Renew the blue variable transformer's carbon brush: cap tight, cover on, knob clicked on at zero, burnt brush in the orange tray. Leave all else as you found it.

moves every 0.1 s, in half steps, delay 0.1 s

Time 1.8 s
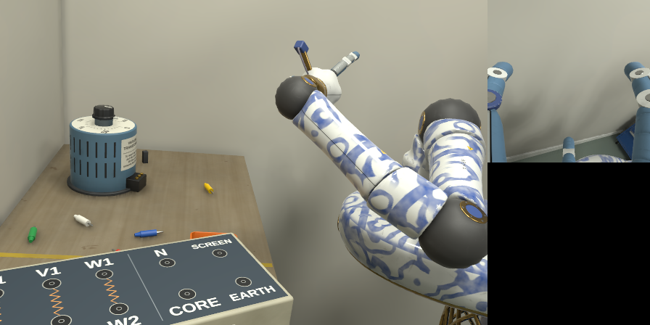C520 R551546512541506591591500459142t500418647i571541647m429541647e578572401

hold
R500498500t500506500i495497500m505497500
R500494500t500512500i490494500m510494500
Rt500511500i490494500m510494500
Rt500509499i491495499m509495499
Rt500506500i491495500m509495500
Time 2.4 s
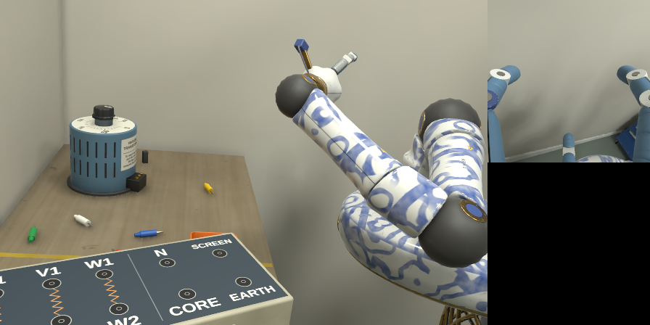C520 R551545512541506591591500459124t500430647i561535647m439535647e578572401

Rt500505500i490495500m510495500
Rt500506500i490494500m510494500
Rt500507500i490494500m510494500
Rt500508500i490494500m510494500 B505499500
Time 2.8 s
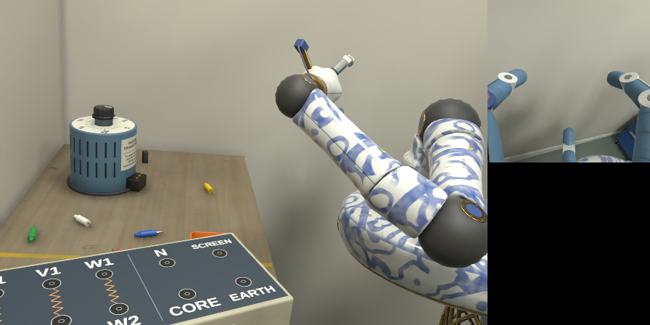C520 R551545512541506591591500459102t500437647i549529647m451529647e578572401

Rt500508500i490494500m510494500 B513496500
Rt500508500i490494500m510494500 B523493500
Rt500508500i490494500m510494500 B531490500
Rt500508500i496497500m504497500 B537489500
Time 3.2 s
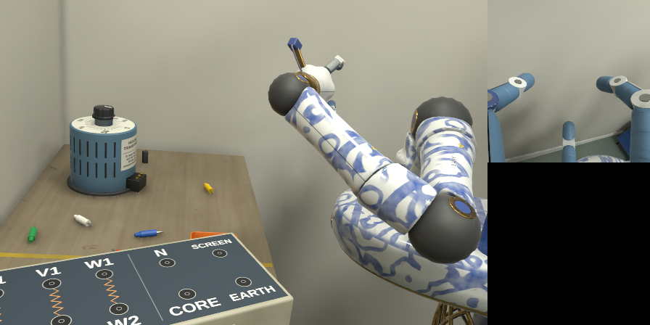C520 R545545516541506591591500459077t500447647i538522647m462522647e570572407

Rt500510500i495497500m505497500 B541488500
Rt500512500 B543487500
Rt500502500i495498499m505498499 B542488500
Rt500513496i480489493m520489493 B538489501
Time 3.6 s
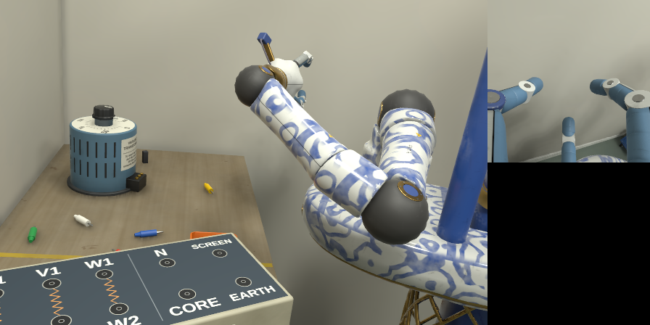C520 R530545528541506591591500459061t500459647i532518647m468518647e555572419

Rt500504500i499500500m501500500 B532491501
Rt500511498i491495497m509495497 B523493500
Rt500498502i509505503m491505503 B514495500
Rt500498501
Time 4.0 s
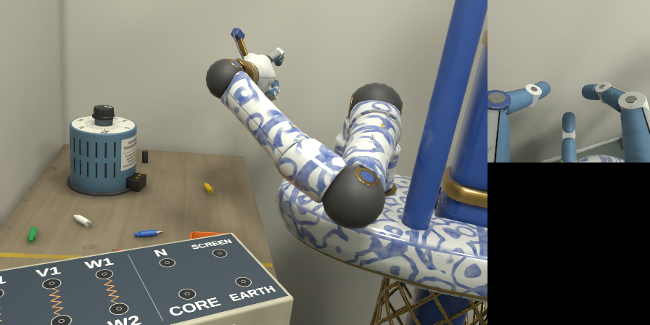C520 R519545536541506591591500459042t500468645i523514644m477514644e546572425

hold
hold
Ri502501500m498501500
hold
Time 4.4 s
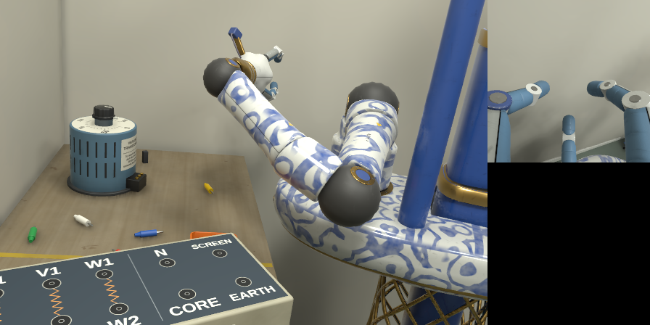C520 R519545536540506591591500459054t500464647i530518647m470518647e546572425

hold
hold
R500498500
R500486500e500488500
R500470500e500470500
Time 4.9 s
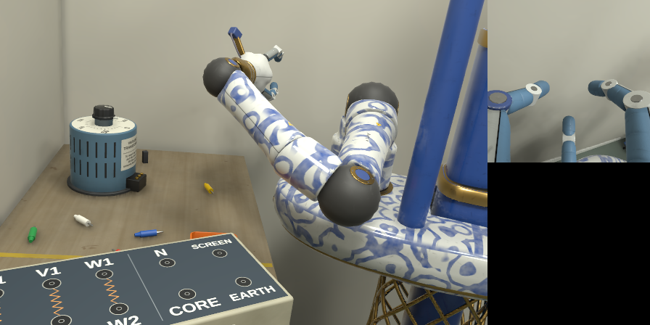C520 R519543536541506591591500459056t500464647i531518647m469518647e546571425

R500458502e500458500
R500452500e498454500
R500454500e498456500
R500462500e500462500
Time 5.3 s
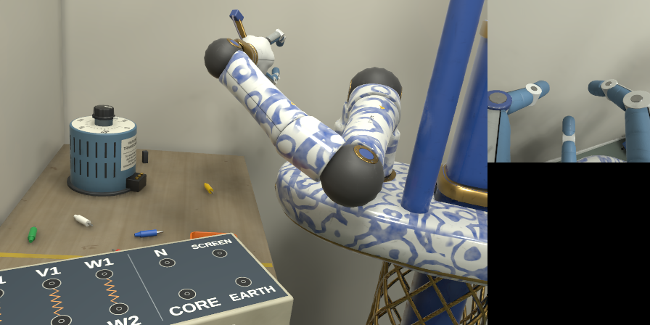C520 R519534536541506591591500459056t500464647i531518647m469518647e546561425

R500476500e504474500
hold
hold
hold
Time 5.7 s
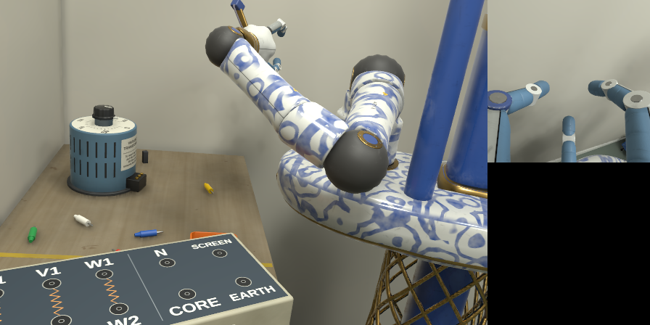C520 R519531536540506591591500459056t500464647i531518647m469518647e546558425

hold
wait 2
R498500502496500496500
R496502502489498489500
R492506501482496484500
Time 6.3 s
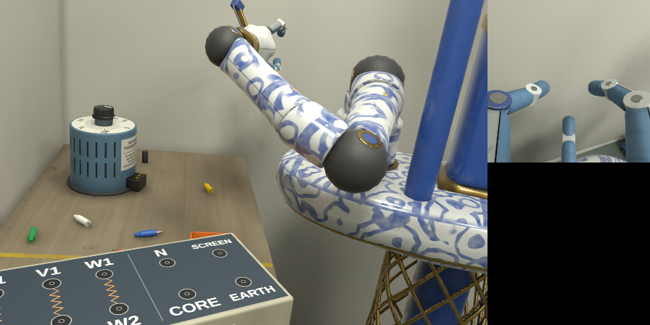C520 R519531536541507591591499459056t500464647i531518647m469518647e546557425

R486508500475494477500
R482508500468492469500
R480508500461490462500
R478510500457486459500
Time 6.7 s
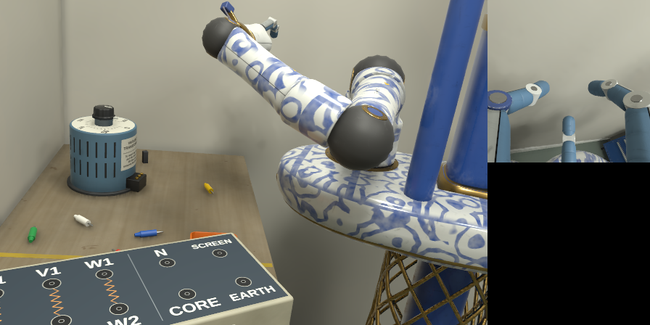C520 R515533536539518590590471467056t500464647i531518647m469518647e545540424

R474510499451480455500
R470510497446474452500
R468510498444468450500
R466508498444462452500
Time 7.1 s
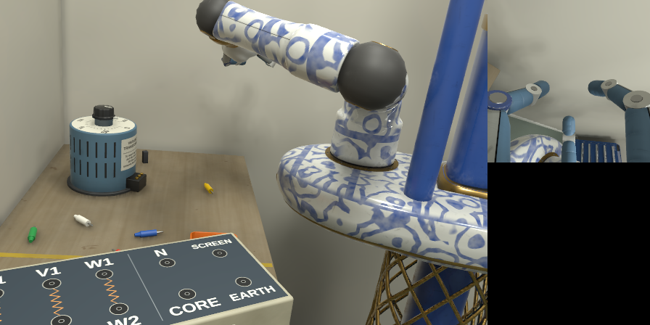C520 R509536536535539585575434500056t500464647i531518647m469518647e546514428

R465506496444456454500
R463502494445452456500
R463500494447450462500
R465498496450448465500
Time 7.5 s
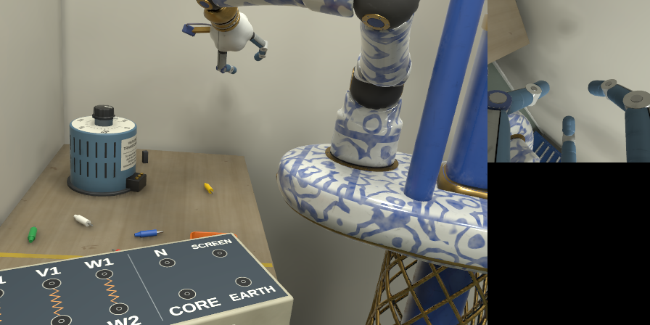C520 R502538535527559576545422545056t500464647i531518647m469518647e548494437

R468496498454448469500
R470494497459448474500
R472492499464450482500
R476490499470454485500
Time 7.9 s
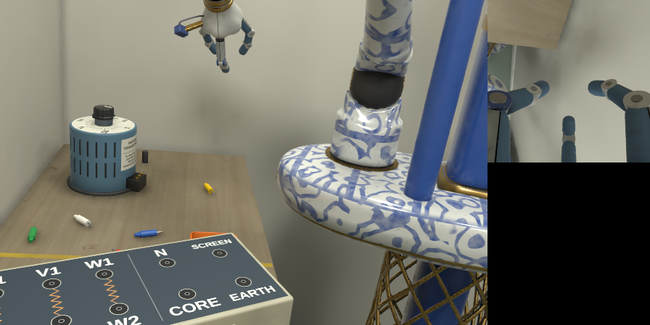C520 R493538533515580558497442581056t500464647i531518647m469518647e554470461

R478490500475460489500
R482492500479468492500
R486494502483474496500
R490496501488480497500
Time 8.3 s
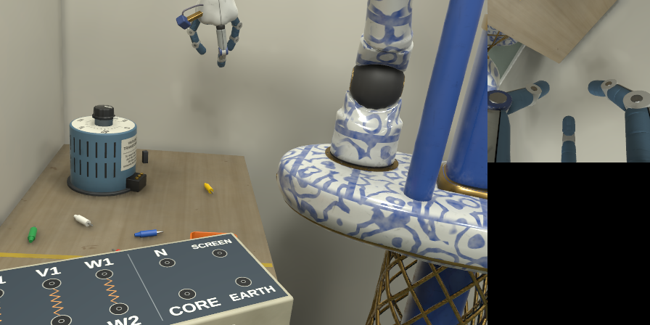C520 R488536533507589546469458585056t500464647i531518647m469518647e557462474

R494496501
R498498500498496500500
hold
hold
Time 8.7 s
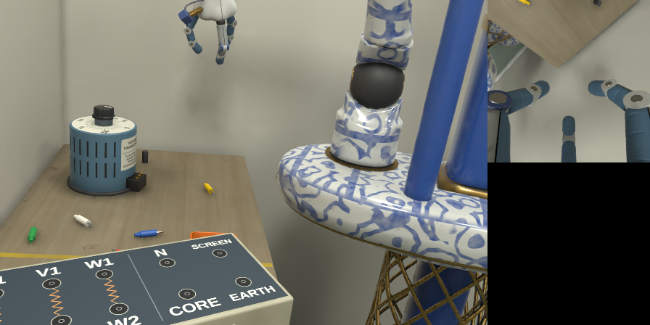C520 R487536533505590542462463584056t500464647i531518647m469518647e558461477

R500500502
hold
R496498500502498498500
R488496497502492496500
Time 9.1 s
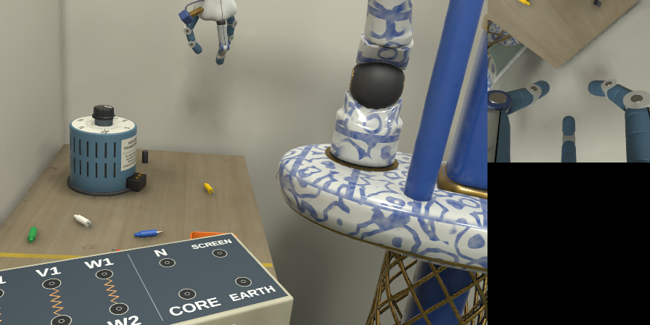C520 R487536533505590543461462584056t500464647i531518647m469518647e558461477

R475492491503484494500
R462490488505476491500e474508487
R450492484505468487500e464514484
R437498479504458481500
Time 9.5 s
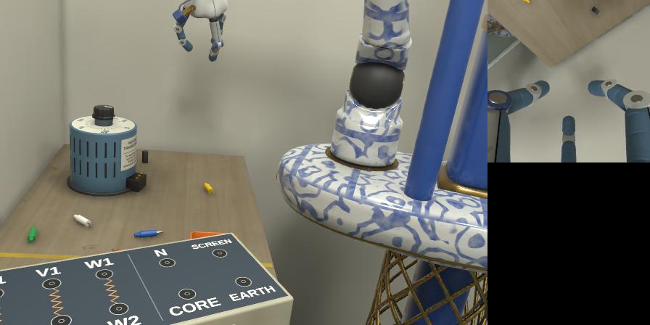C520 R479534530504588546444464574056t500464647i531518647m469518647e552463475

R431504476503452477500
R422514471501446474500
R416526469497442470500e429526510
R416538469492440467500e424528525
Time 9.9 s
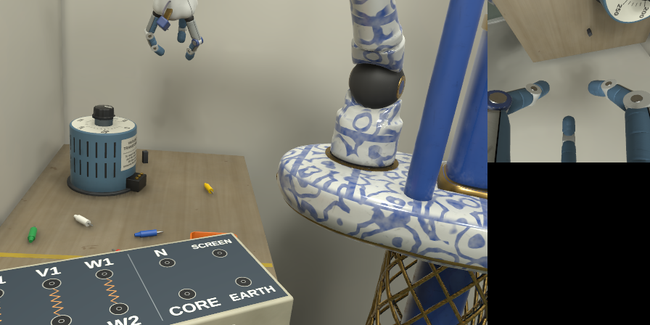C520 R462537524504587548414479546056t500464647i531518647m469518647e538469475

R416548471486438467500e423530533
R420554473480438470500e426532543
R427554478475438473500e432532554
R432550484471440477500e439534565
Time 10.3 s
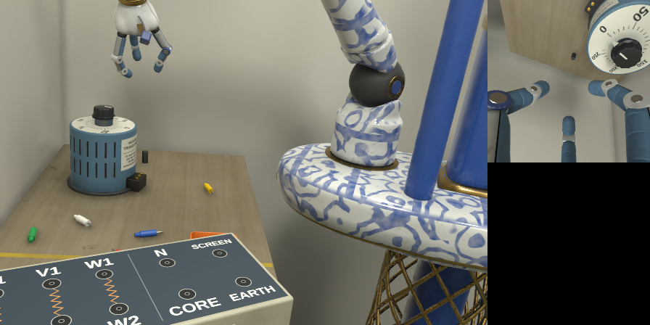C520 R445549518506592539400506502056t500464647i531518647m469518647e520477483

R438542489468446484500e448532570
R443532494465450490500e456530573
R452520501465456496500e466524572
R458510507470462501500e475522567
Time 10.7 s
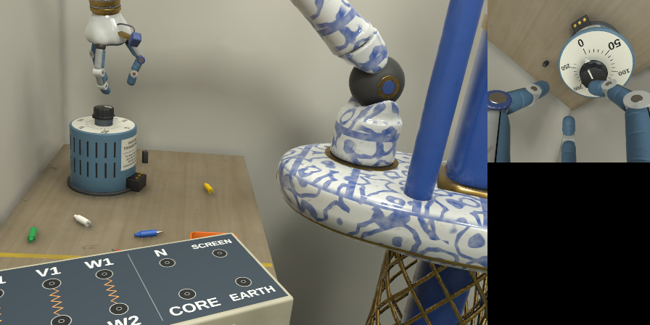C520 R432557516506598517408512463056t500464647i531518647m469518647e510484499

R467502510474468505500e484518558
R473496511479476506500e490514549
R481494512485484506500e494510537
R491496507490490503500
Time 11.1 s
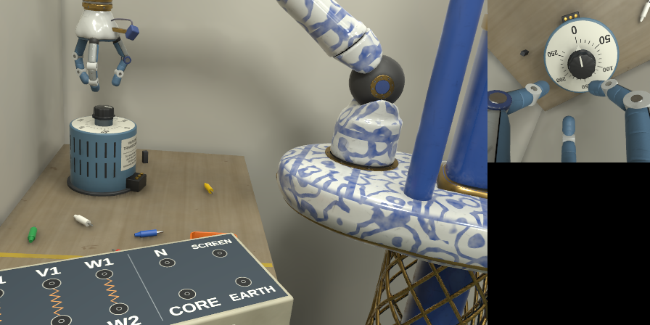C520 R426557518501600502417502445056t500464647i531518647m469518647e507488509

R496498502
hold
hold
R512506483
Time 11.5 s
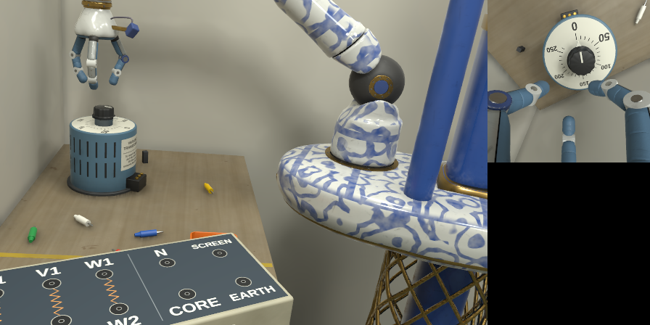C520 R426557518500600500418500443056t500464647i531518647m469518647e506488510

R524510465t500501500i499499500m501499500
R528510459
R524510465
R514506480
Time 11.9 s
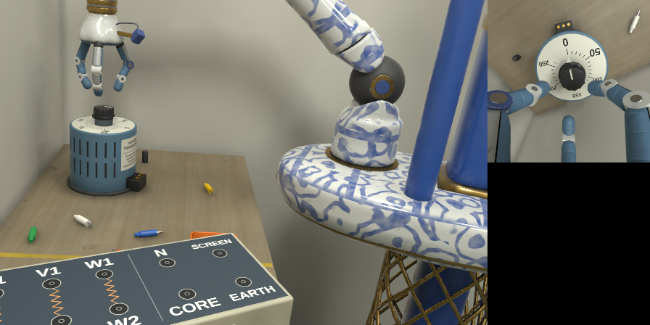C520 R431559510500600500418500443054t500465647i530517647m470517647e511483507

hold
R502500500
hold
hold
R500514502
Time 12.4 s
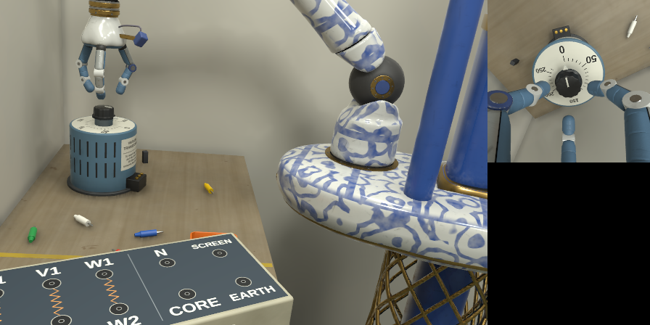C520 R431559510500600500418500443054t500465647i530517647m470517647e512482507

R500530502
R500538500
R500540500t500503500i498499500m502499500
R500534500t500508500i493496500m507496500
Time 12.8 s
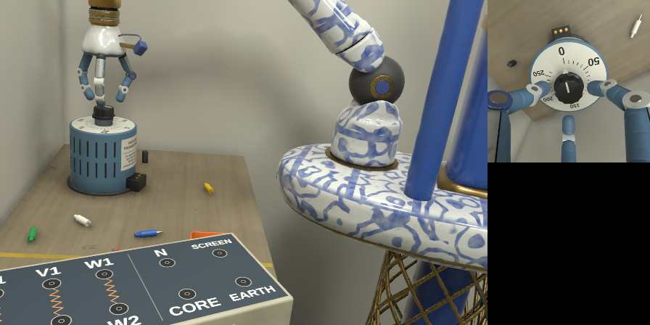C520 R431566510500600500418500443054t500465647i530517647m470517647e510484507

R500526500t500512500i490494500m510494500
Rt500508500i493496500m507496500
R500502500t500509497i489494496m511494496
Rt500520489i475486485m524486485
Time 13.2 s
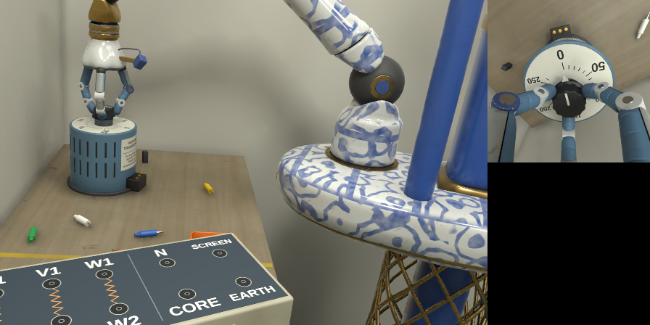C520 R432571510500600500418500443037t500474647i523513647m477513647e509484507

Rt500532481i463478471m537479471
Rt500533479i461478468m538478469
R500498500t500532481m537479471
R500496500
R500490498
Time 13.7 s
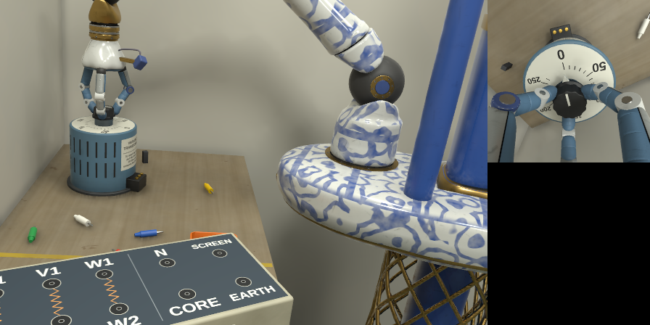C520 R432571510500600500418500443032t500476645i522512645m479512645e509484507

R500484498
R500474498
R500470500
R500474500
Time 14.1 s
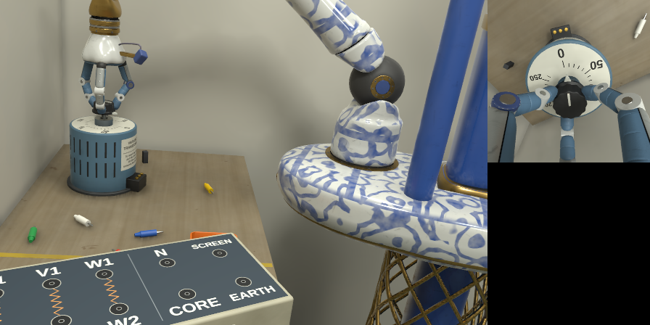C520 R431567510500600500418500443032t500477645i521514645m478509645e510483507

R500476500i463475469m539482471
R502482500
hold
Rt500530482m539483471
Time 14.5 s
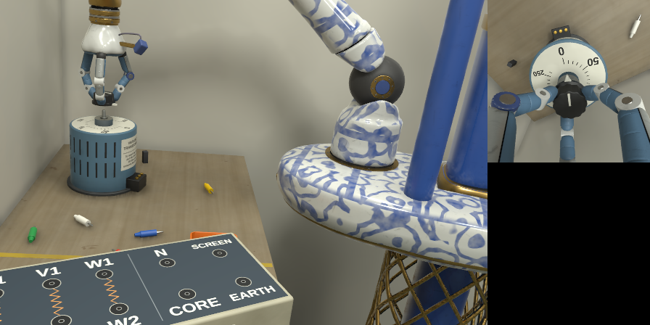C520 R431563510500600500418500443032t500477645i521513645m479510645e511483507

R500500502
hold
hold
R509486507t500527485i466477474m536486476
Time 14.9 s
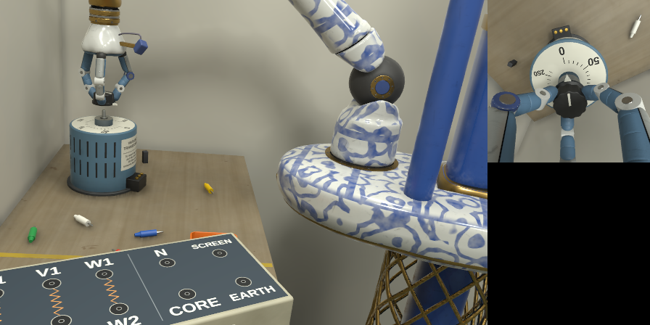C520 R431563510500600500418500443032t500477645i521513645m479510645e511483507

R520478514t500525487i469478477m534487479
R539488528t500523489i470479479m532489481
R555504542t500522489i471480480m530489482
R566518551t500521490i471481481m528489484
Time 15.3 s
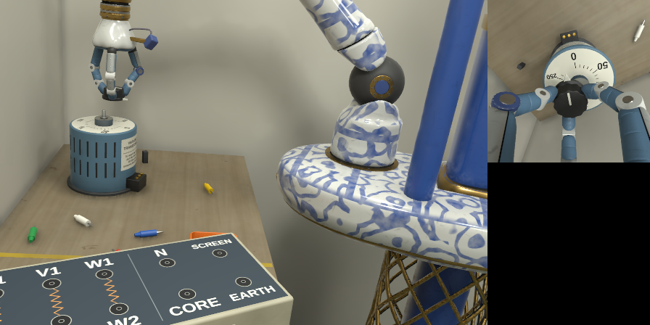C520 R439561516500600500418500443033t500477645i524512646m481512645e518476509

R571532554t500520491i471482482m526488485
R570542552i471483482m525488485
R566552551t500519491m524489486
R560564546
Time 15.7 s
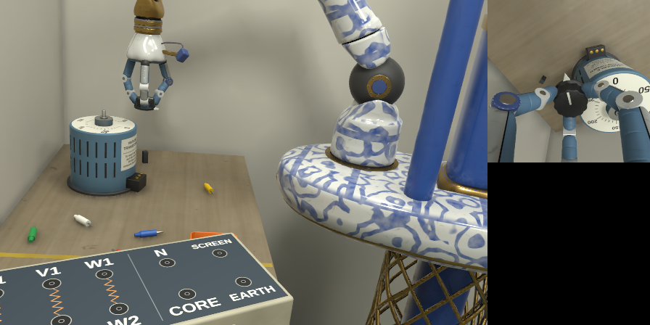C520 R455571527500600500418500443033t500476645i524512646m481512645e526470513

R548574537i471484483
R540584530
R529588523
R520592516m523489487
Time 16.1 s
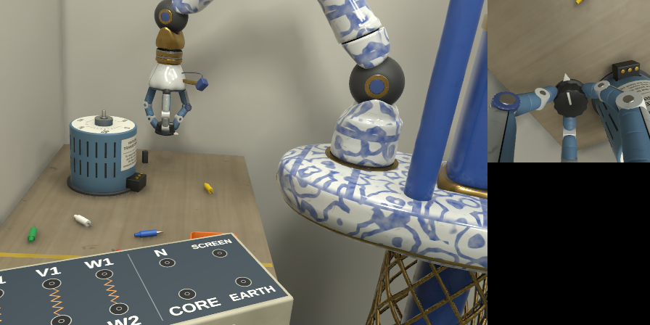C520 R464589534500600500418500443033t500476645i524512646m481512645e523473518

R513590511
R507576505i471485483
R504560502
R502544500t501518492
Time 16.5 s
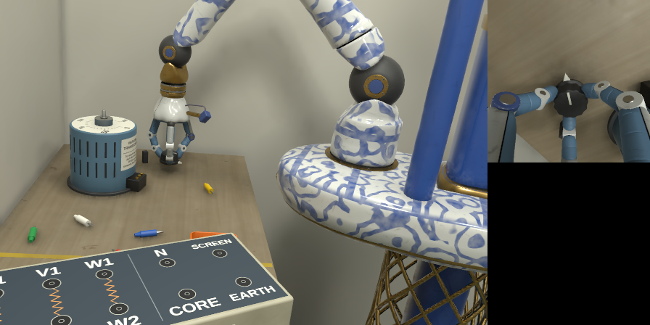C520 R466606536501600500418500443033t500476645i524512646m481512645e516480521

R500530500t501518492
R498516500
hold
hold
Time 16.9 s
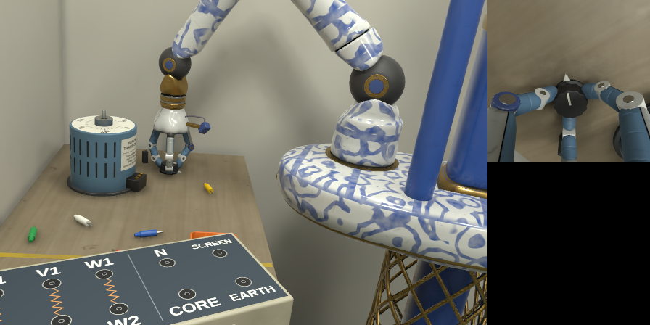C520 R466610536500600500418500443033t500476645i524512645m481512645e514482522

R500502500t500510497i485492494m512495495
R500500500t500501500i499500500m501500500
Rt500499500i501500500m499500500
Rt500499500i501500500m499501500
Rt500498500i501501500m499501500
Rt500497500i501501500m498501500
Rt500492500i505504500m492504500
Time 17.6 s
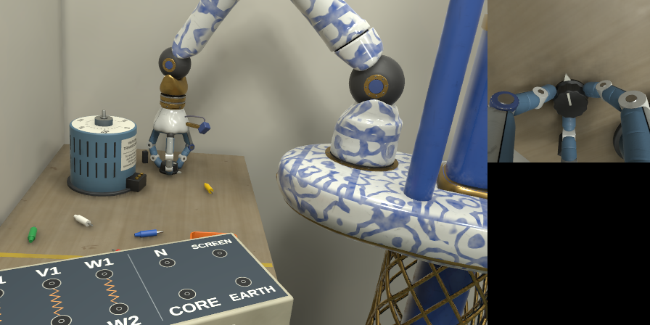C520 R466610536500600500418500443039t500473646i527514646m478513645e514482522

Rm492504501
Rt500495501i503503501
R500488500t500498501
R500464500t500499501
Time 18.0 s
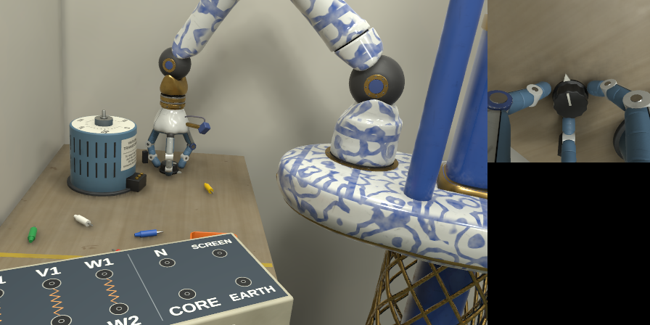C520 R466609536500600500418500443053t500466646i531517646m471517646e514482522

R500438498500504500500
R496418496500514500500
R489410491500520500500
R480404484500524500500
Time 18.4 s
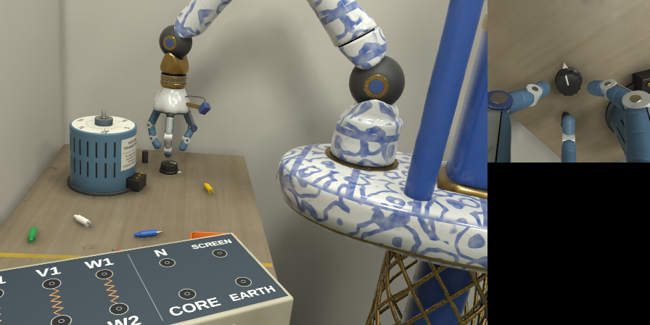C520 R464592535500600500413500451053t500465647i531517647m470517646e522474518

R469408477500524500500
R458418469500524498500
R447426460498524498500
R438436453498524500500
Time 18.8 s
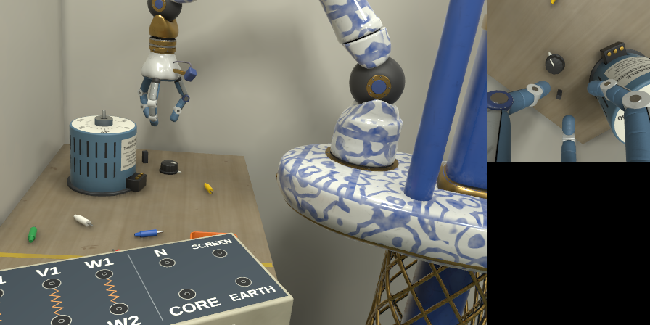C520 R456573528500600500405500468053t500465647i531517647m470517646e525471512

R432444449500524500500
R427456446500524500500
R427466446500524500500
R434478451500522500500
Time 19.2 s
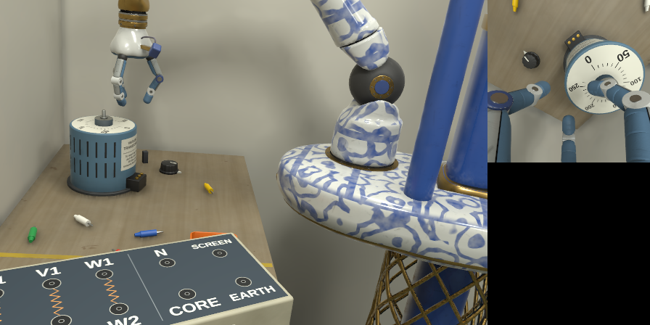C520 R440563516500600500401500486053t500465647i531517647m470517646e518476507

R445492460498518500500
R465512474498512500500
R482520486500508502500
R493512495
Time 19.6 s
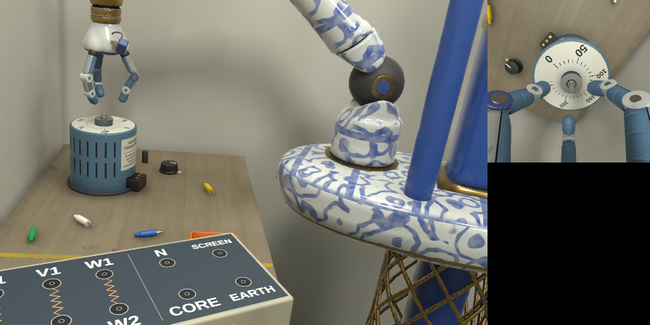C520 R431564510500600500400500497053t500465647i531517647m470517646e511483504

hold
hold
hold
R500514500e495504493
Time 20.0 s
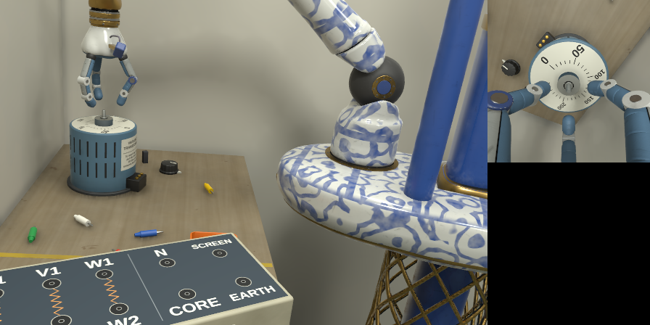C520 R431564510500600500400500497053t500465647i531517647m470517646e511483504

R500530500
R500538500
R500540500t500503500i497499500m502499501
R500534500t500509500i492496500m507496501
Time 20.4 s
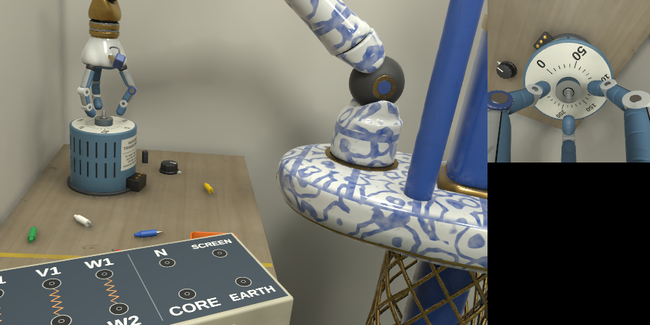C520 R431571510500600500400500497053t500465647i531517647m470517646e510484503

R500526500t500512500i489494500m510494500
R500514500t500506500i495497500m505497500
Rt500510497i487492495m513492495
Rt500522489i474485484m527485484
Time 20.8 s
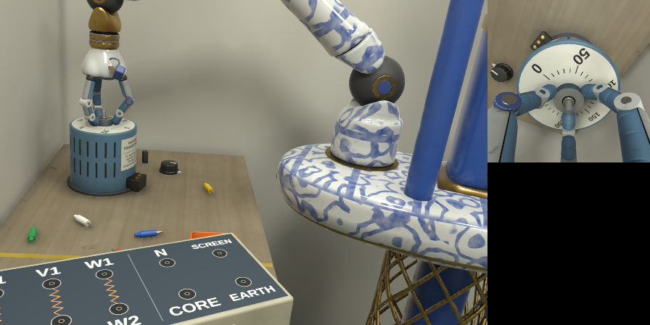C520 R431575510500600500400500497033t500475647i521513647m479512646e508486503

Rt500533480i462478469m538478469
Rt500533479i462478468m538478468
Rm537479469
R500494500i463477469
R500474500t500531481
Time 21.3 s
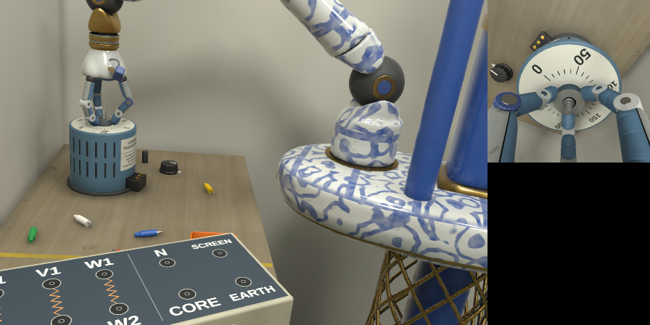C520 R431576510500600500400500497029t500478645i520513645m481510645e508486503

R500446500
R502420500
R502398500
R502390500
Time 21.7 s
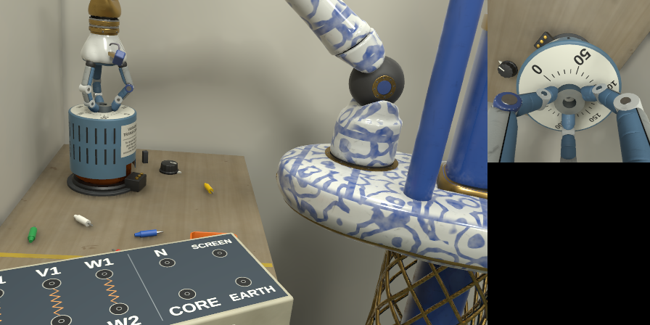C520 R431563510500600500400500497029t500478645i520513645m481510645e512482504

R502388500
R511396495
R524404485
R547422467
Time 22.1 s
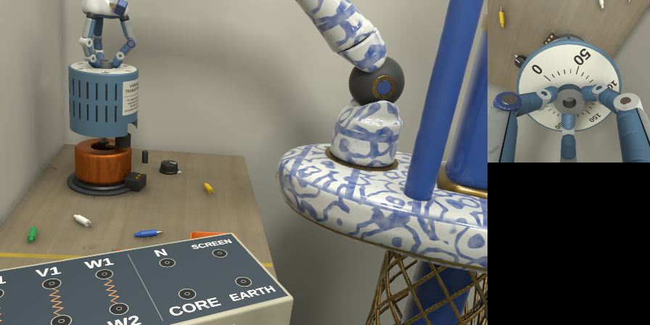C520 R433540509500600500400500497029t500478645i520513645m481510645e516478503

R567444452
R582472444
R588492440
R586516442i463476468m538480469
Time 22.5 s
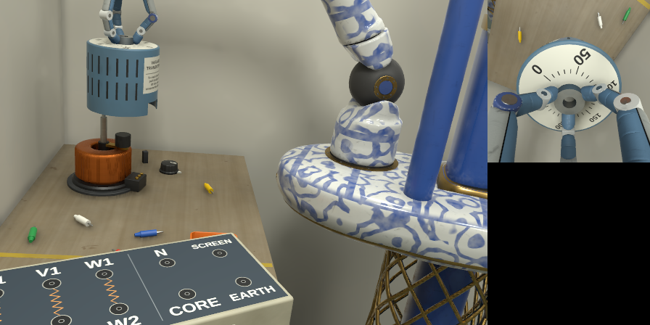C520 R448530498499600500400499497029t500478645i520512645m481510645e533466499

R578538445
R567562454
R552580464
R537592474
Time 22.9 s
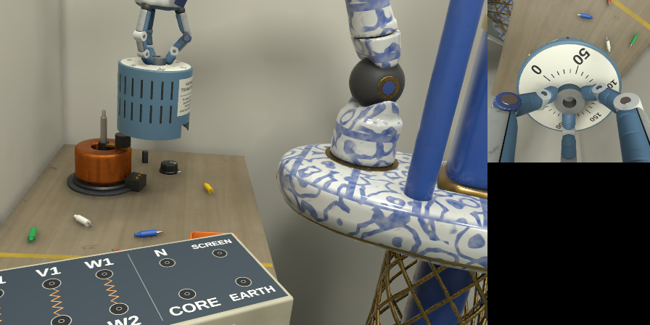C520 R464541487499600500400499497029t500478645i520512645m481511645e544461498

R526596483
R517600490
R509594493
R506576497
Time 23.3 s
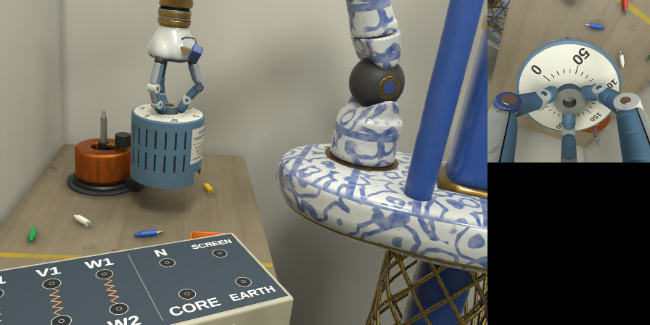C520 R469561484500600500400500497029t500478645i520512645m481511645e541462497

R502558500
R500542500
R500530500
R502514500
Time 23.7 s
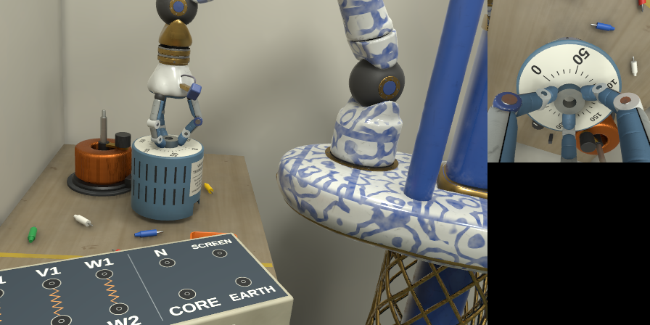C520 R469577483500600500400500497029t500478645i520512645m482511645e534465495

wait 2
R500500500
R500502500t500524487i470480478m530484479
Rt500509497i488492495m511494495
R500500500t500499500i500500501m500500501
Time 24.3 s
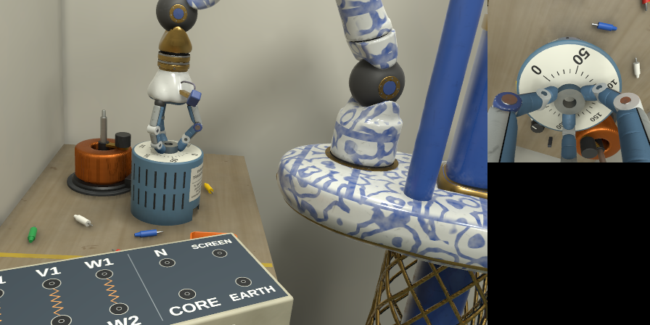C520 R470578483500600500400500497029t500478645i520512645m481511645e534466495

Rt500499500i501500500m499500500
Rt500499500i501501500m499500500
Rt500499499i501501499m499501499
Rt500494500i505503500m494503500
Rt500492500i506503500m492504500
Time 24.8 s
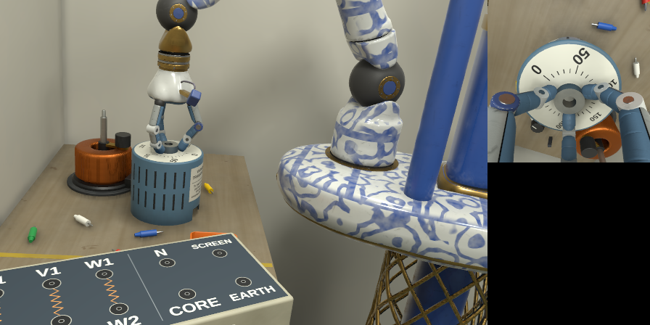C520 R470577483500600500400500497035t500475645i523513646m479513645e534465495

Rt500491501i507504501m491505501
R500496500t500492501i506503501m492504501
R500478500t500494501i505503501m494503501
R500454502500502500500t500502500i497498499m503498500
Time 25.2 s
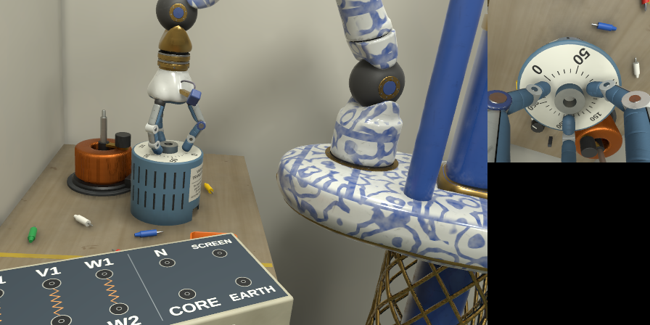C520 R469576483500600500400500497055t500464646i530518646m469518646e535465495

R497434506500514500500t500515496i482489493m519489494
R487428514500526498500t500504500i497498500m504498500
R471434525500532498500t500502500i498499500m502499500
R454446539500532500500t500496502i507504503m493504503
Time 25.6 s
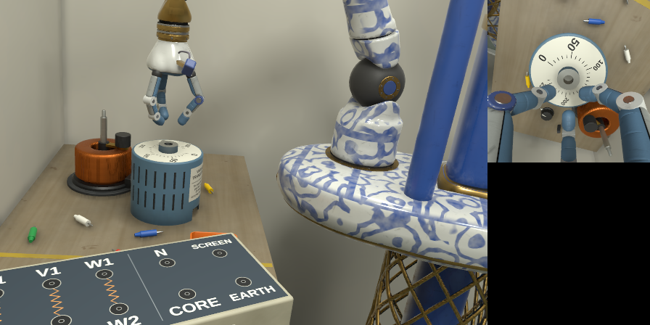C520 R468563485500600500401500510035t500472645i522512644m479512644e539463496

R440468553500534500500i504502502
R432490560500536500500t500499501e450524500
R429510562500536500500
R434526558500534500500
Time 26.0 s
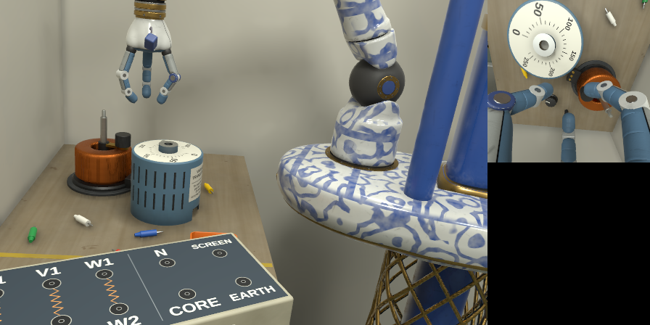C520 R452558499501600500408501539045t500469646i527515647m474515646e529468498

R445542548500532502500
R456554539500530502500
R474552523500524502500
R489542511502518502500
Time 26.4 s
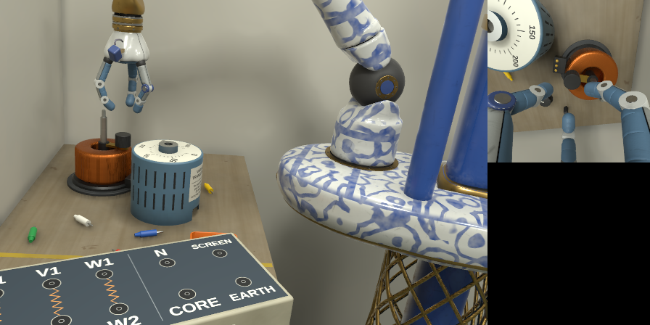C520 R443568507501600500419501558045t500469646i527515647m473515646e518476499

R498524502
hold
hold
R500498500
hold
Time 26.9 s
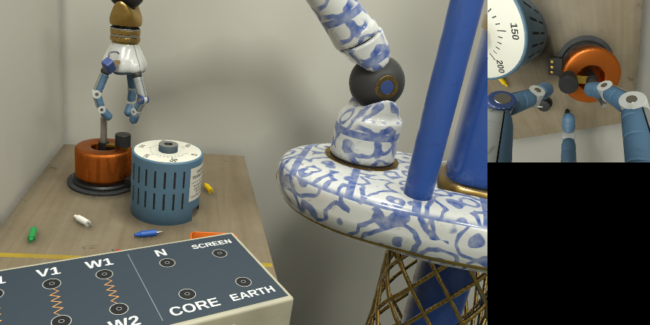C520 R442571507500600500421500561045t500469646i527515647m473515646e517477499

R500500500498502500500
R500504500498508500500
R500510500500514500500
R500518500500516500500
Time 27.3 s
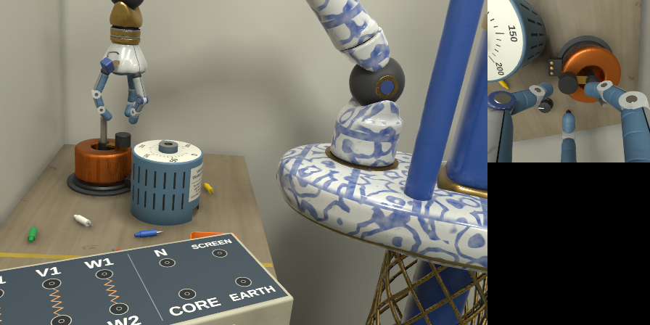C520 R442572507500600500425500566045t500469646i527515647m473515646e517477498

R500524500500514500500
R500534500500510500500
R502542500500506500500t500503500i497499500m503499500
R500540500t500505500i495498500m504498500
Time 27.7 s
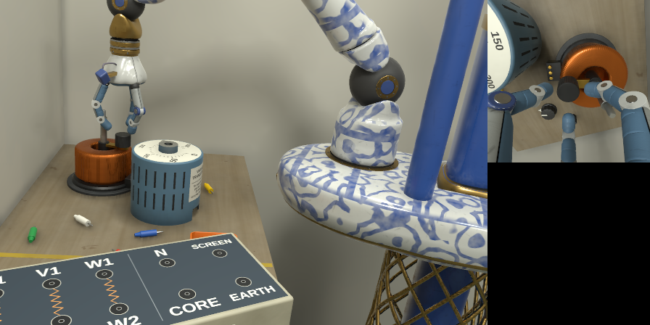C520 R442579507500600500430500572045t500470646i527515647m474515646e514479498

R500530500
R500516500t500505500i495497500m504498500
Rt500505500i496497500m504498500
Ri496498500m504498500
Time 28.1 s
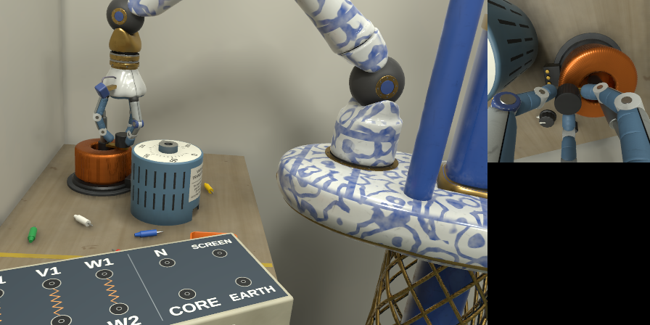C520 R442584507500600500430500572033t500476647i521512647m478513646e513481498

Rt500502499i496498499m503498499
R500498500500492500500t500508496i489494494m510494495
R500498500500454500500t500514493i483490490m516490491
R500498502500416500500m517490491
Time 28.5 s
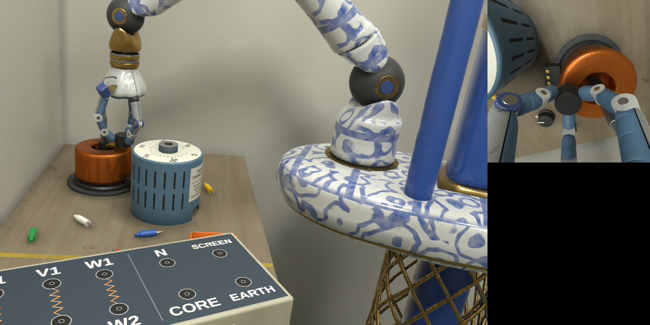C520 R442584507500600500425500567028t500477646i518512646m480511646e513481498

R500498502500400502500i486488491m517492491
R500496502500400502500t500509497i491491495m512497495
R500496502502398500500t500502499i499496499m504501499
R500496502502406500500t500499500i502499500m500502500
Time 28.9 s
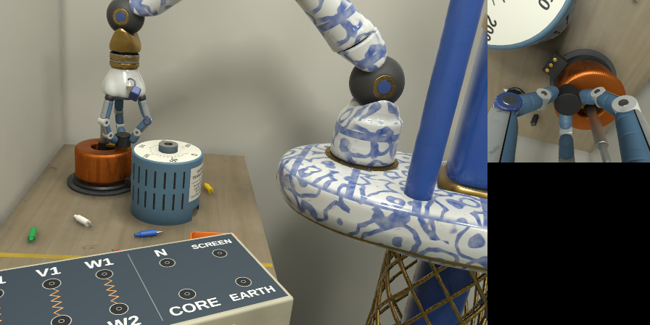C520 R442584507500600500401500489028t500477646i517513646m480508645e513480504

R500498502500432502500t500499500i501500500m498502500
Rt500498500i501501500
R502498500500536498500i501500499m497502500
R502500500500588498500t500496499i503501499m496502500
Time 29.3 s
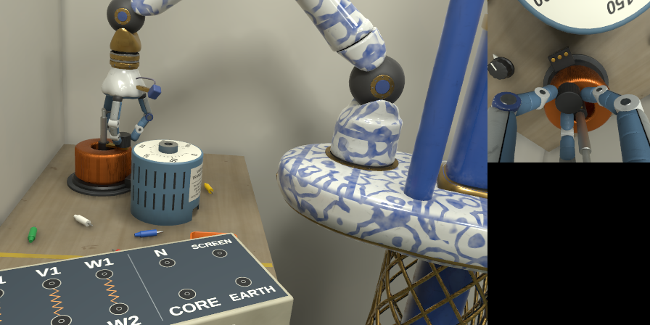C520 R442583507500600500404500472033t500475646i520515646m478510645e513480506

R500500500500606500500t500498500
R500500500500608500500t500502501i500497501m502501501
R500500500498610500500t500502501i500497501m503501501
R500500500498600500500t500503501i499497501
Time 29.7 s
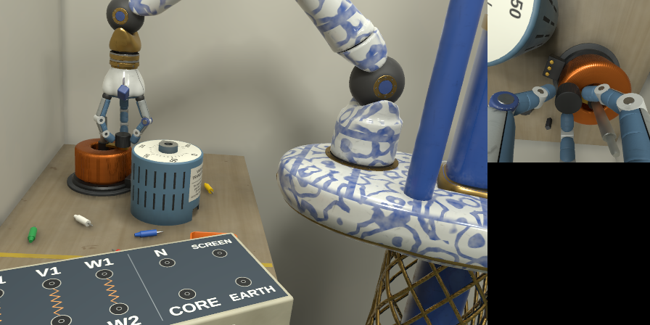C520 R442584507500600500414500552034t500475646i521513646m477512646e513480500

R500500500500570500500t500504500i498497500m504499500
Rt500504499i497497499m504498499
R500498500500468500500t500510496i488493495m512493495
R500498500500414500500t500517492i479488489m520489489
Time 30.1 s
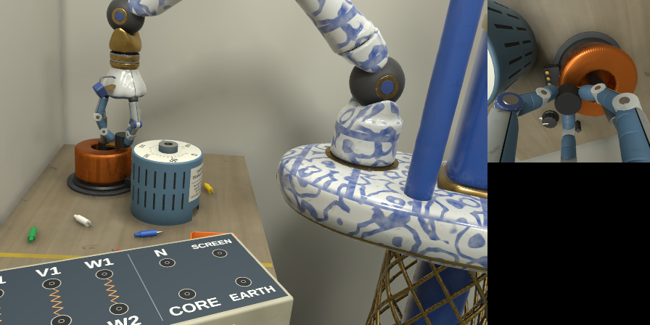C520 R442584507500600500431500573030t500477647i520511646m480511646e513481498

R500498502500394500500t500520490i476486485m524487485
R500498502500390502500t500514494i484490491m517491491
R500498502500392502500t500504499i496497498m505498498
R500496502500398500500t500499500i501501500m499501500
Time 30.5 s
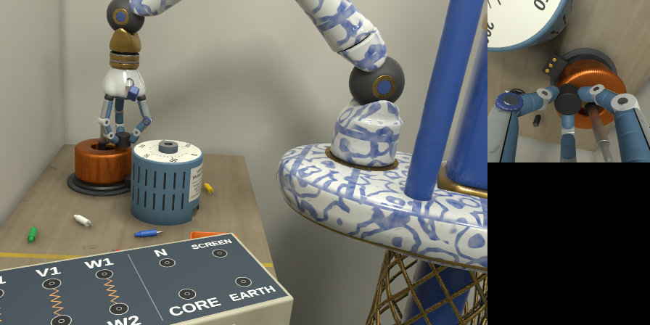C520 R442584507500600500400500492027t500478646i518511646m481510645e513480505

R500498502500428500500t500498500i502501500m498501500
Rt500497500i502501500m498501500
R500498500500534500500t500497500i502501500m497502500
R500500498500586500500t500495500i504502500m495503501e498500468
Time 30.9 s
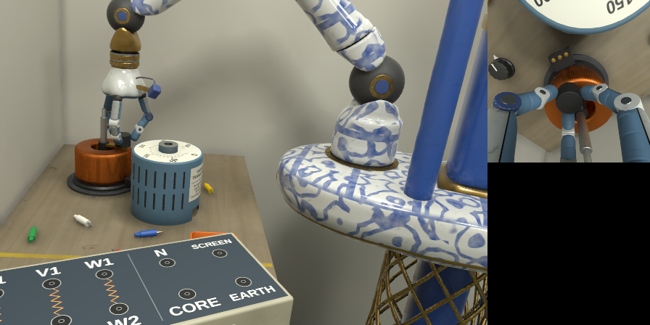C520 R442583507500600500404500472033t500475646i521513646m479511646e513480507

R502500500500606498500i504502500
R502500500500610498500t500504500i498498500m502500501
R500500500500610500500t500504500
R500500500500602500500t500504500m504498500
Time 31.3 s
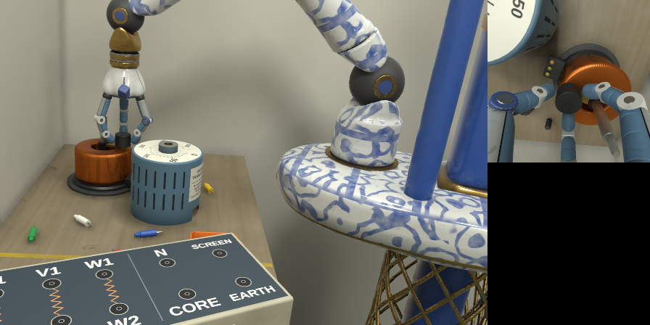C520 R442583507500600500414500551035t500475646i522513646m478513647e513480500

R500500500500574500500i499499500m501499500
Rt500506498i494496497m507496497
R500498500500466500500t500514494i484491492m517490491
R500498500500414500500t500521490i475486485m525486485
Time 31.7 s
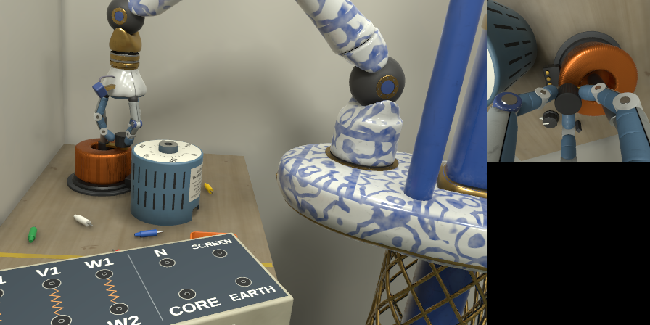C520 R442584507500600500427500568028t500478646i519511645m481510646e513481498

R500498500500392502500
R500496502500390502500t500514494i484490491m518491491
R500496502500392500500t500504499i496497498m505498498
R500498502500398500500t500499500i501500500m499501500
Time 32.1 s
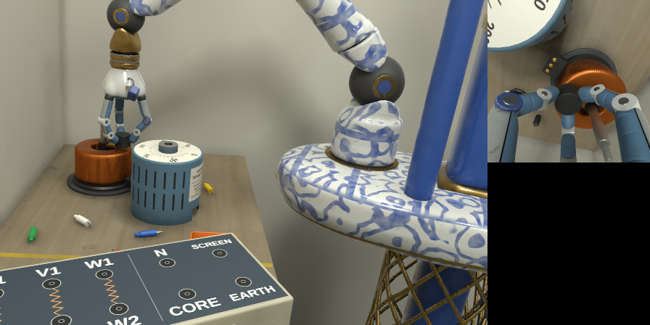C520 R442584507500600500400500492027t500478646i518511645m481510646e513480504

R500498502500430500500t500498500i502501500m498501500
R500498502500472500500t500498500m498501500
R500500500500534500500t500497500i502501500m498501500
R502500500500586500500t500496500i503501500m497502500
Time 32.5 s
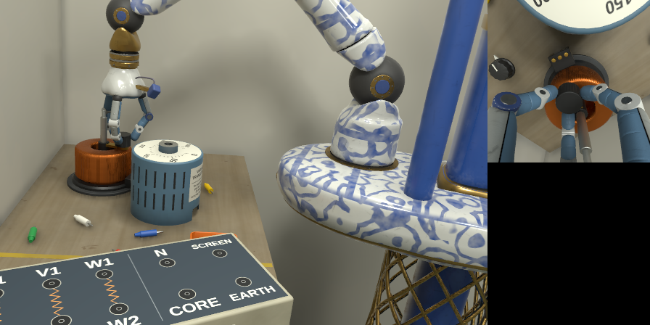C520 R442583507500600500404500472033t500475646i521513646m479511646e513480506

R502500500500606500500t500497500
R500500500500608500500t500503501i499499501m502500501
R500500500500608498500t500504501i498498501
R500500500500602498500i497498501m503499501
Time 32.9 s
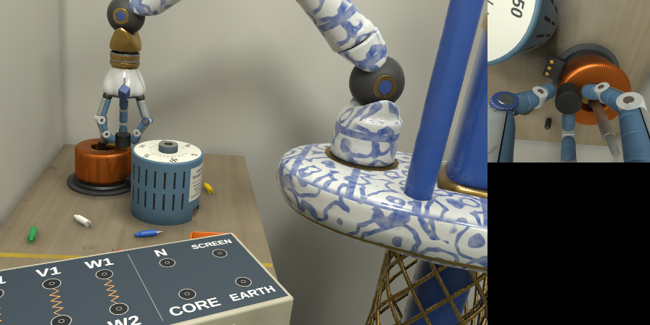C520 R442583508500600500414500552034t500475647i522513647m479512646e513480500

R500498498500572500500t500501500i499499500m501500500
R500498500t500507498i492496497m507496497
R500500502500466502500t500514494i484491492m516490492
R500500500500414502500t500515493i483490491m517489491
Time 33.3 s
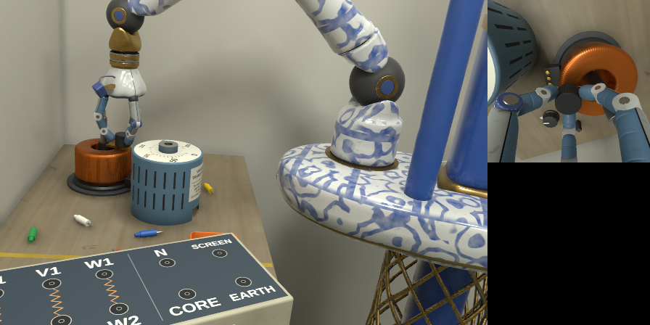C520 R442584507500600500426500568028t500478647i519511646m481511646e513480499

R500498500500394500500
R500498502500388500500t500510496i489493494m512493494
R500498502500390500500t500503500i497498499m504498499
R500498502500398502500t500499500i501500500m499500500
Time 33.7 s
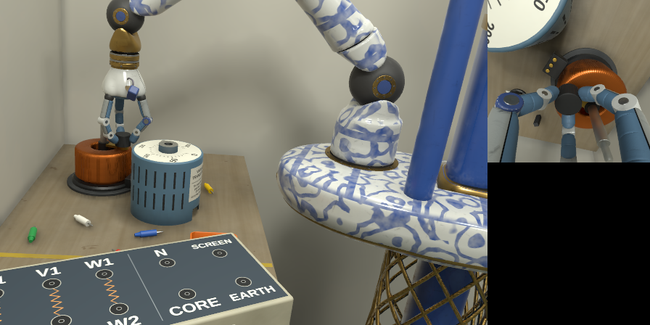C520 R442584507500600500400500492028t500478646i519512646m481510646e513480505

R500498502500426500500t500498500i501501500m499501500
R500498502500470500500t500498500i501501500m498501500
R500500500500534500500t500497500i502500500m498502500e500500484
R502500498500586500500t500495500i505502500m495503500
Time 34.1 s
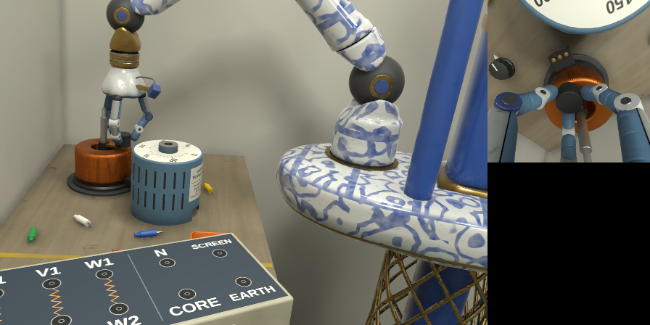C520 R442583508500600500404500472033t500475647i521513646m479511646e513480506

R500500498500606498500t500495500i506502500m495503500
R500500500500610498500t500505500i498498500m503499500
R500500500500610500500t500505500m504498500
R500500500500602500500t500506500i496498500m504498500
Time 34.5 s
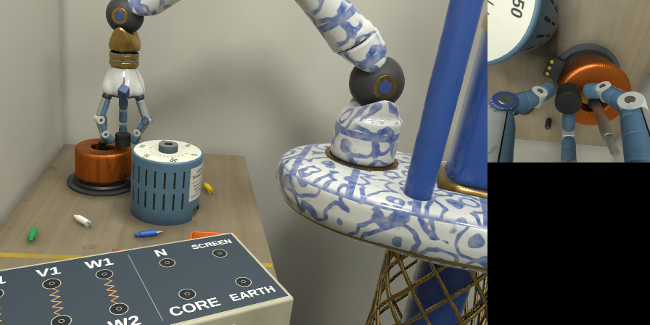C520 R442583507500600500414500551034t500476647i523513646m479512646e513480500

R500500500500572500500t500501500i496498500m503498500
Rt500506498i494497498m506497498
R500498500500466500500t500513494i486492493m514492493
R500498500500414500500t500516493i483490491m517490491
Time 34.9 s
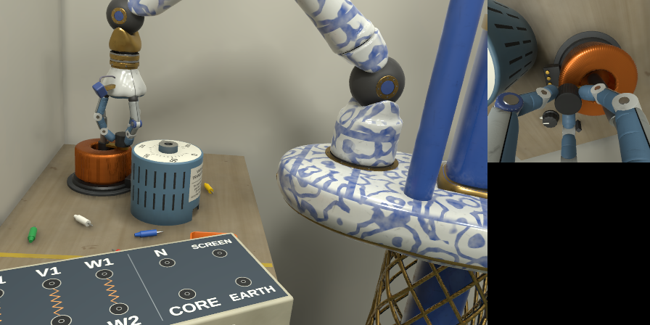C520 R442583507500600500426500567028t500478646i519512646m481511646e513481498

R500498502500394502500
R500498502500390502500t500516492i483489490m519490489
R500498502500390500500t500518491i481487488m521489487
R500496502500398500500m521488487
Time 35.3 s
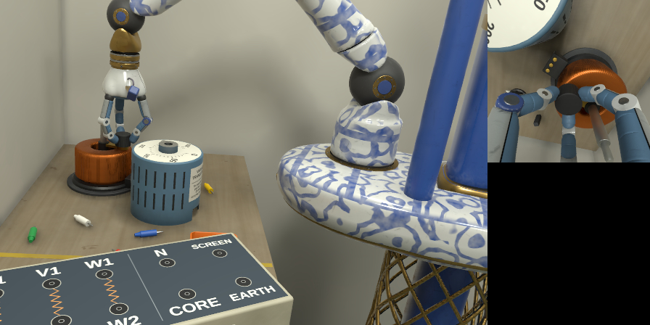C520 R442584507500600500400500503026t500479646i518511645m482510645e513480503

R500496500500428500500t500519491i479486487m522487487
R500496500500460500500t500519490i478486486m522487486
R500496502500482500500m523487486
Rt500513494i485490492m515491492
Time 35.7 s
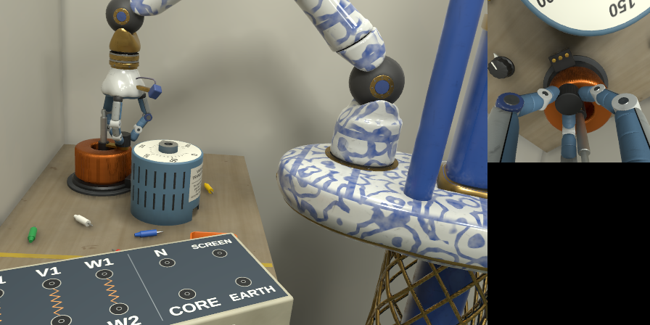C520 R442584507501600500410501456026t500479646i518511645m483510645e513480507

Rt500514494i484489491m517490491
Rt500516493i481487489m519489489
R500498500500502502500t500512495i485490492m515491492
R500498500500504502500t500504498i496497498m504497498
R500496502500504500500t500499500i500501500m499500500
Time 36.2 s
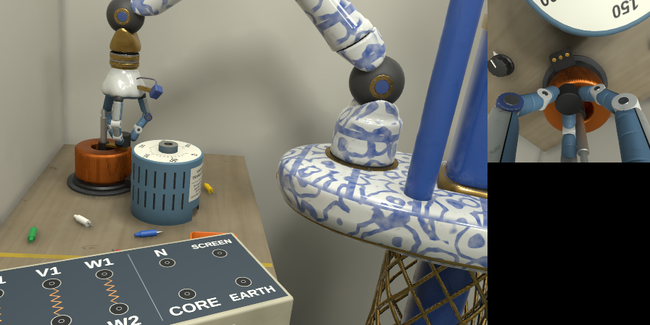C520 R442584507500600500410500457027t500478646i519511646m482511646e513480507

Rt500499500i501501500m499501500
R500498502500508500500t500499500i501501500m498501500
R500500500500548500500t500498500i501501500m498501500
R500500500500590500500t500495500i503502500m495503500
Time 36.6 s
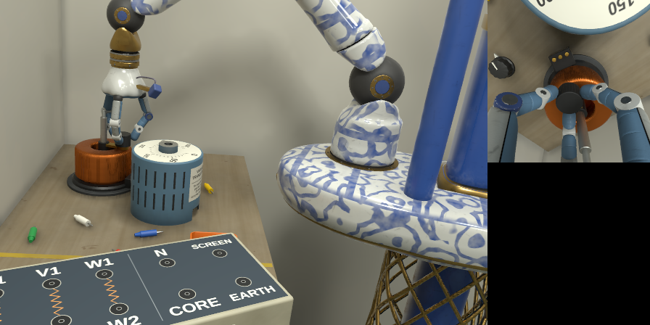C520 R442583508500600500404500472032t500476646i522513646m480512646e513480506

R500500500500606498500t500495500i504503500m495503501
R502500500498610498500t500503500i498498500m502499501
R502500500500610500500t500505498i494496498m506496498
R500500500500600500500t500514495i483490493m516490493
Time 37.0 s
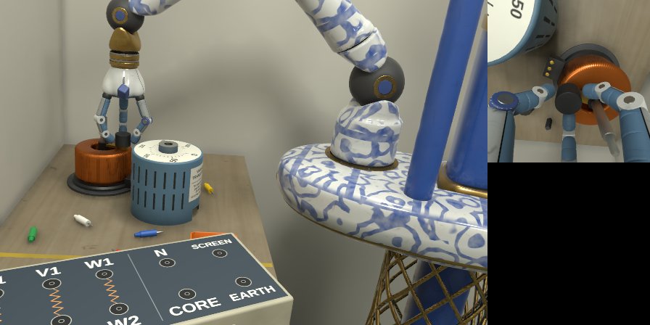C520 R442583508500600500414500552033t500475646i522512646m479512646e513480500

R500500498500570500500t500502500i498499500m502498500
Rt500503500i496498499m504497499
R500498500500466500500t500511496i487492494m514492494e500500502
R500500500500414500500t500516492i479488488m521488487
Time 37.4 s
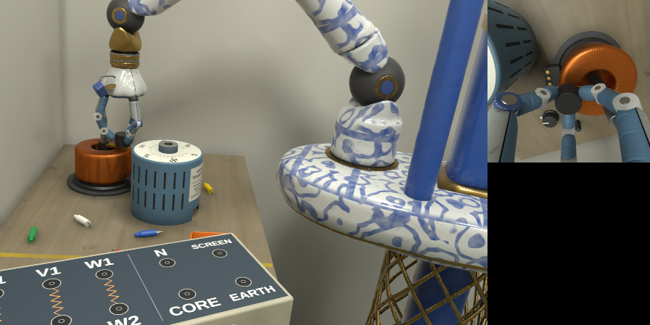C520 R442583507500600500432500573029t500477646i519511646m481511646e513481498

R500500500500394502500t500514494i483489491m518490490
R500498502500390502500t500510496i488492494m514493493
R500498502500390500500t500503499i497498499m504498499
R500498500500398500500t500499500i501500500m499500500
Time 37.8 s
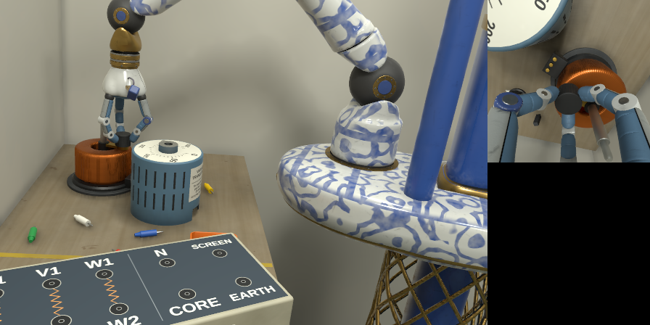C520 R442583507500600500400500492027t500478646i519511646m482510646e513480504

R500500500500428500500t500498500i501501500m498501500
R500500502t500498500i502501500m498501500
R500500500500534500500t500498500i502501500m498502500
R500500500500586500500t500496500i504501500m497502500
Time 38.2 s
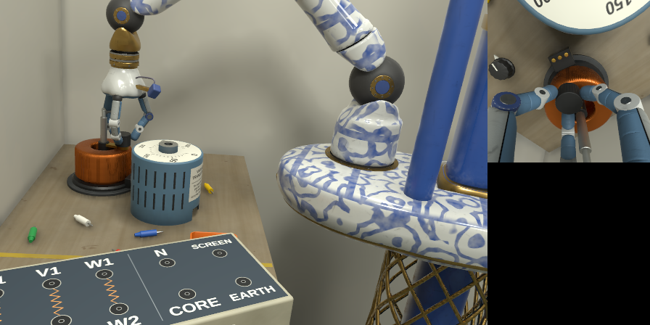C520 R442583507500600500404500472033t500475646i521513646m479511646e513480506

R502500500500606500500t500497500
R500500500500608498500t500502501i498499501m502499501
R500498500500610498500t500503501m503499501
R500500500500602500500t500503501
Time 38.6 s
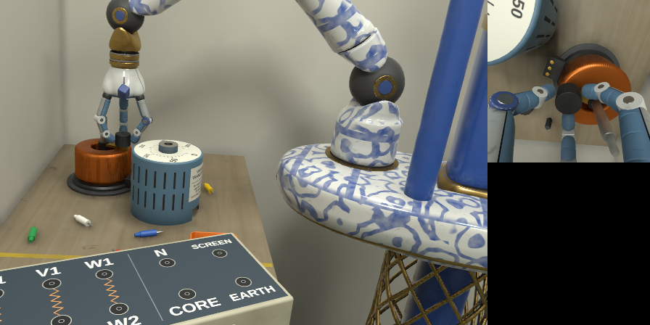C520 R442583507501600500414500551034t500475647i522513647m479512647e513481500

R500500500500572500500t500501500i499499500
Rt500507497i491495496m509495496
R500498500500466502500t500515493i482489490m518489490
R500498500500414502500t500516493i481489490m519489490
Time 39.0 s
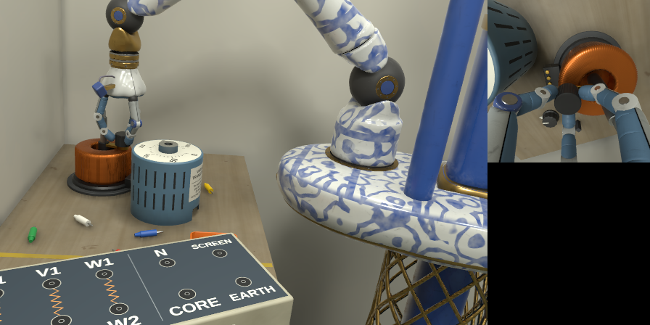C520 R442583507500600500426500567028t500477646i518511646m482510646e513481499

R500498500500396500500t500516493i482488490m520489489
R500496500500392500500t500512495i487491493m515492492
R502496502500390502500t500503499i496497498m504498498
R502498502500398502500t500499500i501501500m499500500
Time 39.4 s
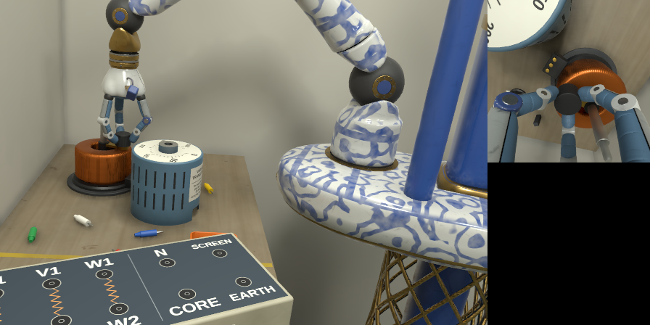C520 R442583507500600500400500491027t500477646i518511646m482510646e513480505

R500498502500430500500t500498500i501501500m498501500
R500498502t500498500i501500500m498501500
R502498500500534500500t500497500i502500500m498501500
R502500500500584500500t500496500i505501500m495503500
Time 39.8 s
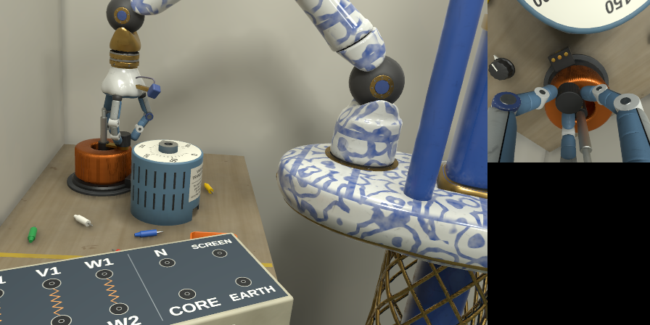C520 R442583507500600500404500472033t500475646i521513646m480511646e514480506

R500500500500606498500t500496500i506502499m495503500
R500500500500612498500t500503500i498498500m503499500e496502464
R500500500500610500500t500504501i497498501m503499501
R500500498500602500500i497498501
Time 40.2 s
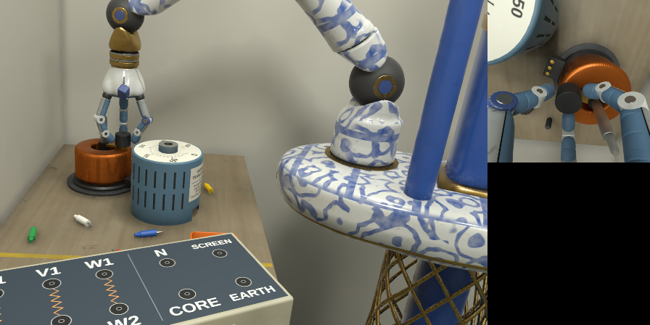C520 R442583507500600500414500551034t500475646i522513646m479512646e513480500

R500500500500572500500t500504500i496498500m503499500
Rt500506498i492495497m508495497
R500498500500466500500t500514494i483490491m517490491
R500498500500414500500t500518491i478487487m522487487
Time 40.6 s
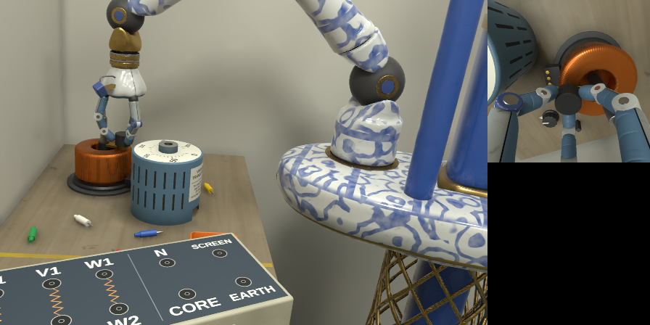C520 R442583507500600500426500567028t500477646i519511646m481510646e513481498

R500498502500396502500
R500496502500390502500t500512495i486491493m516492492
R500496502500390500500t500503499i496497498m505498498
R500496502500398500500t500499500i501500500m499500500
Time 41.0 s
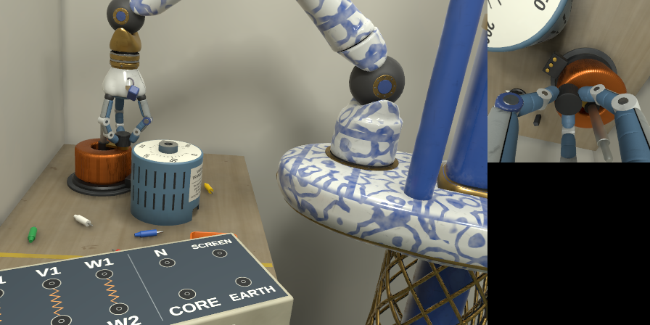C520 R442583507500600500400500492027t500478646i518511646m482510646e513480504

R500498502500428500500t500498500i501501500m498501500
R500498500500470500500t500498500i501501500m498501500
R502498500500534500500t500497500i501500500m497502500
R502500500500586500500t500495500i505502499m495503500
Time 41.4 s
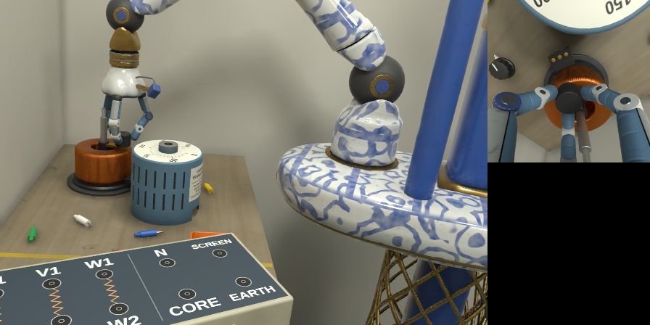C520 R442583507500600500404500472033t500475646i521513646m479511646e513480506

R500500500500606500500i505502499m495503500
R500500500500608498500t500504500i501500500m503499500
R500500500498610498500t500504501i502501501m503499501
R500500500500602500500t500504500i502501501
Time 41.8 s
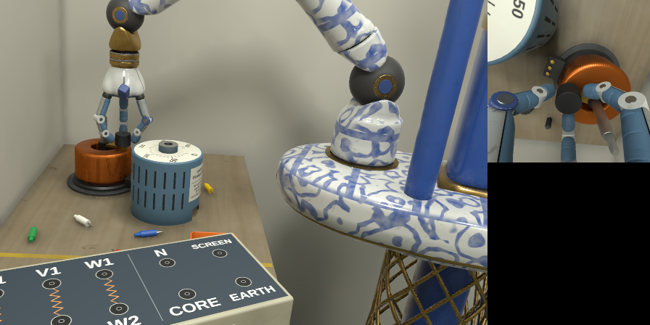C520 R442583507501600500409500542037t500474646i524514646m477513646e513480502

R500500500500574500500i500499500
Rt500507497i491495497m508496496
R500500500500466500500t500514494i481489492m517490491
R500498500500414502500t500519491i477487488m522487487
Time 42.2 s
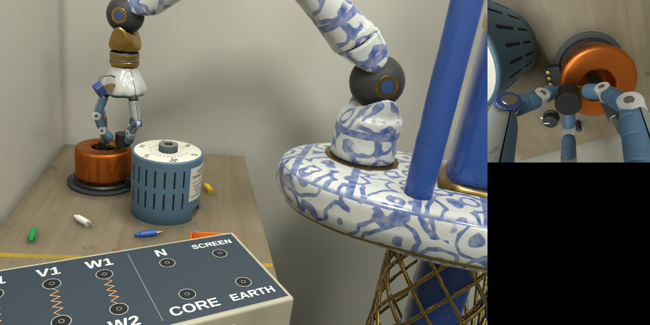C520 R443583507500600500426500568028t500478646i519511645m481511646e513480499

R500496500500394502500t500518492m522487487
R500496502500390502500t500519490i480488488m524487485
R500496502500390500500
R500496502500400500500t500519491e500502518
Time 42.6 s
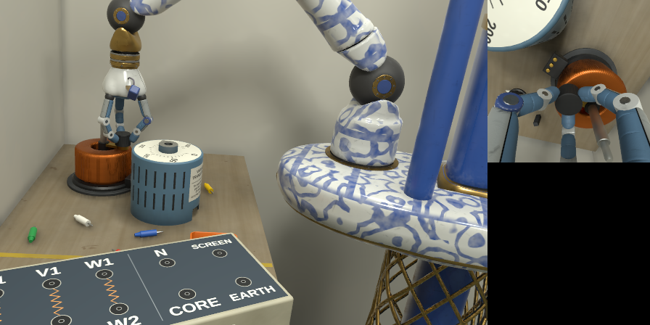C520 R442583507500600500400500502026t500479645i518511644m482510645e513480503

R498496500500430502500
R500496500500460502500
R500496502500482500500
Rt500515493i483489491m520489489
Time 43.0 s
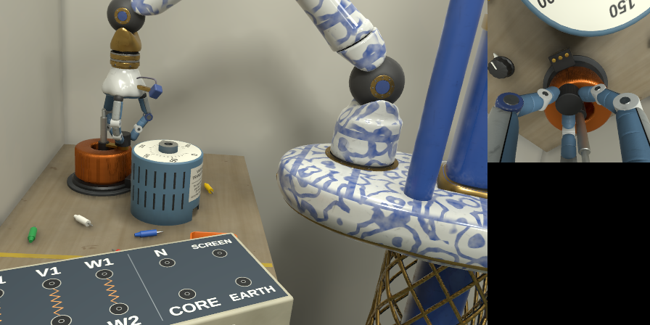C520 R442583507500600500410500456026t500479645i518511644m482510645e513480507

Rt500517492i481488489m522487487
Rt500519491i479487488m523486486
Rt500513494i485491492m517490491
R500498500500502500500t500504498i495497498m505497498
R500498500500504500500t500499500i500501500m499500500
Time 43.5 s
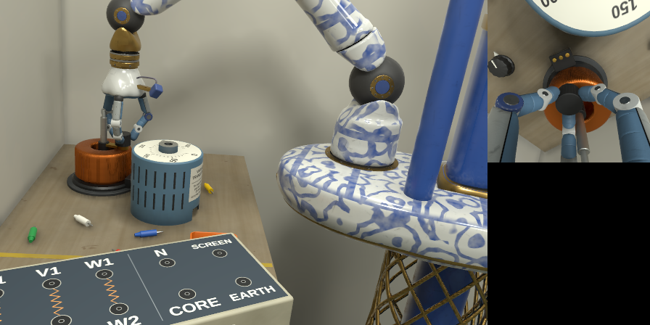C520 R442583507500600500410500457027t500479645i519511645m482511646e513480507

R500498502500502500500t500499500i501501500m499501500
R500498502500508500500t500499500i501501500m499501500
R500498500500548500500t500498500i501501500m498501500
R500500500500590500500t500496500i502502500m497501500
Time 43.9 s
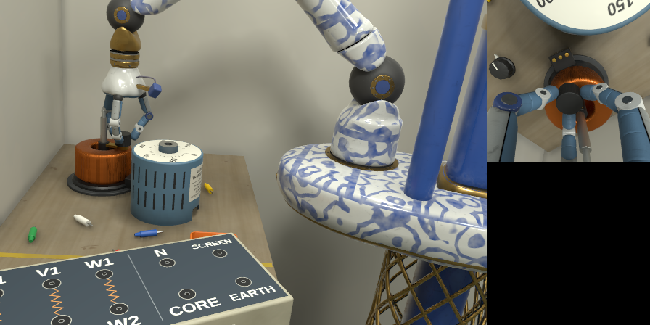C520 R442583508500600500404500472032t500476646i522512645m480512646e513480506

R500500498500606500500
R500500498500608498500t500502501i500500502m502499501
R500500500500610498500i498499501
R500500500500600500500i498498501
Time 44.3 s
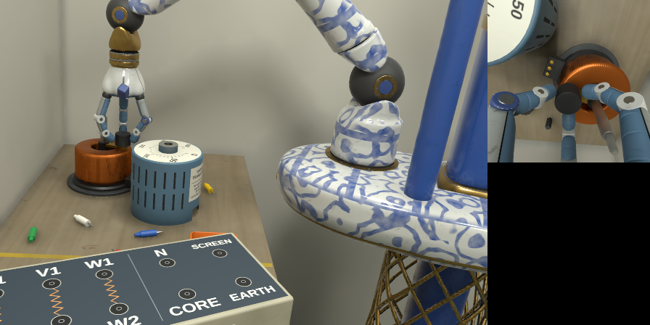C520 R442583507501600500414500552034t500475647i522513647m480512647e513481500

R502500500500570500500t500501500m501500500
R500500500500530500500t500507497i492495497m508495496
R500500500500466500500t500515493i483490491m517489490
R500498500500414502500t500512495i487493494m514491493
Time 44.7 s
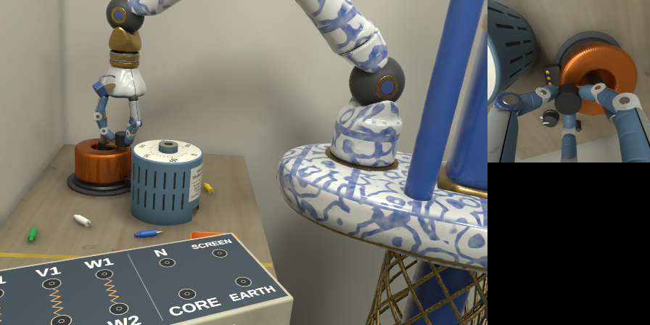C520 R442583507500600500432500573029t500477646i519511646m481511646e513481497

R500498500500394502500t500513494i486491492m516490491
R500498500500392500500t500510496i489493495m513493494
R500496500500390500500t500503499i497498499m504498499
R500496502500398502500t500499500i500501500m499500500
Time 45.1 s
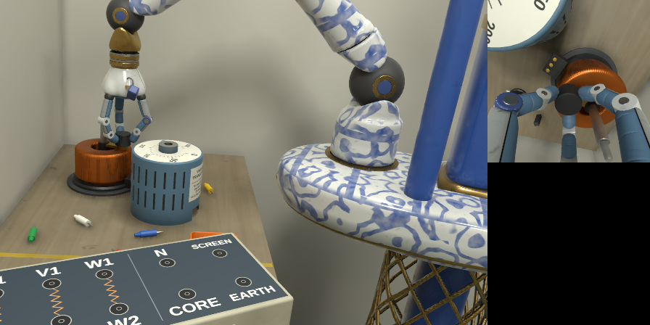C520 R442583507500600500400500492028t500477646i519511646m482511646e513480504

R500498502500428502500t500498500i501501500m499500500
Rt500498500i501501500m498501500
R500500500500534498500t500498500i502500500m498501500
R502500500500586498500t500496500i504501500m495503500
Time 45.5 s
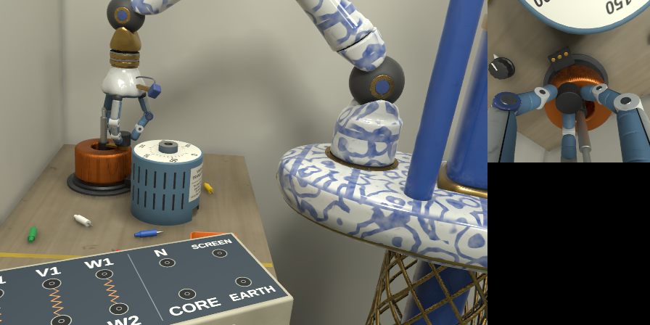C520 R442583507500600500404500472033t500475646i521513646m480512646e513480506

R502500500500606500500t500496500i505502500m495503500
R500498500500610500500t500503500i498498500m503498500
R500498500500610500500m504498500
R500500500500602500500i496498500
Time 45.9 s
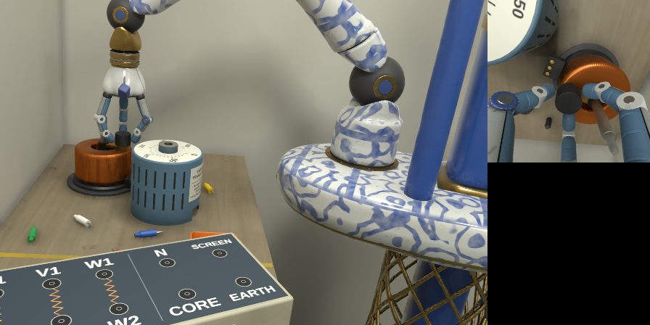C520 R442583507500600500409500542036t500474646i523513646m478513646e513480502

R500500500498574500500t500500501i499500500m501500500
R500500500t500506498i492496497m508495497
R500500500500466500500t500514494i482490491m518489491
R500498500502414500500t500516493i482489490m519488490
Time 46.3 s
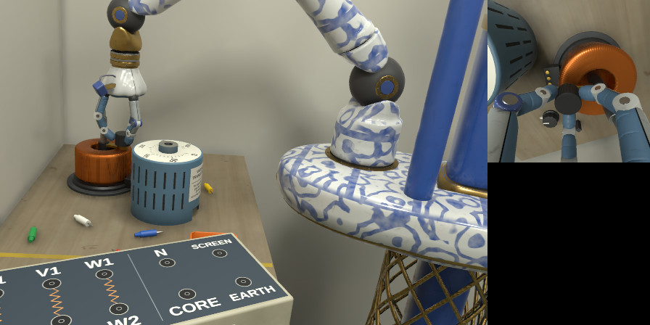C520 R442583507500600500427500568027t500477646i518511646m482511646e513480499

R500498500500392500500t500515493i482489490m519489489
R500498500500390502500t500511495i487492493m514492492
R500498500500390502500t500503499i496498499m504498499
R500498500500396500500t500499500i500501500m499500500e500500520
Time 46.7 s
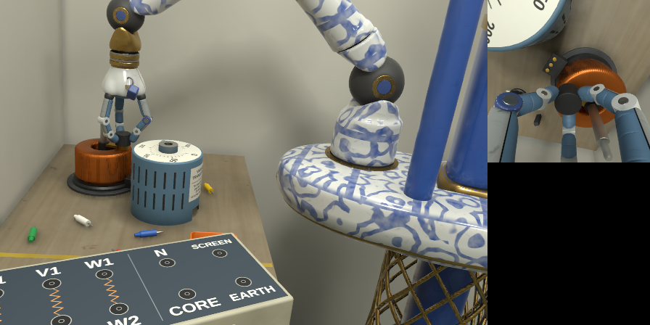C520 R442583507500600500400500492027t500477646i518511646m482511646e513480505

R500498502500428500500t500498500i501501500m499501500
R500498502500472500500t500498500i501501500m498501500
R502500502500534500500t500498500i502501500m498501500
R502500500500586500500t500495500i504502500m495503500
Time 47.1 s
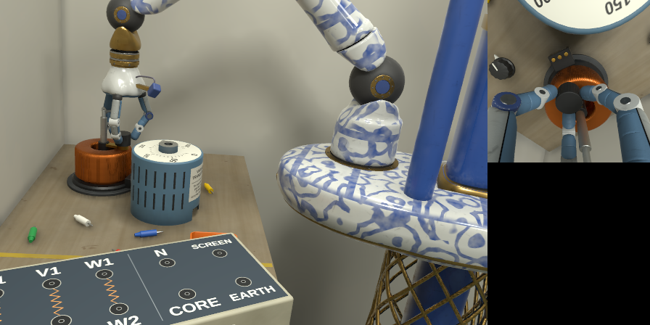C520 R442583508500600500404500472033t500475646i521513646m480512646e513480506

R500498498500606498500t500496500i505502500m495503500
R500500498500610498500t500503500i498498500m503498500
R500502500500610500500t500504500m503498500
R500500500500600500500t500504500i497498500
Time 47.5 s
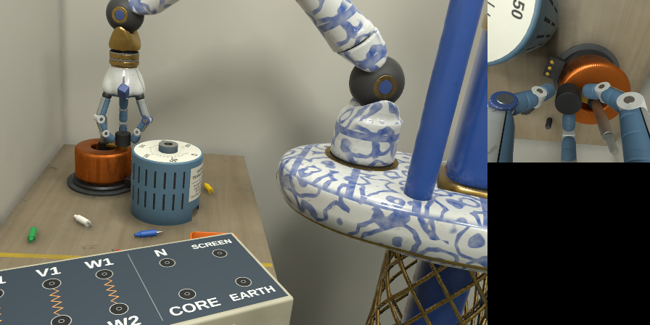C520 R442583507500600500414500551034t500475646i522513646m479512646e513480500

R500498500500572500500t500502500m500500501
Rt500506498i492496497m508495497
R500500500500466500500t500514494i482490491m518489491
R500500500500414500500t500521490i475485485m526485484
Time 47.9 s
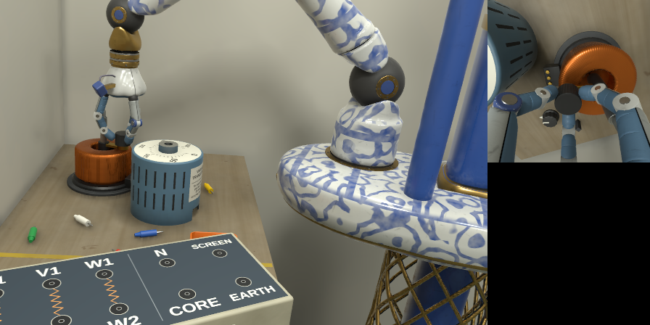C520 R442583507500600500426500567027t500478646i518511645m481510646e513481498

R500498502500394502500
R500498502500392502500t500514494i484490491m518491490
R500498502500390500500t500504499i495497498m505497498
R500498502500400500500t500499500i500501500m499500500
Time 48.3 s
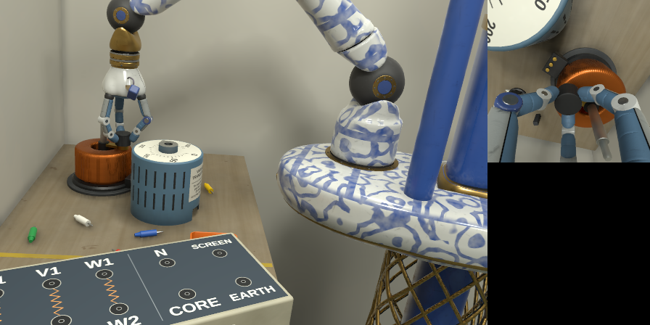C520 R442583507500600500400500491027t500478646i518511645m482510646e513480505

R500498502500430500500t500498500i501501500m498501500
Rt500498500i501501500m498501500
R500500500500532500500t500498500i501500500m498501500
R502500500500586500500t500495500i504501500m495503500
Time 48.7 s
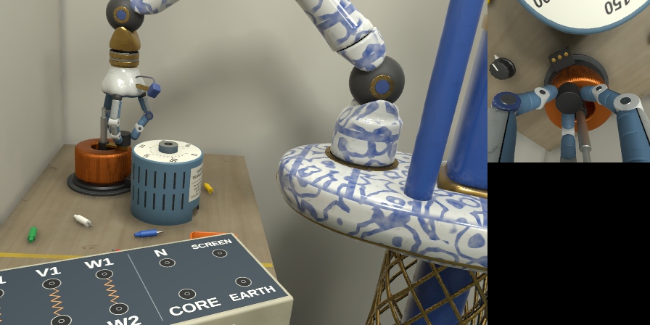C520 R442583507500600500404500471032t500475646i521513646m480511646e513480506

R502500500500608500500t500496500i505502500m495504500
R500500500500608500500t500503501i502500501m503499501
R500500500500610498500t500504501i501500501m504499501
R500498500498602498500t500504500i501500500m504498500
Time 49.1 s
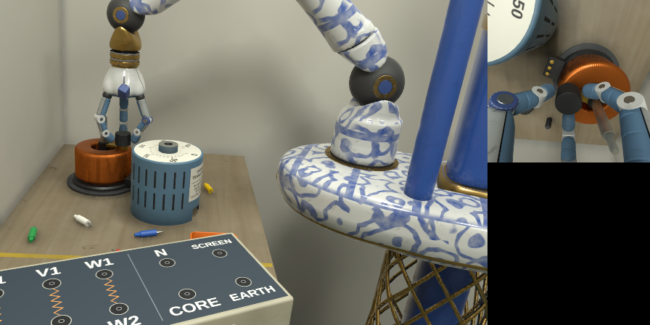C520 R442583507500600500414500551036t500475647i524514647m479512647e513480500

R500498500500572500500i497499499m502499499
Rt500508497i489494496m509495496
R500500500500466502500t500516494i480488491m518489491
R500500500500414502500t500515493i481489491m518489490e502498516
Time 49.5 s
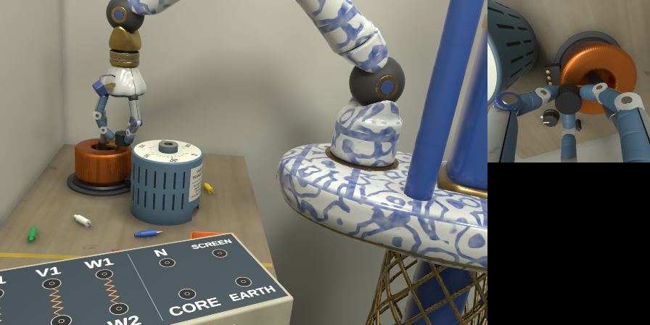C520 R442583507500600500432500573028t500477646i519512645m481511646e513480498

R500498500500394500500t500512495i487492494m515492492
R500498500500390500500t500514494i485491493m517491491
R500498502500390502500t500516493i483489491m520489489
R500498502500398502500t500518491i480487488m522487486
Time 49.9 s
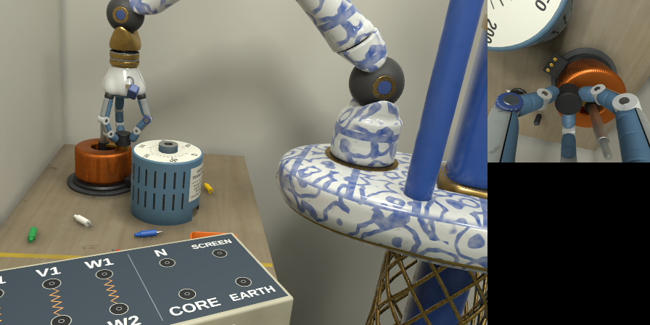C520 R442583507500600500400500492026t500479646i518511645m482510646e514480504

R500498500500428500500t500519490i478486486m524486484
R500498500500460500500
R500498500500484500500t500516492i481488489m520488488
Rt500513494i485490492m517490491
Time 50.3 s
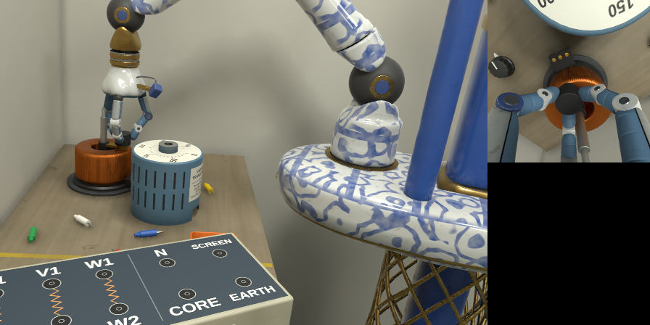C520 R442583507500600500410500456026t500479646i518511645m483510645e514480507

R500498502500500500500
hold
Rt500509496i489493495m512493494
R500498500500502500500t500503499i497498499m504498499
R500498500500504500500t500499500i501500500m499500500
R500500500500500500500t500499500i501501500m499501500
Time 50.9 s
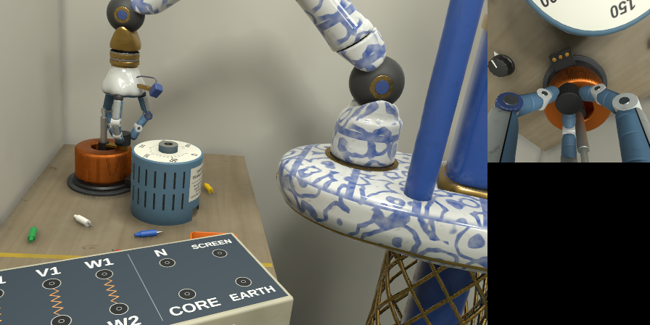C520 R442583507500600500410500457028t500478646i519511646m482511646e514480507

R500500500500508500500t500498500i501501500m498501500
R500500502500548500500t500498500i501501500
R500500500500590500500t500495500i504503500m495503500
R500500500500606498500i505503500m495503500
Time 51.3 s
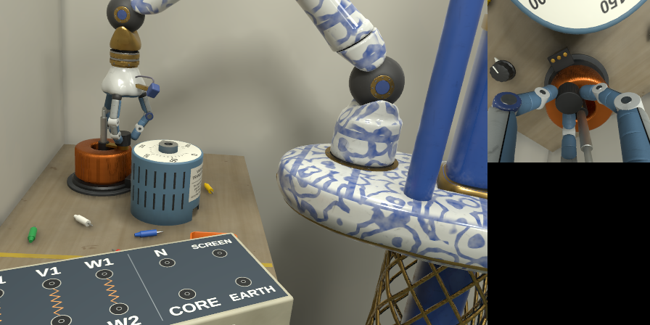C520 R442583508500600500402500482033t500475646i522513646m480512646e514480504

R502500500500608498500t500503501i499499501m502499501
R500500500500610500500t500504501m503498501
R500500500500602500500t500504500
R500500500500572500500t500503500i496497500m503498500
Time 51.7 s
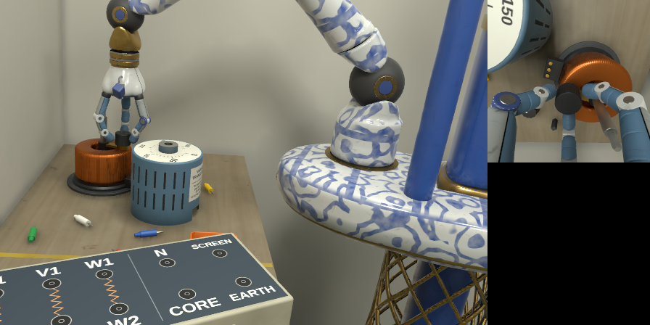C520 R442583507500600500420500559033t500475647i522513647m479512647e513481499

Rt500507497i494496497m507495496
R500498500500466500500t500514494i486492492m516491491
R500498500500414500500t500515493i485492491m517490490
R500498500500394502500i486491492
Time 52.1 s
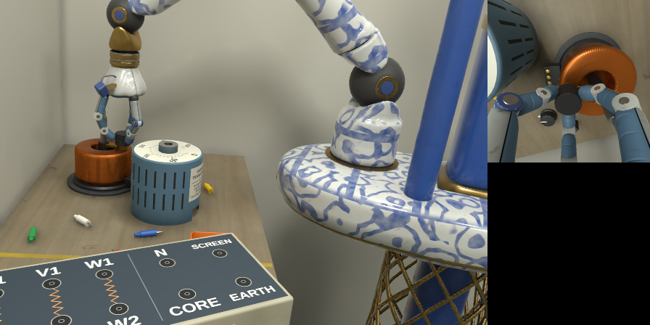C520 R442583507500600500420500560028t500477646i519511645m482511646e513480500

R500496500500392502500t500511495i489492494m513492493
R500496500500392500500t500503499i497497499m504498499
R500496500500398500500t500499500i501500500m499500500
R500498500500428500500t500498500i501501500m498501500
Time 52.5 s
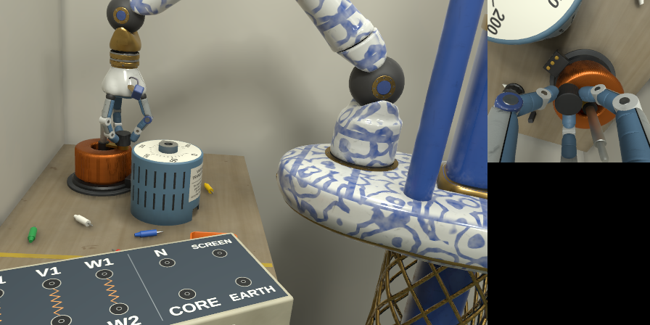C520 R442583507500600500402500483029t500477646i519512646m482511646e514480506

Rt500498500i502501500
R502498500500534500500t500498500i502500500m498501500
R502498502500586500500t500496500i505502500m495503500
R500500500500604500500t500496500m495503500e498500466
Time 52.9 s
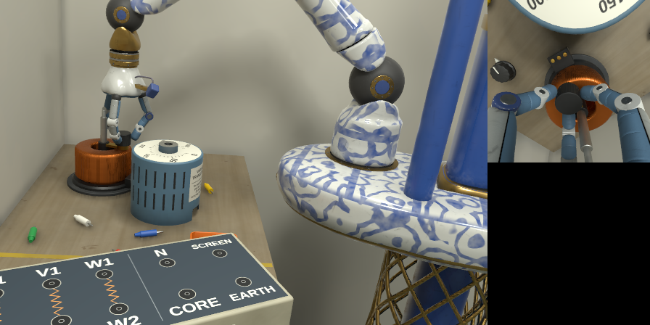C520 R442583507500600500402500481034t500474646i521513646m480512646e514480505

R500500500500610500500t500504500i498498500m503498500
R500500500500610500500t500505500i497498501m503498501
R500500500498600498500
R500500500498572500500t500503500i497498500m502498500
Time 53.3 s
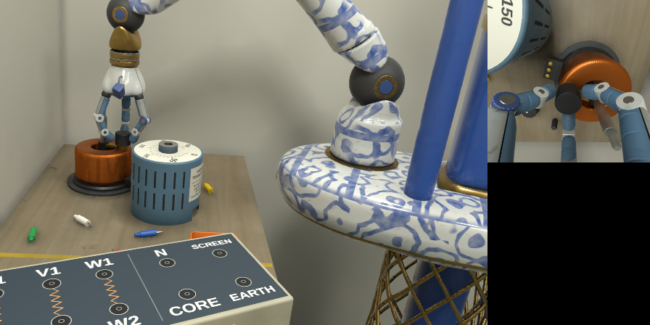C520 R442583507500600500419500559033t500476647i522513646m479512647e513480498

R500500500500530500500t500503499i497498498m504498498
R500498500500466500500t500511495i488493494m513492493
R500500500500414500500t500518491i480488488m522488487
R500498500500394502500t500521490i477486486m525486485
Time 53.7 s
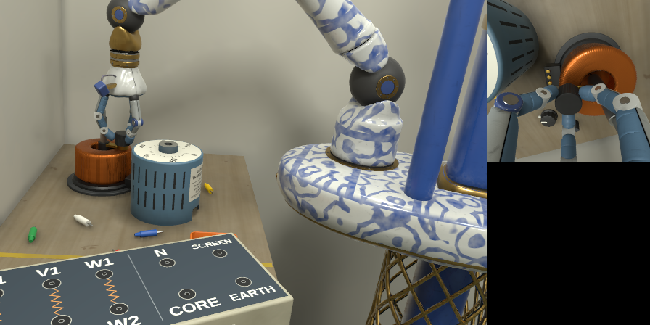C520 R442583507500600500420501561028t500478646i519511645m481510646e513480500

R500496500500390502500t500514494i484490492m518490491
R500496500500390502500t500503499i495497498m505497498
R500496500500398502500t500498500i501501500m499500500
R500498502500428500500t500498500i501501500m498501500
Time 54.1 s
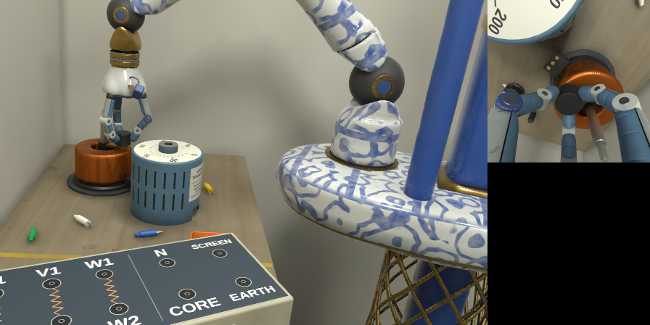C520 R442583507500600500402500482028t500477646i519511646m482511646e514480506

Rt500498500i502501500m498501500
R500500500500534500500t500498500i502501500m498501500
R500500500500586500500t500496500i504501500m496502500
R500498500500606498500m496502500
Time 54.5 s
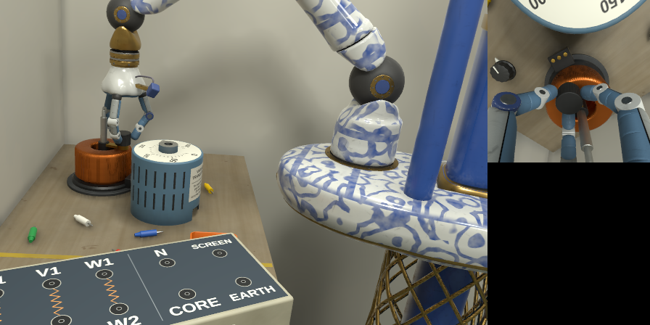C520 R442583507500600500402500481034t500475646i521513646m479512646e513480505

R500500500500610498500t500503501i499498501m502499501
R502500500500610500500t500504501
R502500500500600500500t500504500
R500500500500572500500i499500500m502500500
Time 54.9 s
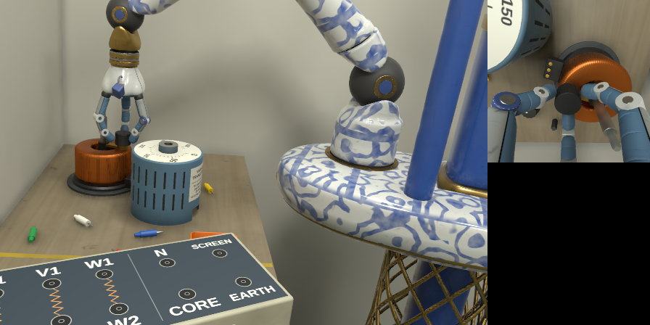C520 R442583507500600500419500559033t500476647i522512647m479512647e513480499

Rt500508497i491496496m509495496
R500498500500466500500t500516494i482490491m518490490
R500498500500414500500t500517493i482489490m519489489
R500498500500394502500i483489490m519489489
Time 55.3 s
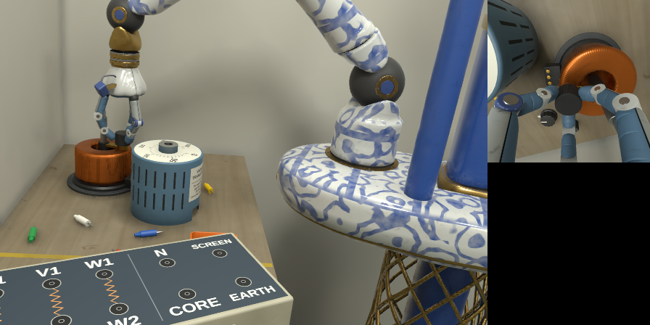C520 R442583507500600500420500560027t500478646i518511645m482511646e513480500

R500498502500390502500t500511495i487492494m514492493
R500496502500390500500t500503499i496498499m504498499
R500496500500398500500t500499500i501500500m499500500
R500498500500428502500t500498500i501501500m498501500
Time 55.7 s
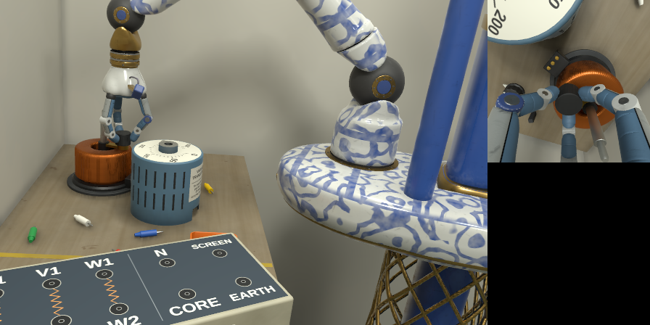C520 R442583507500600500402500483028t500478646i519512646m481511646e514480506

R500498502500470500500t500498500i502501500
R500498502500534500500t500498500m498501500e498500484
R500500500500586500500t500495500i505502500m495503500
R500500498500606498500t500495500i506503500m495503500
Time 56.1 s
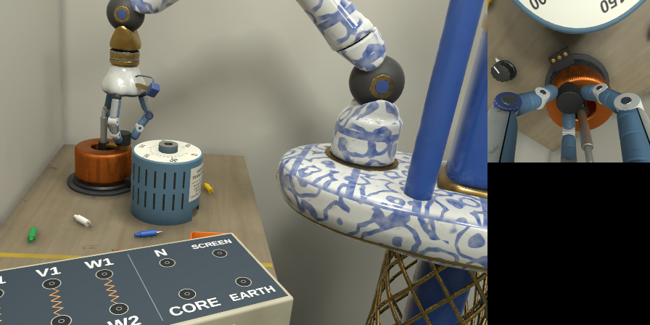C520 R442583508500600500402500481033t500475647i521513646m479512646e514480504

R500500500500610498500t500504500i498498500m503499500
R500500500500608500500t500505500i497498500m504498500
R502500498500600500500t500505500m504498500
R500500500500574500500t500499500i496498500m503498500
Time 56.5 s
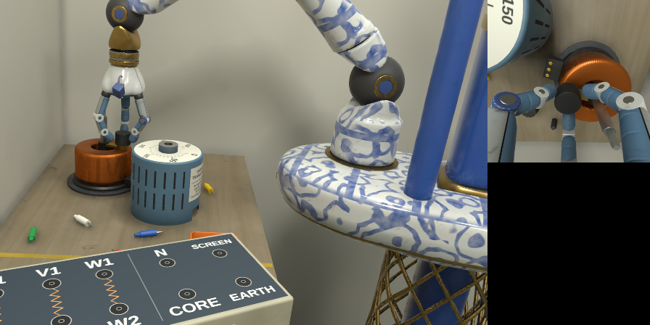C520 R442583507500600500419500559033t500476647i522513646m480512646e513480498

Rt500506498i494496498m506496498
R500500500500466500500t500514494i485491492m515491492
R502498500500414500500t500517493i483490491m517490490
R500498500500394502500i484489491m518490490
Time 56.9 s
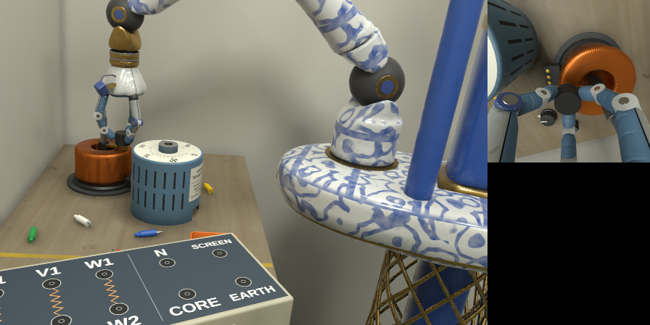C520 R442583507500600500420500560027t500478646i518511645m482510646e513480500

R500498500500390502500t500517492i481488489m520488488
R500498502500390500500t500519491i479487487m522487486
R500496502500400500500t500520490i478486486m523487485
R500494502500428500500
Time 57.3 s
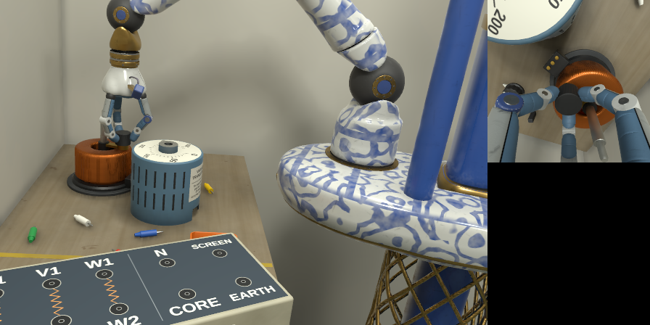C520 R442583507500600500402500482026t500478646i518511645m483510645e513480506

R500492502500460500500t500519490
R500492502500482502500
hold
hold
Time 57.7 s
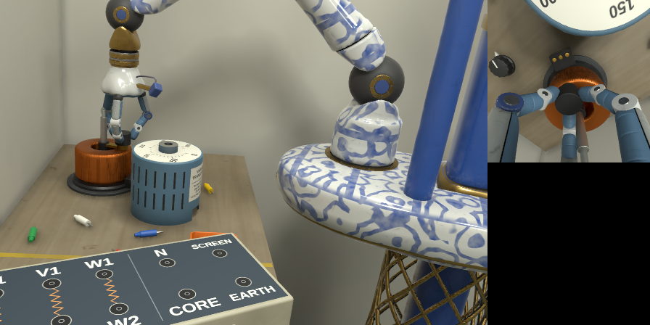C520 R442583507500600500410500456026t500479646i518511645m483511645e514480507

R500494502500504500500t500514494i484490491m517490491
R500498502t500504499i495497498m505497498
Rt500499500i501500500m499500500
R500498500500506500500t500499500i501501500m499500500
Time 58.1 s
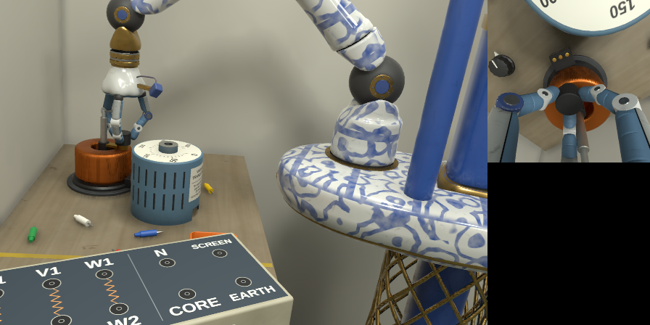C520 R442583507500600500410500457027t500478646i519512646m483511646e514480507

R500498500500544500500t500498500i501501500m498501500
R500500500500588500500t500498499i501501499
R500500500500608498500t500495500i503502500m495502500
R500500500498608498500t500499500i502501501m500498501
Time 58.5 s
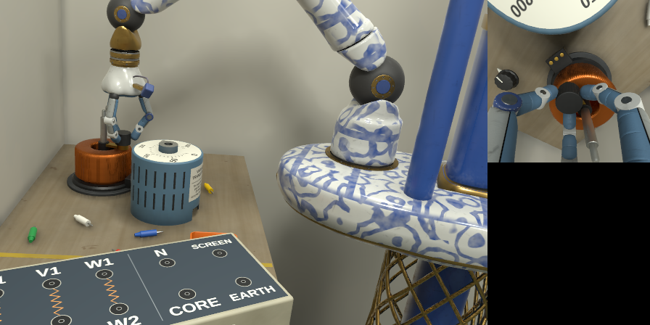C520 R442583507500600500400500500032t500475646i521513645m481513646e513480503

R500500500500608500500t500507498i492495498m508494497
R502500500500604500500t500517494i481488491m519488491
R502500500500574500500t500499501i498498501m501500501
R500500500500534500500t500502499i497498499m504497498
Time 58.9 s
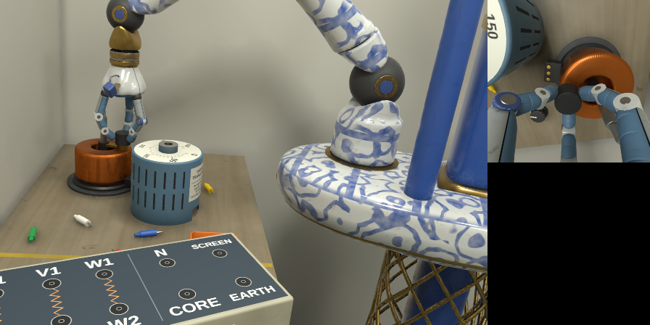C520 R442583507500600500429500570027t500477645i518511645m483511645e513480498

R500498500500472500500t500510496i487493494m514491493
R500500500500418500500t500519491i477487486m523485485
R500500500500394500500t500519491i477486485m525486484e500498520
R500498500500390502500i478486486
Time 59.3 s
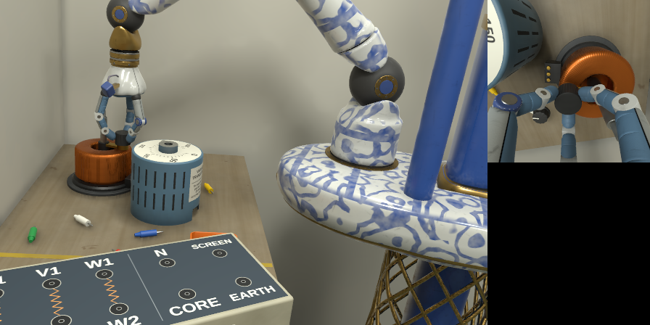C520 R442583507500600500411500545026t500478645i518511645m483510645e513480501

R500498500500390502500m524487485
R500498500500398500500
R500496500500424500500
R502494502500456500500
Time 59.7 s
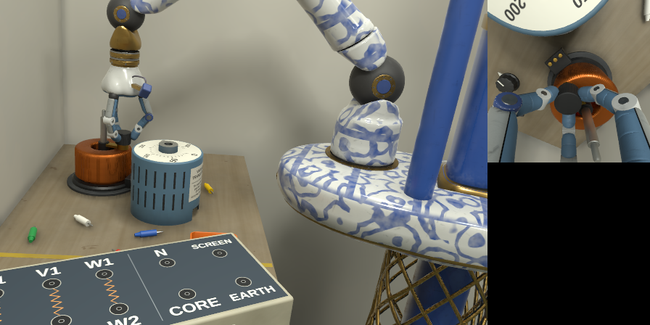C520 R442583507500600500405500469026t500478645i518511645m483510645e514480506

R502496500500480500500
hold
hold
R500476502
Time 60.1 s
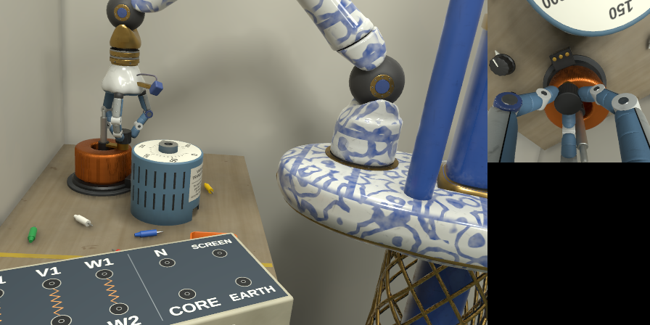C520 R442582507500600500410500456026t500478645i518511645m483510645e514479507

R502454500500502500500
R511448493500510500500
R521454486500518500500
R539466473500522500500
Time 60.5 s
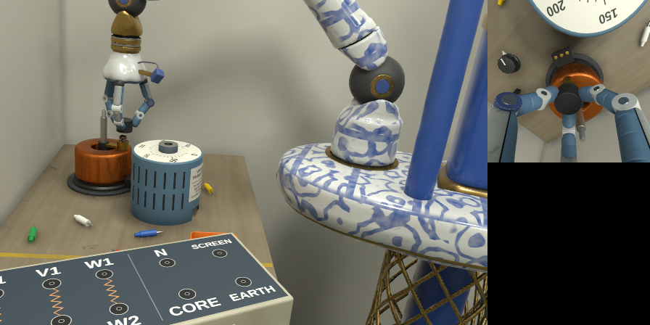C520 R444573506500600500408500461026t500478645i518510645m483510645e519475506

R558478459500526500500
R567492452500528498500
R565504452500528498500
R552514462500524498500
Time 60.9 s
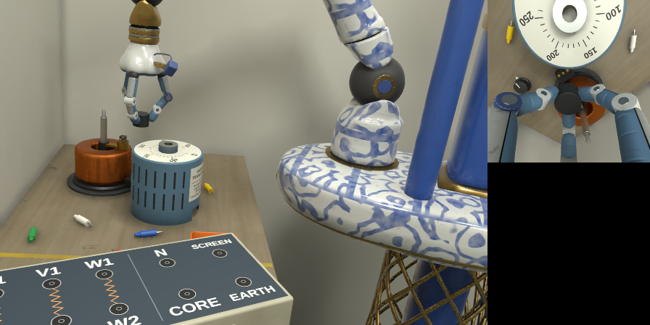C520 R456570497499600500402499480026t500478645i518510645m483510645e530467501

R537520474500518498500
R521526486500510498500
R506526495500504500500t500519491i478488487m523486485
R500516500
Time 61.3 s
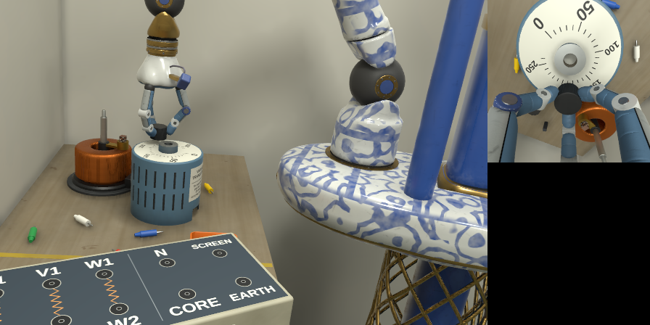C520 R463574492500600500400500491026t500478645i518510645m483510645e531467499

hold
hold
Rt500510496i488493495m512492494
R500498500t500499500i500499500m501500500
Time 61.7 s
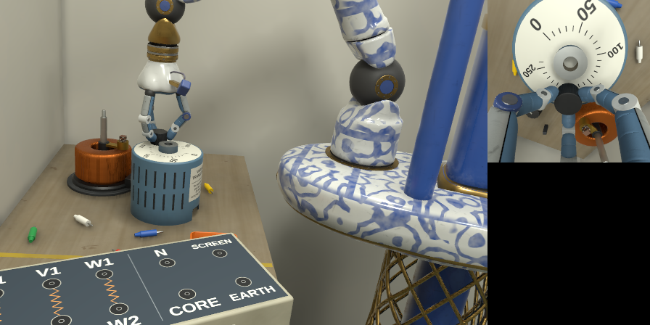C520 R463576492500600500400500491026t500478645i518511645m483510645e530467499

Ri501500500m499500500
Rt500499500i501501500m499501500
Rt500499499i501501499m499501499
Rt500498500i502501500m498501500
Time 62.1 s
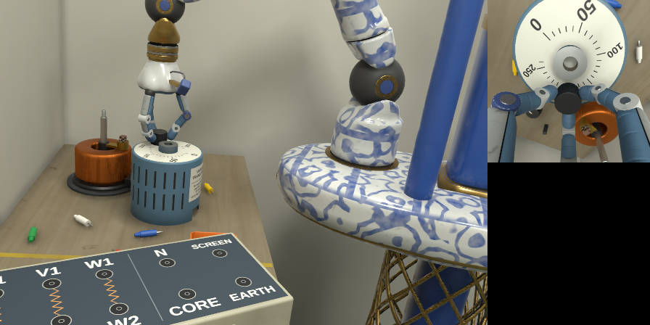C520 R463575492500600500400500491031t500475646i520512646m481511646e531467499

Rt500496500i503502500m497502500
Rt500497500
R500496500t500498500i503502500m495503500
R500472500t500499501i503501501m496502501
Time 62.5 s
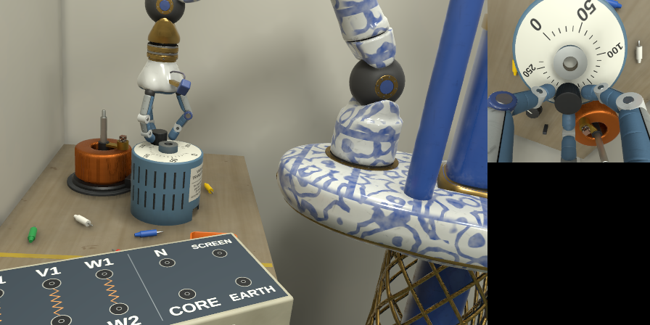C520 R463575492500600500400500491038t500472645i523514646m478513646e531467499

R498450502500502500500t500499501
R491446509500508500500t500499501
R478458517500514498500t500502500i499499500m502499500
R455484531500518498500t500504500i496498500m504498500
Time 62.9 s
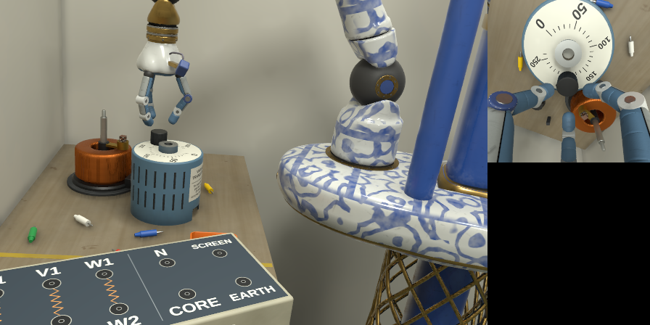C520 R461565494500600500400500497041t500471646i525514646m475514647e533465500

R438506543500522500500t500505500m504498500
R431524548500526500500t500504500i496498500m504498500
R433536548500526500500t500502500i499499500m501499500
R448540538500522502500t500505498i493496497m507496497
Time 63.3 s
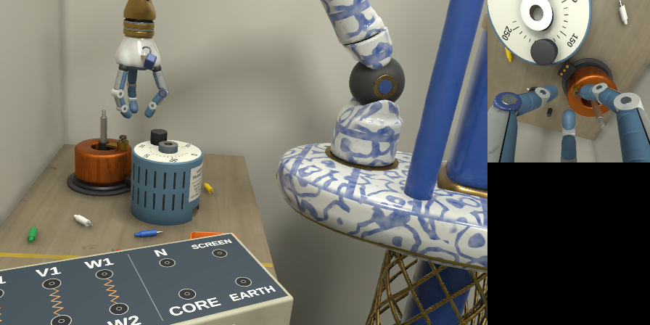C520 R447569504501600500401501515032t500476646i521512646m479512647e521473502

R468536524500516502500t500501500i499499500m502499500
R487520512500508502500t500504499i494496498m506496498
Rt500511496i487492494m514492493
R500500500t500501500i499500500m501499500
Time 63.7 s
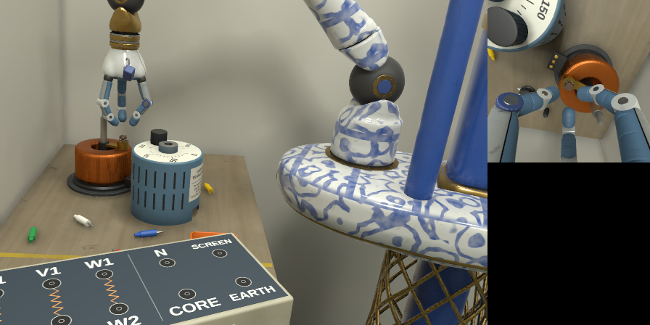C520 R442574508501600500403501523017t500482645i514508644m486508644e516477503

Rt500497502i504503503m495503503
R500502498
R500520500m495503502
R500540500
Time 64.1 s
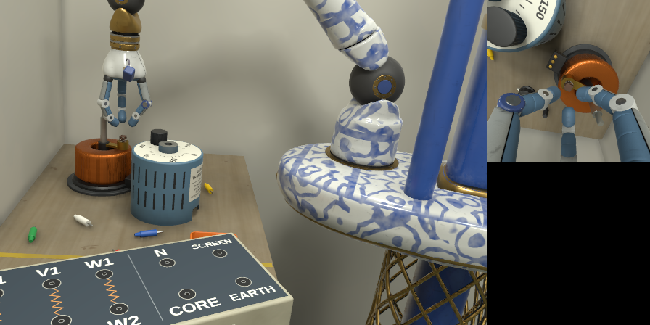C520 R442575507500600500403500523024t500479646i517510647m483510646e516477503

R500544500i501500500
R500536500t500503500i497498500m502499500
R500522500t500505500i495497500m504498500
Rt500505500
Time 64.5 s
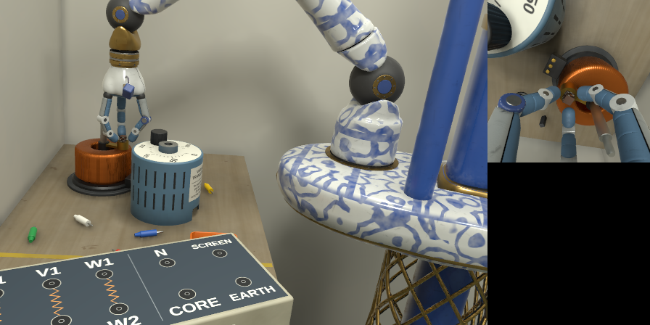C520 R442584507500600500403500523022t500481647i516509647m483510647e513480503

Rt500505500i495497500m504498500
R502500500t500499500i499499500m504498500
Rm504498500
Rt500501499i498498499m501500500
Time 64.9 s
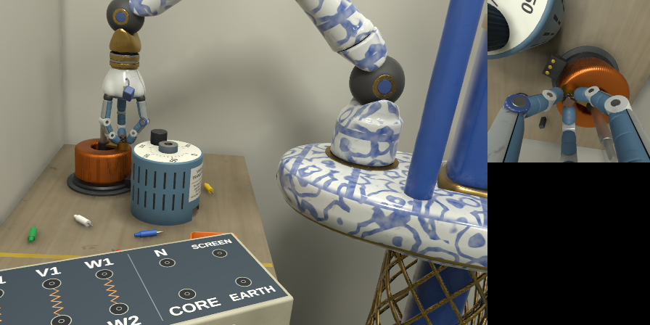C520 R442584507500600500403500523017t500483647i514508648m487508647e513480503

Rt500507498i492495496m505497497
Rt500508497i490494495m507496496
hold
Rt500504498i492495496m506496497
R500500500t500504498i491495495m507496496
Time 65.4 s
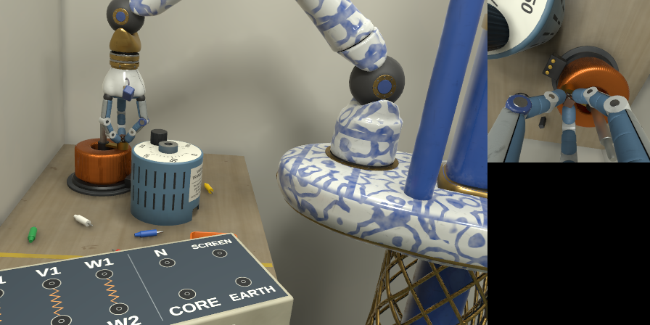C520 R442584507500600500403500523010t500488645i512507646m488507646e513480503

R502490500t500505498i489494494m509495495
R502478500t500506498i488494494m510495495
R502466502t500504499i490495495m509496496
R500462502t500504498m509497496
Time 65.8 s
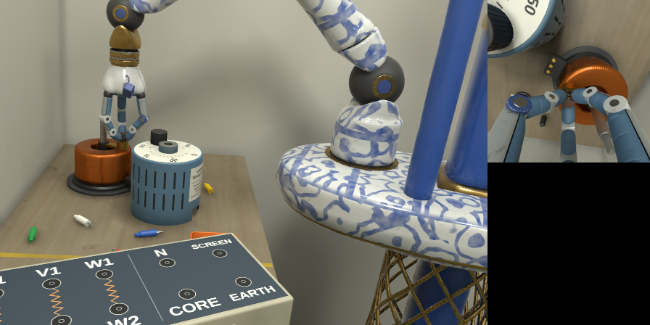C520 R442581507500600500403500523009t500488645i512506646m488506646e515479503

R500460500
R500462500
R500476500
hold
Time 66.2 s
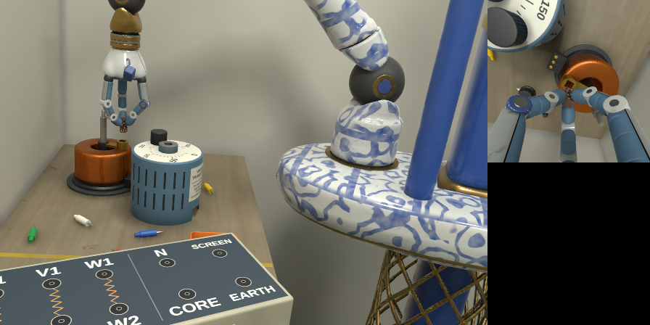C520 R442573507500600500403500523010t500488645i512506646m488506646e517477503

hold
hold
R504476496498500502500i489496495m510498495
R512454485496502504500
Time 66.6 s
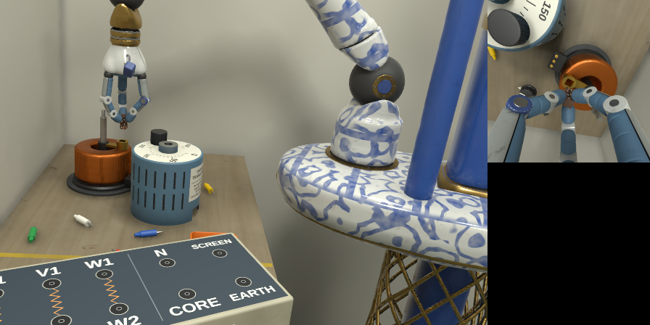C520 R443570507499600499403500523010t500488645i512506646m488506646e518475503

R532452462494502505500
R548460440493502507500
R558476427493502507500
R565492418493504507500t500505498i487496494m510497495
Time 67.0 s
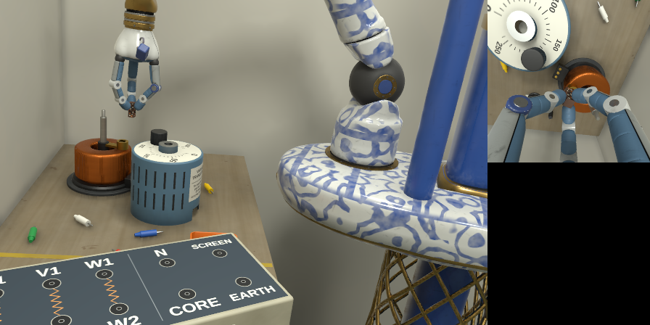C520 R450562497495600495403496524010t500488645i512506646m489506646e527469502

R565506416493504507500
R567514414491502507500t500506497i486495493m511497494
R567518416491502507500t500504498i488496494m510497495
R565522418493504507500t500505497i487495493m512497494
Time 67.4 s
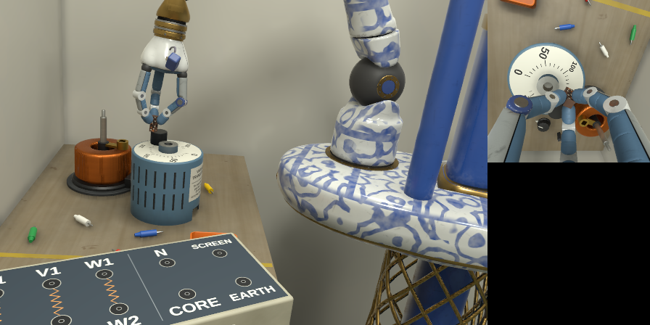C520 R466565476488599489404491527009t500488645i511507646m489507646e543461497

R565526418491504507500t500506497i485494492m513496493
R565530418491502507500t500507497m514496493
R565534418491502507500i484494491
R563538420491502507500
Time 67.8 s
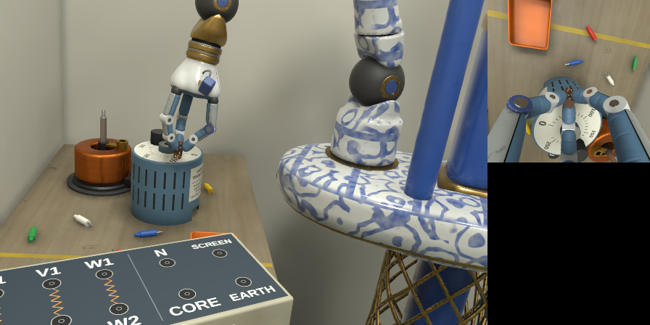C520 R480571458481597484406487530009t500489645i511507646m489507645e550459494

R560544423491502507500t500506497
R556552427493504507500
R551564436493504507500
R543568449491502507500
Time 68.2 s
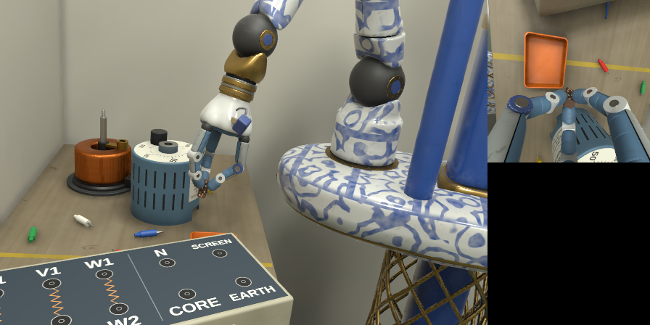C520 R492583441475595479407483533009t500489645i511507646m489507645e549460487

R528564467493502507500
R512552485494502505500
R504530496
Rt500503498i486495493m513497494
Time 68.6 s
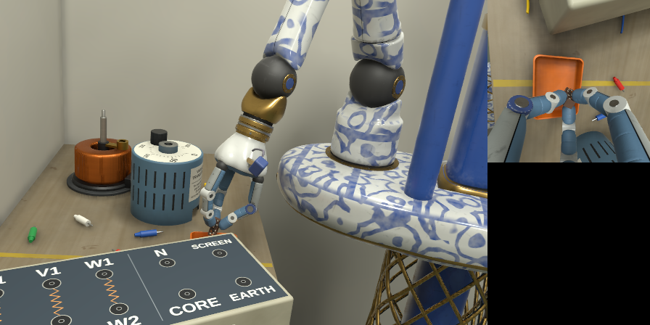C520 R496594437472593476408481535009t500489645i511507646m489507645e544464478

Rt500502499i488496494m511498495
Rt500502499
R500502500i487496493
R498516500
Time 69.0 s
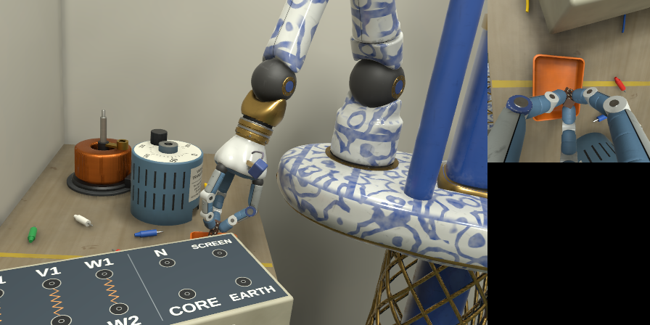C520 R496594437472593475408481535010t500488645i511507646m489507646e544464478

R496530498
R498538498t500502499
R500540500
R500532500
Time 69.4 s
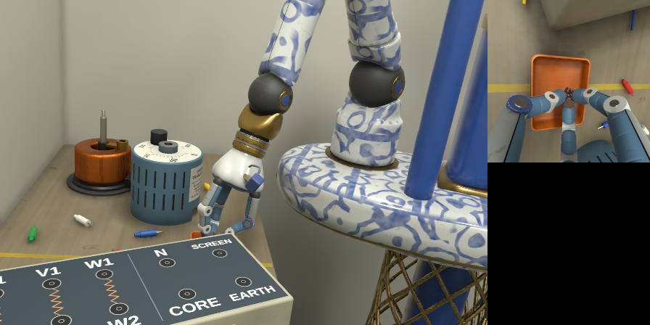C520 R496602437472593476408481535010t500488645i511507646m489507646e538469473

R500522500
R500512502
hold
Rt500503499i486495493m513497494
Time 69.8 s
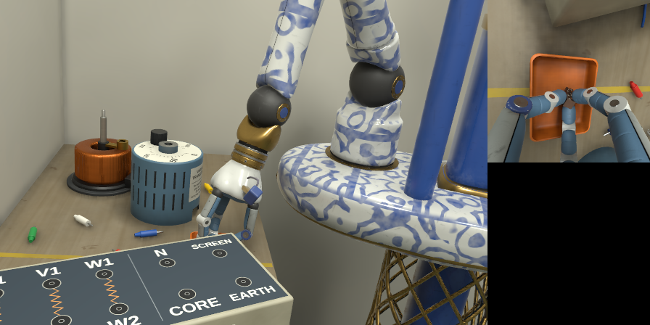C520 R496605437472593475408481535010t500488645i511507646m489507646e536471472

R502502500t500504498i484495492m514497493
Ri487496494m511497495
Rt500501499i496499498m504499498
R500500500t500499500i501500500m499500500
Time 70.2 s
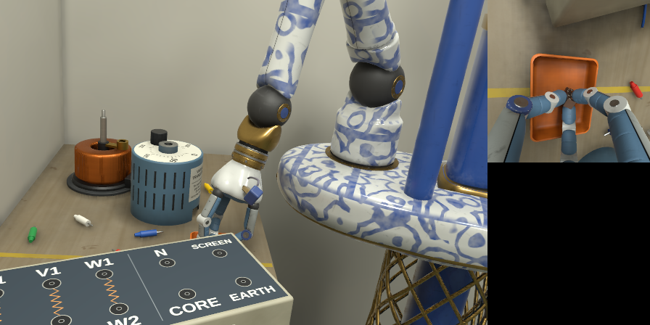C520 R496605437472593475408481535010t500488645i512507646m489507646e536471472

Rt500498500i501500500m499501500
Rt500497501i501501500m498501500
Rt500497501i501501500m498501500
Rt500495500i504503499m496502500
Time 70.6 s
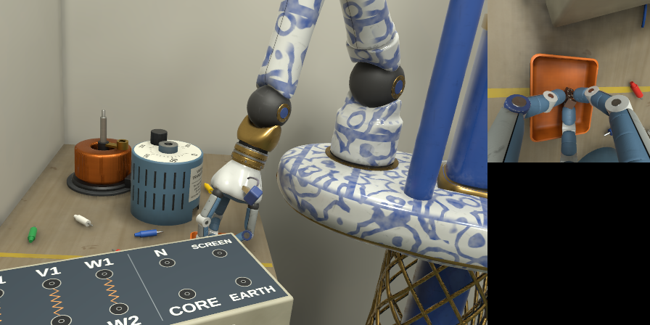C520 R496605436472593475408481535015t500486646i514508647m486508646e536471472

Rt500495501i504502500m496502501
Rt500495501
hold
hold
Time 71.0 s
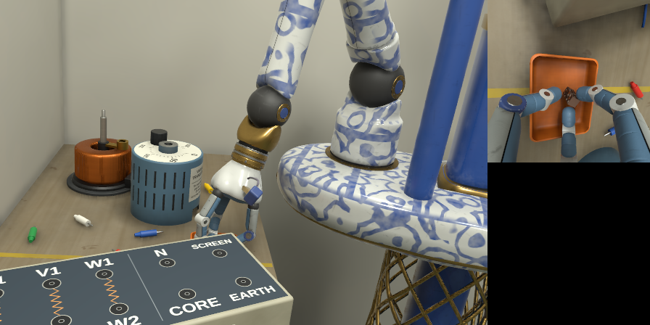C520 R496605436472593475408481535023t500480646i517510646m483510646e536471472

hold
R500474502
R500448502500498500500
R499424506502492502500
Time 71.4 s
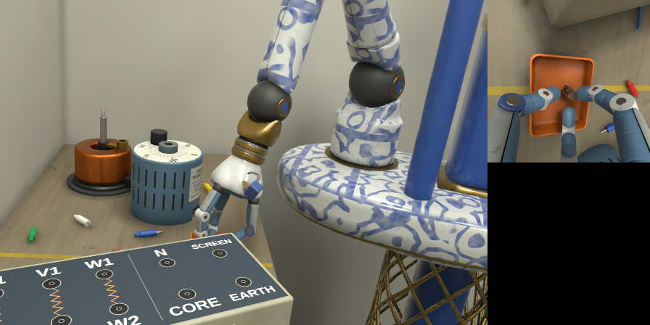C520 R496599437472593475408481535024t500480647i517510646m483510647e539467475

R495406511506488501500
R491400525508484501500
R483402542508482501500
R475414561508484501500
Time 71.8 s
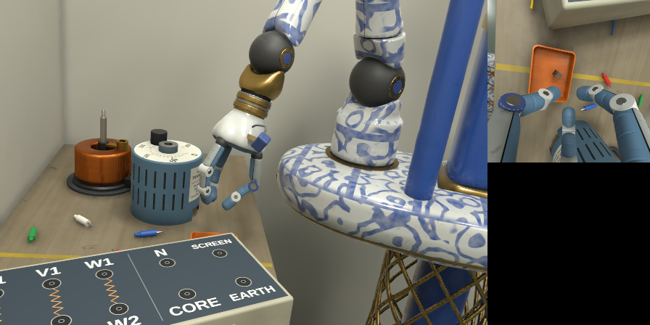C520 R494578442473593477405479523024t500479647i517510646m483510647e553459491

R468430574506484503500
R464446587506482503500
R460464595508482501500
R459480599508484501500
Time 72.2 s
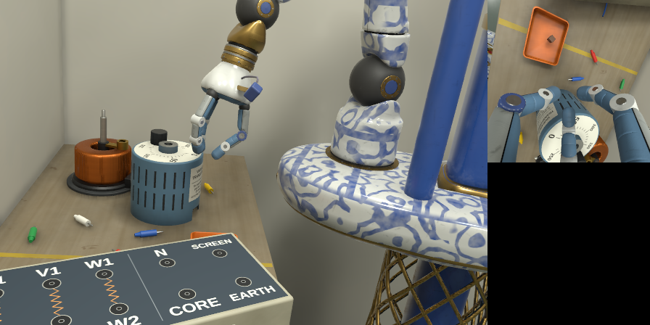C520 R486566461475594478403476509024t500479647i517510646m483510647e561456499

R459492601508484501500
R457500603508484503500
R457506603508484503500
R457514603508484503500
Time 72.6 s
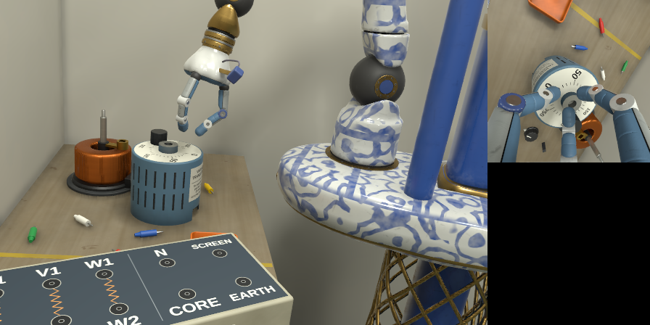C520 R477566483476595479403474496024t500479647i517510646m483510647e557457503

R459518599508484503500
R459520599508484503500
R461522601508482503500e450518518
R461524599508482503500
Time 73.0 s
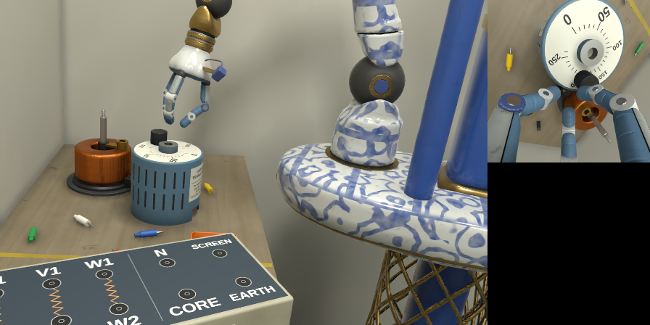C520 R468570506477595481405473482024t500479647i517510646m483510647e546460507

R461526597508484503500
R461530599508484503500
R461534597508484503500
R460540595508484503500
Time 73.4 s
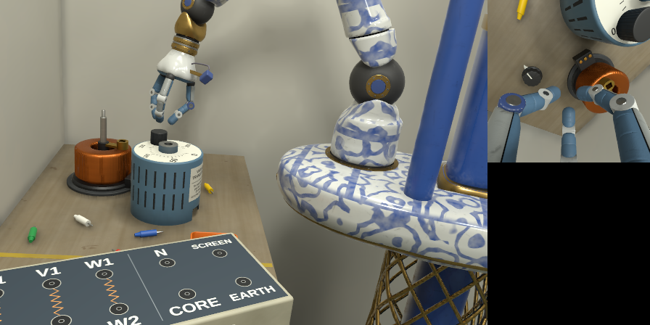C520 R460577527478596483409473468024t500479647i518510646m483510647e534466515

R464546591508484503500
R467556582508484503500
R472562570509486505500
R481560544506488503500
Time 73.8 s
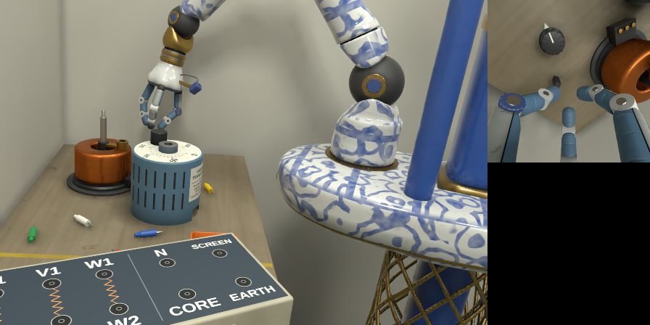C520 R453587544478597485413474457024t500479647i517510646m483510647e525473523

R490550521504492504500
R497528506
hold
R500500498502500500500
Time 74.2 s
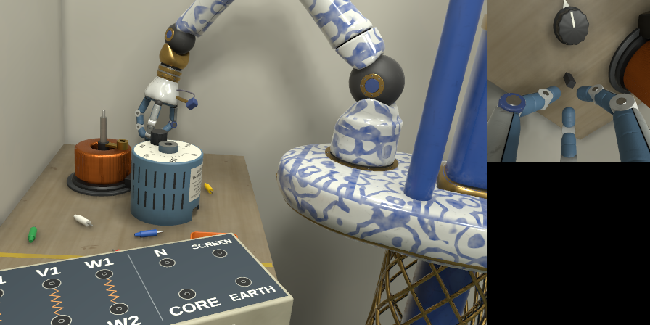C520 R452596549477596487416474452024t500479647i518510646m483510647e519480530

hold
hold
R502508498497500506500
R504518496493500511500
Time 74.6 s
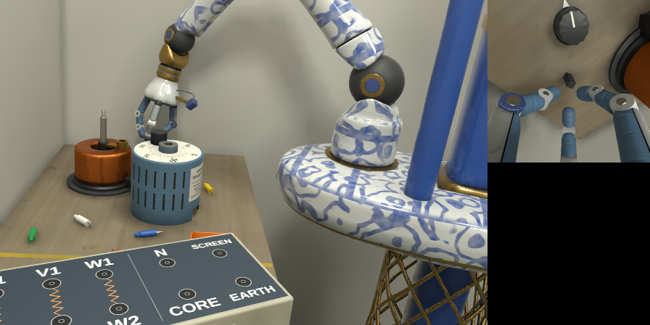C520 R451597548476596487417472452024t500479647i517510646m483510647e520480530

R499530494493500511500
R493540491495500509500t500503500i498499500m502499500
R489538491t500505500i496498500m504497500
R491530495t500505500
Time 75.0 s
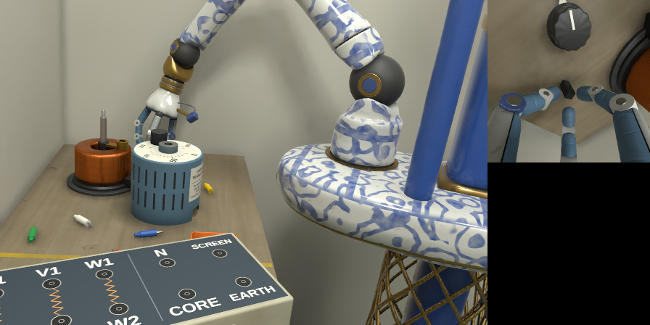C520 R450604547470594483418466453021t500482647i516509647m484509647e519484536

R496518496t500505500i496498500m505497500
Rt500505500i496498500m505498500
Rt500505500i496497500m505498500
Rt500501499i498499499m502499499
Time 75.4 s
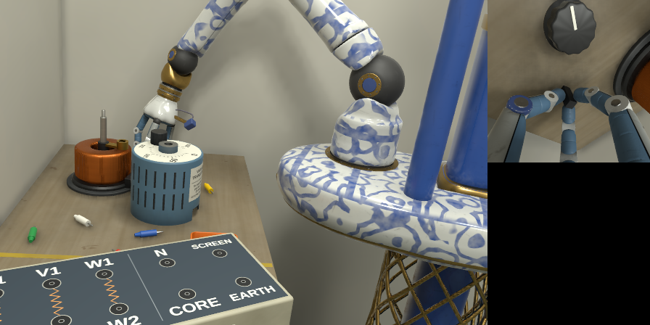C520 R449607546470594483418466453012t500487647i513508647m488507648e517486537

Rt500504497i494496496m506496496
Rt500507496i490494494m510493493
Rt500508496i489494494m511493493
Rm511495494
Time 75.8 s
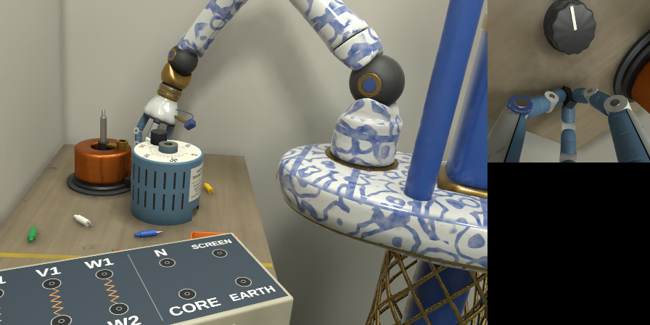C520 R449607546470594483418466453010t500488646i512506646m489505646e517486537

R500496500
R500482498500502498500
R499464494500506498500
R496448482498514496500
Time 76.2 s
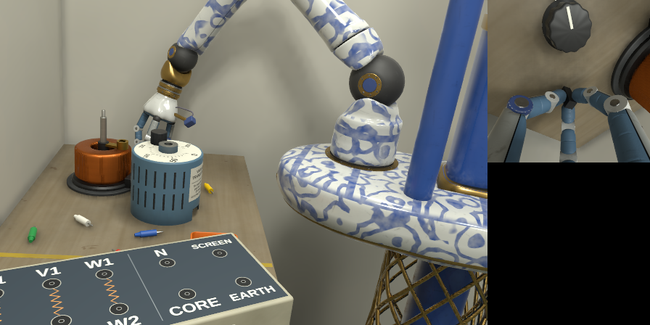C520 R449603546471594484417466455010t500488646i512506646m489505646e518483534

R495440470495524493500
R493436455495530489500
R492436445495530489500
R489436439495532489500
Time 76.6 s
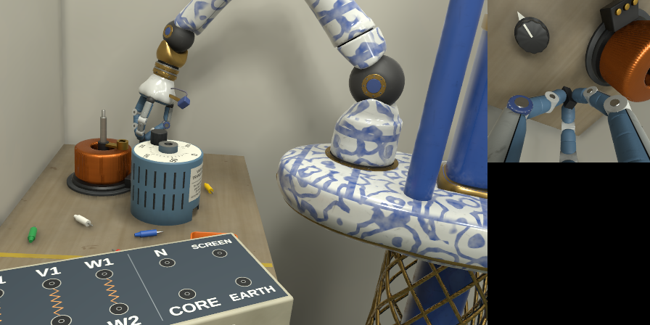C520 R448589537474595486408471475010t500488646i512506646m489505646e521475521

R489440439495532489500
R489442435495532491500
R488444433495532491500i489496495
R488450433495530489500e508490445
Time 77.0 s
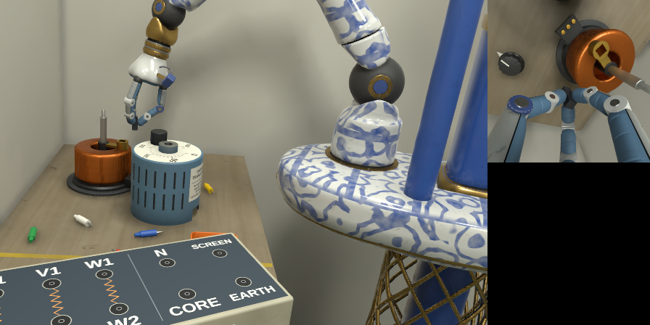C520 R445577524477597488403476496010t500488646i512506646m489505646e524472512

R489460435495528489500
R487478439497526490500
R491498453497522494500
R495518470498518496500
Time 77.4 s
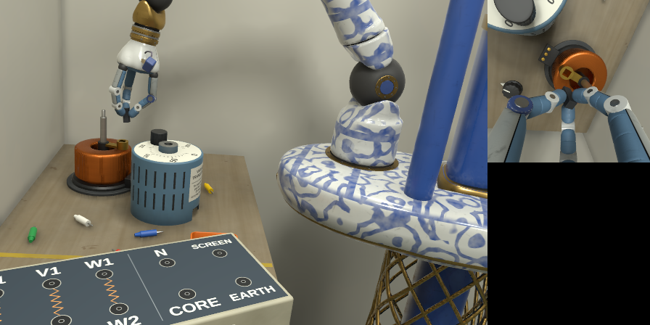C520 R443571510482598490403484519010t500488646i512507646m489506646e524471500

R496528486498514496500
R498522496498506496500
R500508500498502498500
hold
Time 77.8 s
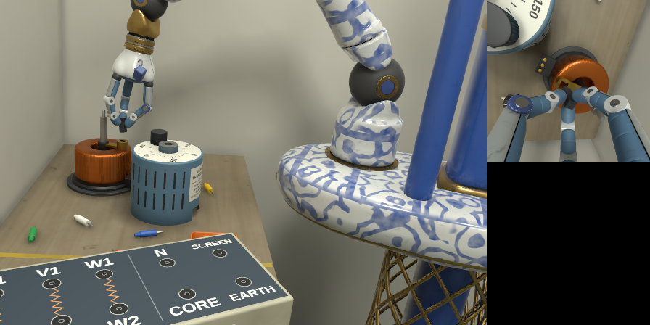C520 R442575508484598490404487525010t500488646i512507646m489506646e522473499

hold
R500512500498498504500
R502526500499496508500
R502522500499496506500
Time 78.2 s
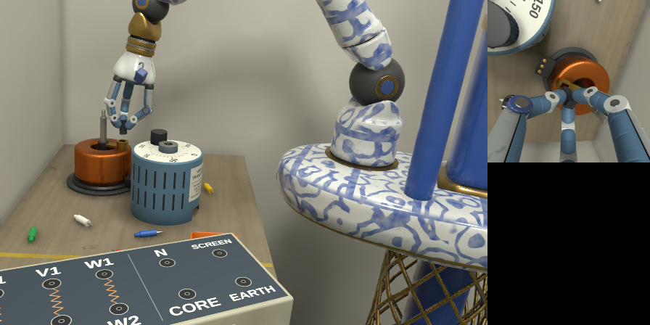C520 R442577508482598489404485524010t500488646i512507646m489506646e522473499

R500512500i488495494m511497495
R500508502
R500504502
R498502504
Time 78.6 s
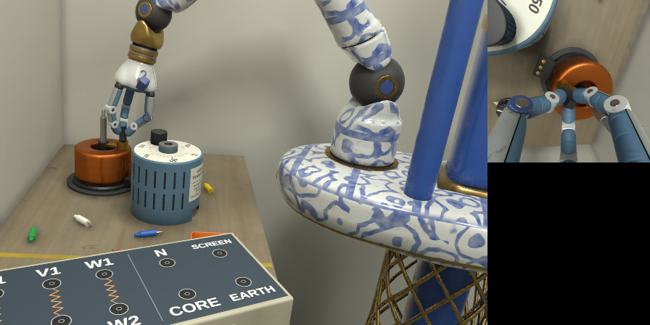C520 R443580508480597488404483523010t500488646i512507646m489506646e521473500

hold
R498502504
R498502502502500500500
R500504500511500505500
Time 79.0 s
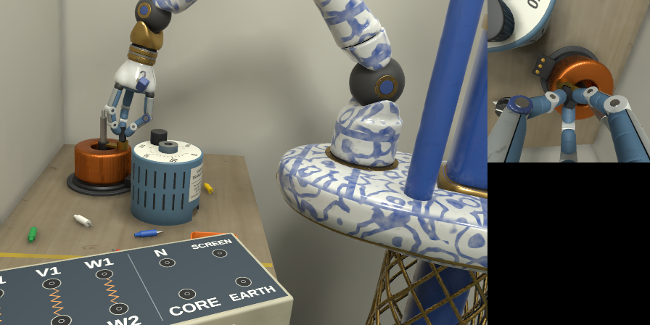C520 R442580509480597488404483523010t500488646i512507646m489506646e521473501

R504506496517500512500
R505506493522500514500
R505508491521500512500
R503508494513500509500
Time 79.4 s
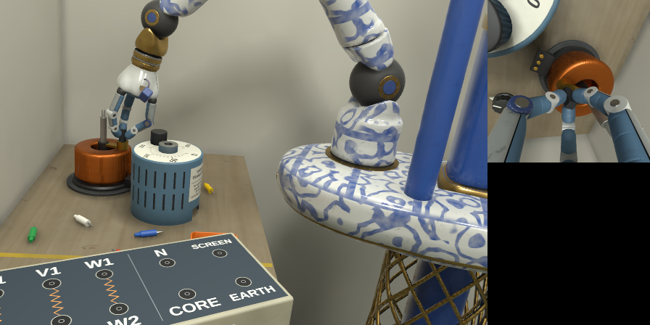C520 R443582508472596503406472519010t500488646i512507646m489506646e524472494

R504506496
R502502500502500500500
hold
hold
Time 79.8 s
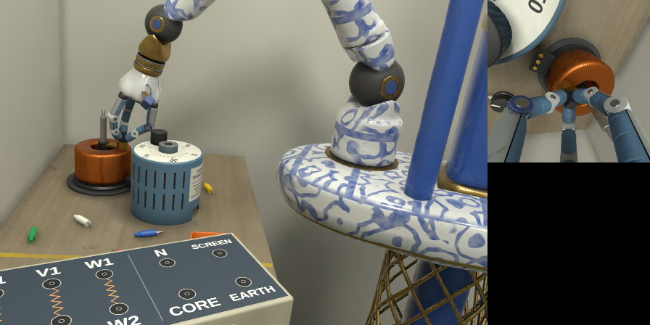C520 R443582507470595505406470519009t500489645i512507646m489507646e524472492

Rt500504498i491497495m508496496
R500498500t500501500i497499499m503499499
Rt500499500i501500500m499500500
Rt500499500i501500500m499501500
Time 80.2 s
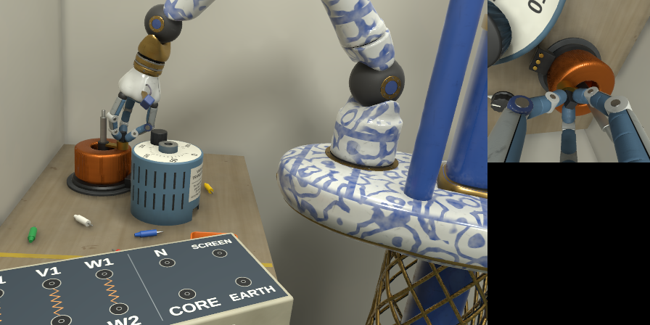C520 R443582507470595505406470519011t500488646i513508647m488507647e524472492

Rt500498500i501501500m499501500
Rt500497500i502501500m498501500
Rt500493500i505503500m495503500
Rt500492501i505503500m495503500
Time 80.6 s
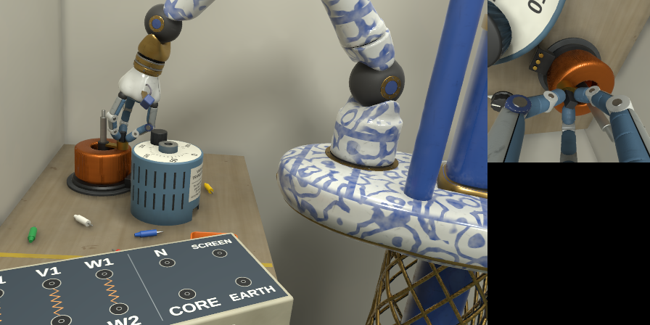C520 R443582507470595505406470519017t500484646i515509647m485508647e524472492

hold
hold
R500480500m499501500
R502458498t500497500i502501500m498502500
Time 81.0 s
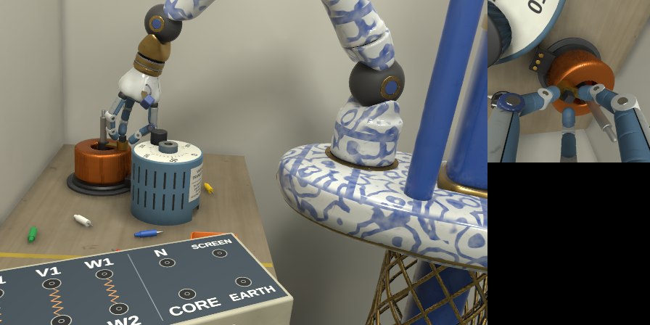C520 R443580507470595505406470519027t500479647i519511647m482510647e525471492

R507442493499492490500t500492500i506504500m493504500
R517432488500484482500t500491500i508504500m492505500
R534440476500480478500
R552456462499478476500
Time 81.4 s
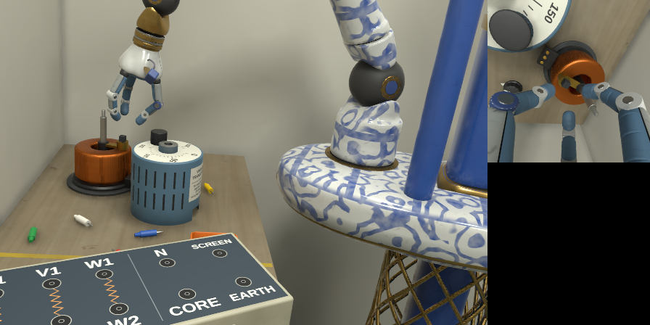C520 R447568504480598502402480510043t500470647i526515647m475515647e531467493

R561476453499478476500i501501500
R565492450499478476500
R554498460500482480500
R539500469500488484500
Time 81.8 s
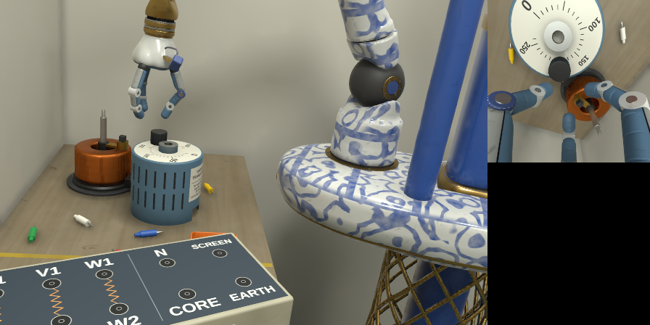C520 R460564494496600500400496494046t500469647i527515647m473516647e536465492

R522500483
R507500493500498496500
hold
R500500500
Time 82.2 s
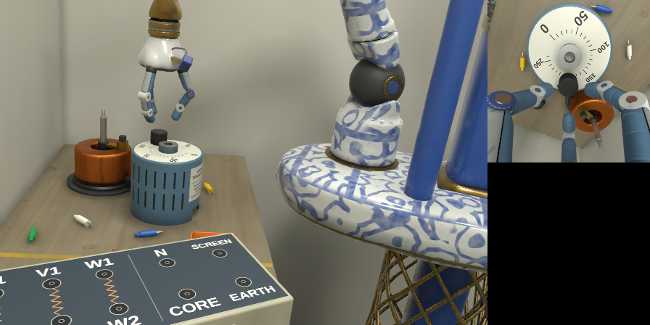C520 R463564492500600500400500492046t500469647i527516647m473516647e536465492

R500502502
R500514502
R500528502
R500538500
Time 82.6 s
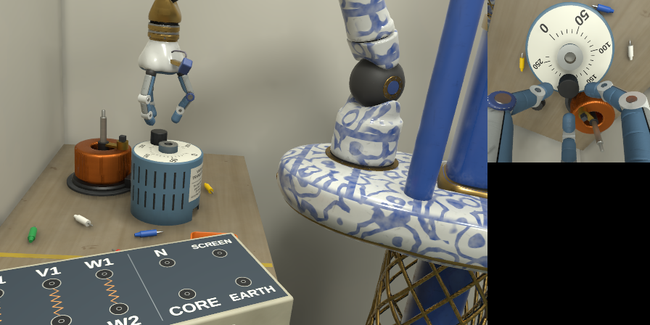C520 R463568492500600500400500492046t500469647i527516647m473516647e535465492

R500540500t500503500i497498500m503498500
R500536500t500505500i496497500m505497500
R500526500t500505500i496497500
R500512500t500505500i495497500m505497500
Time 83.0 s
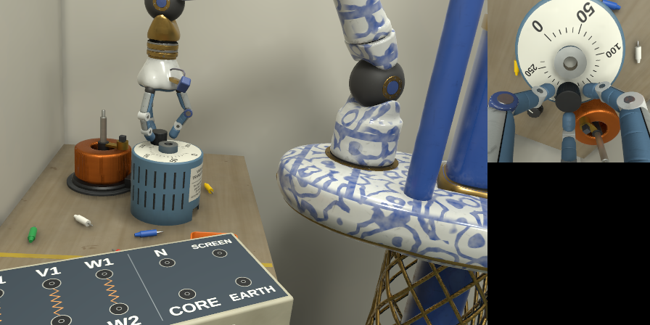C520 R463575492500600500400500492037t500473647i524513647m477514647e531467491

Rt500505500i495498500m504497500
Rt500503499i496498498m504497498
Rt500508497i490494496m511493495
Rt500514494i483490491m518490491
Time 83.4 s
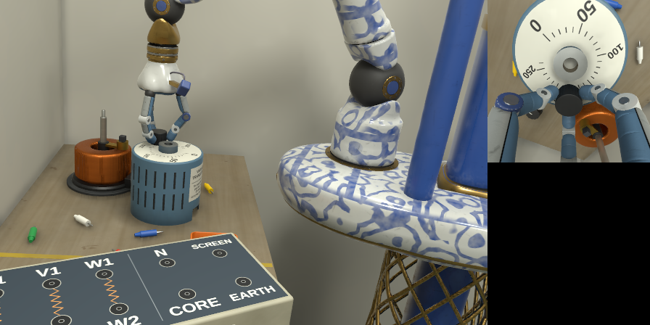C520 R463576492500600500400500492029t500477646i520511646m480511646e531468491

Rt500516493i481489490m520489489
R500498502
R496484504500496500500
R487470510500492500500i481490490
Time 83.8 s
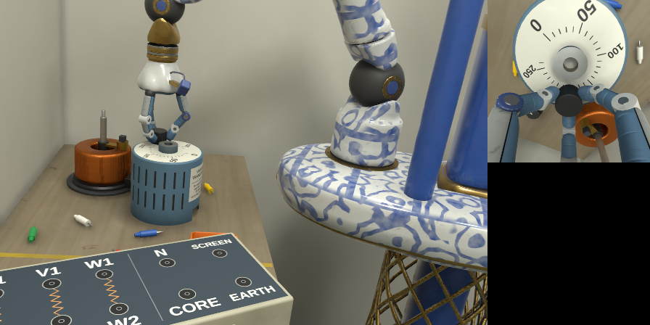C520 R463575493500600500400500491026t500479646i519510646m482511646e531467491

R464474524500484500500e484508504
R444486541500478500500e463522508
R427496551500472500500e447534516
R426506555500470502500
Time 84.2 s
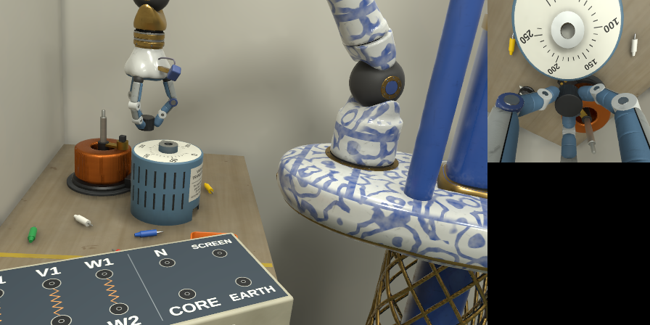C520 R452570500501600500403501475026t500479646i519510646m482511646e524472493

R440518543500474502500
R461524529500482502500
R481514514
R494504505500498502500
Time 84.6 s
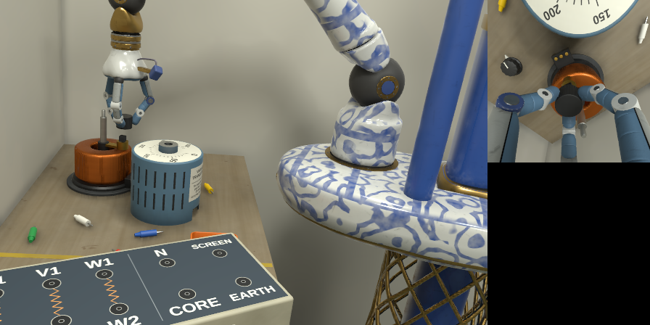C520 R442574507500600500408500461026t500479646i519510646m482511646e516478497

hold
hold
R504508498503500508500
R508518497504500516500
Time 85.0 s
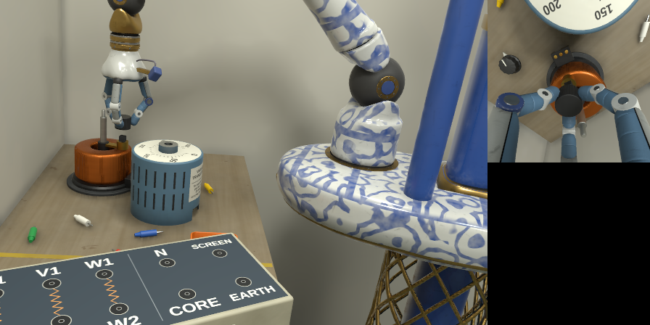C520 R442575507498600501408498461026t500479646i519510646m482511646e517477497

R510522497504500518500
R508526499504500516500m518488490
R504522500503500510500
R502516500500500504500
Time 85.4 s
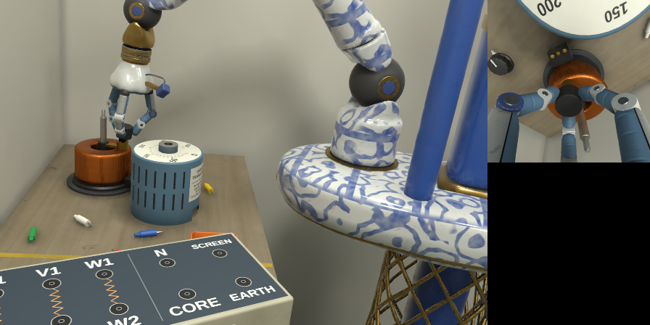C520 R444581507487599503409489461026t500479646i518511646m482510646e520474495

R498510500
R496504500
R496502500
R496502502
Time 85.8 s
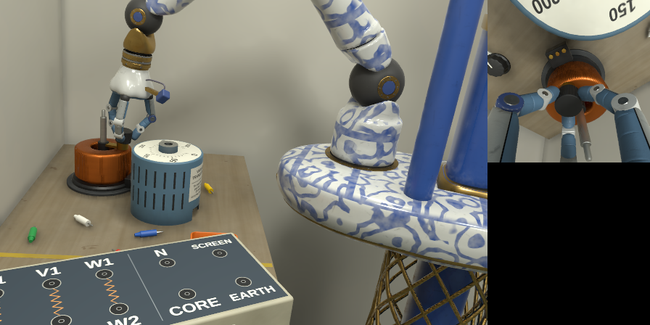C520 R443582507486599503409489461026t500479646i518511646m482510646e519475496

R494502503499500492500
R496504500496500484500
R496506500496500482500
R496506500496500484500
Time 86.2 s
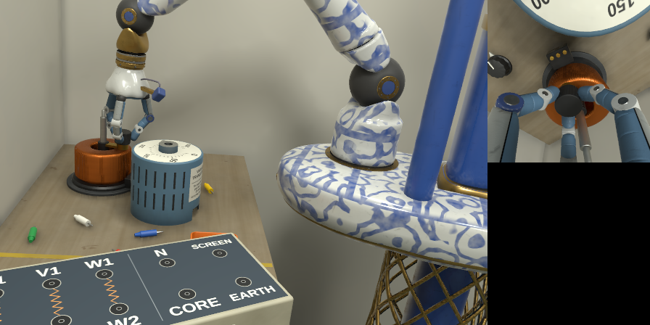C520 R442583507496600501408497461026t500479646i518510646m482510646e515479496

R498504500497500490500
Rt500515493i483489491m519489490
hold
hold
R500500502500544500500t500517492i481488489m520488489
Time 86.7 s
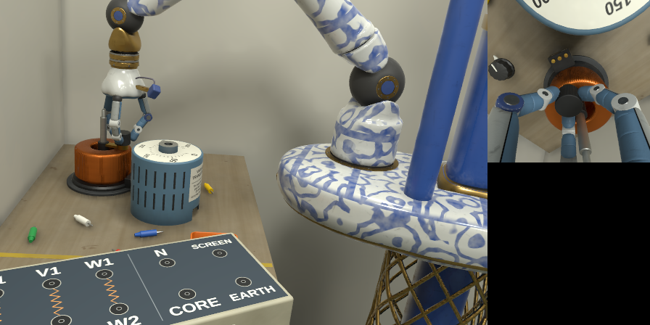C520 R442583507500600500408500461026t500479646i518511646m482510646e513481497

R500500502500590500500i480488489m521488488
R500500500500604500500m520488489
R500500500500606500500t500513494i484491492m515490492e496508466
R500502500500606498500t500504498i494497498m505497498
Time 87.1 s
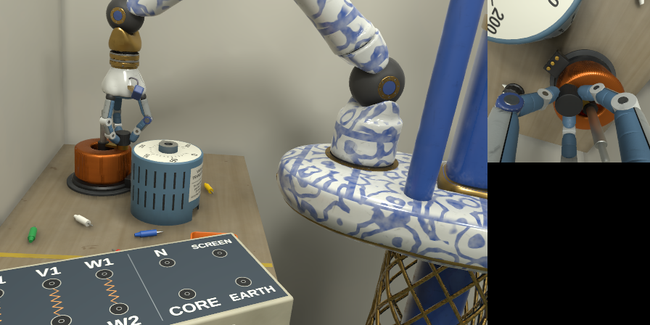C520 R442583507500600500403500523026t500479646i519510646m483511646e512482491

R498502500500600500500t500499500i501500500m499500500
R500500500500572500500t500499500i501501500m499501500
R500500500500534500500t500499500i502501500m499501500
R500502500500472500500t500498500i502502500m499501500
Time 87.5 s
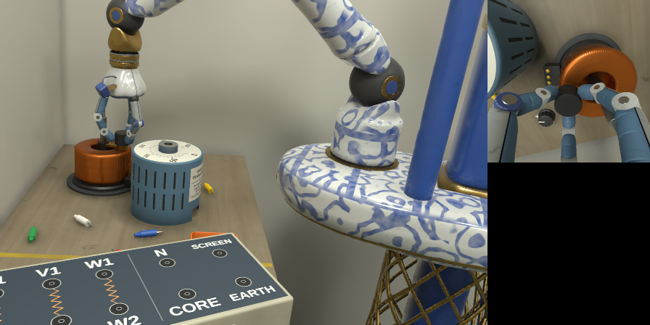C520 R442583507500600500434500575030t500477646i521510646m481512646e512484487

R500500500500418502500t500495500i505503500m494503500
R500500502500394502500t500494500i504503500m493504500
R500500500500390500500t500502500i497500500m501499500
R500498500500392500500i496499500e500496522
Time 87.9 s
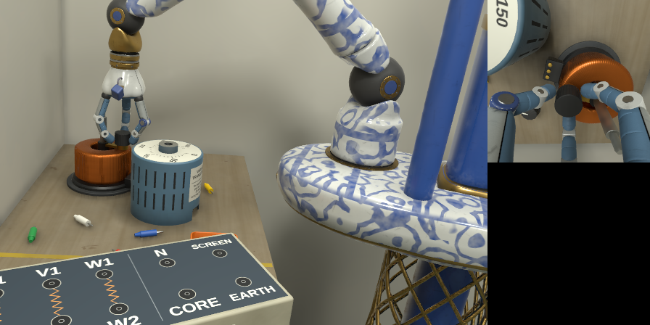C520 R442584507500600500403500525041t500471646i525513646m476515646e512482493

R500498500500396502500t500504500m503497500
R500498500500426500500t500504500i497498500m503498500
R500498502500466500500t500504499i494497498m506496498
R500500500500528500500t500512495i484491492m516491492
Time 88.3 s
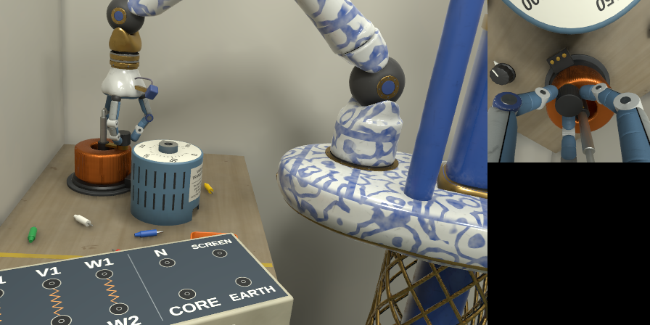C520 R442583507500600500408500461031t500477646i521512646m480512646e513481497

R500500500500582500500t500514493i481489490m518490490
R500500500500606498500t500514493i481489490m517490490
R500500500500610498500t500511495i485492492m514492493
R500500500500610500500t500504499i495497498m505497498
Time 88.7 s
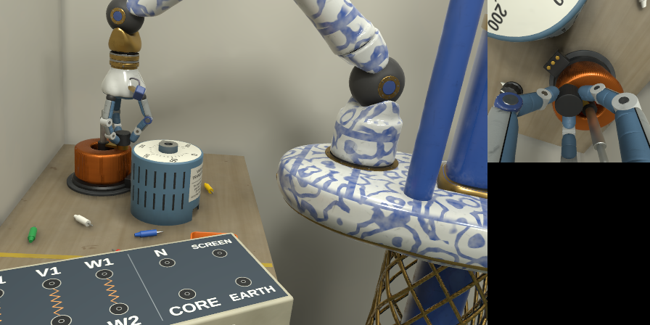C520 R442584507500600500402500520026t500478645i519510645m483510645e512482492

R500500500500604500500t500499500i501501500m499500500
R500500500500576500500t500499500i501501500m499501500e497510474
R500500500500536500500t500498500i502502500m498501500
R500500500500472500500t500498500i502502500m498501500
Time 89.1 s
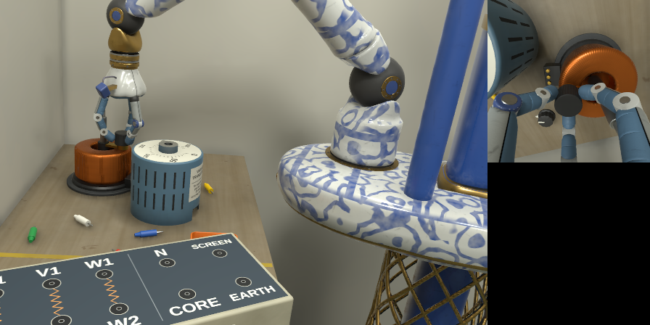C520 R442583508500600500432500574030t500476646i520511646m481511646e512484488

R500500500500418500500t500495500i504503500m495502500
R500498500500394502500m495503500
R500498500500390502500t500502501i499500501m501499501
R500498500500390500500m502499501
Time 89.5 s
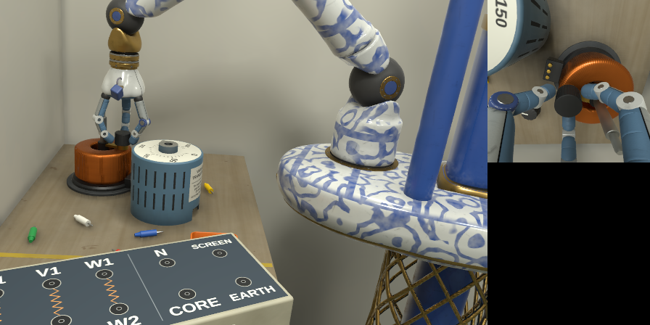C520 R442584507500600500403500525039t500472646i524514646m477514646e513482493

R500500500500398500500
R500500500500426500500t500504500i496498500m503498500
R500498500500466500500t500506498i493496498m506496498
R500500500500528500500t500513495i485491493m515491493
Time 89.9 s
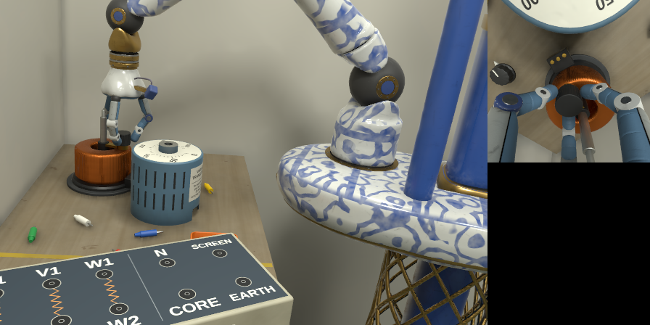C520 R442584507500600500408500462031t500476647i521512647m480512646e513481498

R500500500500582500500t500519491i478487487m522487487e499504472
R500500500500606500500
R500498500500610500500t500514494i483491491m515490492
R500498500500610498500t500504498i494497498m505497498
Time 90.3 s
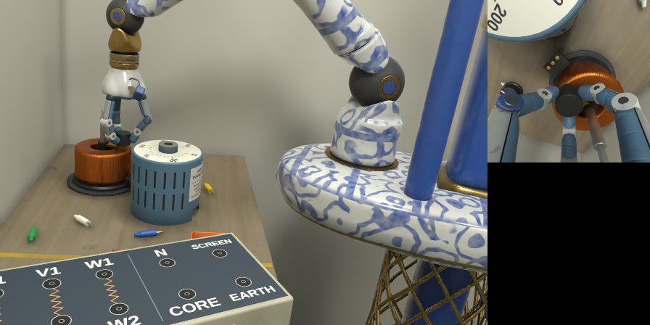C520 R442584507500600500402500520026t500478646i519510646m483511645e512482492

R500498500500604498500t500499500i501501500m499500500
R500498500500574500500t500498500i501501500m498501500
R500500500500534500500t500498500i502502500m498501500
R500500500500472500500t500498500i502502500m498501500
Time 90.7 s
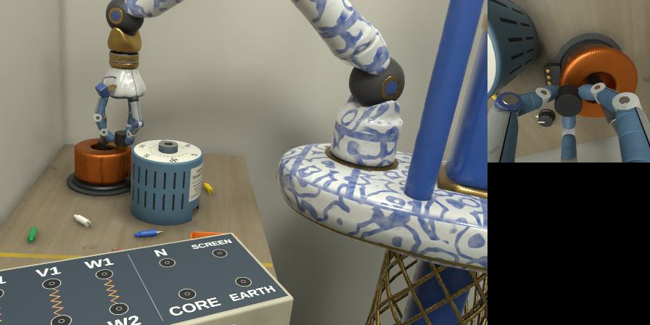C520 R442583507500600500434500575031t500476647i521511646m481512646e512484488

R500500500500418502500t500495500i505503500m495503500e502494516
R500500502500394502500m495503500
R500500500500390500500t500503500i498499501m501499501
R500498500500390500500
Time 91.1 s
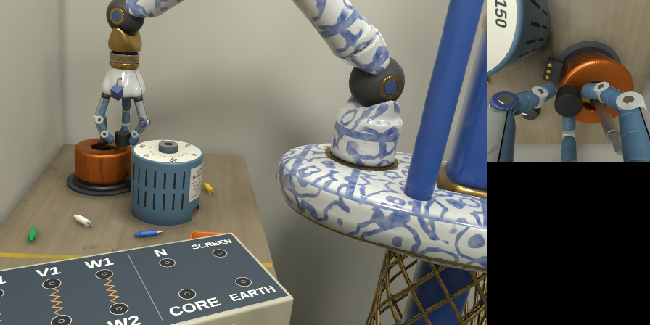C520 R442584507500600500407500536039t500472647i524513646m477514646e512482491

R500498500500398502500
R500498500500426502500t500501500i498500500m501499500
R500500500500464500500t500506498i492496497m508496497
R500500500500528500500t500514494i483490491m517490491
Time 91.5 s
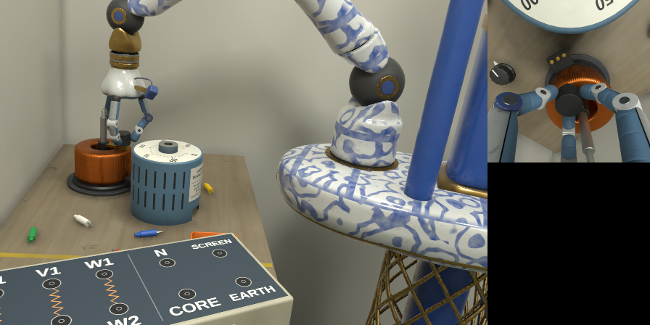C520 R442584507500600500408500462032t500476647i521512647m479512647e513481497

R500500500500582500500t500516493i481488489m518489490
R500500500500606498500t500515493i480489489m517489490e496508466
R500498500500612498500t500512495i484492492m513491493
R500498500500610500500t500504498i495497498m504497498
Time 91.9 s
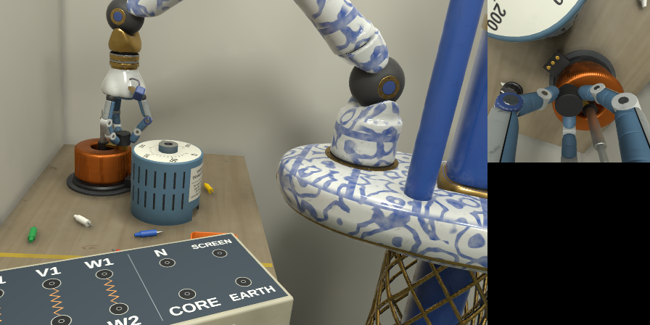C520 R442584508500600500401500510027t500478646i519510646m483511645e512482493

R500498500500604500500t500499500i501501500m499500500
R500498500500574500500t500499500i501501500m499501500
R500500500500534500500t500498500i502501500m498501500
R500500500500472500500t500498500i502502500m498501500
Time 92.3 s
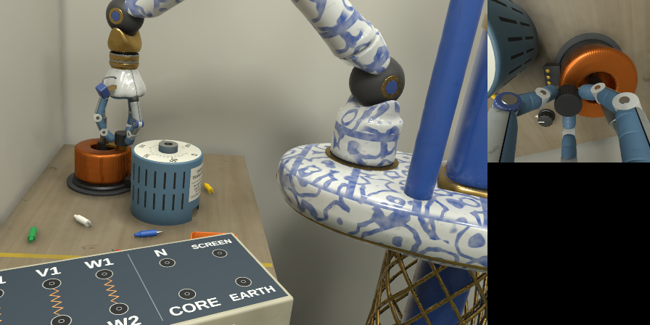C520 R442584508500600500434500575031t500476646i521511646m481512646e512483488

R500500500500418500500t500495500i505503500m495503500
R500498500500394502500m495503500
R500498500500392502500t500503501i498499501m501499501e503494524
R500498500500392500500t500504500m502498501
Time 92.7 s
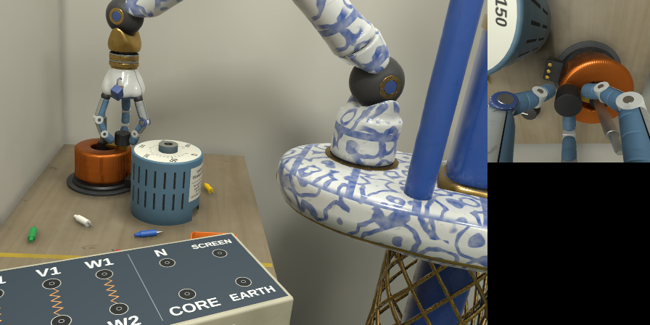C520 R442584507500600500403500525040t500471646i525514646m477514646e513482493

R500500500500396500500t500505500i496498500
R500500502500426500500t500501500m501499500
R500500500500464500500t500507498i492496497m507496497
R500500498500528500500t500515494i482490491m517490491
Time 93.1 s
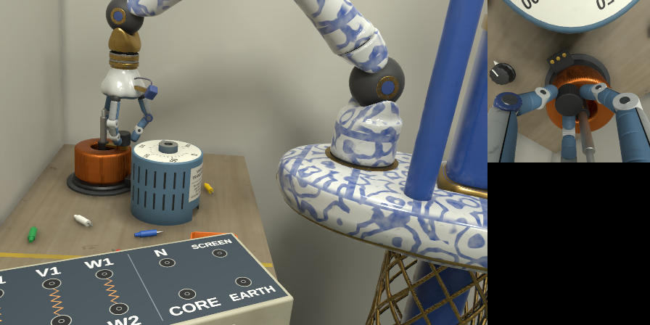C520 R442584508500600500407500464033t500476647i521512647m479512647e513481497

R502500500500582500500t500516493i481488490m518489490
R500498500500606500500t500513494i485491492m513492493
R500498500500612500500t500514493i483489490m515491492e498508466
R500498500500608500500t500517492i480488488m517489490
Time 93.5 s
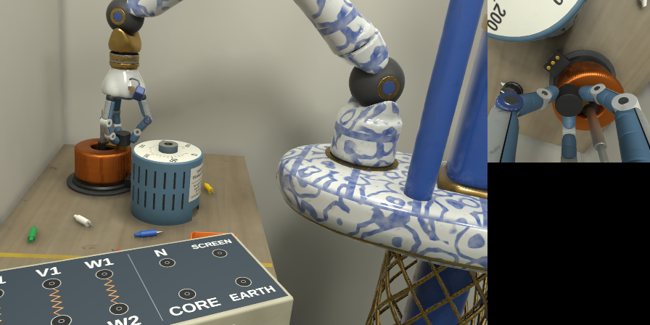C520 R442584508500600500402500520027t500478646i519511646m483511645e512482492

R500498500500604500500t500519491i478487487m519488489
R500498500498576500500t500520490i476486485m522486486
R498498500500542500500
R498498500500518500500
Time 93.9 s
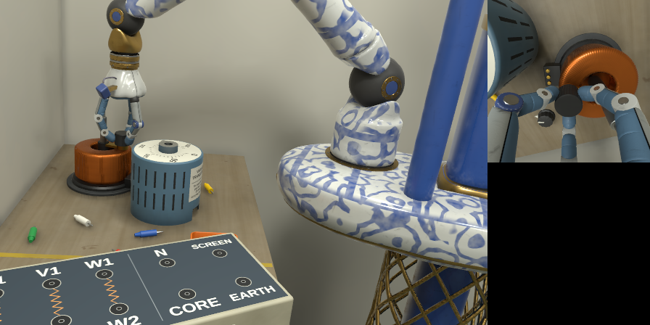C520 R442584508500600500435500576026t500478646i519511646m483511645e512484487

hold
R500498500500500500500
hold
Rt500516493i482490490m516489491
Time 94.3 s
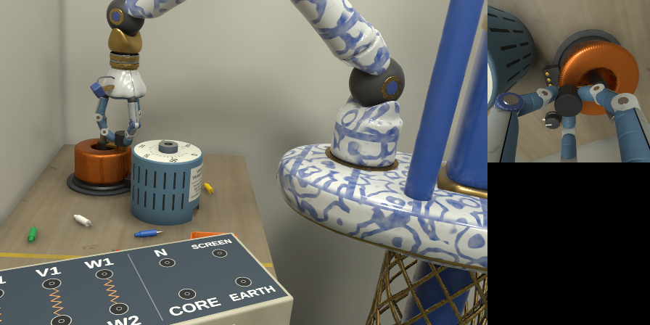C520 R442584508500600500439500579026t500478646i518510646m483510645e512484487

R498498500500496500500t500505498i493496497m506496497
Rt500499500i501500500m499500500
Rt500499500m499501500
R500498498500494500500t500499500i502501500m499501500
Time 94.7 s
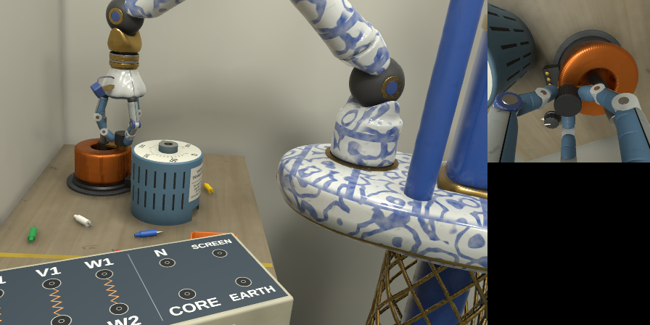C520 R442584508500600500438500578030t500476647i520511646m481511645e512484487

R500498500500456500500t500499500i502501500m499501500
R500500500500414502500t500496500i505503500m497503500
R500500502500394502500t500495500m495504500e503490524
R502500500500390500500t500503500i498499501m500500501
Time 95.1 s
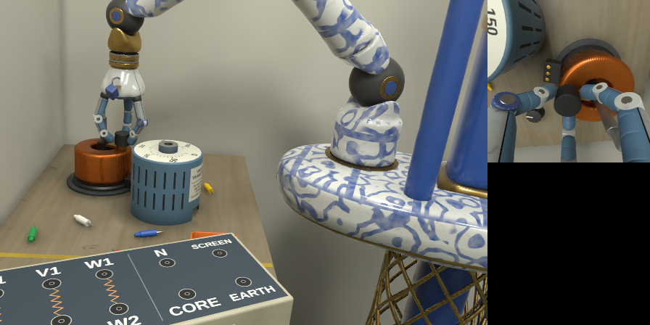C520 R442584508500600500406500535038t500472647i524513646m478513646e512482491

R500498500500390500500i497498501
R500498502500396500500
R500500500500426500500t500503500i497498500m504498500
R500500500500466500500t500505498i492496497m506496498
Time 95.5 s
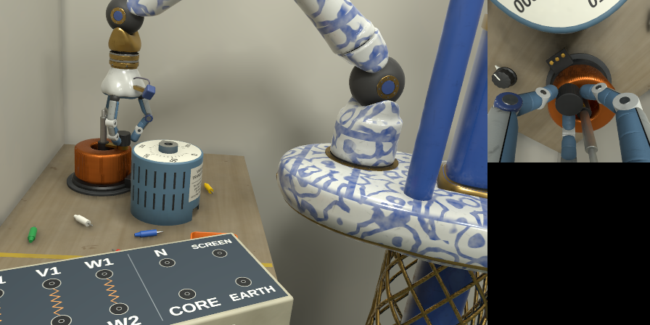C520 R442584507500600500407500464032t500476647i521512647m479512647e513481497

R500500500500528500500t500513494i483490491m516491492
R500500500500582500500t500514493i482489490m516491491
R500500500500608500500
R500498500500610500500t500511496i485492493m512493494e498508464
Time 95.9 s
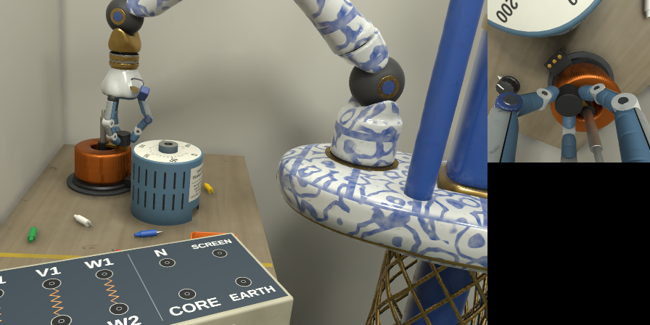C520 R442584507500600500400500510027t500478646i519510646m482511645e512482494

R500498500500610498500t500504499i495497498m504498498
R500498500500604498500t500499500i500501500m499500500
R500498500500574500500t500499500i501501500m499501500
R500500500500534502500t500498500i502501500m499501500
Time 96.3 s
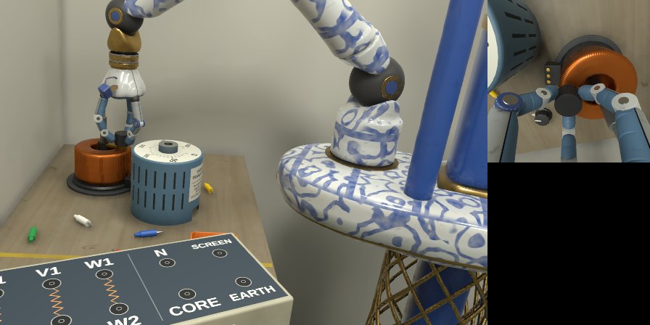C520 R442584507500600500432500573030t500476646i520511646m481511646e512484488

R500500500500474502500t500498500i502501500m498501500
R500498500500418500500t500495500i505503500m495502500
R500498502500394500500m495503500
R500500500500390502500t500503500i497499500m501499501
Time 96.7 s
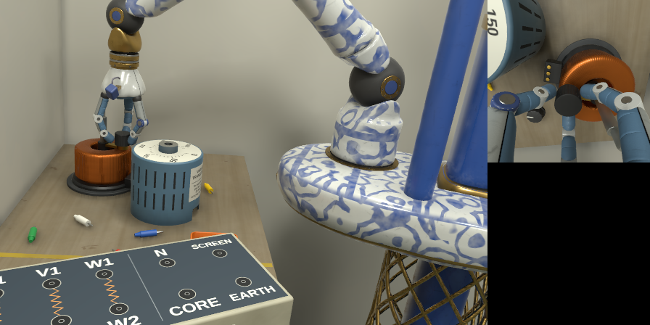C520 R442584508500600500406500535039t500472646i524514646m477513646e512482492

R500500500500390502500i496498500m502499501e503494524
R500498500500396500500
R500498500500424500500t500501500i499500500
R500500502500464500500t500507497i491494496m510494496
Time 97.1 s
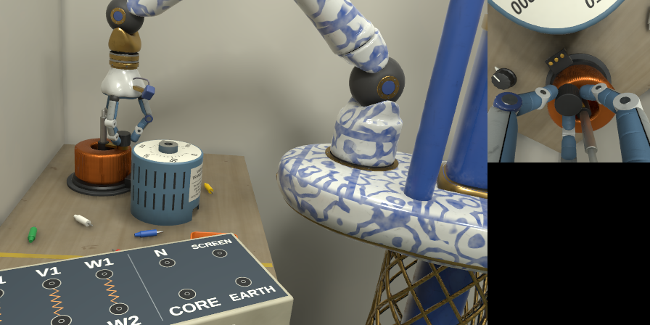C520 R442583507500600500407500464032t500476647i521512646m479512647e513481497

R500500500500528500500t500515493i481489490m519489490
R500500500500582500500
R500500500500606498500t500514494i482490490
R500500500500608498500t500511495i485492492m512493493
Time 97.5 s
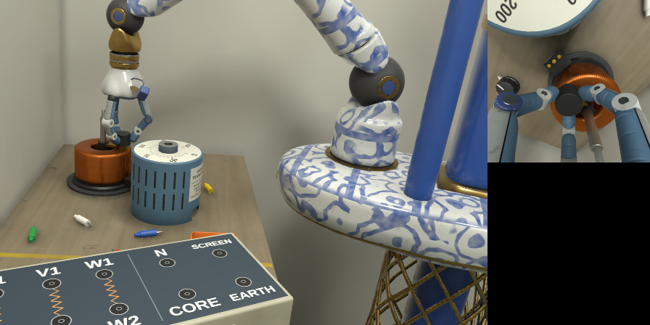C520 R442584508500600500400500509026t500478645i519511646m483510645e512482494

R500498500500610500500t500504499i495497498m504497498
R500498500500604500500t500499500i501500500m500501500e498510466
R500500500500576500500t500499500i502501500m499501500
R500500498500534500500t500498500i502501500m499501500
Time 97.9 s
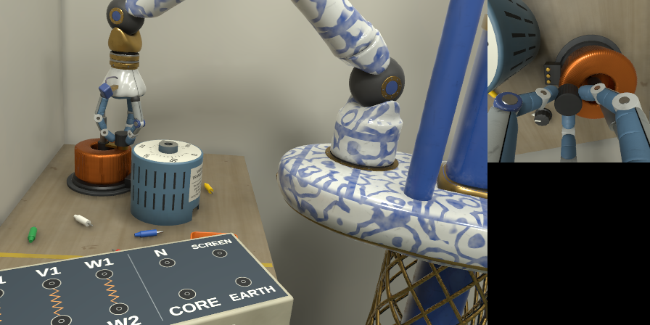C520 R442584508500600500432500574030t500476646i520511646m481511645e512484487

R500500500500472500500t500498500i502502500m498501500
R500500500500418500500t500496500i503502500m497501500
R500498500500394500500t500498500
R500498500500390502500t500502501i499500501m500500501
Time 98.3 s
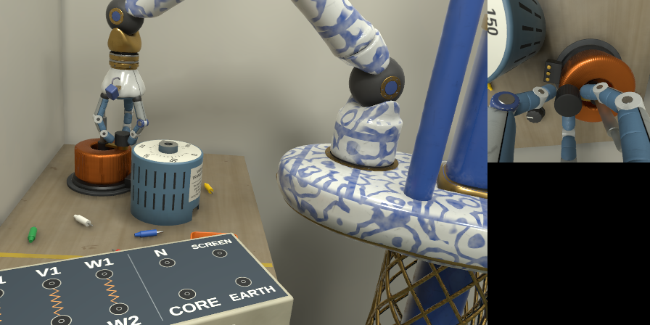C520 R442584507500600500410500544035t500473646i522513646m479512645e512483490

R500498500500392502500i497499501m502499501
R500500500500396500500t500504500
R500500500500424500500t500501500i499499500m501500500
R500500502500466500500t500507498i492495497m507496497
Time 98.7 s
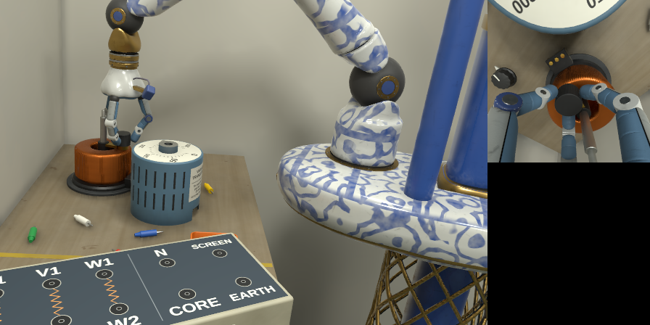C520 R442584507500600500407500464031t500476647i521512647m480512646e513481497

R500500500500528500500t500515494i483490491m516491492
R500500500500582500500t500516493i481489490m518489491e499504472
R500498500500606500500t500516493i481490490m517489491
R500498500500610500500t500512495i485492493m513492494
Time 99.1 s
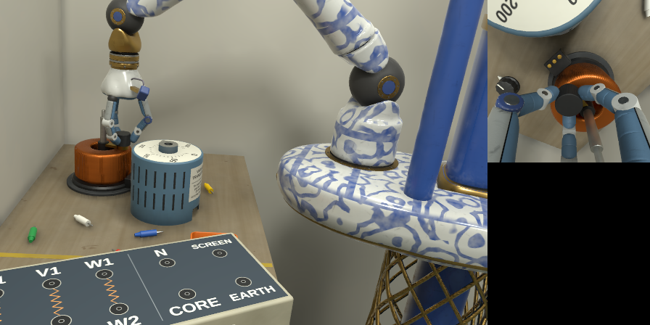C520 R442584507500600500400500499026t500478646i519510646m483511645e512482495

R500498500500610498500t500504498i495497498m504497498
R500498500500602498500t500499500i501500500m499500500
R500500500500576500500t500499500i501501500m499501500
R500500500500536500500t500499500i502502500m499501500
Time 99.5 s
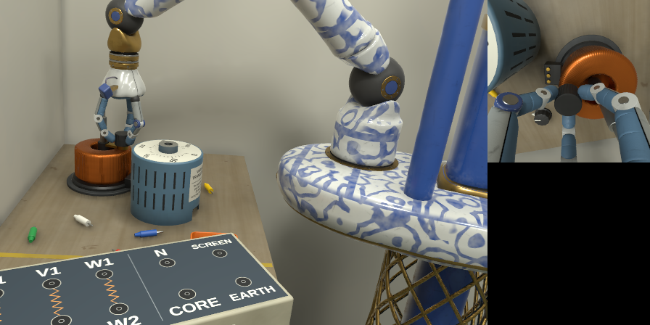C520 R442584508500600500432500573030t500476647i520511646m481511646e512483488

R500500500500474500500t500498500i502502500m498501500
R500500500500418502500t500494500i504503500m495502500e502494516
R500498500500394502500i504503500m493504500
R500498500500392500500t500504500i498499500m501499501
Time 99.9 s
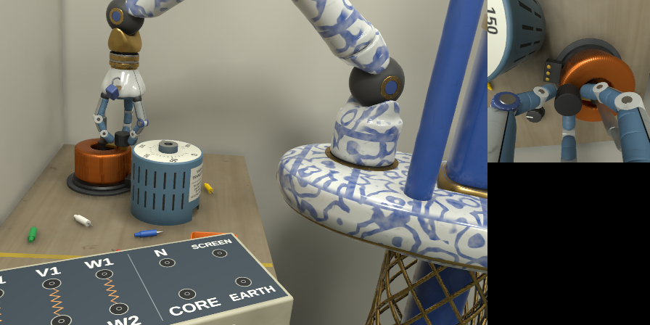C520 R442584507500600500406500535039t500471647i524513646m477514646e512482491

R500498502500392500500t500505500m502498501
R500500500500396502500t500505500m503498500
R500500500500424502500t500501500i499499500
R500500500500464500500t500507498i493496497m508495497
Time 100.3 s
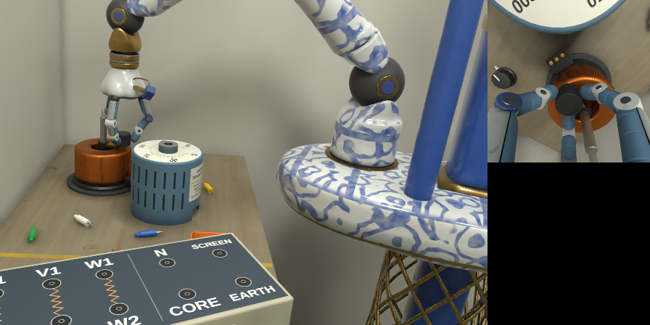C520 R442584507500600500407500464032t500476647i521512646m479512646e513481497

R500500500500528498500t500515493i483490491m518490491
R500500500500584498500t500516493i482489491m518490491
R500498500500606500500t500516493i481489490m516490491e498506466
R500498500500608500500t500517492i479489488m518488489
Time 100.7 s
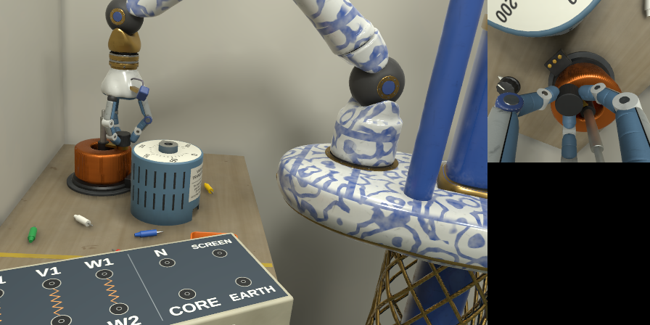C520 R442584508500600500401500510027t500478646i520510645m483511645e512482493

R500498498500608500500t500519490i476488486m520487487
R500498500500604500500t500520490i475487486m521486487
R500498500500576500500i476487486
R498498500500542500500
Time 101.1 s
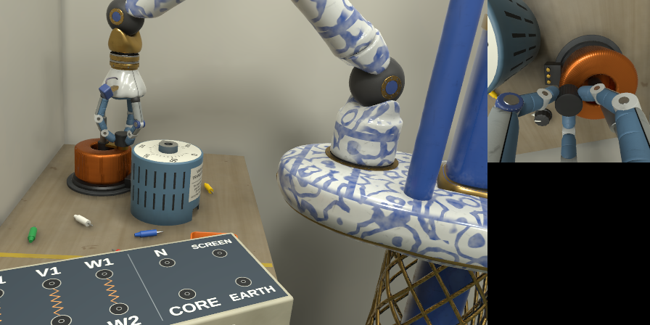C520 R442584507500600500432500573026t500478646i519510645m482510645e512483488

R498498500500518500500t500518492i479489489m519488489
Rt500519490i478488487m521488487
R500498500500500500500t500520490i477487486m522487486
hold
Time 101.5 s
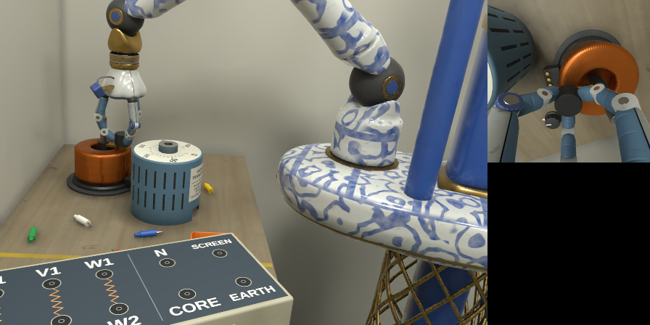C520 R442584507500600500439500579026t500478646i518510645m482510645e512484487

Rt500515493i482490490m517490490
R498498500500496500500t500505498i494496497m506496497
Rt500499500i501500500m499500500
Rt500499500i501501500m499501500
R500500500500494500500t500499500i501501500m499501500
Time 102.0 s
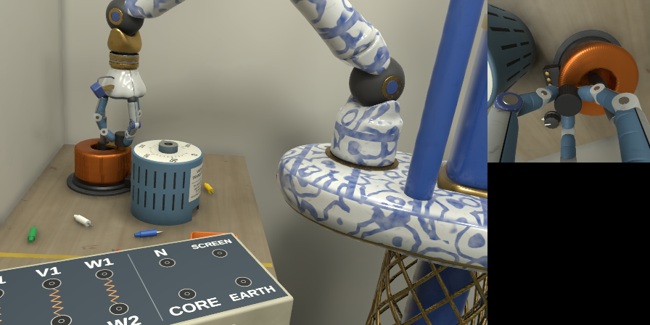C520 R442584508500600500438500578029t500476646i520511646m481510645e512484487

R500500500500456500500t500499500i502501500m499501500
R500498500500414502500t500496500i504502500m496503500
R500498500500396502500t500494500i505503501m495504501
R502500500500392500500t500503500i499500501m501501501e501494524
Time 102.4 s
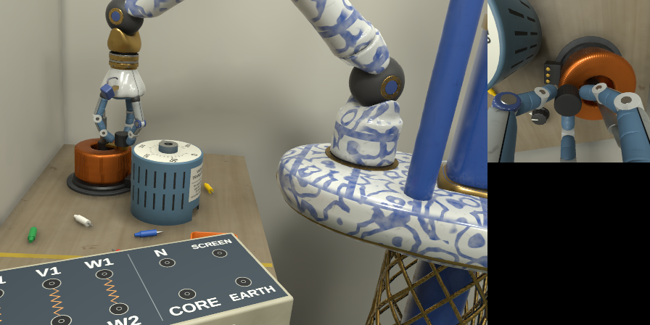C520 R442584507500600500411500545036t500473646i522513646m478512646e512482492

R500500500500390500500t500505500m503499501
R500500500500394500500t500505500i496498500
R500498502500424500500t500501500i499499500m501499500
R500498500500464500500t500505498i493496497m507496497
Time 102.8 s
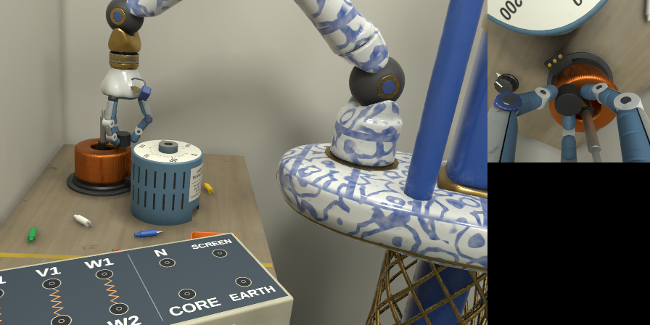C520 R442584507500600500405500468032t500476647i521512647m479512647e513481497

R500500500500528500500t500513494i483490491m516491491
R500500500500582500500t500515493i482489490m517490490
R500500500500606500500t500515493i481489490m516490491
R500498500500610500500t500512495i485492493m513492494e498508466
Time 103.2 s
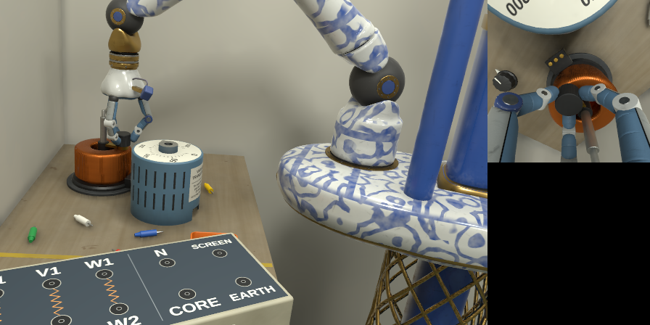C520 R442584507500600500400500499027t500478646i519511645m483510645e512482494

R500498500500610498500t500504498i495497498m504498498
R500498500500602500500t500499500i501500500m500501500
R500500500500576500500t500498500i502501500m499501500
R500500500500534500500t500498500i502501500m499501500
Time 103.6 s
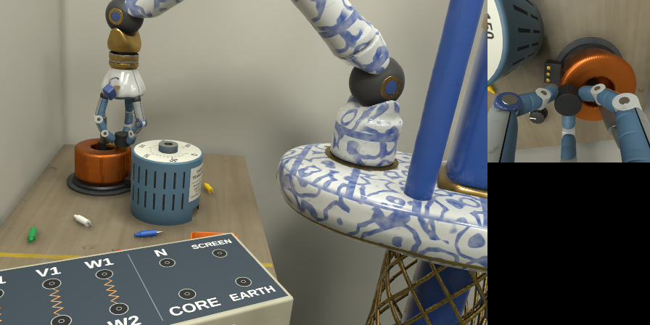C520 R442584508500600500429500570030t500476646i520511646m481511645e512484488

R500500500500472500500t500498500i502501500m498501500
R500498500500418500500t500497500i503502500m497502500
R500498500500396502500m497502500
R500500500500392502500t500501501i499499501m500500501e503492524
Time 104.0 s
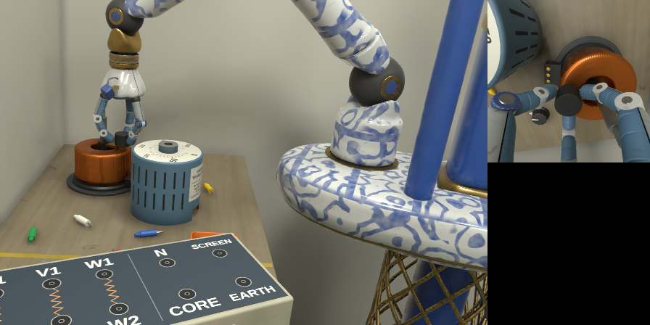C520 R442584507500600500411500545036t500473646i523513646m479513645e512482492

R500500500500390500500t500503501i497499501m502499501
R500498500500396500500t500504501i497498501
R500498502500426500500t500502500i499499500m501499500
R502500500500466500500t500507498i492496497m507496498
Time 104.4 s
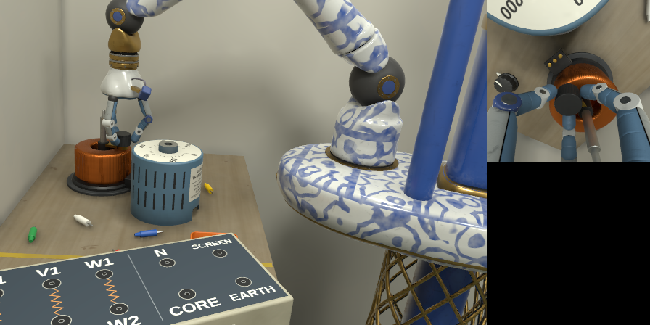C520 R442584507500600500405500468032t500476647i521512647m480512646e513481497

R500500500500528500500t500514494i482490491m516490492
R500500500500582500500t500516493i480488490m518489491
R500500500500606500500i481489490m517489491
R500500500500608498500t500512495i485492493m513492494e498510466
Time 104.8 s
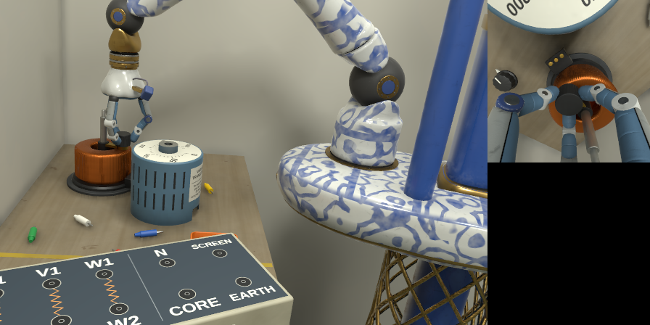C520 R442584507500600500400500500026t500478646i519511646m483510645e512482493

R500500500498608498500t500504498i495497498m504498498
R500500500500604500500t500499500i501500500m500501500
R500500500500576500500t500499500i502501500m499501500
R500500500500536500500t500499500i502502500m498501500
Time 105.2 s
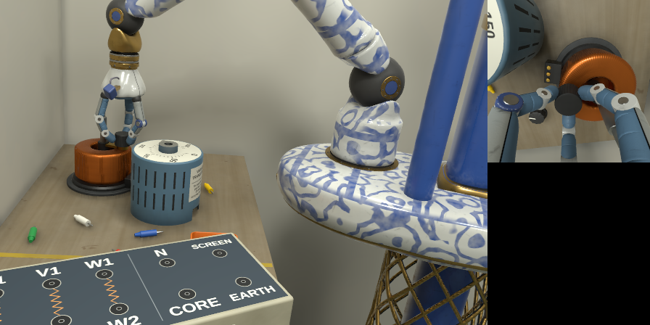C520 R442584508500600500429500570029t500477646i520511646m482511646e512484488

R500500500500474500500t500498500i502502500m498501500
R500500500500418502500t500494500i505503500m495503500
R500498500500394502500m495503500
R500498500500390500500t500503500i498499500m501499501e501494524
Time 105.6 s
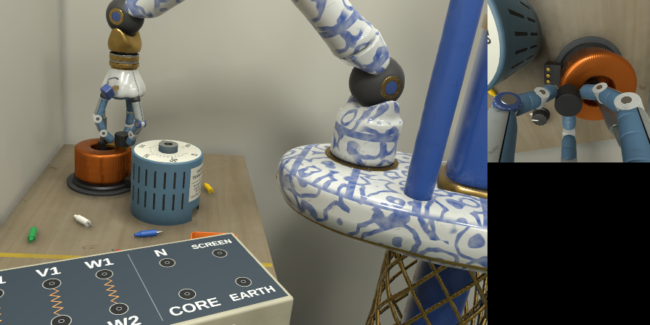C520 R442584507500600500410500545037t500473647i523513646m478513646e512482492

R500498500500392500500t500505500
R500500500500396502500
R500500502500424502500t500504500i496498500m503498500
R500498500500464500500t500506498i494497498m507496497
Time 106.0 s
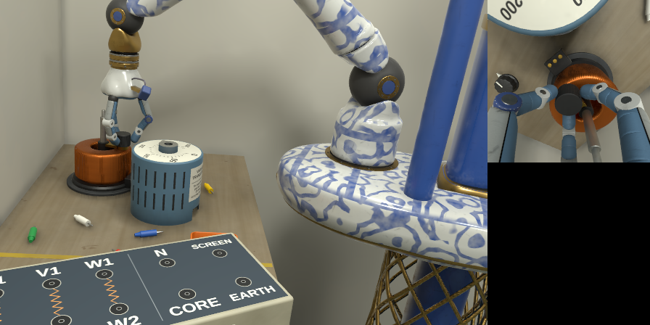C520 R442584507500600500405500468032t500476647i521512646m480512647e513481497

R500498500500528500500t500513494i484491492m516490491
R500500500500582500500t500515493i483489490m518490490
R500500500500604498500i483490491m516490491
R500498500500608498500t500511495i486492493m513492493
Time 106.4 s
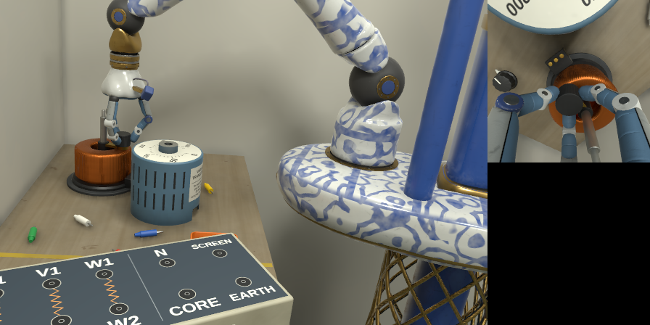C520 R442584508500600500400500499026t500479646i519511646m483511645e512482494

R500498500500610500500t500504498i495498498m504497498e498510464
R500498500500602500500t500499500i500501500m499500500
R500498498500576500500t500499500i501501500m499501500
R498500500500536500500t500499500i502501500m499501500
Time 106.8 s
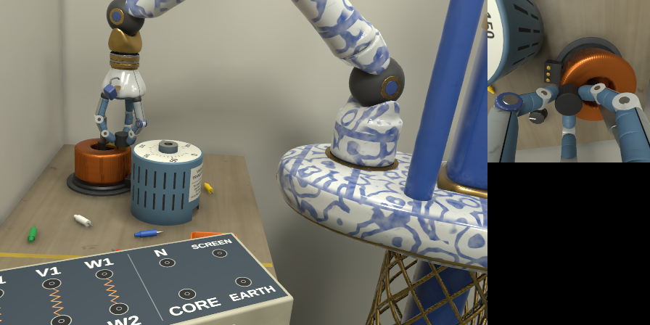C520 R442584508500600500428500570029t500477646i520511646m481511646e512484487

R500500500500474500500t500498500i502502500m498501500
R500500500500418500500t500495500i505503500m495503500
R500498502500394500500t500495500m494503500
R500498500500390502500t500503501i499499501m500499501
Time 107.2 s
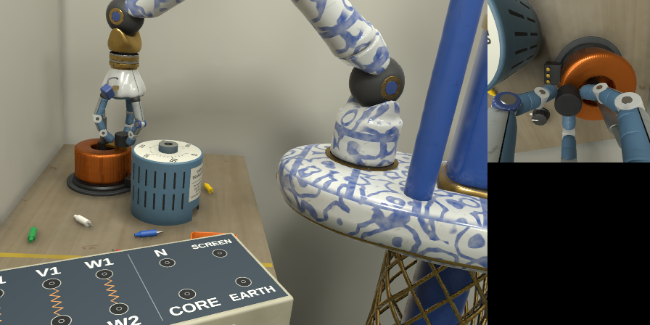C520 R442584507500600500411500545037t500473646i523513646m478513646e512483491

R500500500500390502500t500504500
R502500500500396500500t500505500
R500500500500424500500t500503500i496498500m504498500e499498512
R500498500500464500500t500506498i493496497m507496497
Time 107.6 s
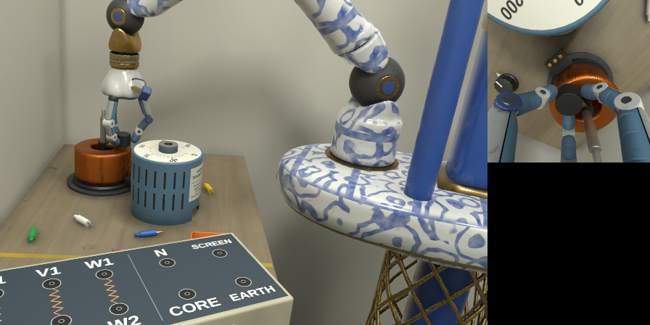C520 R442584508500600500405500469033t500476647i522512647m479512647e513481497

R500500500500528500500t500514494i484491492m516491492
R500500500500582500500t500516493i483490491m517490491
R500498500500606500500
R500498500500608498500t500517492i480489489m518488489
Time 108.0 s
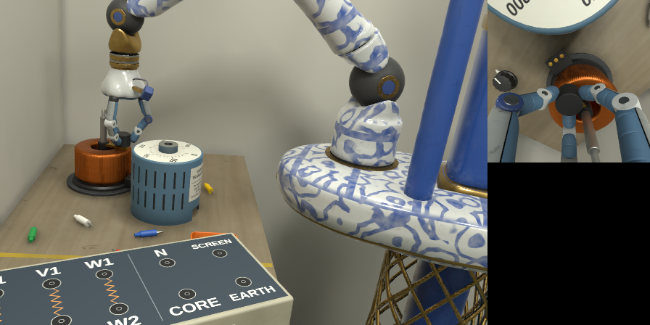C520 R442584507500600500400500499027t500478646i519511646m483511645e512482493

R500498500500610498500t500519491i478488487m520487488
R498498500500604500500i477488486m520487487
R500498500500574500500i478488487m520487488
R500498500500544500500i479489488
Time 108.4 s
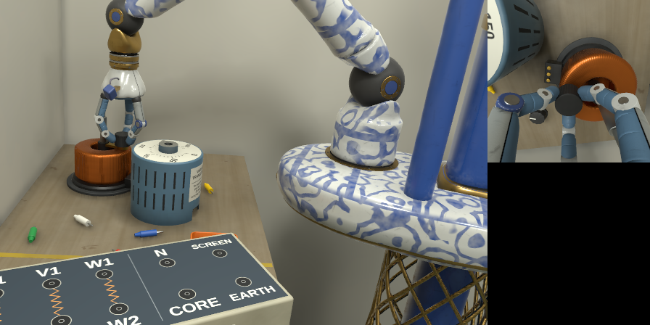C520 R442584507500600500429500570026t500479646i518510645m482510645e512484488

R498498500500520500500t500516492i482490490m517489490
Rt500514494i485492493m514491493
Rt500516493i483491491m516490491
Rt500518492i480489489m519488489
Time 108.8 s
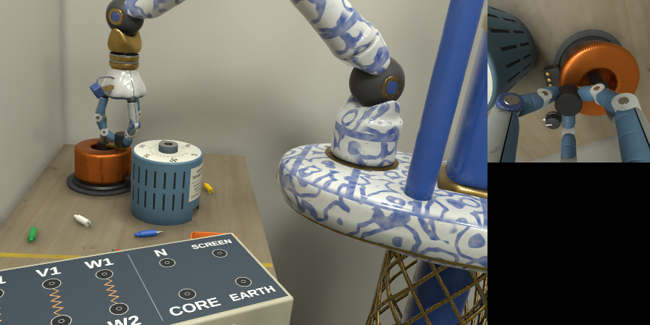C520 R442584507500600500439500579026t500478646i518511645m482510646e512484487

Rt500515493i484491491m516490491
R500498500500496502500t500505498i494497498m505497498
Rt500499500i501500500m499500500
R498498500500498500500t500499500i501501500m499501500
R498500500500494500500t500498500i502501500m499501500
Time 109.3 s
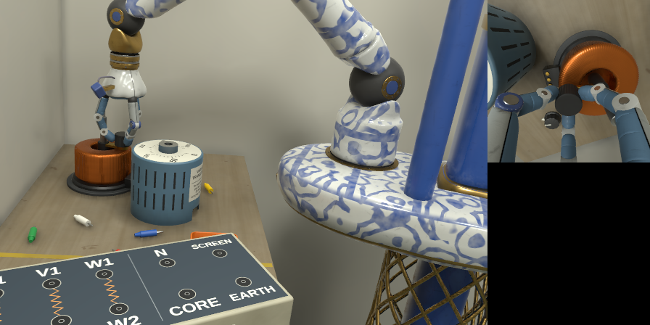C520 R442584507500600500438500579030t500476647i520511646m480511646e512484487

R500500500500456500500t500498500i502501500m499501500e501498506
R500498500500412500500t500495500i505503500m496503500
R500500500500394500500t500495500m494504500
R500500502500390502500t500503500i498499501m502500501
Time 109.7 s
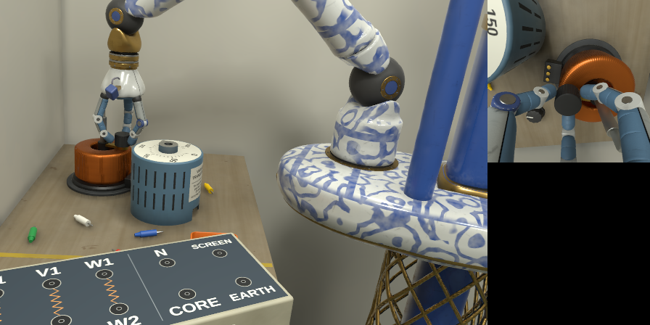C520 R442584507500600500406500535039t500472647i524514646m477513646e512483491

R500498502500392502500i497498501m503498501
R502498500500396500500m504498500
R500500500500426500500i498499499
R500500500500466500500t500505498i494496497m506496497
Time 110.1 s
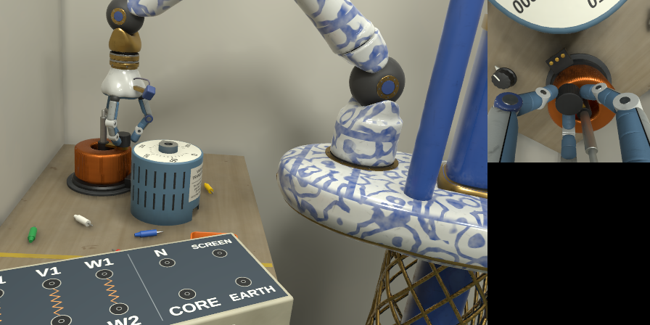C520 R442584507500600500407500464032t500476647i521512647m480512647e513481497

R500500500500528500500t500510496i488493494m512493494
R500500500500582500500i489493495m511494495e499506472
R500498500500606498500i488493495
R500498500500610498500t500507497i491495496m507495497
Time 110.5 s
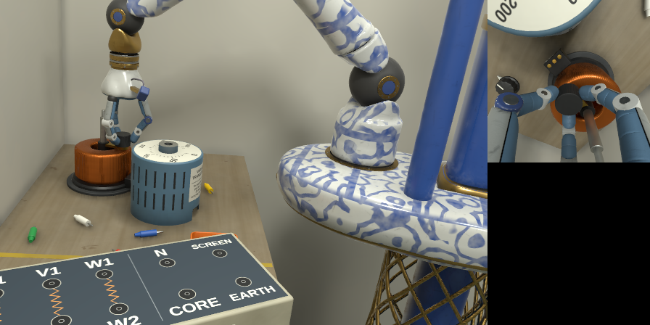C520 R442584508500600500400500509028t500478646i519511646m482511645e512482493

R500498500500610500500t500502499i497498499m503498499
R500498500500604500500t500499500i501500500m500501500
R500500500500574500500t500499500i502501500m499501500
R500500498500534500500t500499500m498501500
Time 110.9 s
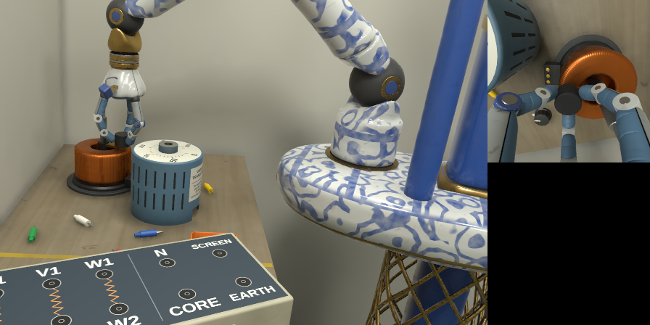C520 R442584508500600500432500573031t500476646i521512646m481511646e512484488

R500500500500474500500t500498500i502502500m498501500
R500500500500418500500t500495500i504503500m496502500e502494516
R500498502500394502500m495503500
R500498500500392502500t500503500i498499501m501499501
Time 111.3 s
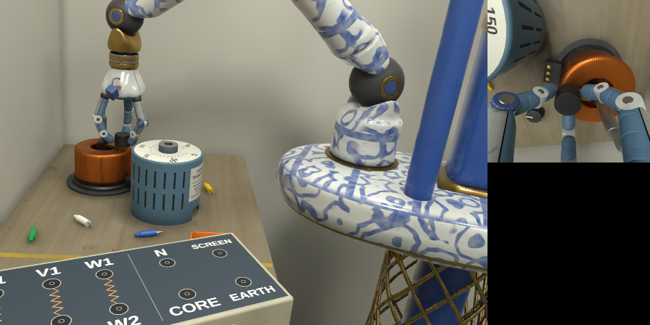C520 R442584507500600500406500535039t500471647i524514646m477513646e512482491

R500500500500392500500i497498501
R500500500500396500500
R500498500500426500500t500501500i499499500m501500500
R502498500500464500500t500505499i494496498m506497498
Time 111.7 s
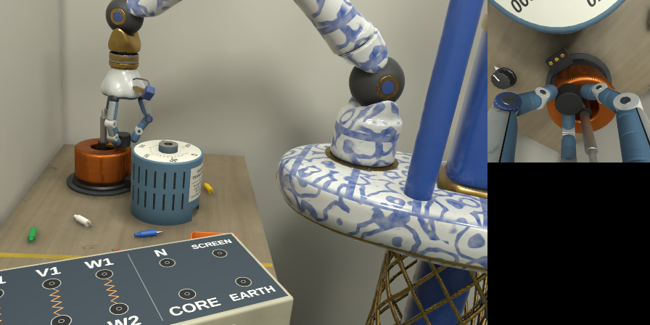C520 R442584507500600500405500468032t500476647i521512647m479512647e512481496

R500500500500528500500t500509497i488493495m511494495
R500500500500582500500t500512495i485491493m514492493e499506472
R500500500500606500500t500511495i485492492m513492493
R500500500500608498500t500509496i488494494m510494495
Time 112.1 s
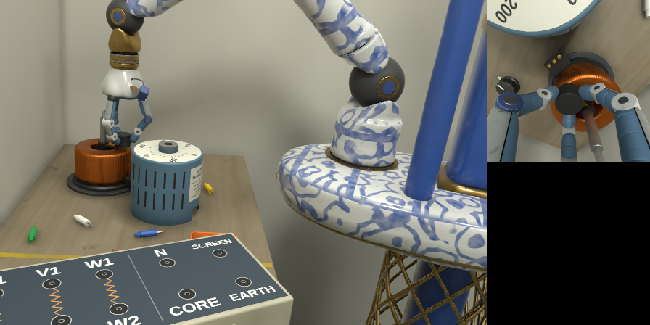C520 R442584507500600500400500499027t500478646i519510646m482510646e513482495

R500500500500610498500t500503499i496498499m503498499
R500500500500606500500t500499500i501500500m500501500
R500500500500576500500t500499500i502501500m499501500
R500500500500534500500t500498500i502501500m498501500
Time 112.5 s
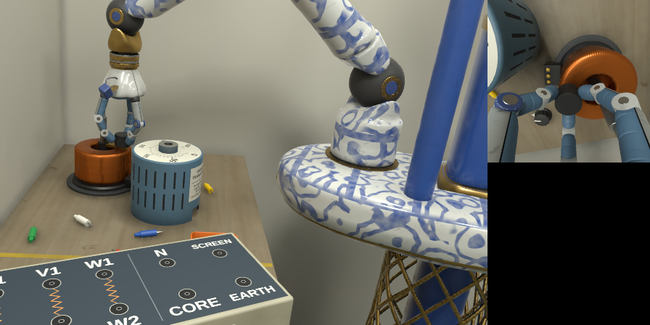C520 R442584508500600500432500574030t500476646i521511646m481511646e512484488

R500500500500472500500t500498500i502502500m498501500
R500498500500418502500t500494500i505503500m494503500
R500498500500396502500t500495500i504503500e502492522
R500500500500390500500t500503500i497499500m502499500
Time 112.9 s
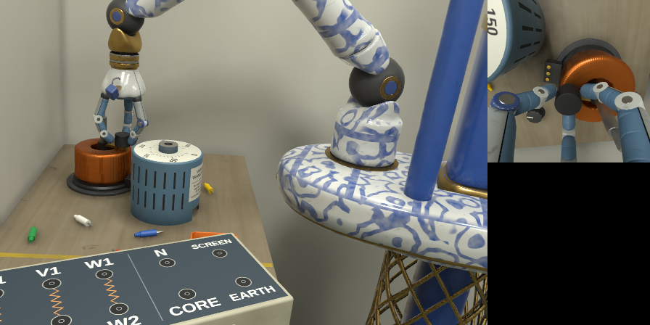C520 R442584507500600500407500536040t500471646i524513646m477514646e512482491

R500500500500390500500t500505500i496498500m503498501
R500498502500396502500m503498501
R500498502500426502500i499500500
R500500500500464500500t500504499i495497498m505497498
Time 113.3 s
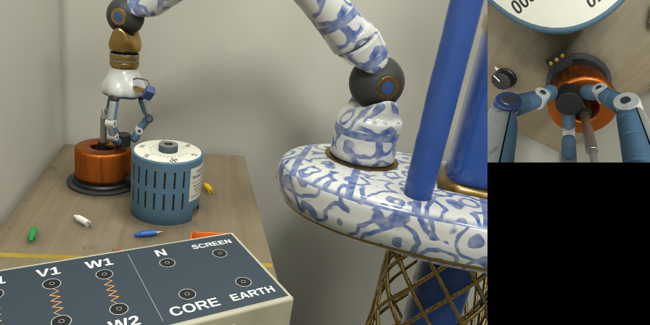C520 R442584508500600500407500464032t500476646i521512646m479512647e513481497

R500500500500528500500t500509497i488493495m511493495
R500500500500582500500m511494495
R500500500500604498500t500507497i490495496m507496497
R500500500500610498500t500505498i493496497m505497497e496510464
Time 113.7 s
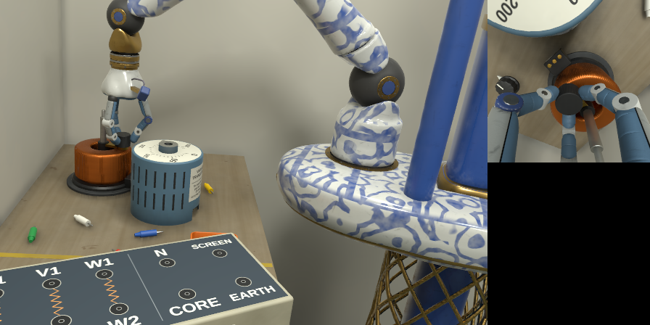C520 R442584508500600500400500499027t500478646i519511646m482510646e513481495

R500500500500610498500t500502499i498499499m502499499
R500500500500606500500t500499500i501500500m499500500
R500500500500576500500t500499500i501501500m499501500
R500500500500536500500t500498500i502501500m498501500
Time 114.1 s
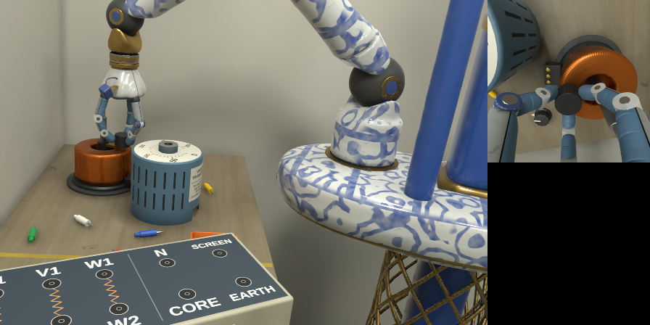C520 R442584508500600500432500574030t500476646i521511646m481511646e512484488

R500500500500472500500t500498500i502502500m498501500
R500498500500418500500t500495500i504503500m495502500
R500498500500394502500m495503500
R500500500500390502500t500503500i498500501m501499501
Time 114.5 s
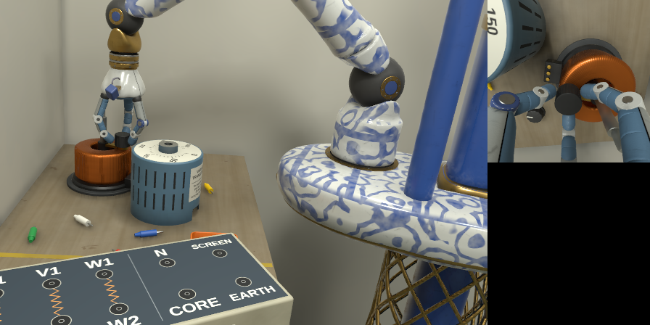C520 R442584507500600500406500535039t500472646i524513646m477513646e512482491

R500498500500390502500
R500498500500398500500e500496520
R500500500500426500500t500501500i499499500m501500500
R500500500500464500500t500504499i494496498m505497498
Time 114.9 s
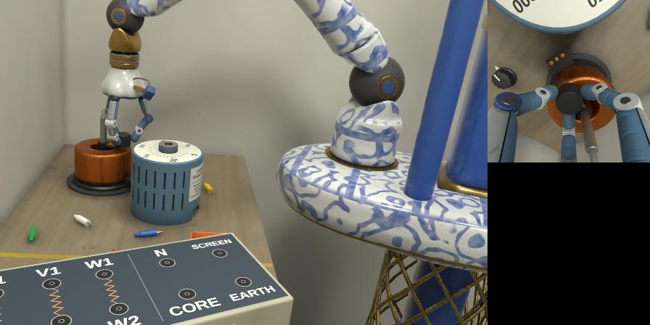C520 R442584507500600500407500464032t500476646i521513647m479512647e513481496

R500500502500528500500t500509497i488493495m511494495
R500500500500582500500t500514495i483490492m516490492
R500500500500606498500m514491493
R500500500500612498500t500508497i488496495m508494496
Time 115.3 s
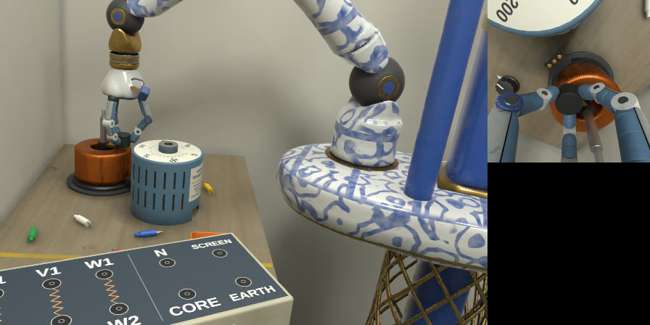C520 R442584508500600500400500510027t500478646i521509646m484512645e512482493

R500500498500610500500i487498495m506493497
R500500498500604500500t500509496i484498494m506491496
R498500500500578500500t500511495i481500493m506486495e497510474
R500500502500546500500t500512495i481503493m508481493
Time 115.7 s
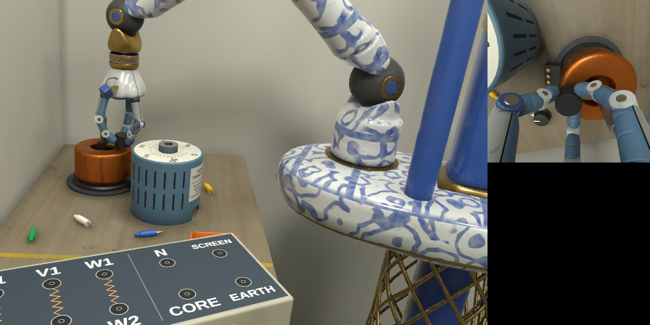C520 R442584507500600500431500573027t500478646i521503645m486517645e512484487

R500498502500520500500i480506494m506478493
Ri480507493m505477492
Ri480508493m505476492
hold
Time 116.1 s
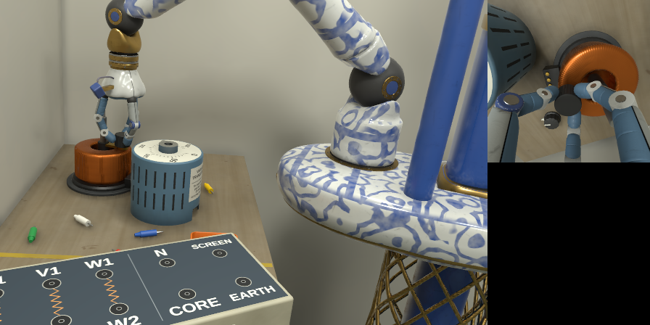C520 R442584507500600500437500578027t500478646i520505645m486517645e512484487

hold
R500500502500504500500
R500500502500502500500t500506497i492500497m505491496
R500500500500500500500t500501500i500499500m500501500
R500500500t500499500i501500500m499501500
R500500500500504500500t500499500i501501500m498501500
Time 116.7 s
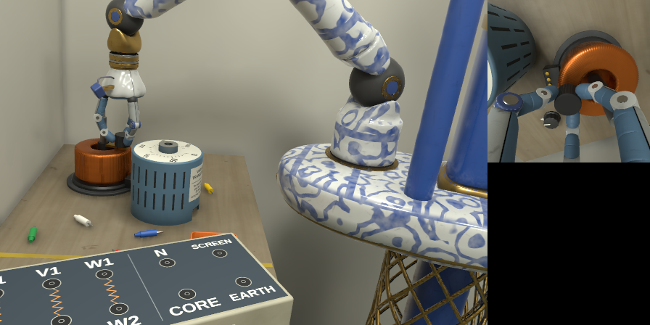C520 R442584507500600500437500578029t500477647i521506646m485516645e512484487

R500500500500480500500t500498500i501502500m498500500
R500500500500434502500t500498500i501502500m497501500
R500498500500400502500t500494500i504506501m493501501
R500498500500392500500t500496500m493499501
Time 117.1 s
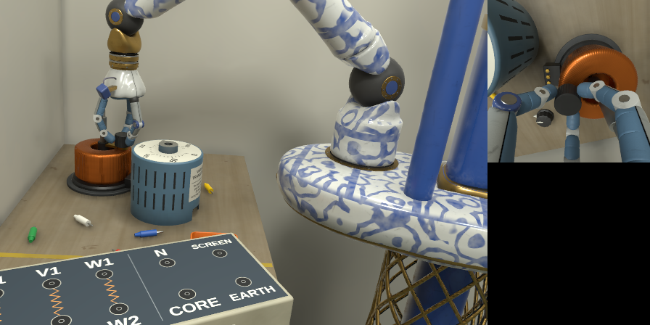C520 R442584507500600500416500554034t500474647i523508646m483517645e512483490

R500500500500390500500t500501500i498503501m496496501
R500500502500392502500t500507498i492498498m504493498
R502498502500410502500t500502500i497500500m500497500
R500498500500442500500t500505500i497499500m503497500e501498508
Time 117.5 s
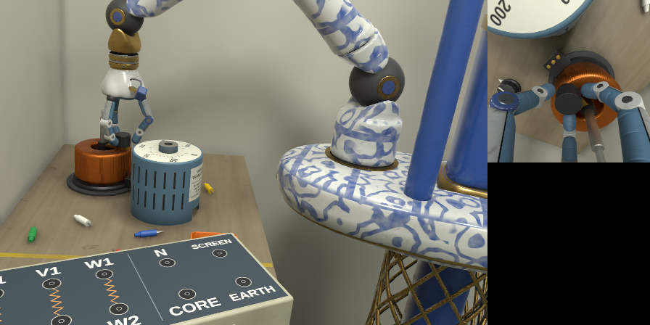C520 R442584508500600500403500475033t500475646i521512646m479512646e513481497

R500500500500496500500t500500501i498499499m500500501
R500500500500560500500t500505498i492495497m507496498
R500500500500596498500t500507496i489493494m510495495
R500500500500608498500t500508496i487493494m510494495
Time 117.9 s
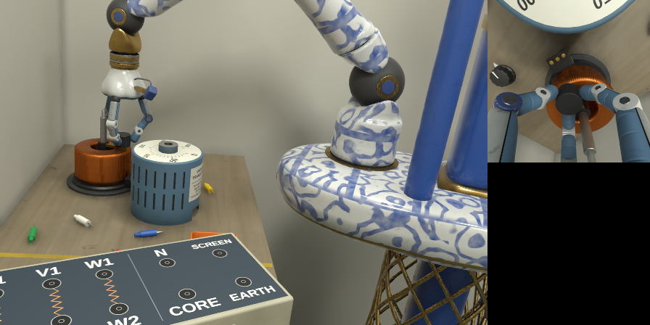C520 R442584507500600500401500489029t500477646i521510646m481512646e512482494

R500500500500610500500t500506497i488498495m507493496
R500498500500610500500t500506498i487501496m504491497
R500498500500590500500t500507497i485504496m504488496
R502500502500560500500t500509497i485504496m504483495e498508480
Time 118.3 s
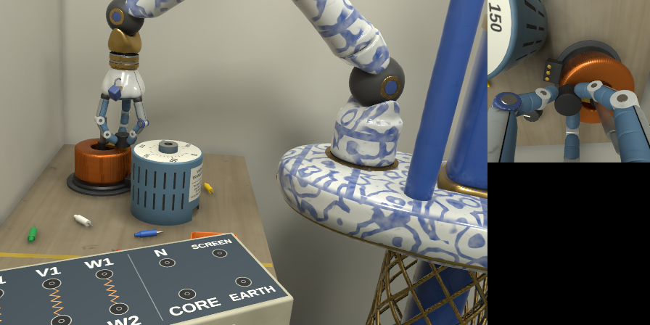C520 R442584507500600500424500565027t500477645i520505644m486517645e512483488

R504500504500530500500t500511496i485501495m504480494
R502500502500512500500m502479495
Ri486502495m501478494
Rt500512495i487503496m502478494
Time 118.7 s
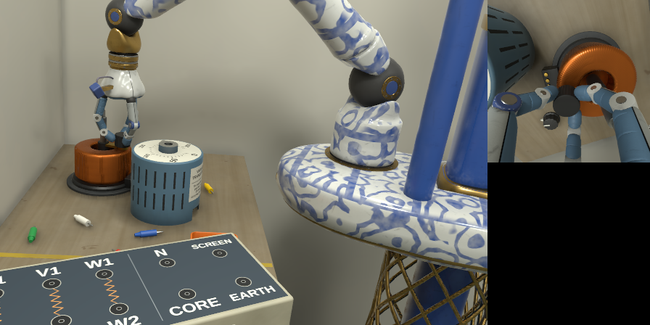C520 R441584507499600500438500578026t500477646i517506644m487517645e512484487

hold
Rt500506497i494501498m502489497
R506498501t500500501i500499500m501500500
Rt500499500i501500500m499500500
R504498502t500498500i501501500m498500500
R502498502t500498499i500502499m496500500
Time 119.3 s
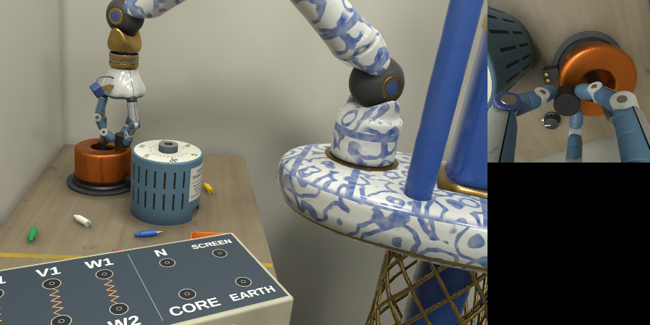C520 R442584507499600500439500579030t500475646i520506645m487519645e512484487

Rt500497500i501502499m496500500
Rt500495500i505507500m491500501
Ri507508501m491498501
Rt500497501i506507502m492498502
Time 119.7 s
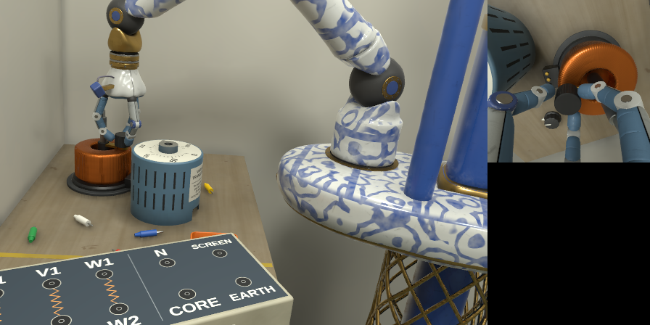C520 R442583507500600500438500579040t500470646i524512645m479518645e512484487

R500490500i503503501m495498501
R500468500
R502444500500496500500t500496500i503502500m495501500
R504426500500482500500m495501500
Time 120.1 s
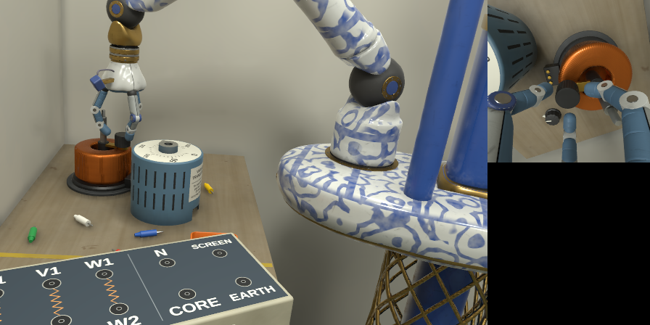C520 R442577507500600500438500578047t500468647i527515646m474517646e514481487

R506412495500472500500
R509406491500468498500
R517408486500466498500
R528414477500466500500
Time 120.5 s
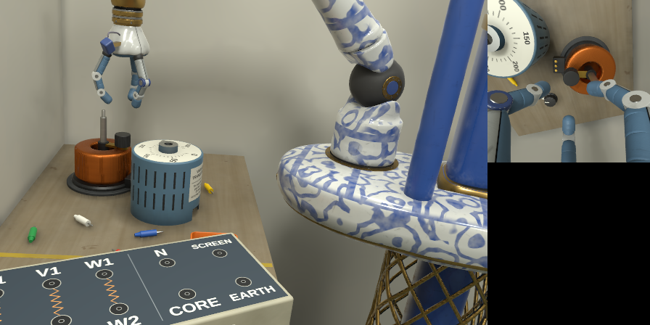C520 R444557505500600500421500561053t500465647i530517646m470517646e522474490

R540424465500466500500
R553444454500466500500
R564466444500466498500
R568494440502468498500
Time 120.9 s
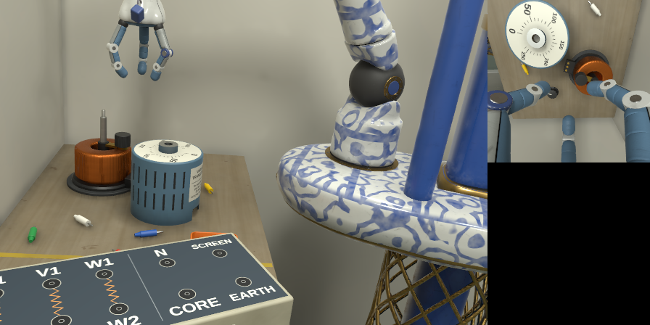C520 R454545497499600500409499542053t500465647i530517646m470517646e532467490

R564520442500466498500
R555546452500466498500e536486494
R542566463500468500500e515494488
R527578475500470500500
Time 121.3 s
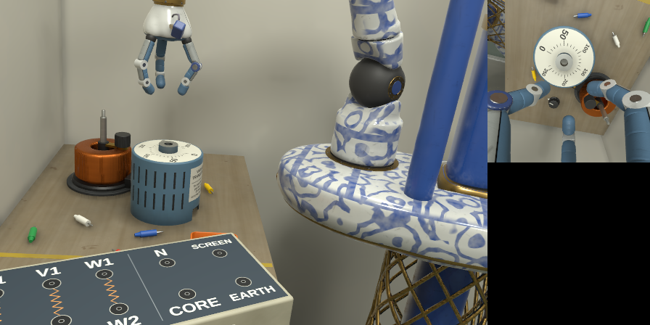C520 R467551486500600500401500517053t500465647i530517646m470517646e543462490

R515574486500474498500
R506562495500478498500
R502542498500484500500
R502518500
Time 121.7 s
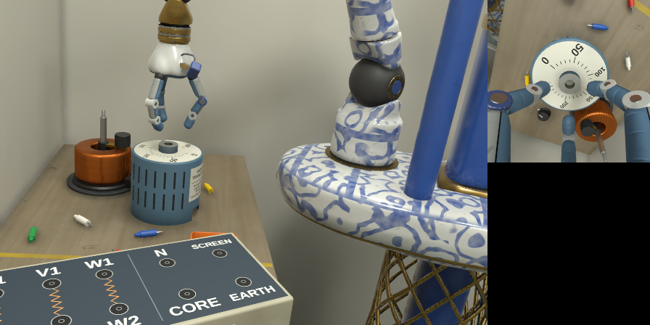C520 R470567483500600501400500497053t500465647i530517646m470517646e540464487

hold
hold
hold
R498522500
R498544498t500503500i498499500m502499500
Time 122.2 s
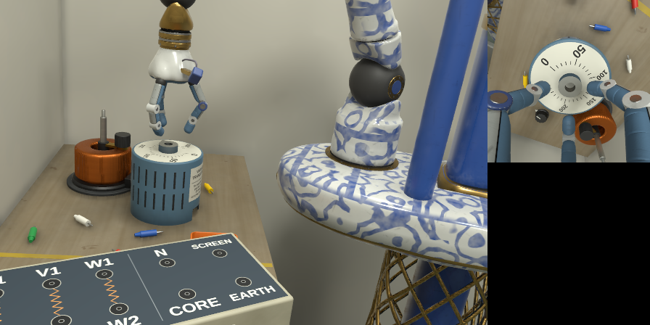C520 R470568483500600500400500497053t500465647i530517646m470517646e539464487

R498546498t500508500i493496500m507496500
R500536500t500512500i490495500m510494500
R500520500t500511500i490495500m510494500
Rt500509497i489494496m511494496
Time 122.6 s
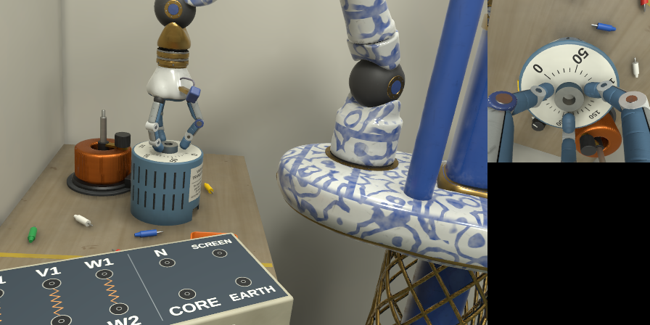C520 R469577483500600501400500497037t500474647i523513646m477513646e535466485

Rt500520490i475486486m525486486
Rt500531481i463478471m536479472
Rt500533479i461477467m538478468
Ri462477468m538480469
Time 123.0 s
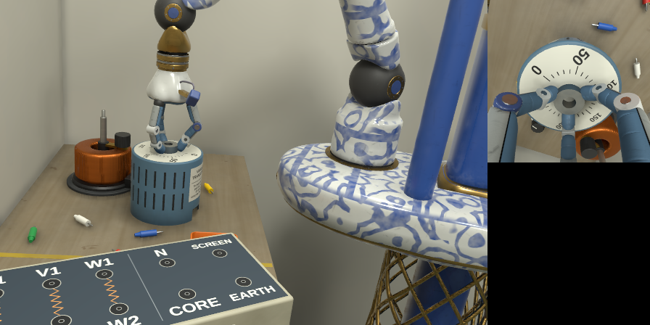C520 R469577483500600500400500497029t500478645i520512645m480510645e535466485

R500496500
R500476500
R500448502t500531481i462476468
R498418504
R494400505
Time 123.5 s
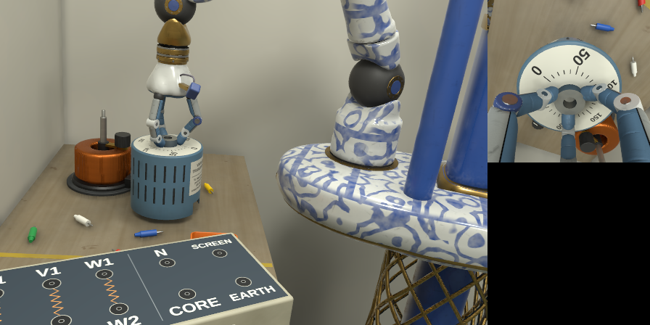C520 R469570483500600500400500497029t500479645i520512645m481510645e540464488

R489394507
R481392512500502500500
R472398521
R461406529
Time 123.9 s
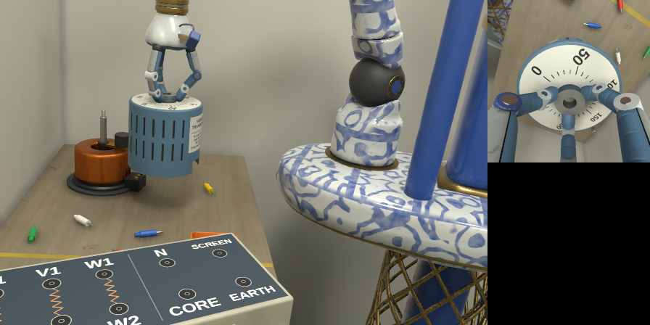C520 R466547485500600500400500498029t500478645i520512645m481510645e544461491

R446420538
R431436548e441528493
R420460557500502500500
R416484560
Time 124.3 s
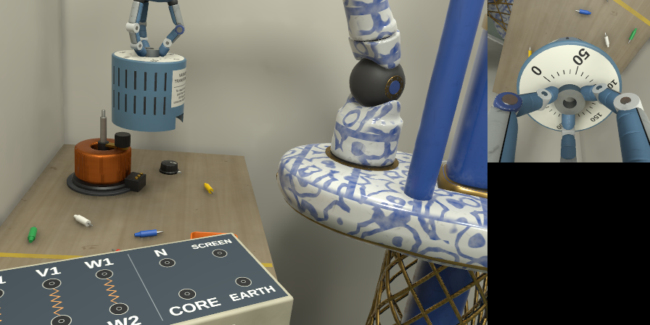C520 R453531494501600500400501498029t500478645i520512645m481510645e532467491

R415506564i462475468m538481470
R422526557
R440552543500502502500
R457570529
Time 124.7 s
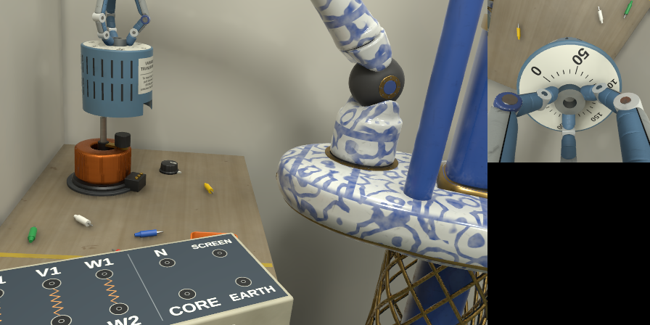C520 R436535507501600500400501499028t500478645i521512645m482511645e514480496

R479572514
R494570505
R500564498
R500562496
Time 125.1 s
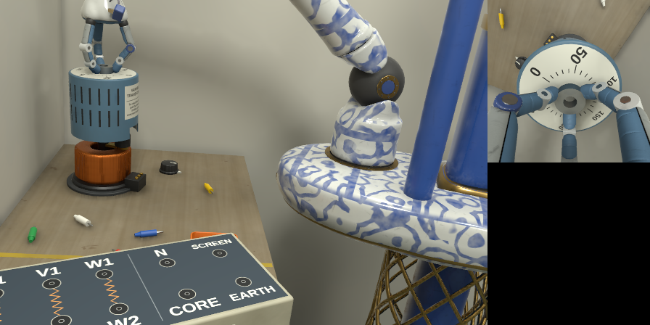C520 R431551510501600500400501499028t500478645i522511646m482511645e511483496

R500562498i461477467m535479471
R502562500
R502554500
R502546500
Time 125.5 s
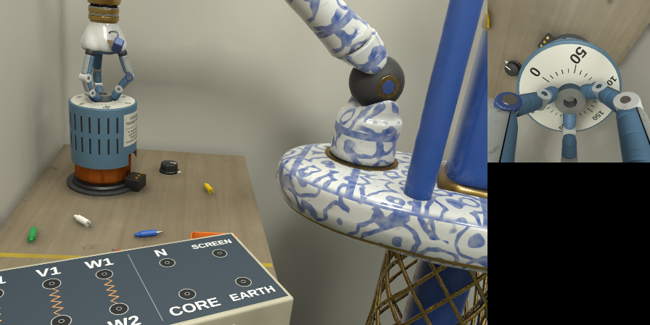C520 R431566510501600500400501499028t500478645i522511646m482511645e509485495

R502526500i460477466
hold
hold
hold
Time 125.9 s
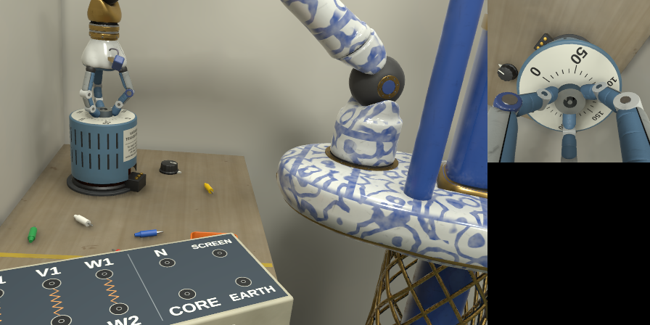C520 R432571510501600500400501499028t500478645i521511646m482511645e508486495

hold
hold
R500494500
hold
hold
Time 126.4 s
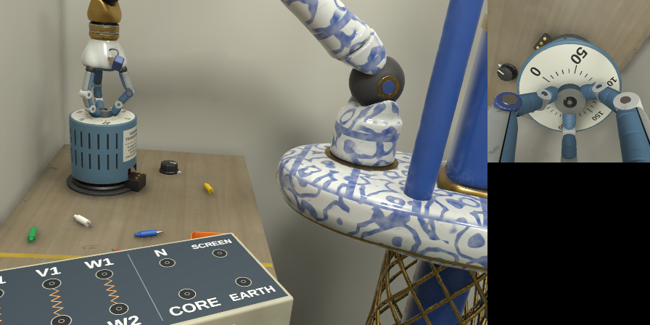C520 R431570510501600500400501499028t500478645i521511646m482511645e508486495

hold
R500496504498508500500e499502494
R501496506496512502500e500500496
R500500502498508502500
R500506500
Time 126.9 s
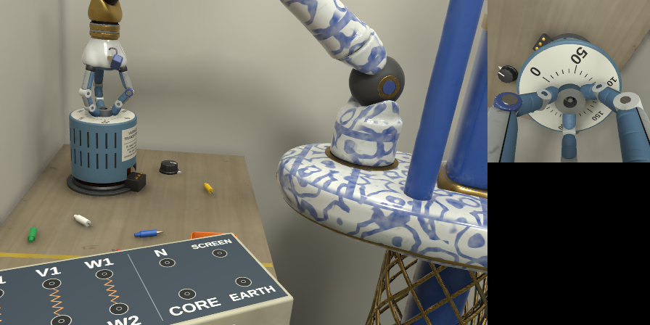C520 R431570511500600499400500505028t500478645i521511646m482511645e508486494

R500512500
R502514500t501530482i460477465m535479471
R502512500
R500512500
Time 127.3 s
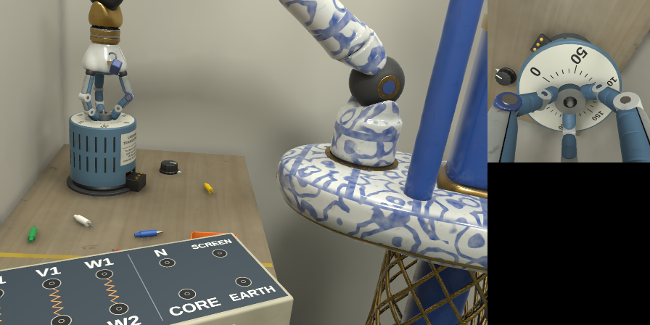C520 R431574511500600499400500505028t500478645i521511646m482511645e508487494

R500510500
R500504500
R502500500
hold
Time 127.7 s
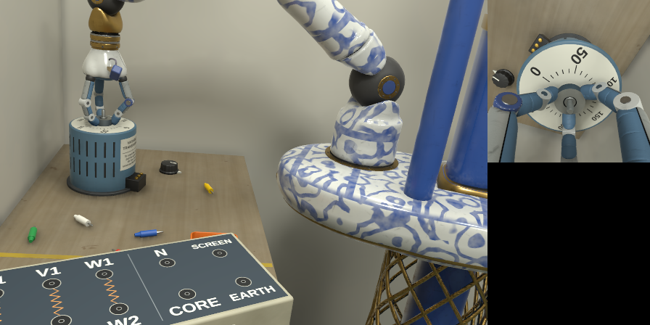C520 R431576511499600499400499505028t500478645i521511645m482511645e507488494

hold
Rt501516493i477486487m520488489
R500498502t500499500i499500500m501500500
Ri501500500m499500500
R500498500t500499500i501501500m499501500
Rt500499500m499501500
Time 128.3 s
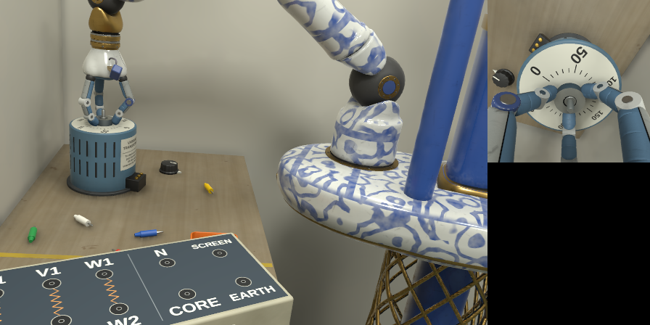C520 R431575511499600499400500505034t500475646i524513646m480512646e507487494

Rt500498500i501501500m498501500
Rt500491500i506505500m491505500
Rt500490500i507505500m490505500
Rt500493501i505504500m492504501
R500500500
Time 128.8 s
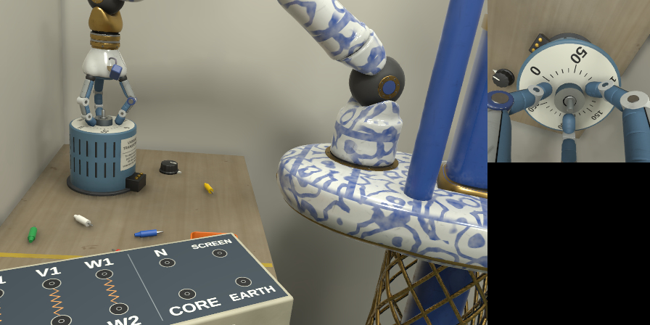C520 R431575511499600499400500505052t500466646i530517646m471517646e507487494

hold
R500502500
Rt500499500m498501501
hold
R500488500
R500462500m498502501
R506442503500496500500t500499500i501500500
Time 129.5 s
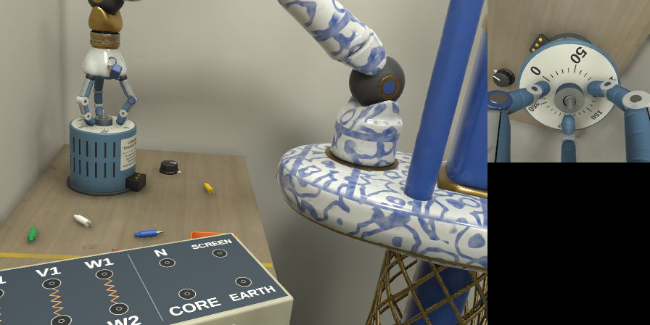C520 R431573511500600499400500505054t500465646i530518646m469517647e508486494

R515440510500490500500
R529458523500482500500
R546484535500478500500
R562508545500476500500
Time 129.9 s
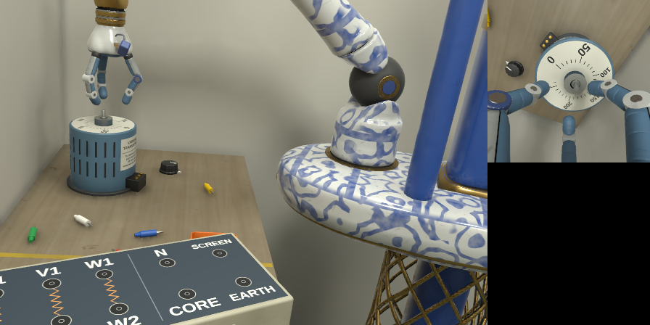C520 R436563514499600499400499495056t500464646i531518646m469518647e515479497

R570526552502472500500
R570540552502470498500
R570552552502470498500
R566560549502472500500
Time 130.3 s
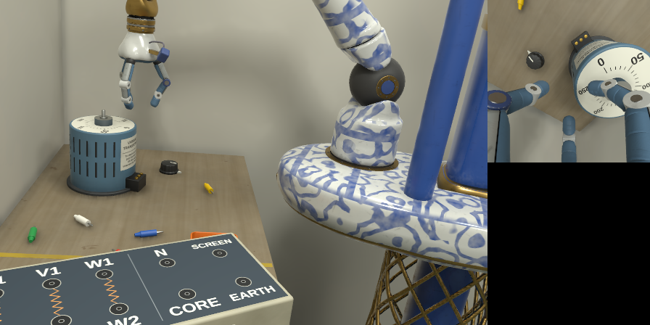C520 R451570525500600499403500474056t500464646i531518646m469518647e522473502

R559566544502470500500
R548572535500470500500
R537580528500472500500
R524572517502478500500
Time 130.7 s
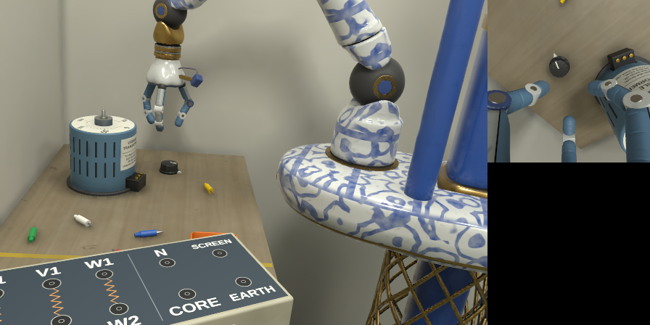C520 R462583533500600499411499455056t500464646i531518646m469518647e522472506

R511560509502482500500e473522507
R504538504500488500500
R500516500
hold
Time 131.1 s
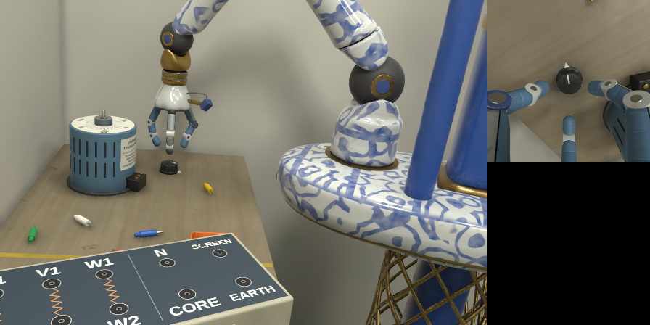C520 R466597536500600500418500443056t500464646i531518646m469518647e517476509

hold
R500514498500504500500
R498532498500506500500
R498544498
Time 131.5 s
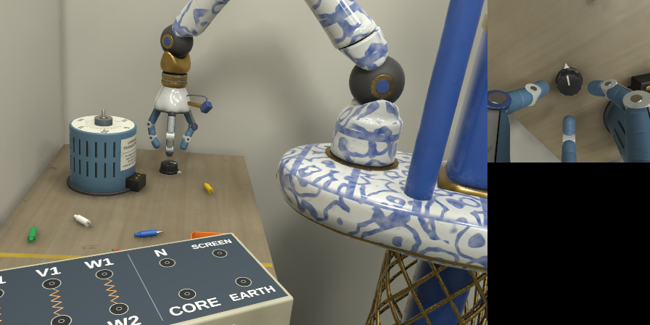C520 R466599536500600500417500444056t500464646i531518646m469518647e515478509

R500544500t500503500i498499500m503498499
R500538500t500508500i493496500m508495499
R500528500t500512500i490494500m511493500
R500514500t500512500i490494500m510494500
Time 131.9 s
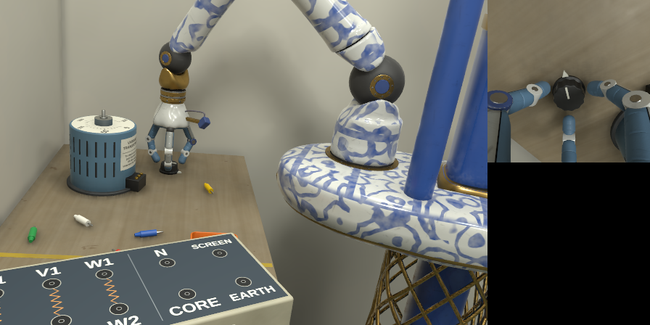C520 R465608535500600500416500445046t500469647i527516646m473516646e511483511

Rt500505499i494497498m506497498
R500500500t500516492i479488488m520488488
Rt500528483i465479474m534480474
Rt500531481i462477470m537479471
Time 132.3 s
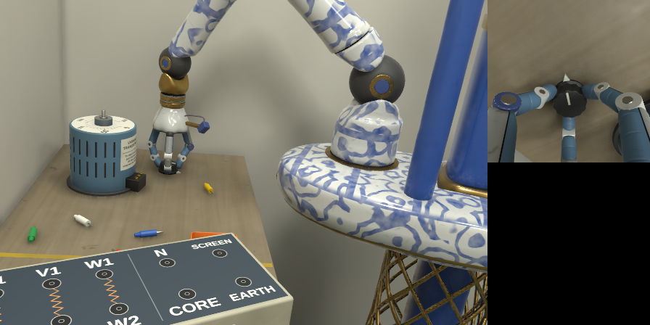C520 R465609535500600500417500445034t500475646i522513646m479512645e511483511

Rt500525487i469481479m530484480
R500496500t500522489i471482481m528486483
R500476500i471481481
R500452500
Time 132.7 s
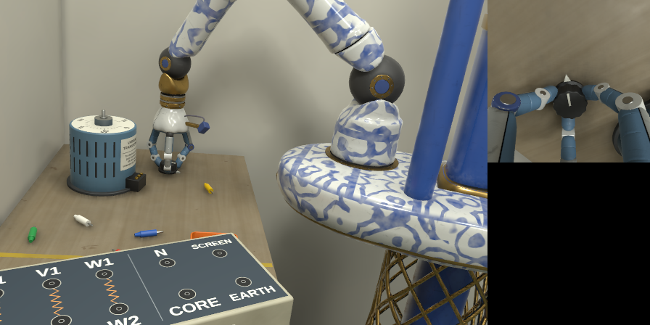C520 R465608535500600500416500445033t500476645i522514645m479511645e512482511

R498430496
R493412493500498500500
R485404490500496498500t500524488i469480479m530485481
R478402484500496498500t500527485i465478475m534483477
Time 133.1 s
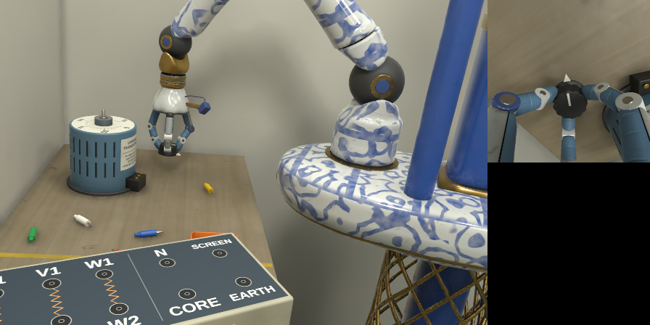C520 R464592534499600500417499444033t500476645i522513645m479511645e520474508

R467410478500496500500t500530482i462476470m537481472e524482477
R458414469500496500500t500531481i461475468m538480471
R445428458
R436442453500496498500
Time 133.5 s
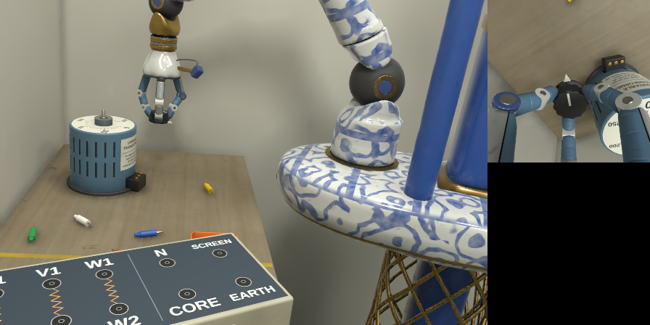C520 R457574530500600500418500442032t500477645i522513645m480512645e524471504

R428456448
R425468444500496500500
R427480446
R436492453
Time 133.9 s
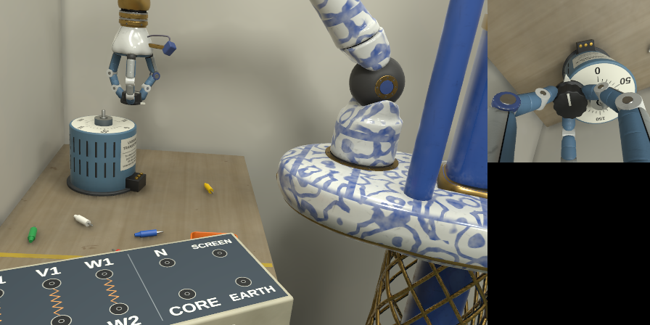C520 R440563517501600500420501440032t500477645i522513645m480512645e515478500

R454510467498498502500
R474522481t500529484i463476471m536482474
R489516493t500526486i466478475m533484478
R498506498t500521490i471480481m528487484
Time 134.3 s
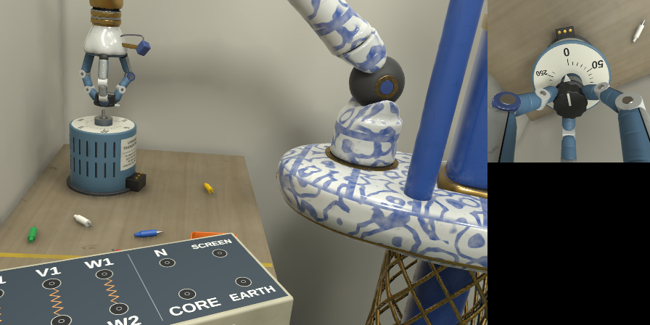C520 R431565511500600500421500439032t500477645i522513645m480512645e510484499

hold
Ri470480480
hold
R500500500
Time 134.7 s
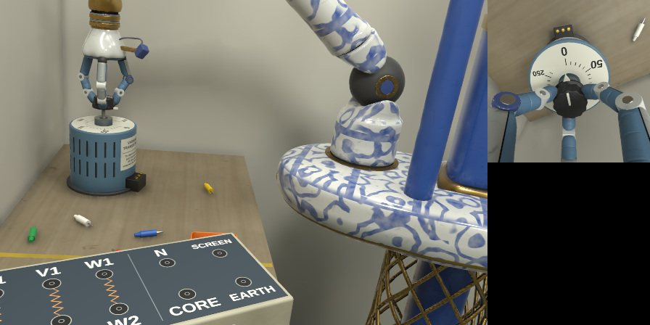C520 R431565510500600500421500439033t500476645i523513646m480512645e510484499

R500502500
R500506500
R500512500
R500516500
R500518500
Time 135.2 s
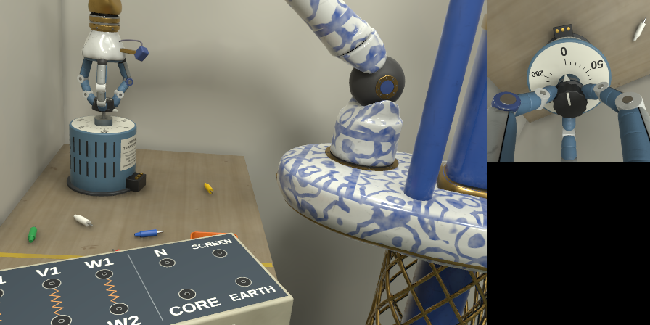C520 R431568510500600500421500439033t500476645i523513646m480512645e509485499

R500520500
R500520500
R500520500
R500524502t500524487i468480478m530487482
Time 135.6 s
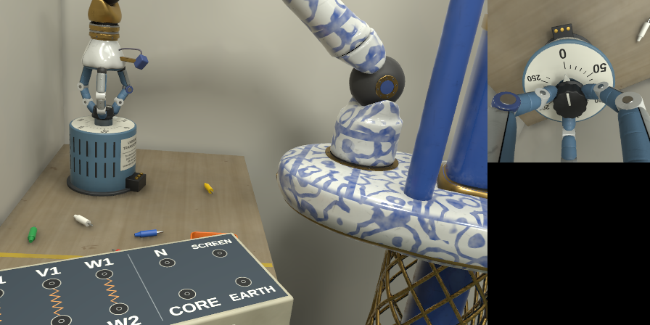C520 R431571510500600500421500439033t500476645i523513645m480512645e509485499

R500530502t500527485i465478474m533484478
R498534500t500530482i461478471m535479472
R498534500t500530482i460477470m537478470
hold
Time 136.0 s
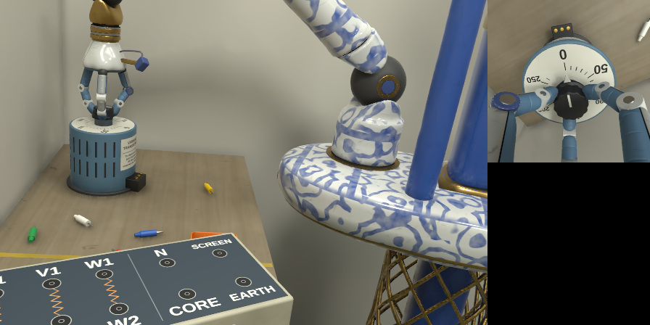C520 R431572510499600499421499439032t500477644i523513644m480512644e508486499

Rm536478471
hold
R498530500
R498522500
R498512500
R500502500
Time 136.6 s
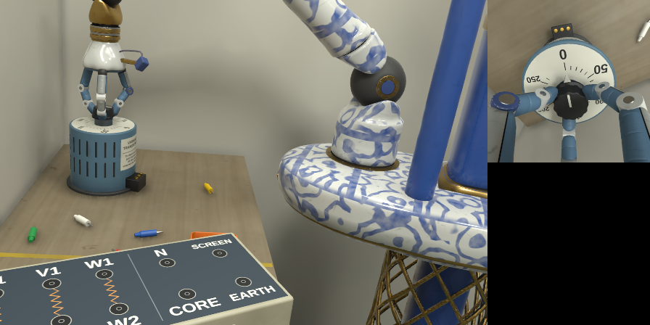C520 R431572510500600499421499439032t500477644i523513645m480512644e508486499

R500496500
R500494500
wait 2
R500498500t500517492i477487488m521488488
Rt500501500i499500500m501500500
R500500500t500499500i501500500m499500500
Rt500499500i501501500m499500500
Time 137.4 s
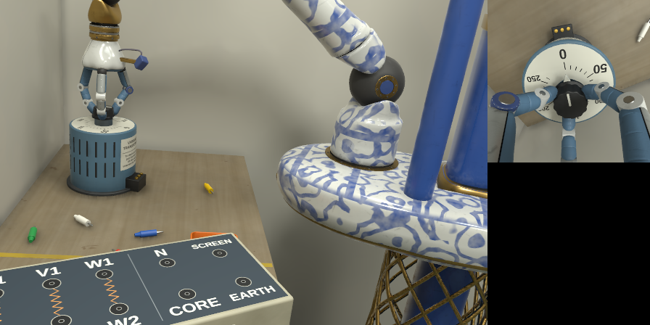C520 R431571510500600500421500439037t500475645i525514646m478513645e509485499

Rt500499500i501500500m499500500
Rt500498500i501501500m499501500
Rt500490500i508505500m490506500
Rt500485501i511507501m488507501
Rt500489501i508505501
R500494502t500495501
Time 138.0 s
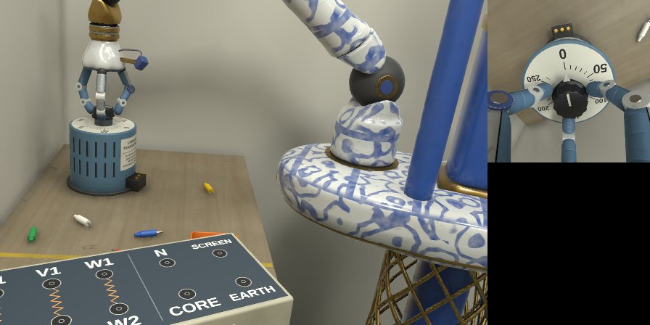C520 R431571510500600500421500439058t500463646i533519646m469518646e509485499

R500476502
R502458500
R510444499500500504500
R518440500501500510500e543458489
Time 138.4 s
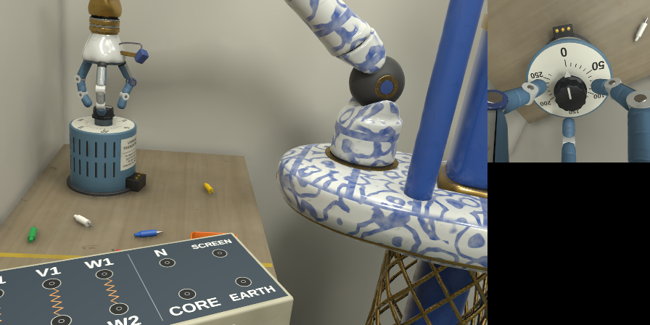C520 R431565510499600500421499439063t500460646i535520647m466520646e512482499

R530452499502500518500
R540466497501500524500
R550472498501500528500
R554472498501500530500
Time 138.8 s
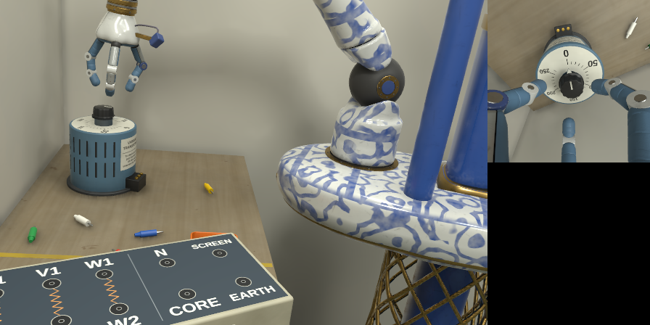C520 R438555510484599501422488439063t500460646i535520647m466520646e529468498

R554474498501500530500
R550478498503500528500
R538484500502500522500
R526490499500500514500
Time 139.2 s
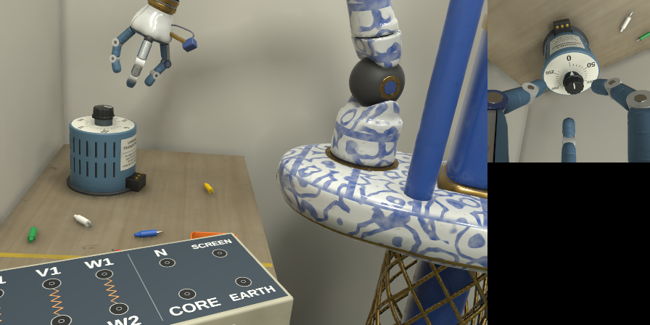C520 R449550510462592502427471438063t500460646i535520647m466520646e549459500

R514494498
hold
R500500500500500500500
hold
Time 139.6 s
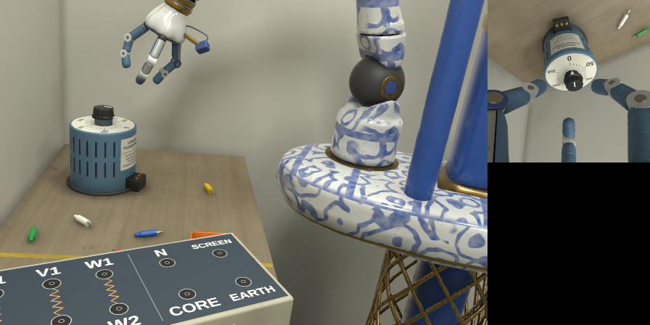C520 R451549509458591502428468439063t500460646i535520647m466520646e552458501

R500500500
hold
hold
hold
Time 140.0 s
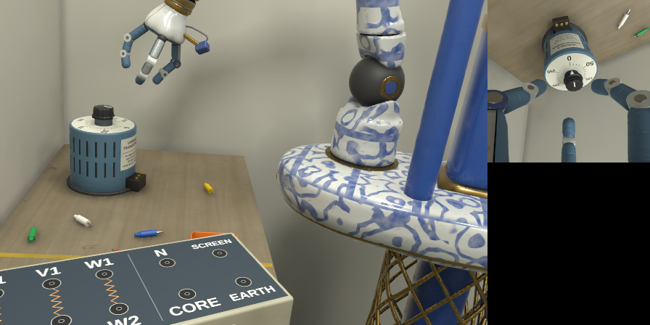C520 R451549509458591502428468439063t500460646i535520647m466520646e552458501

hold
hold
hold
hold
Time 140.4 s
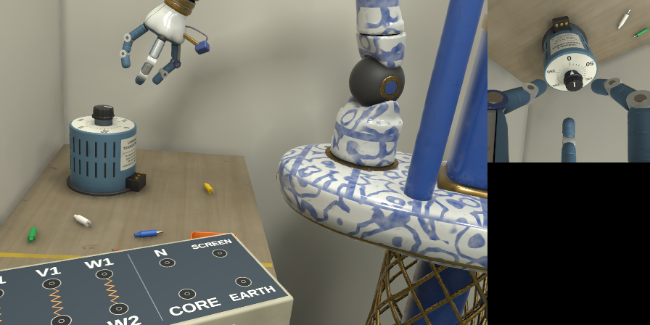C520 R451549509458591502428468439063t500460646i535520647m466520646e552458501

hold
hold
hold
hold
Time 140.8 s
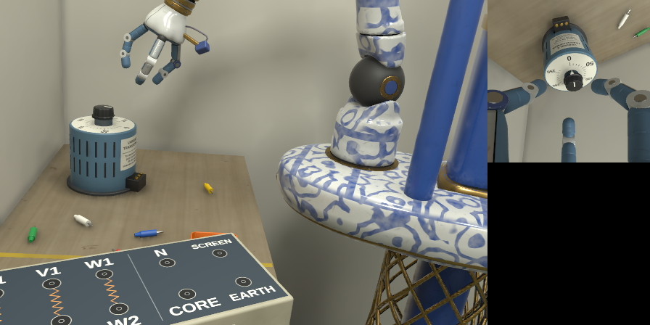C520 R451549509458591502428468439063t500460646i535520647m466520646e552458501

done
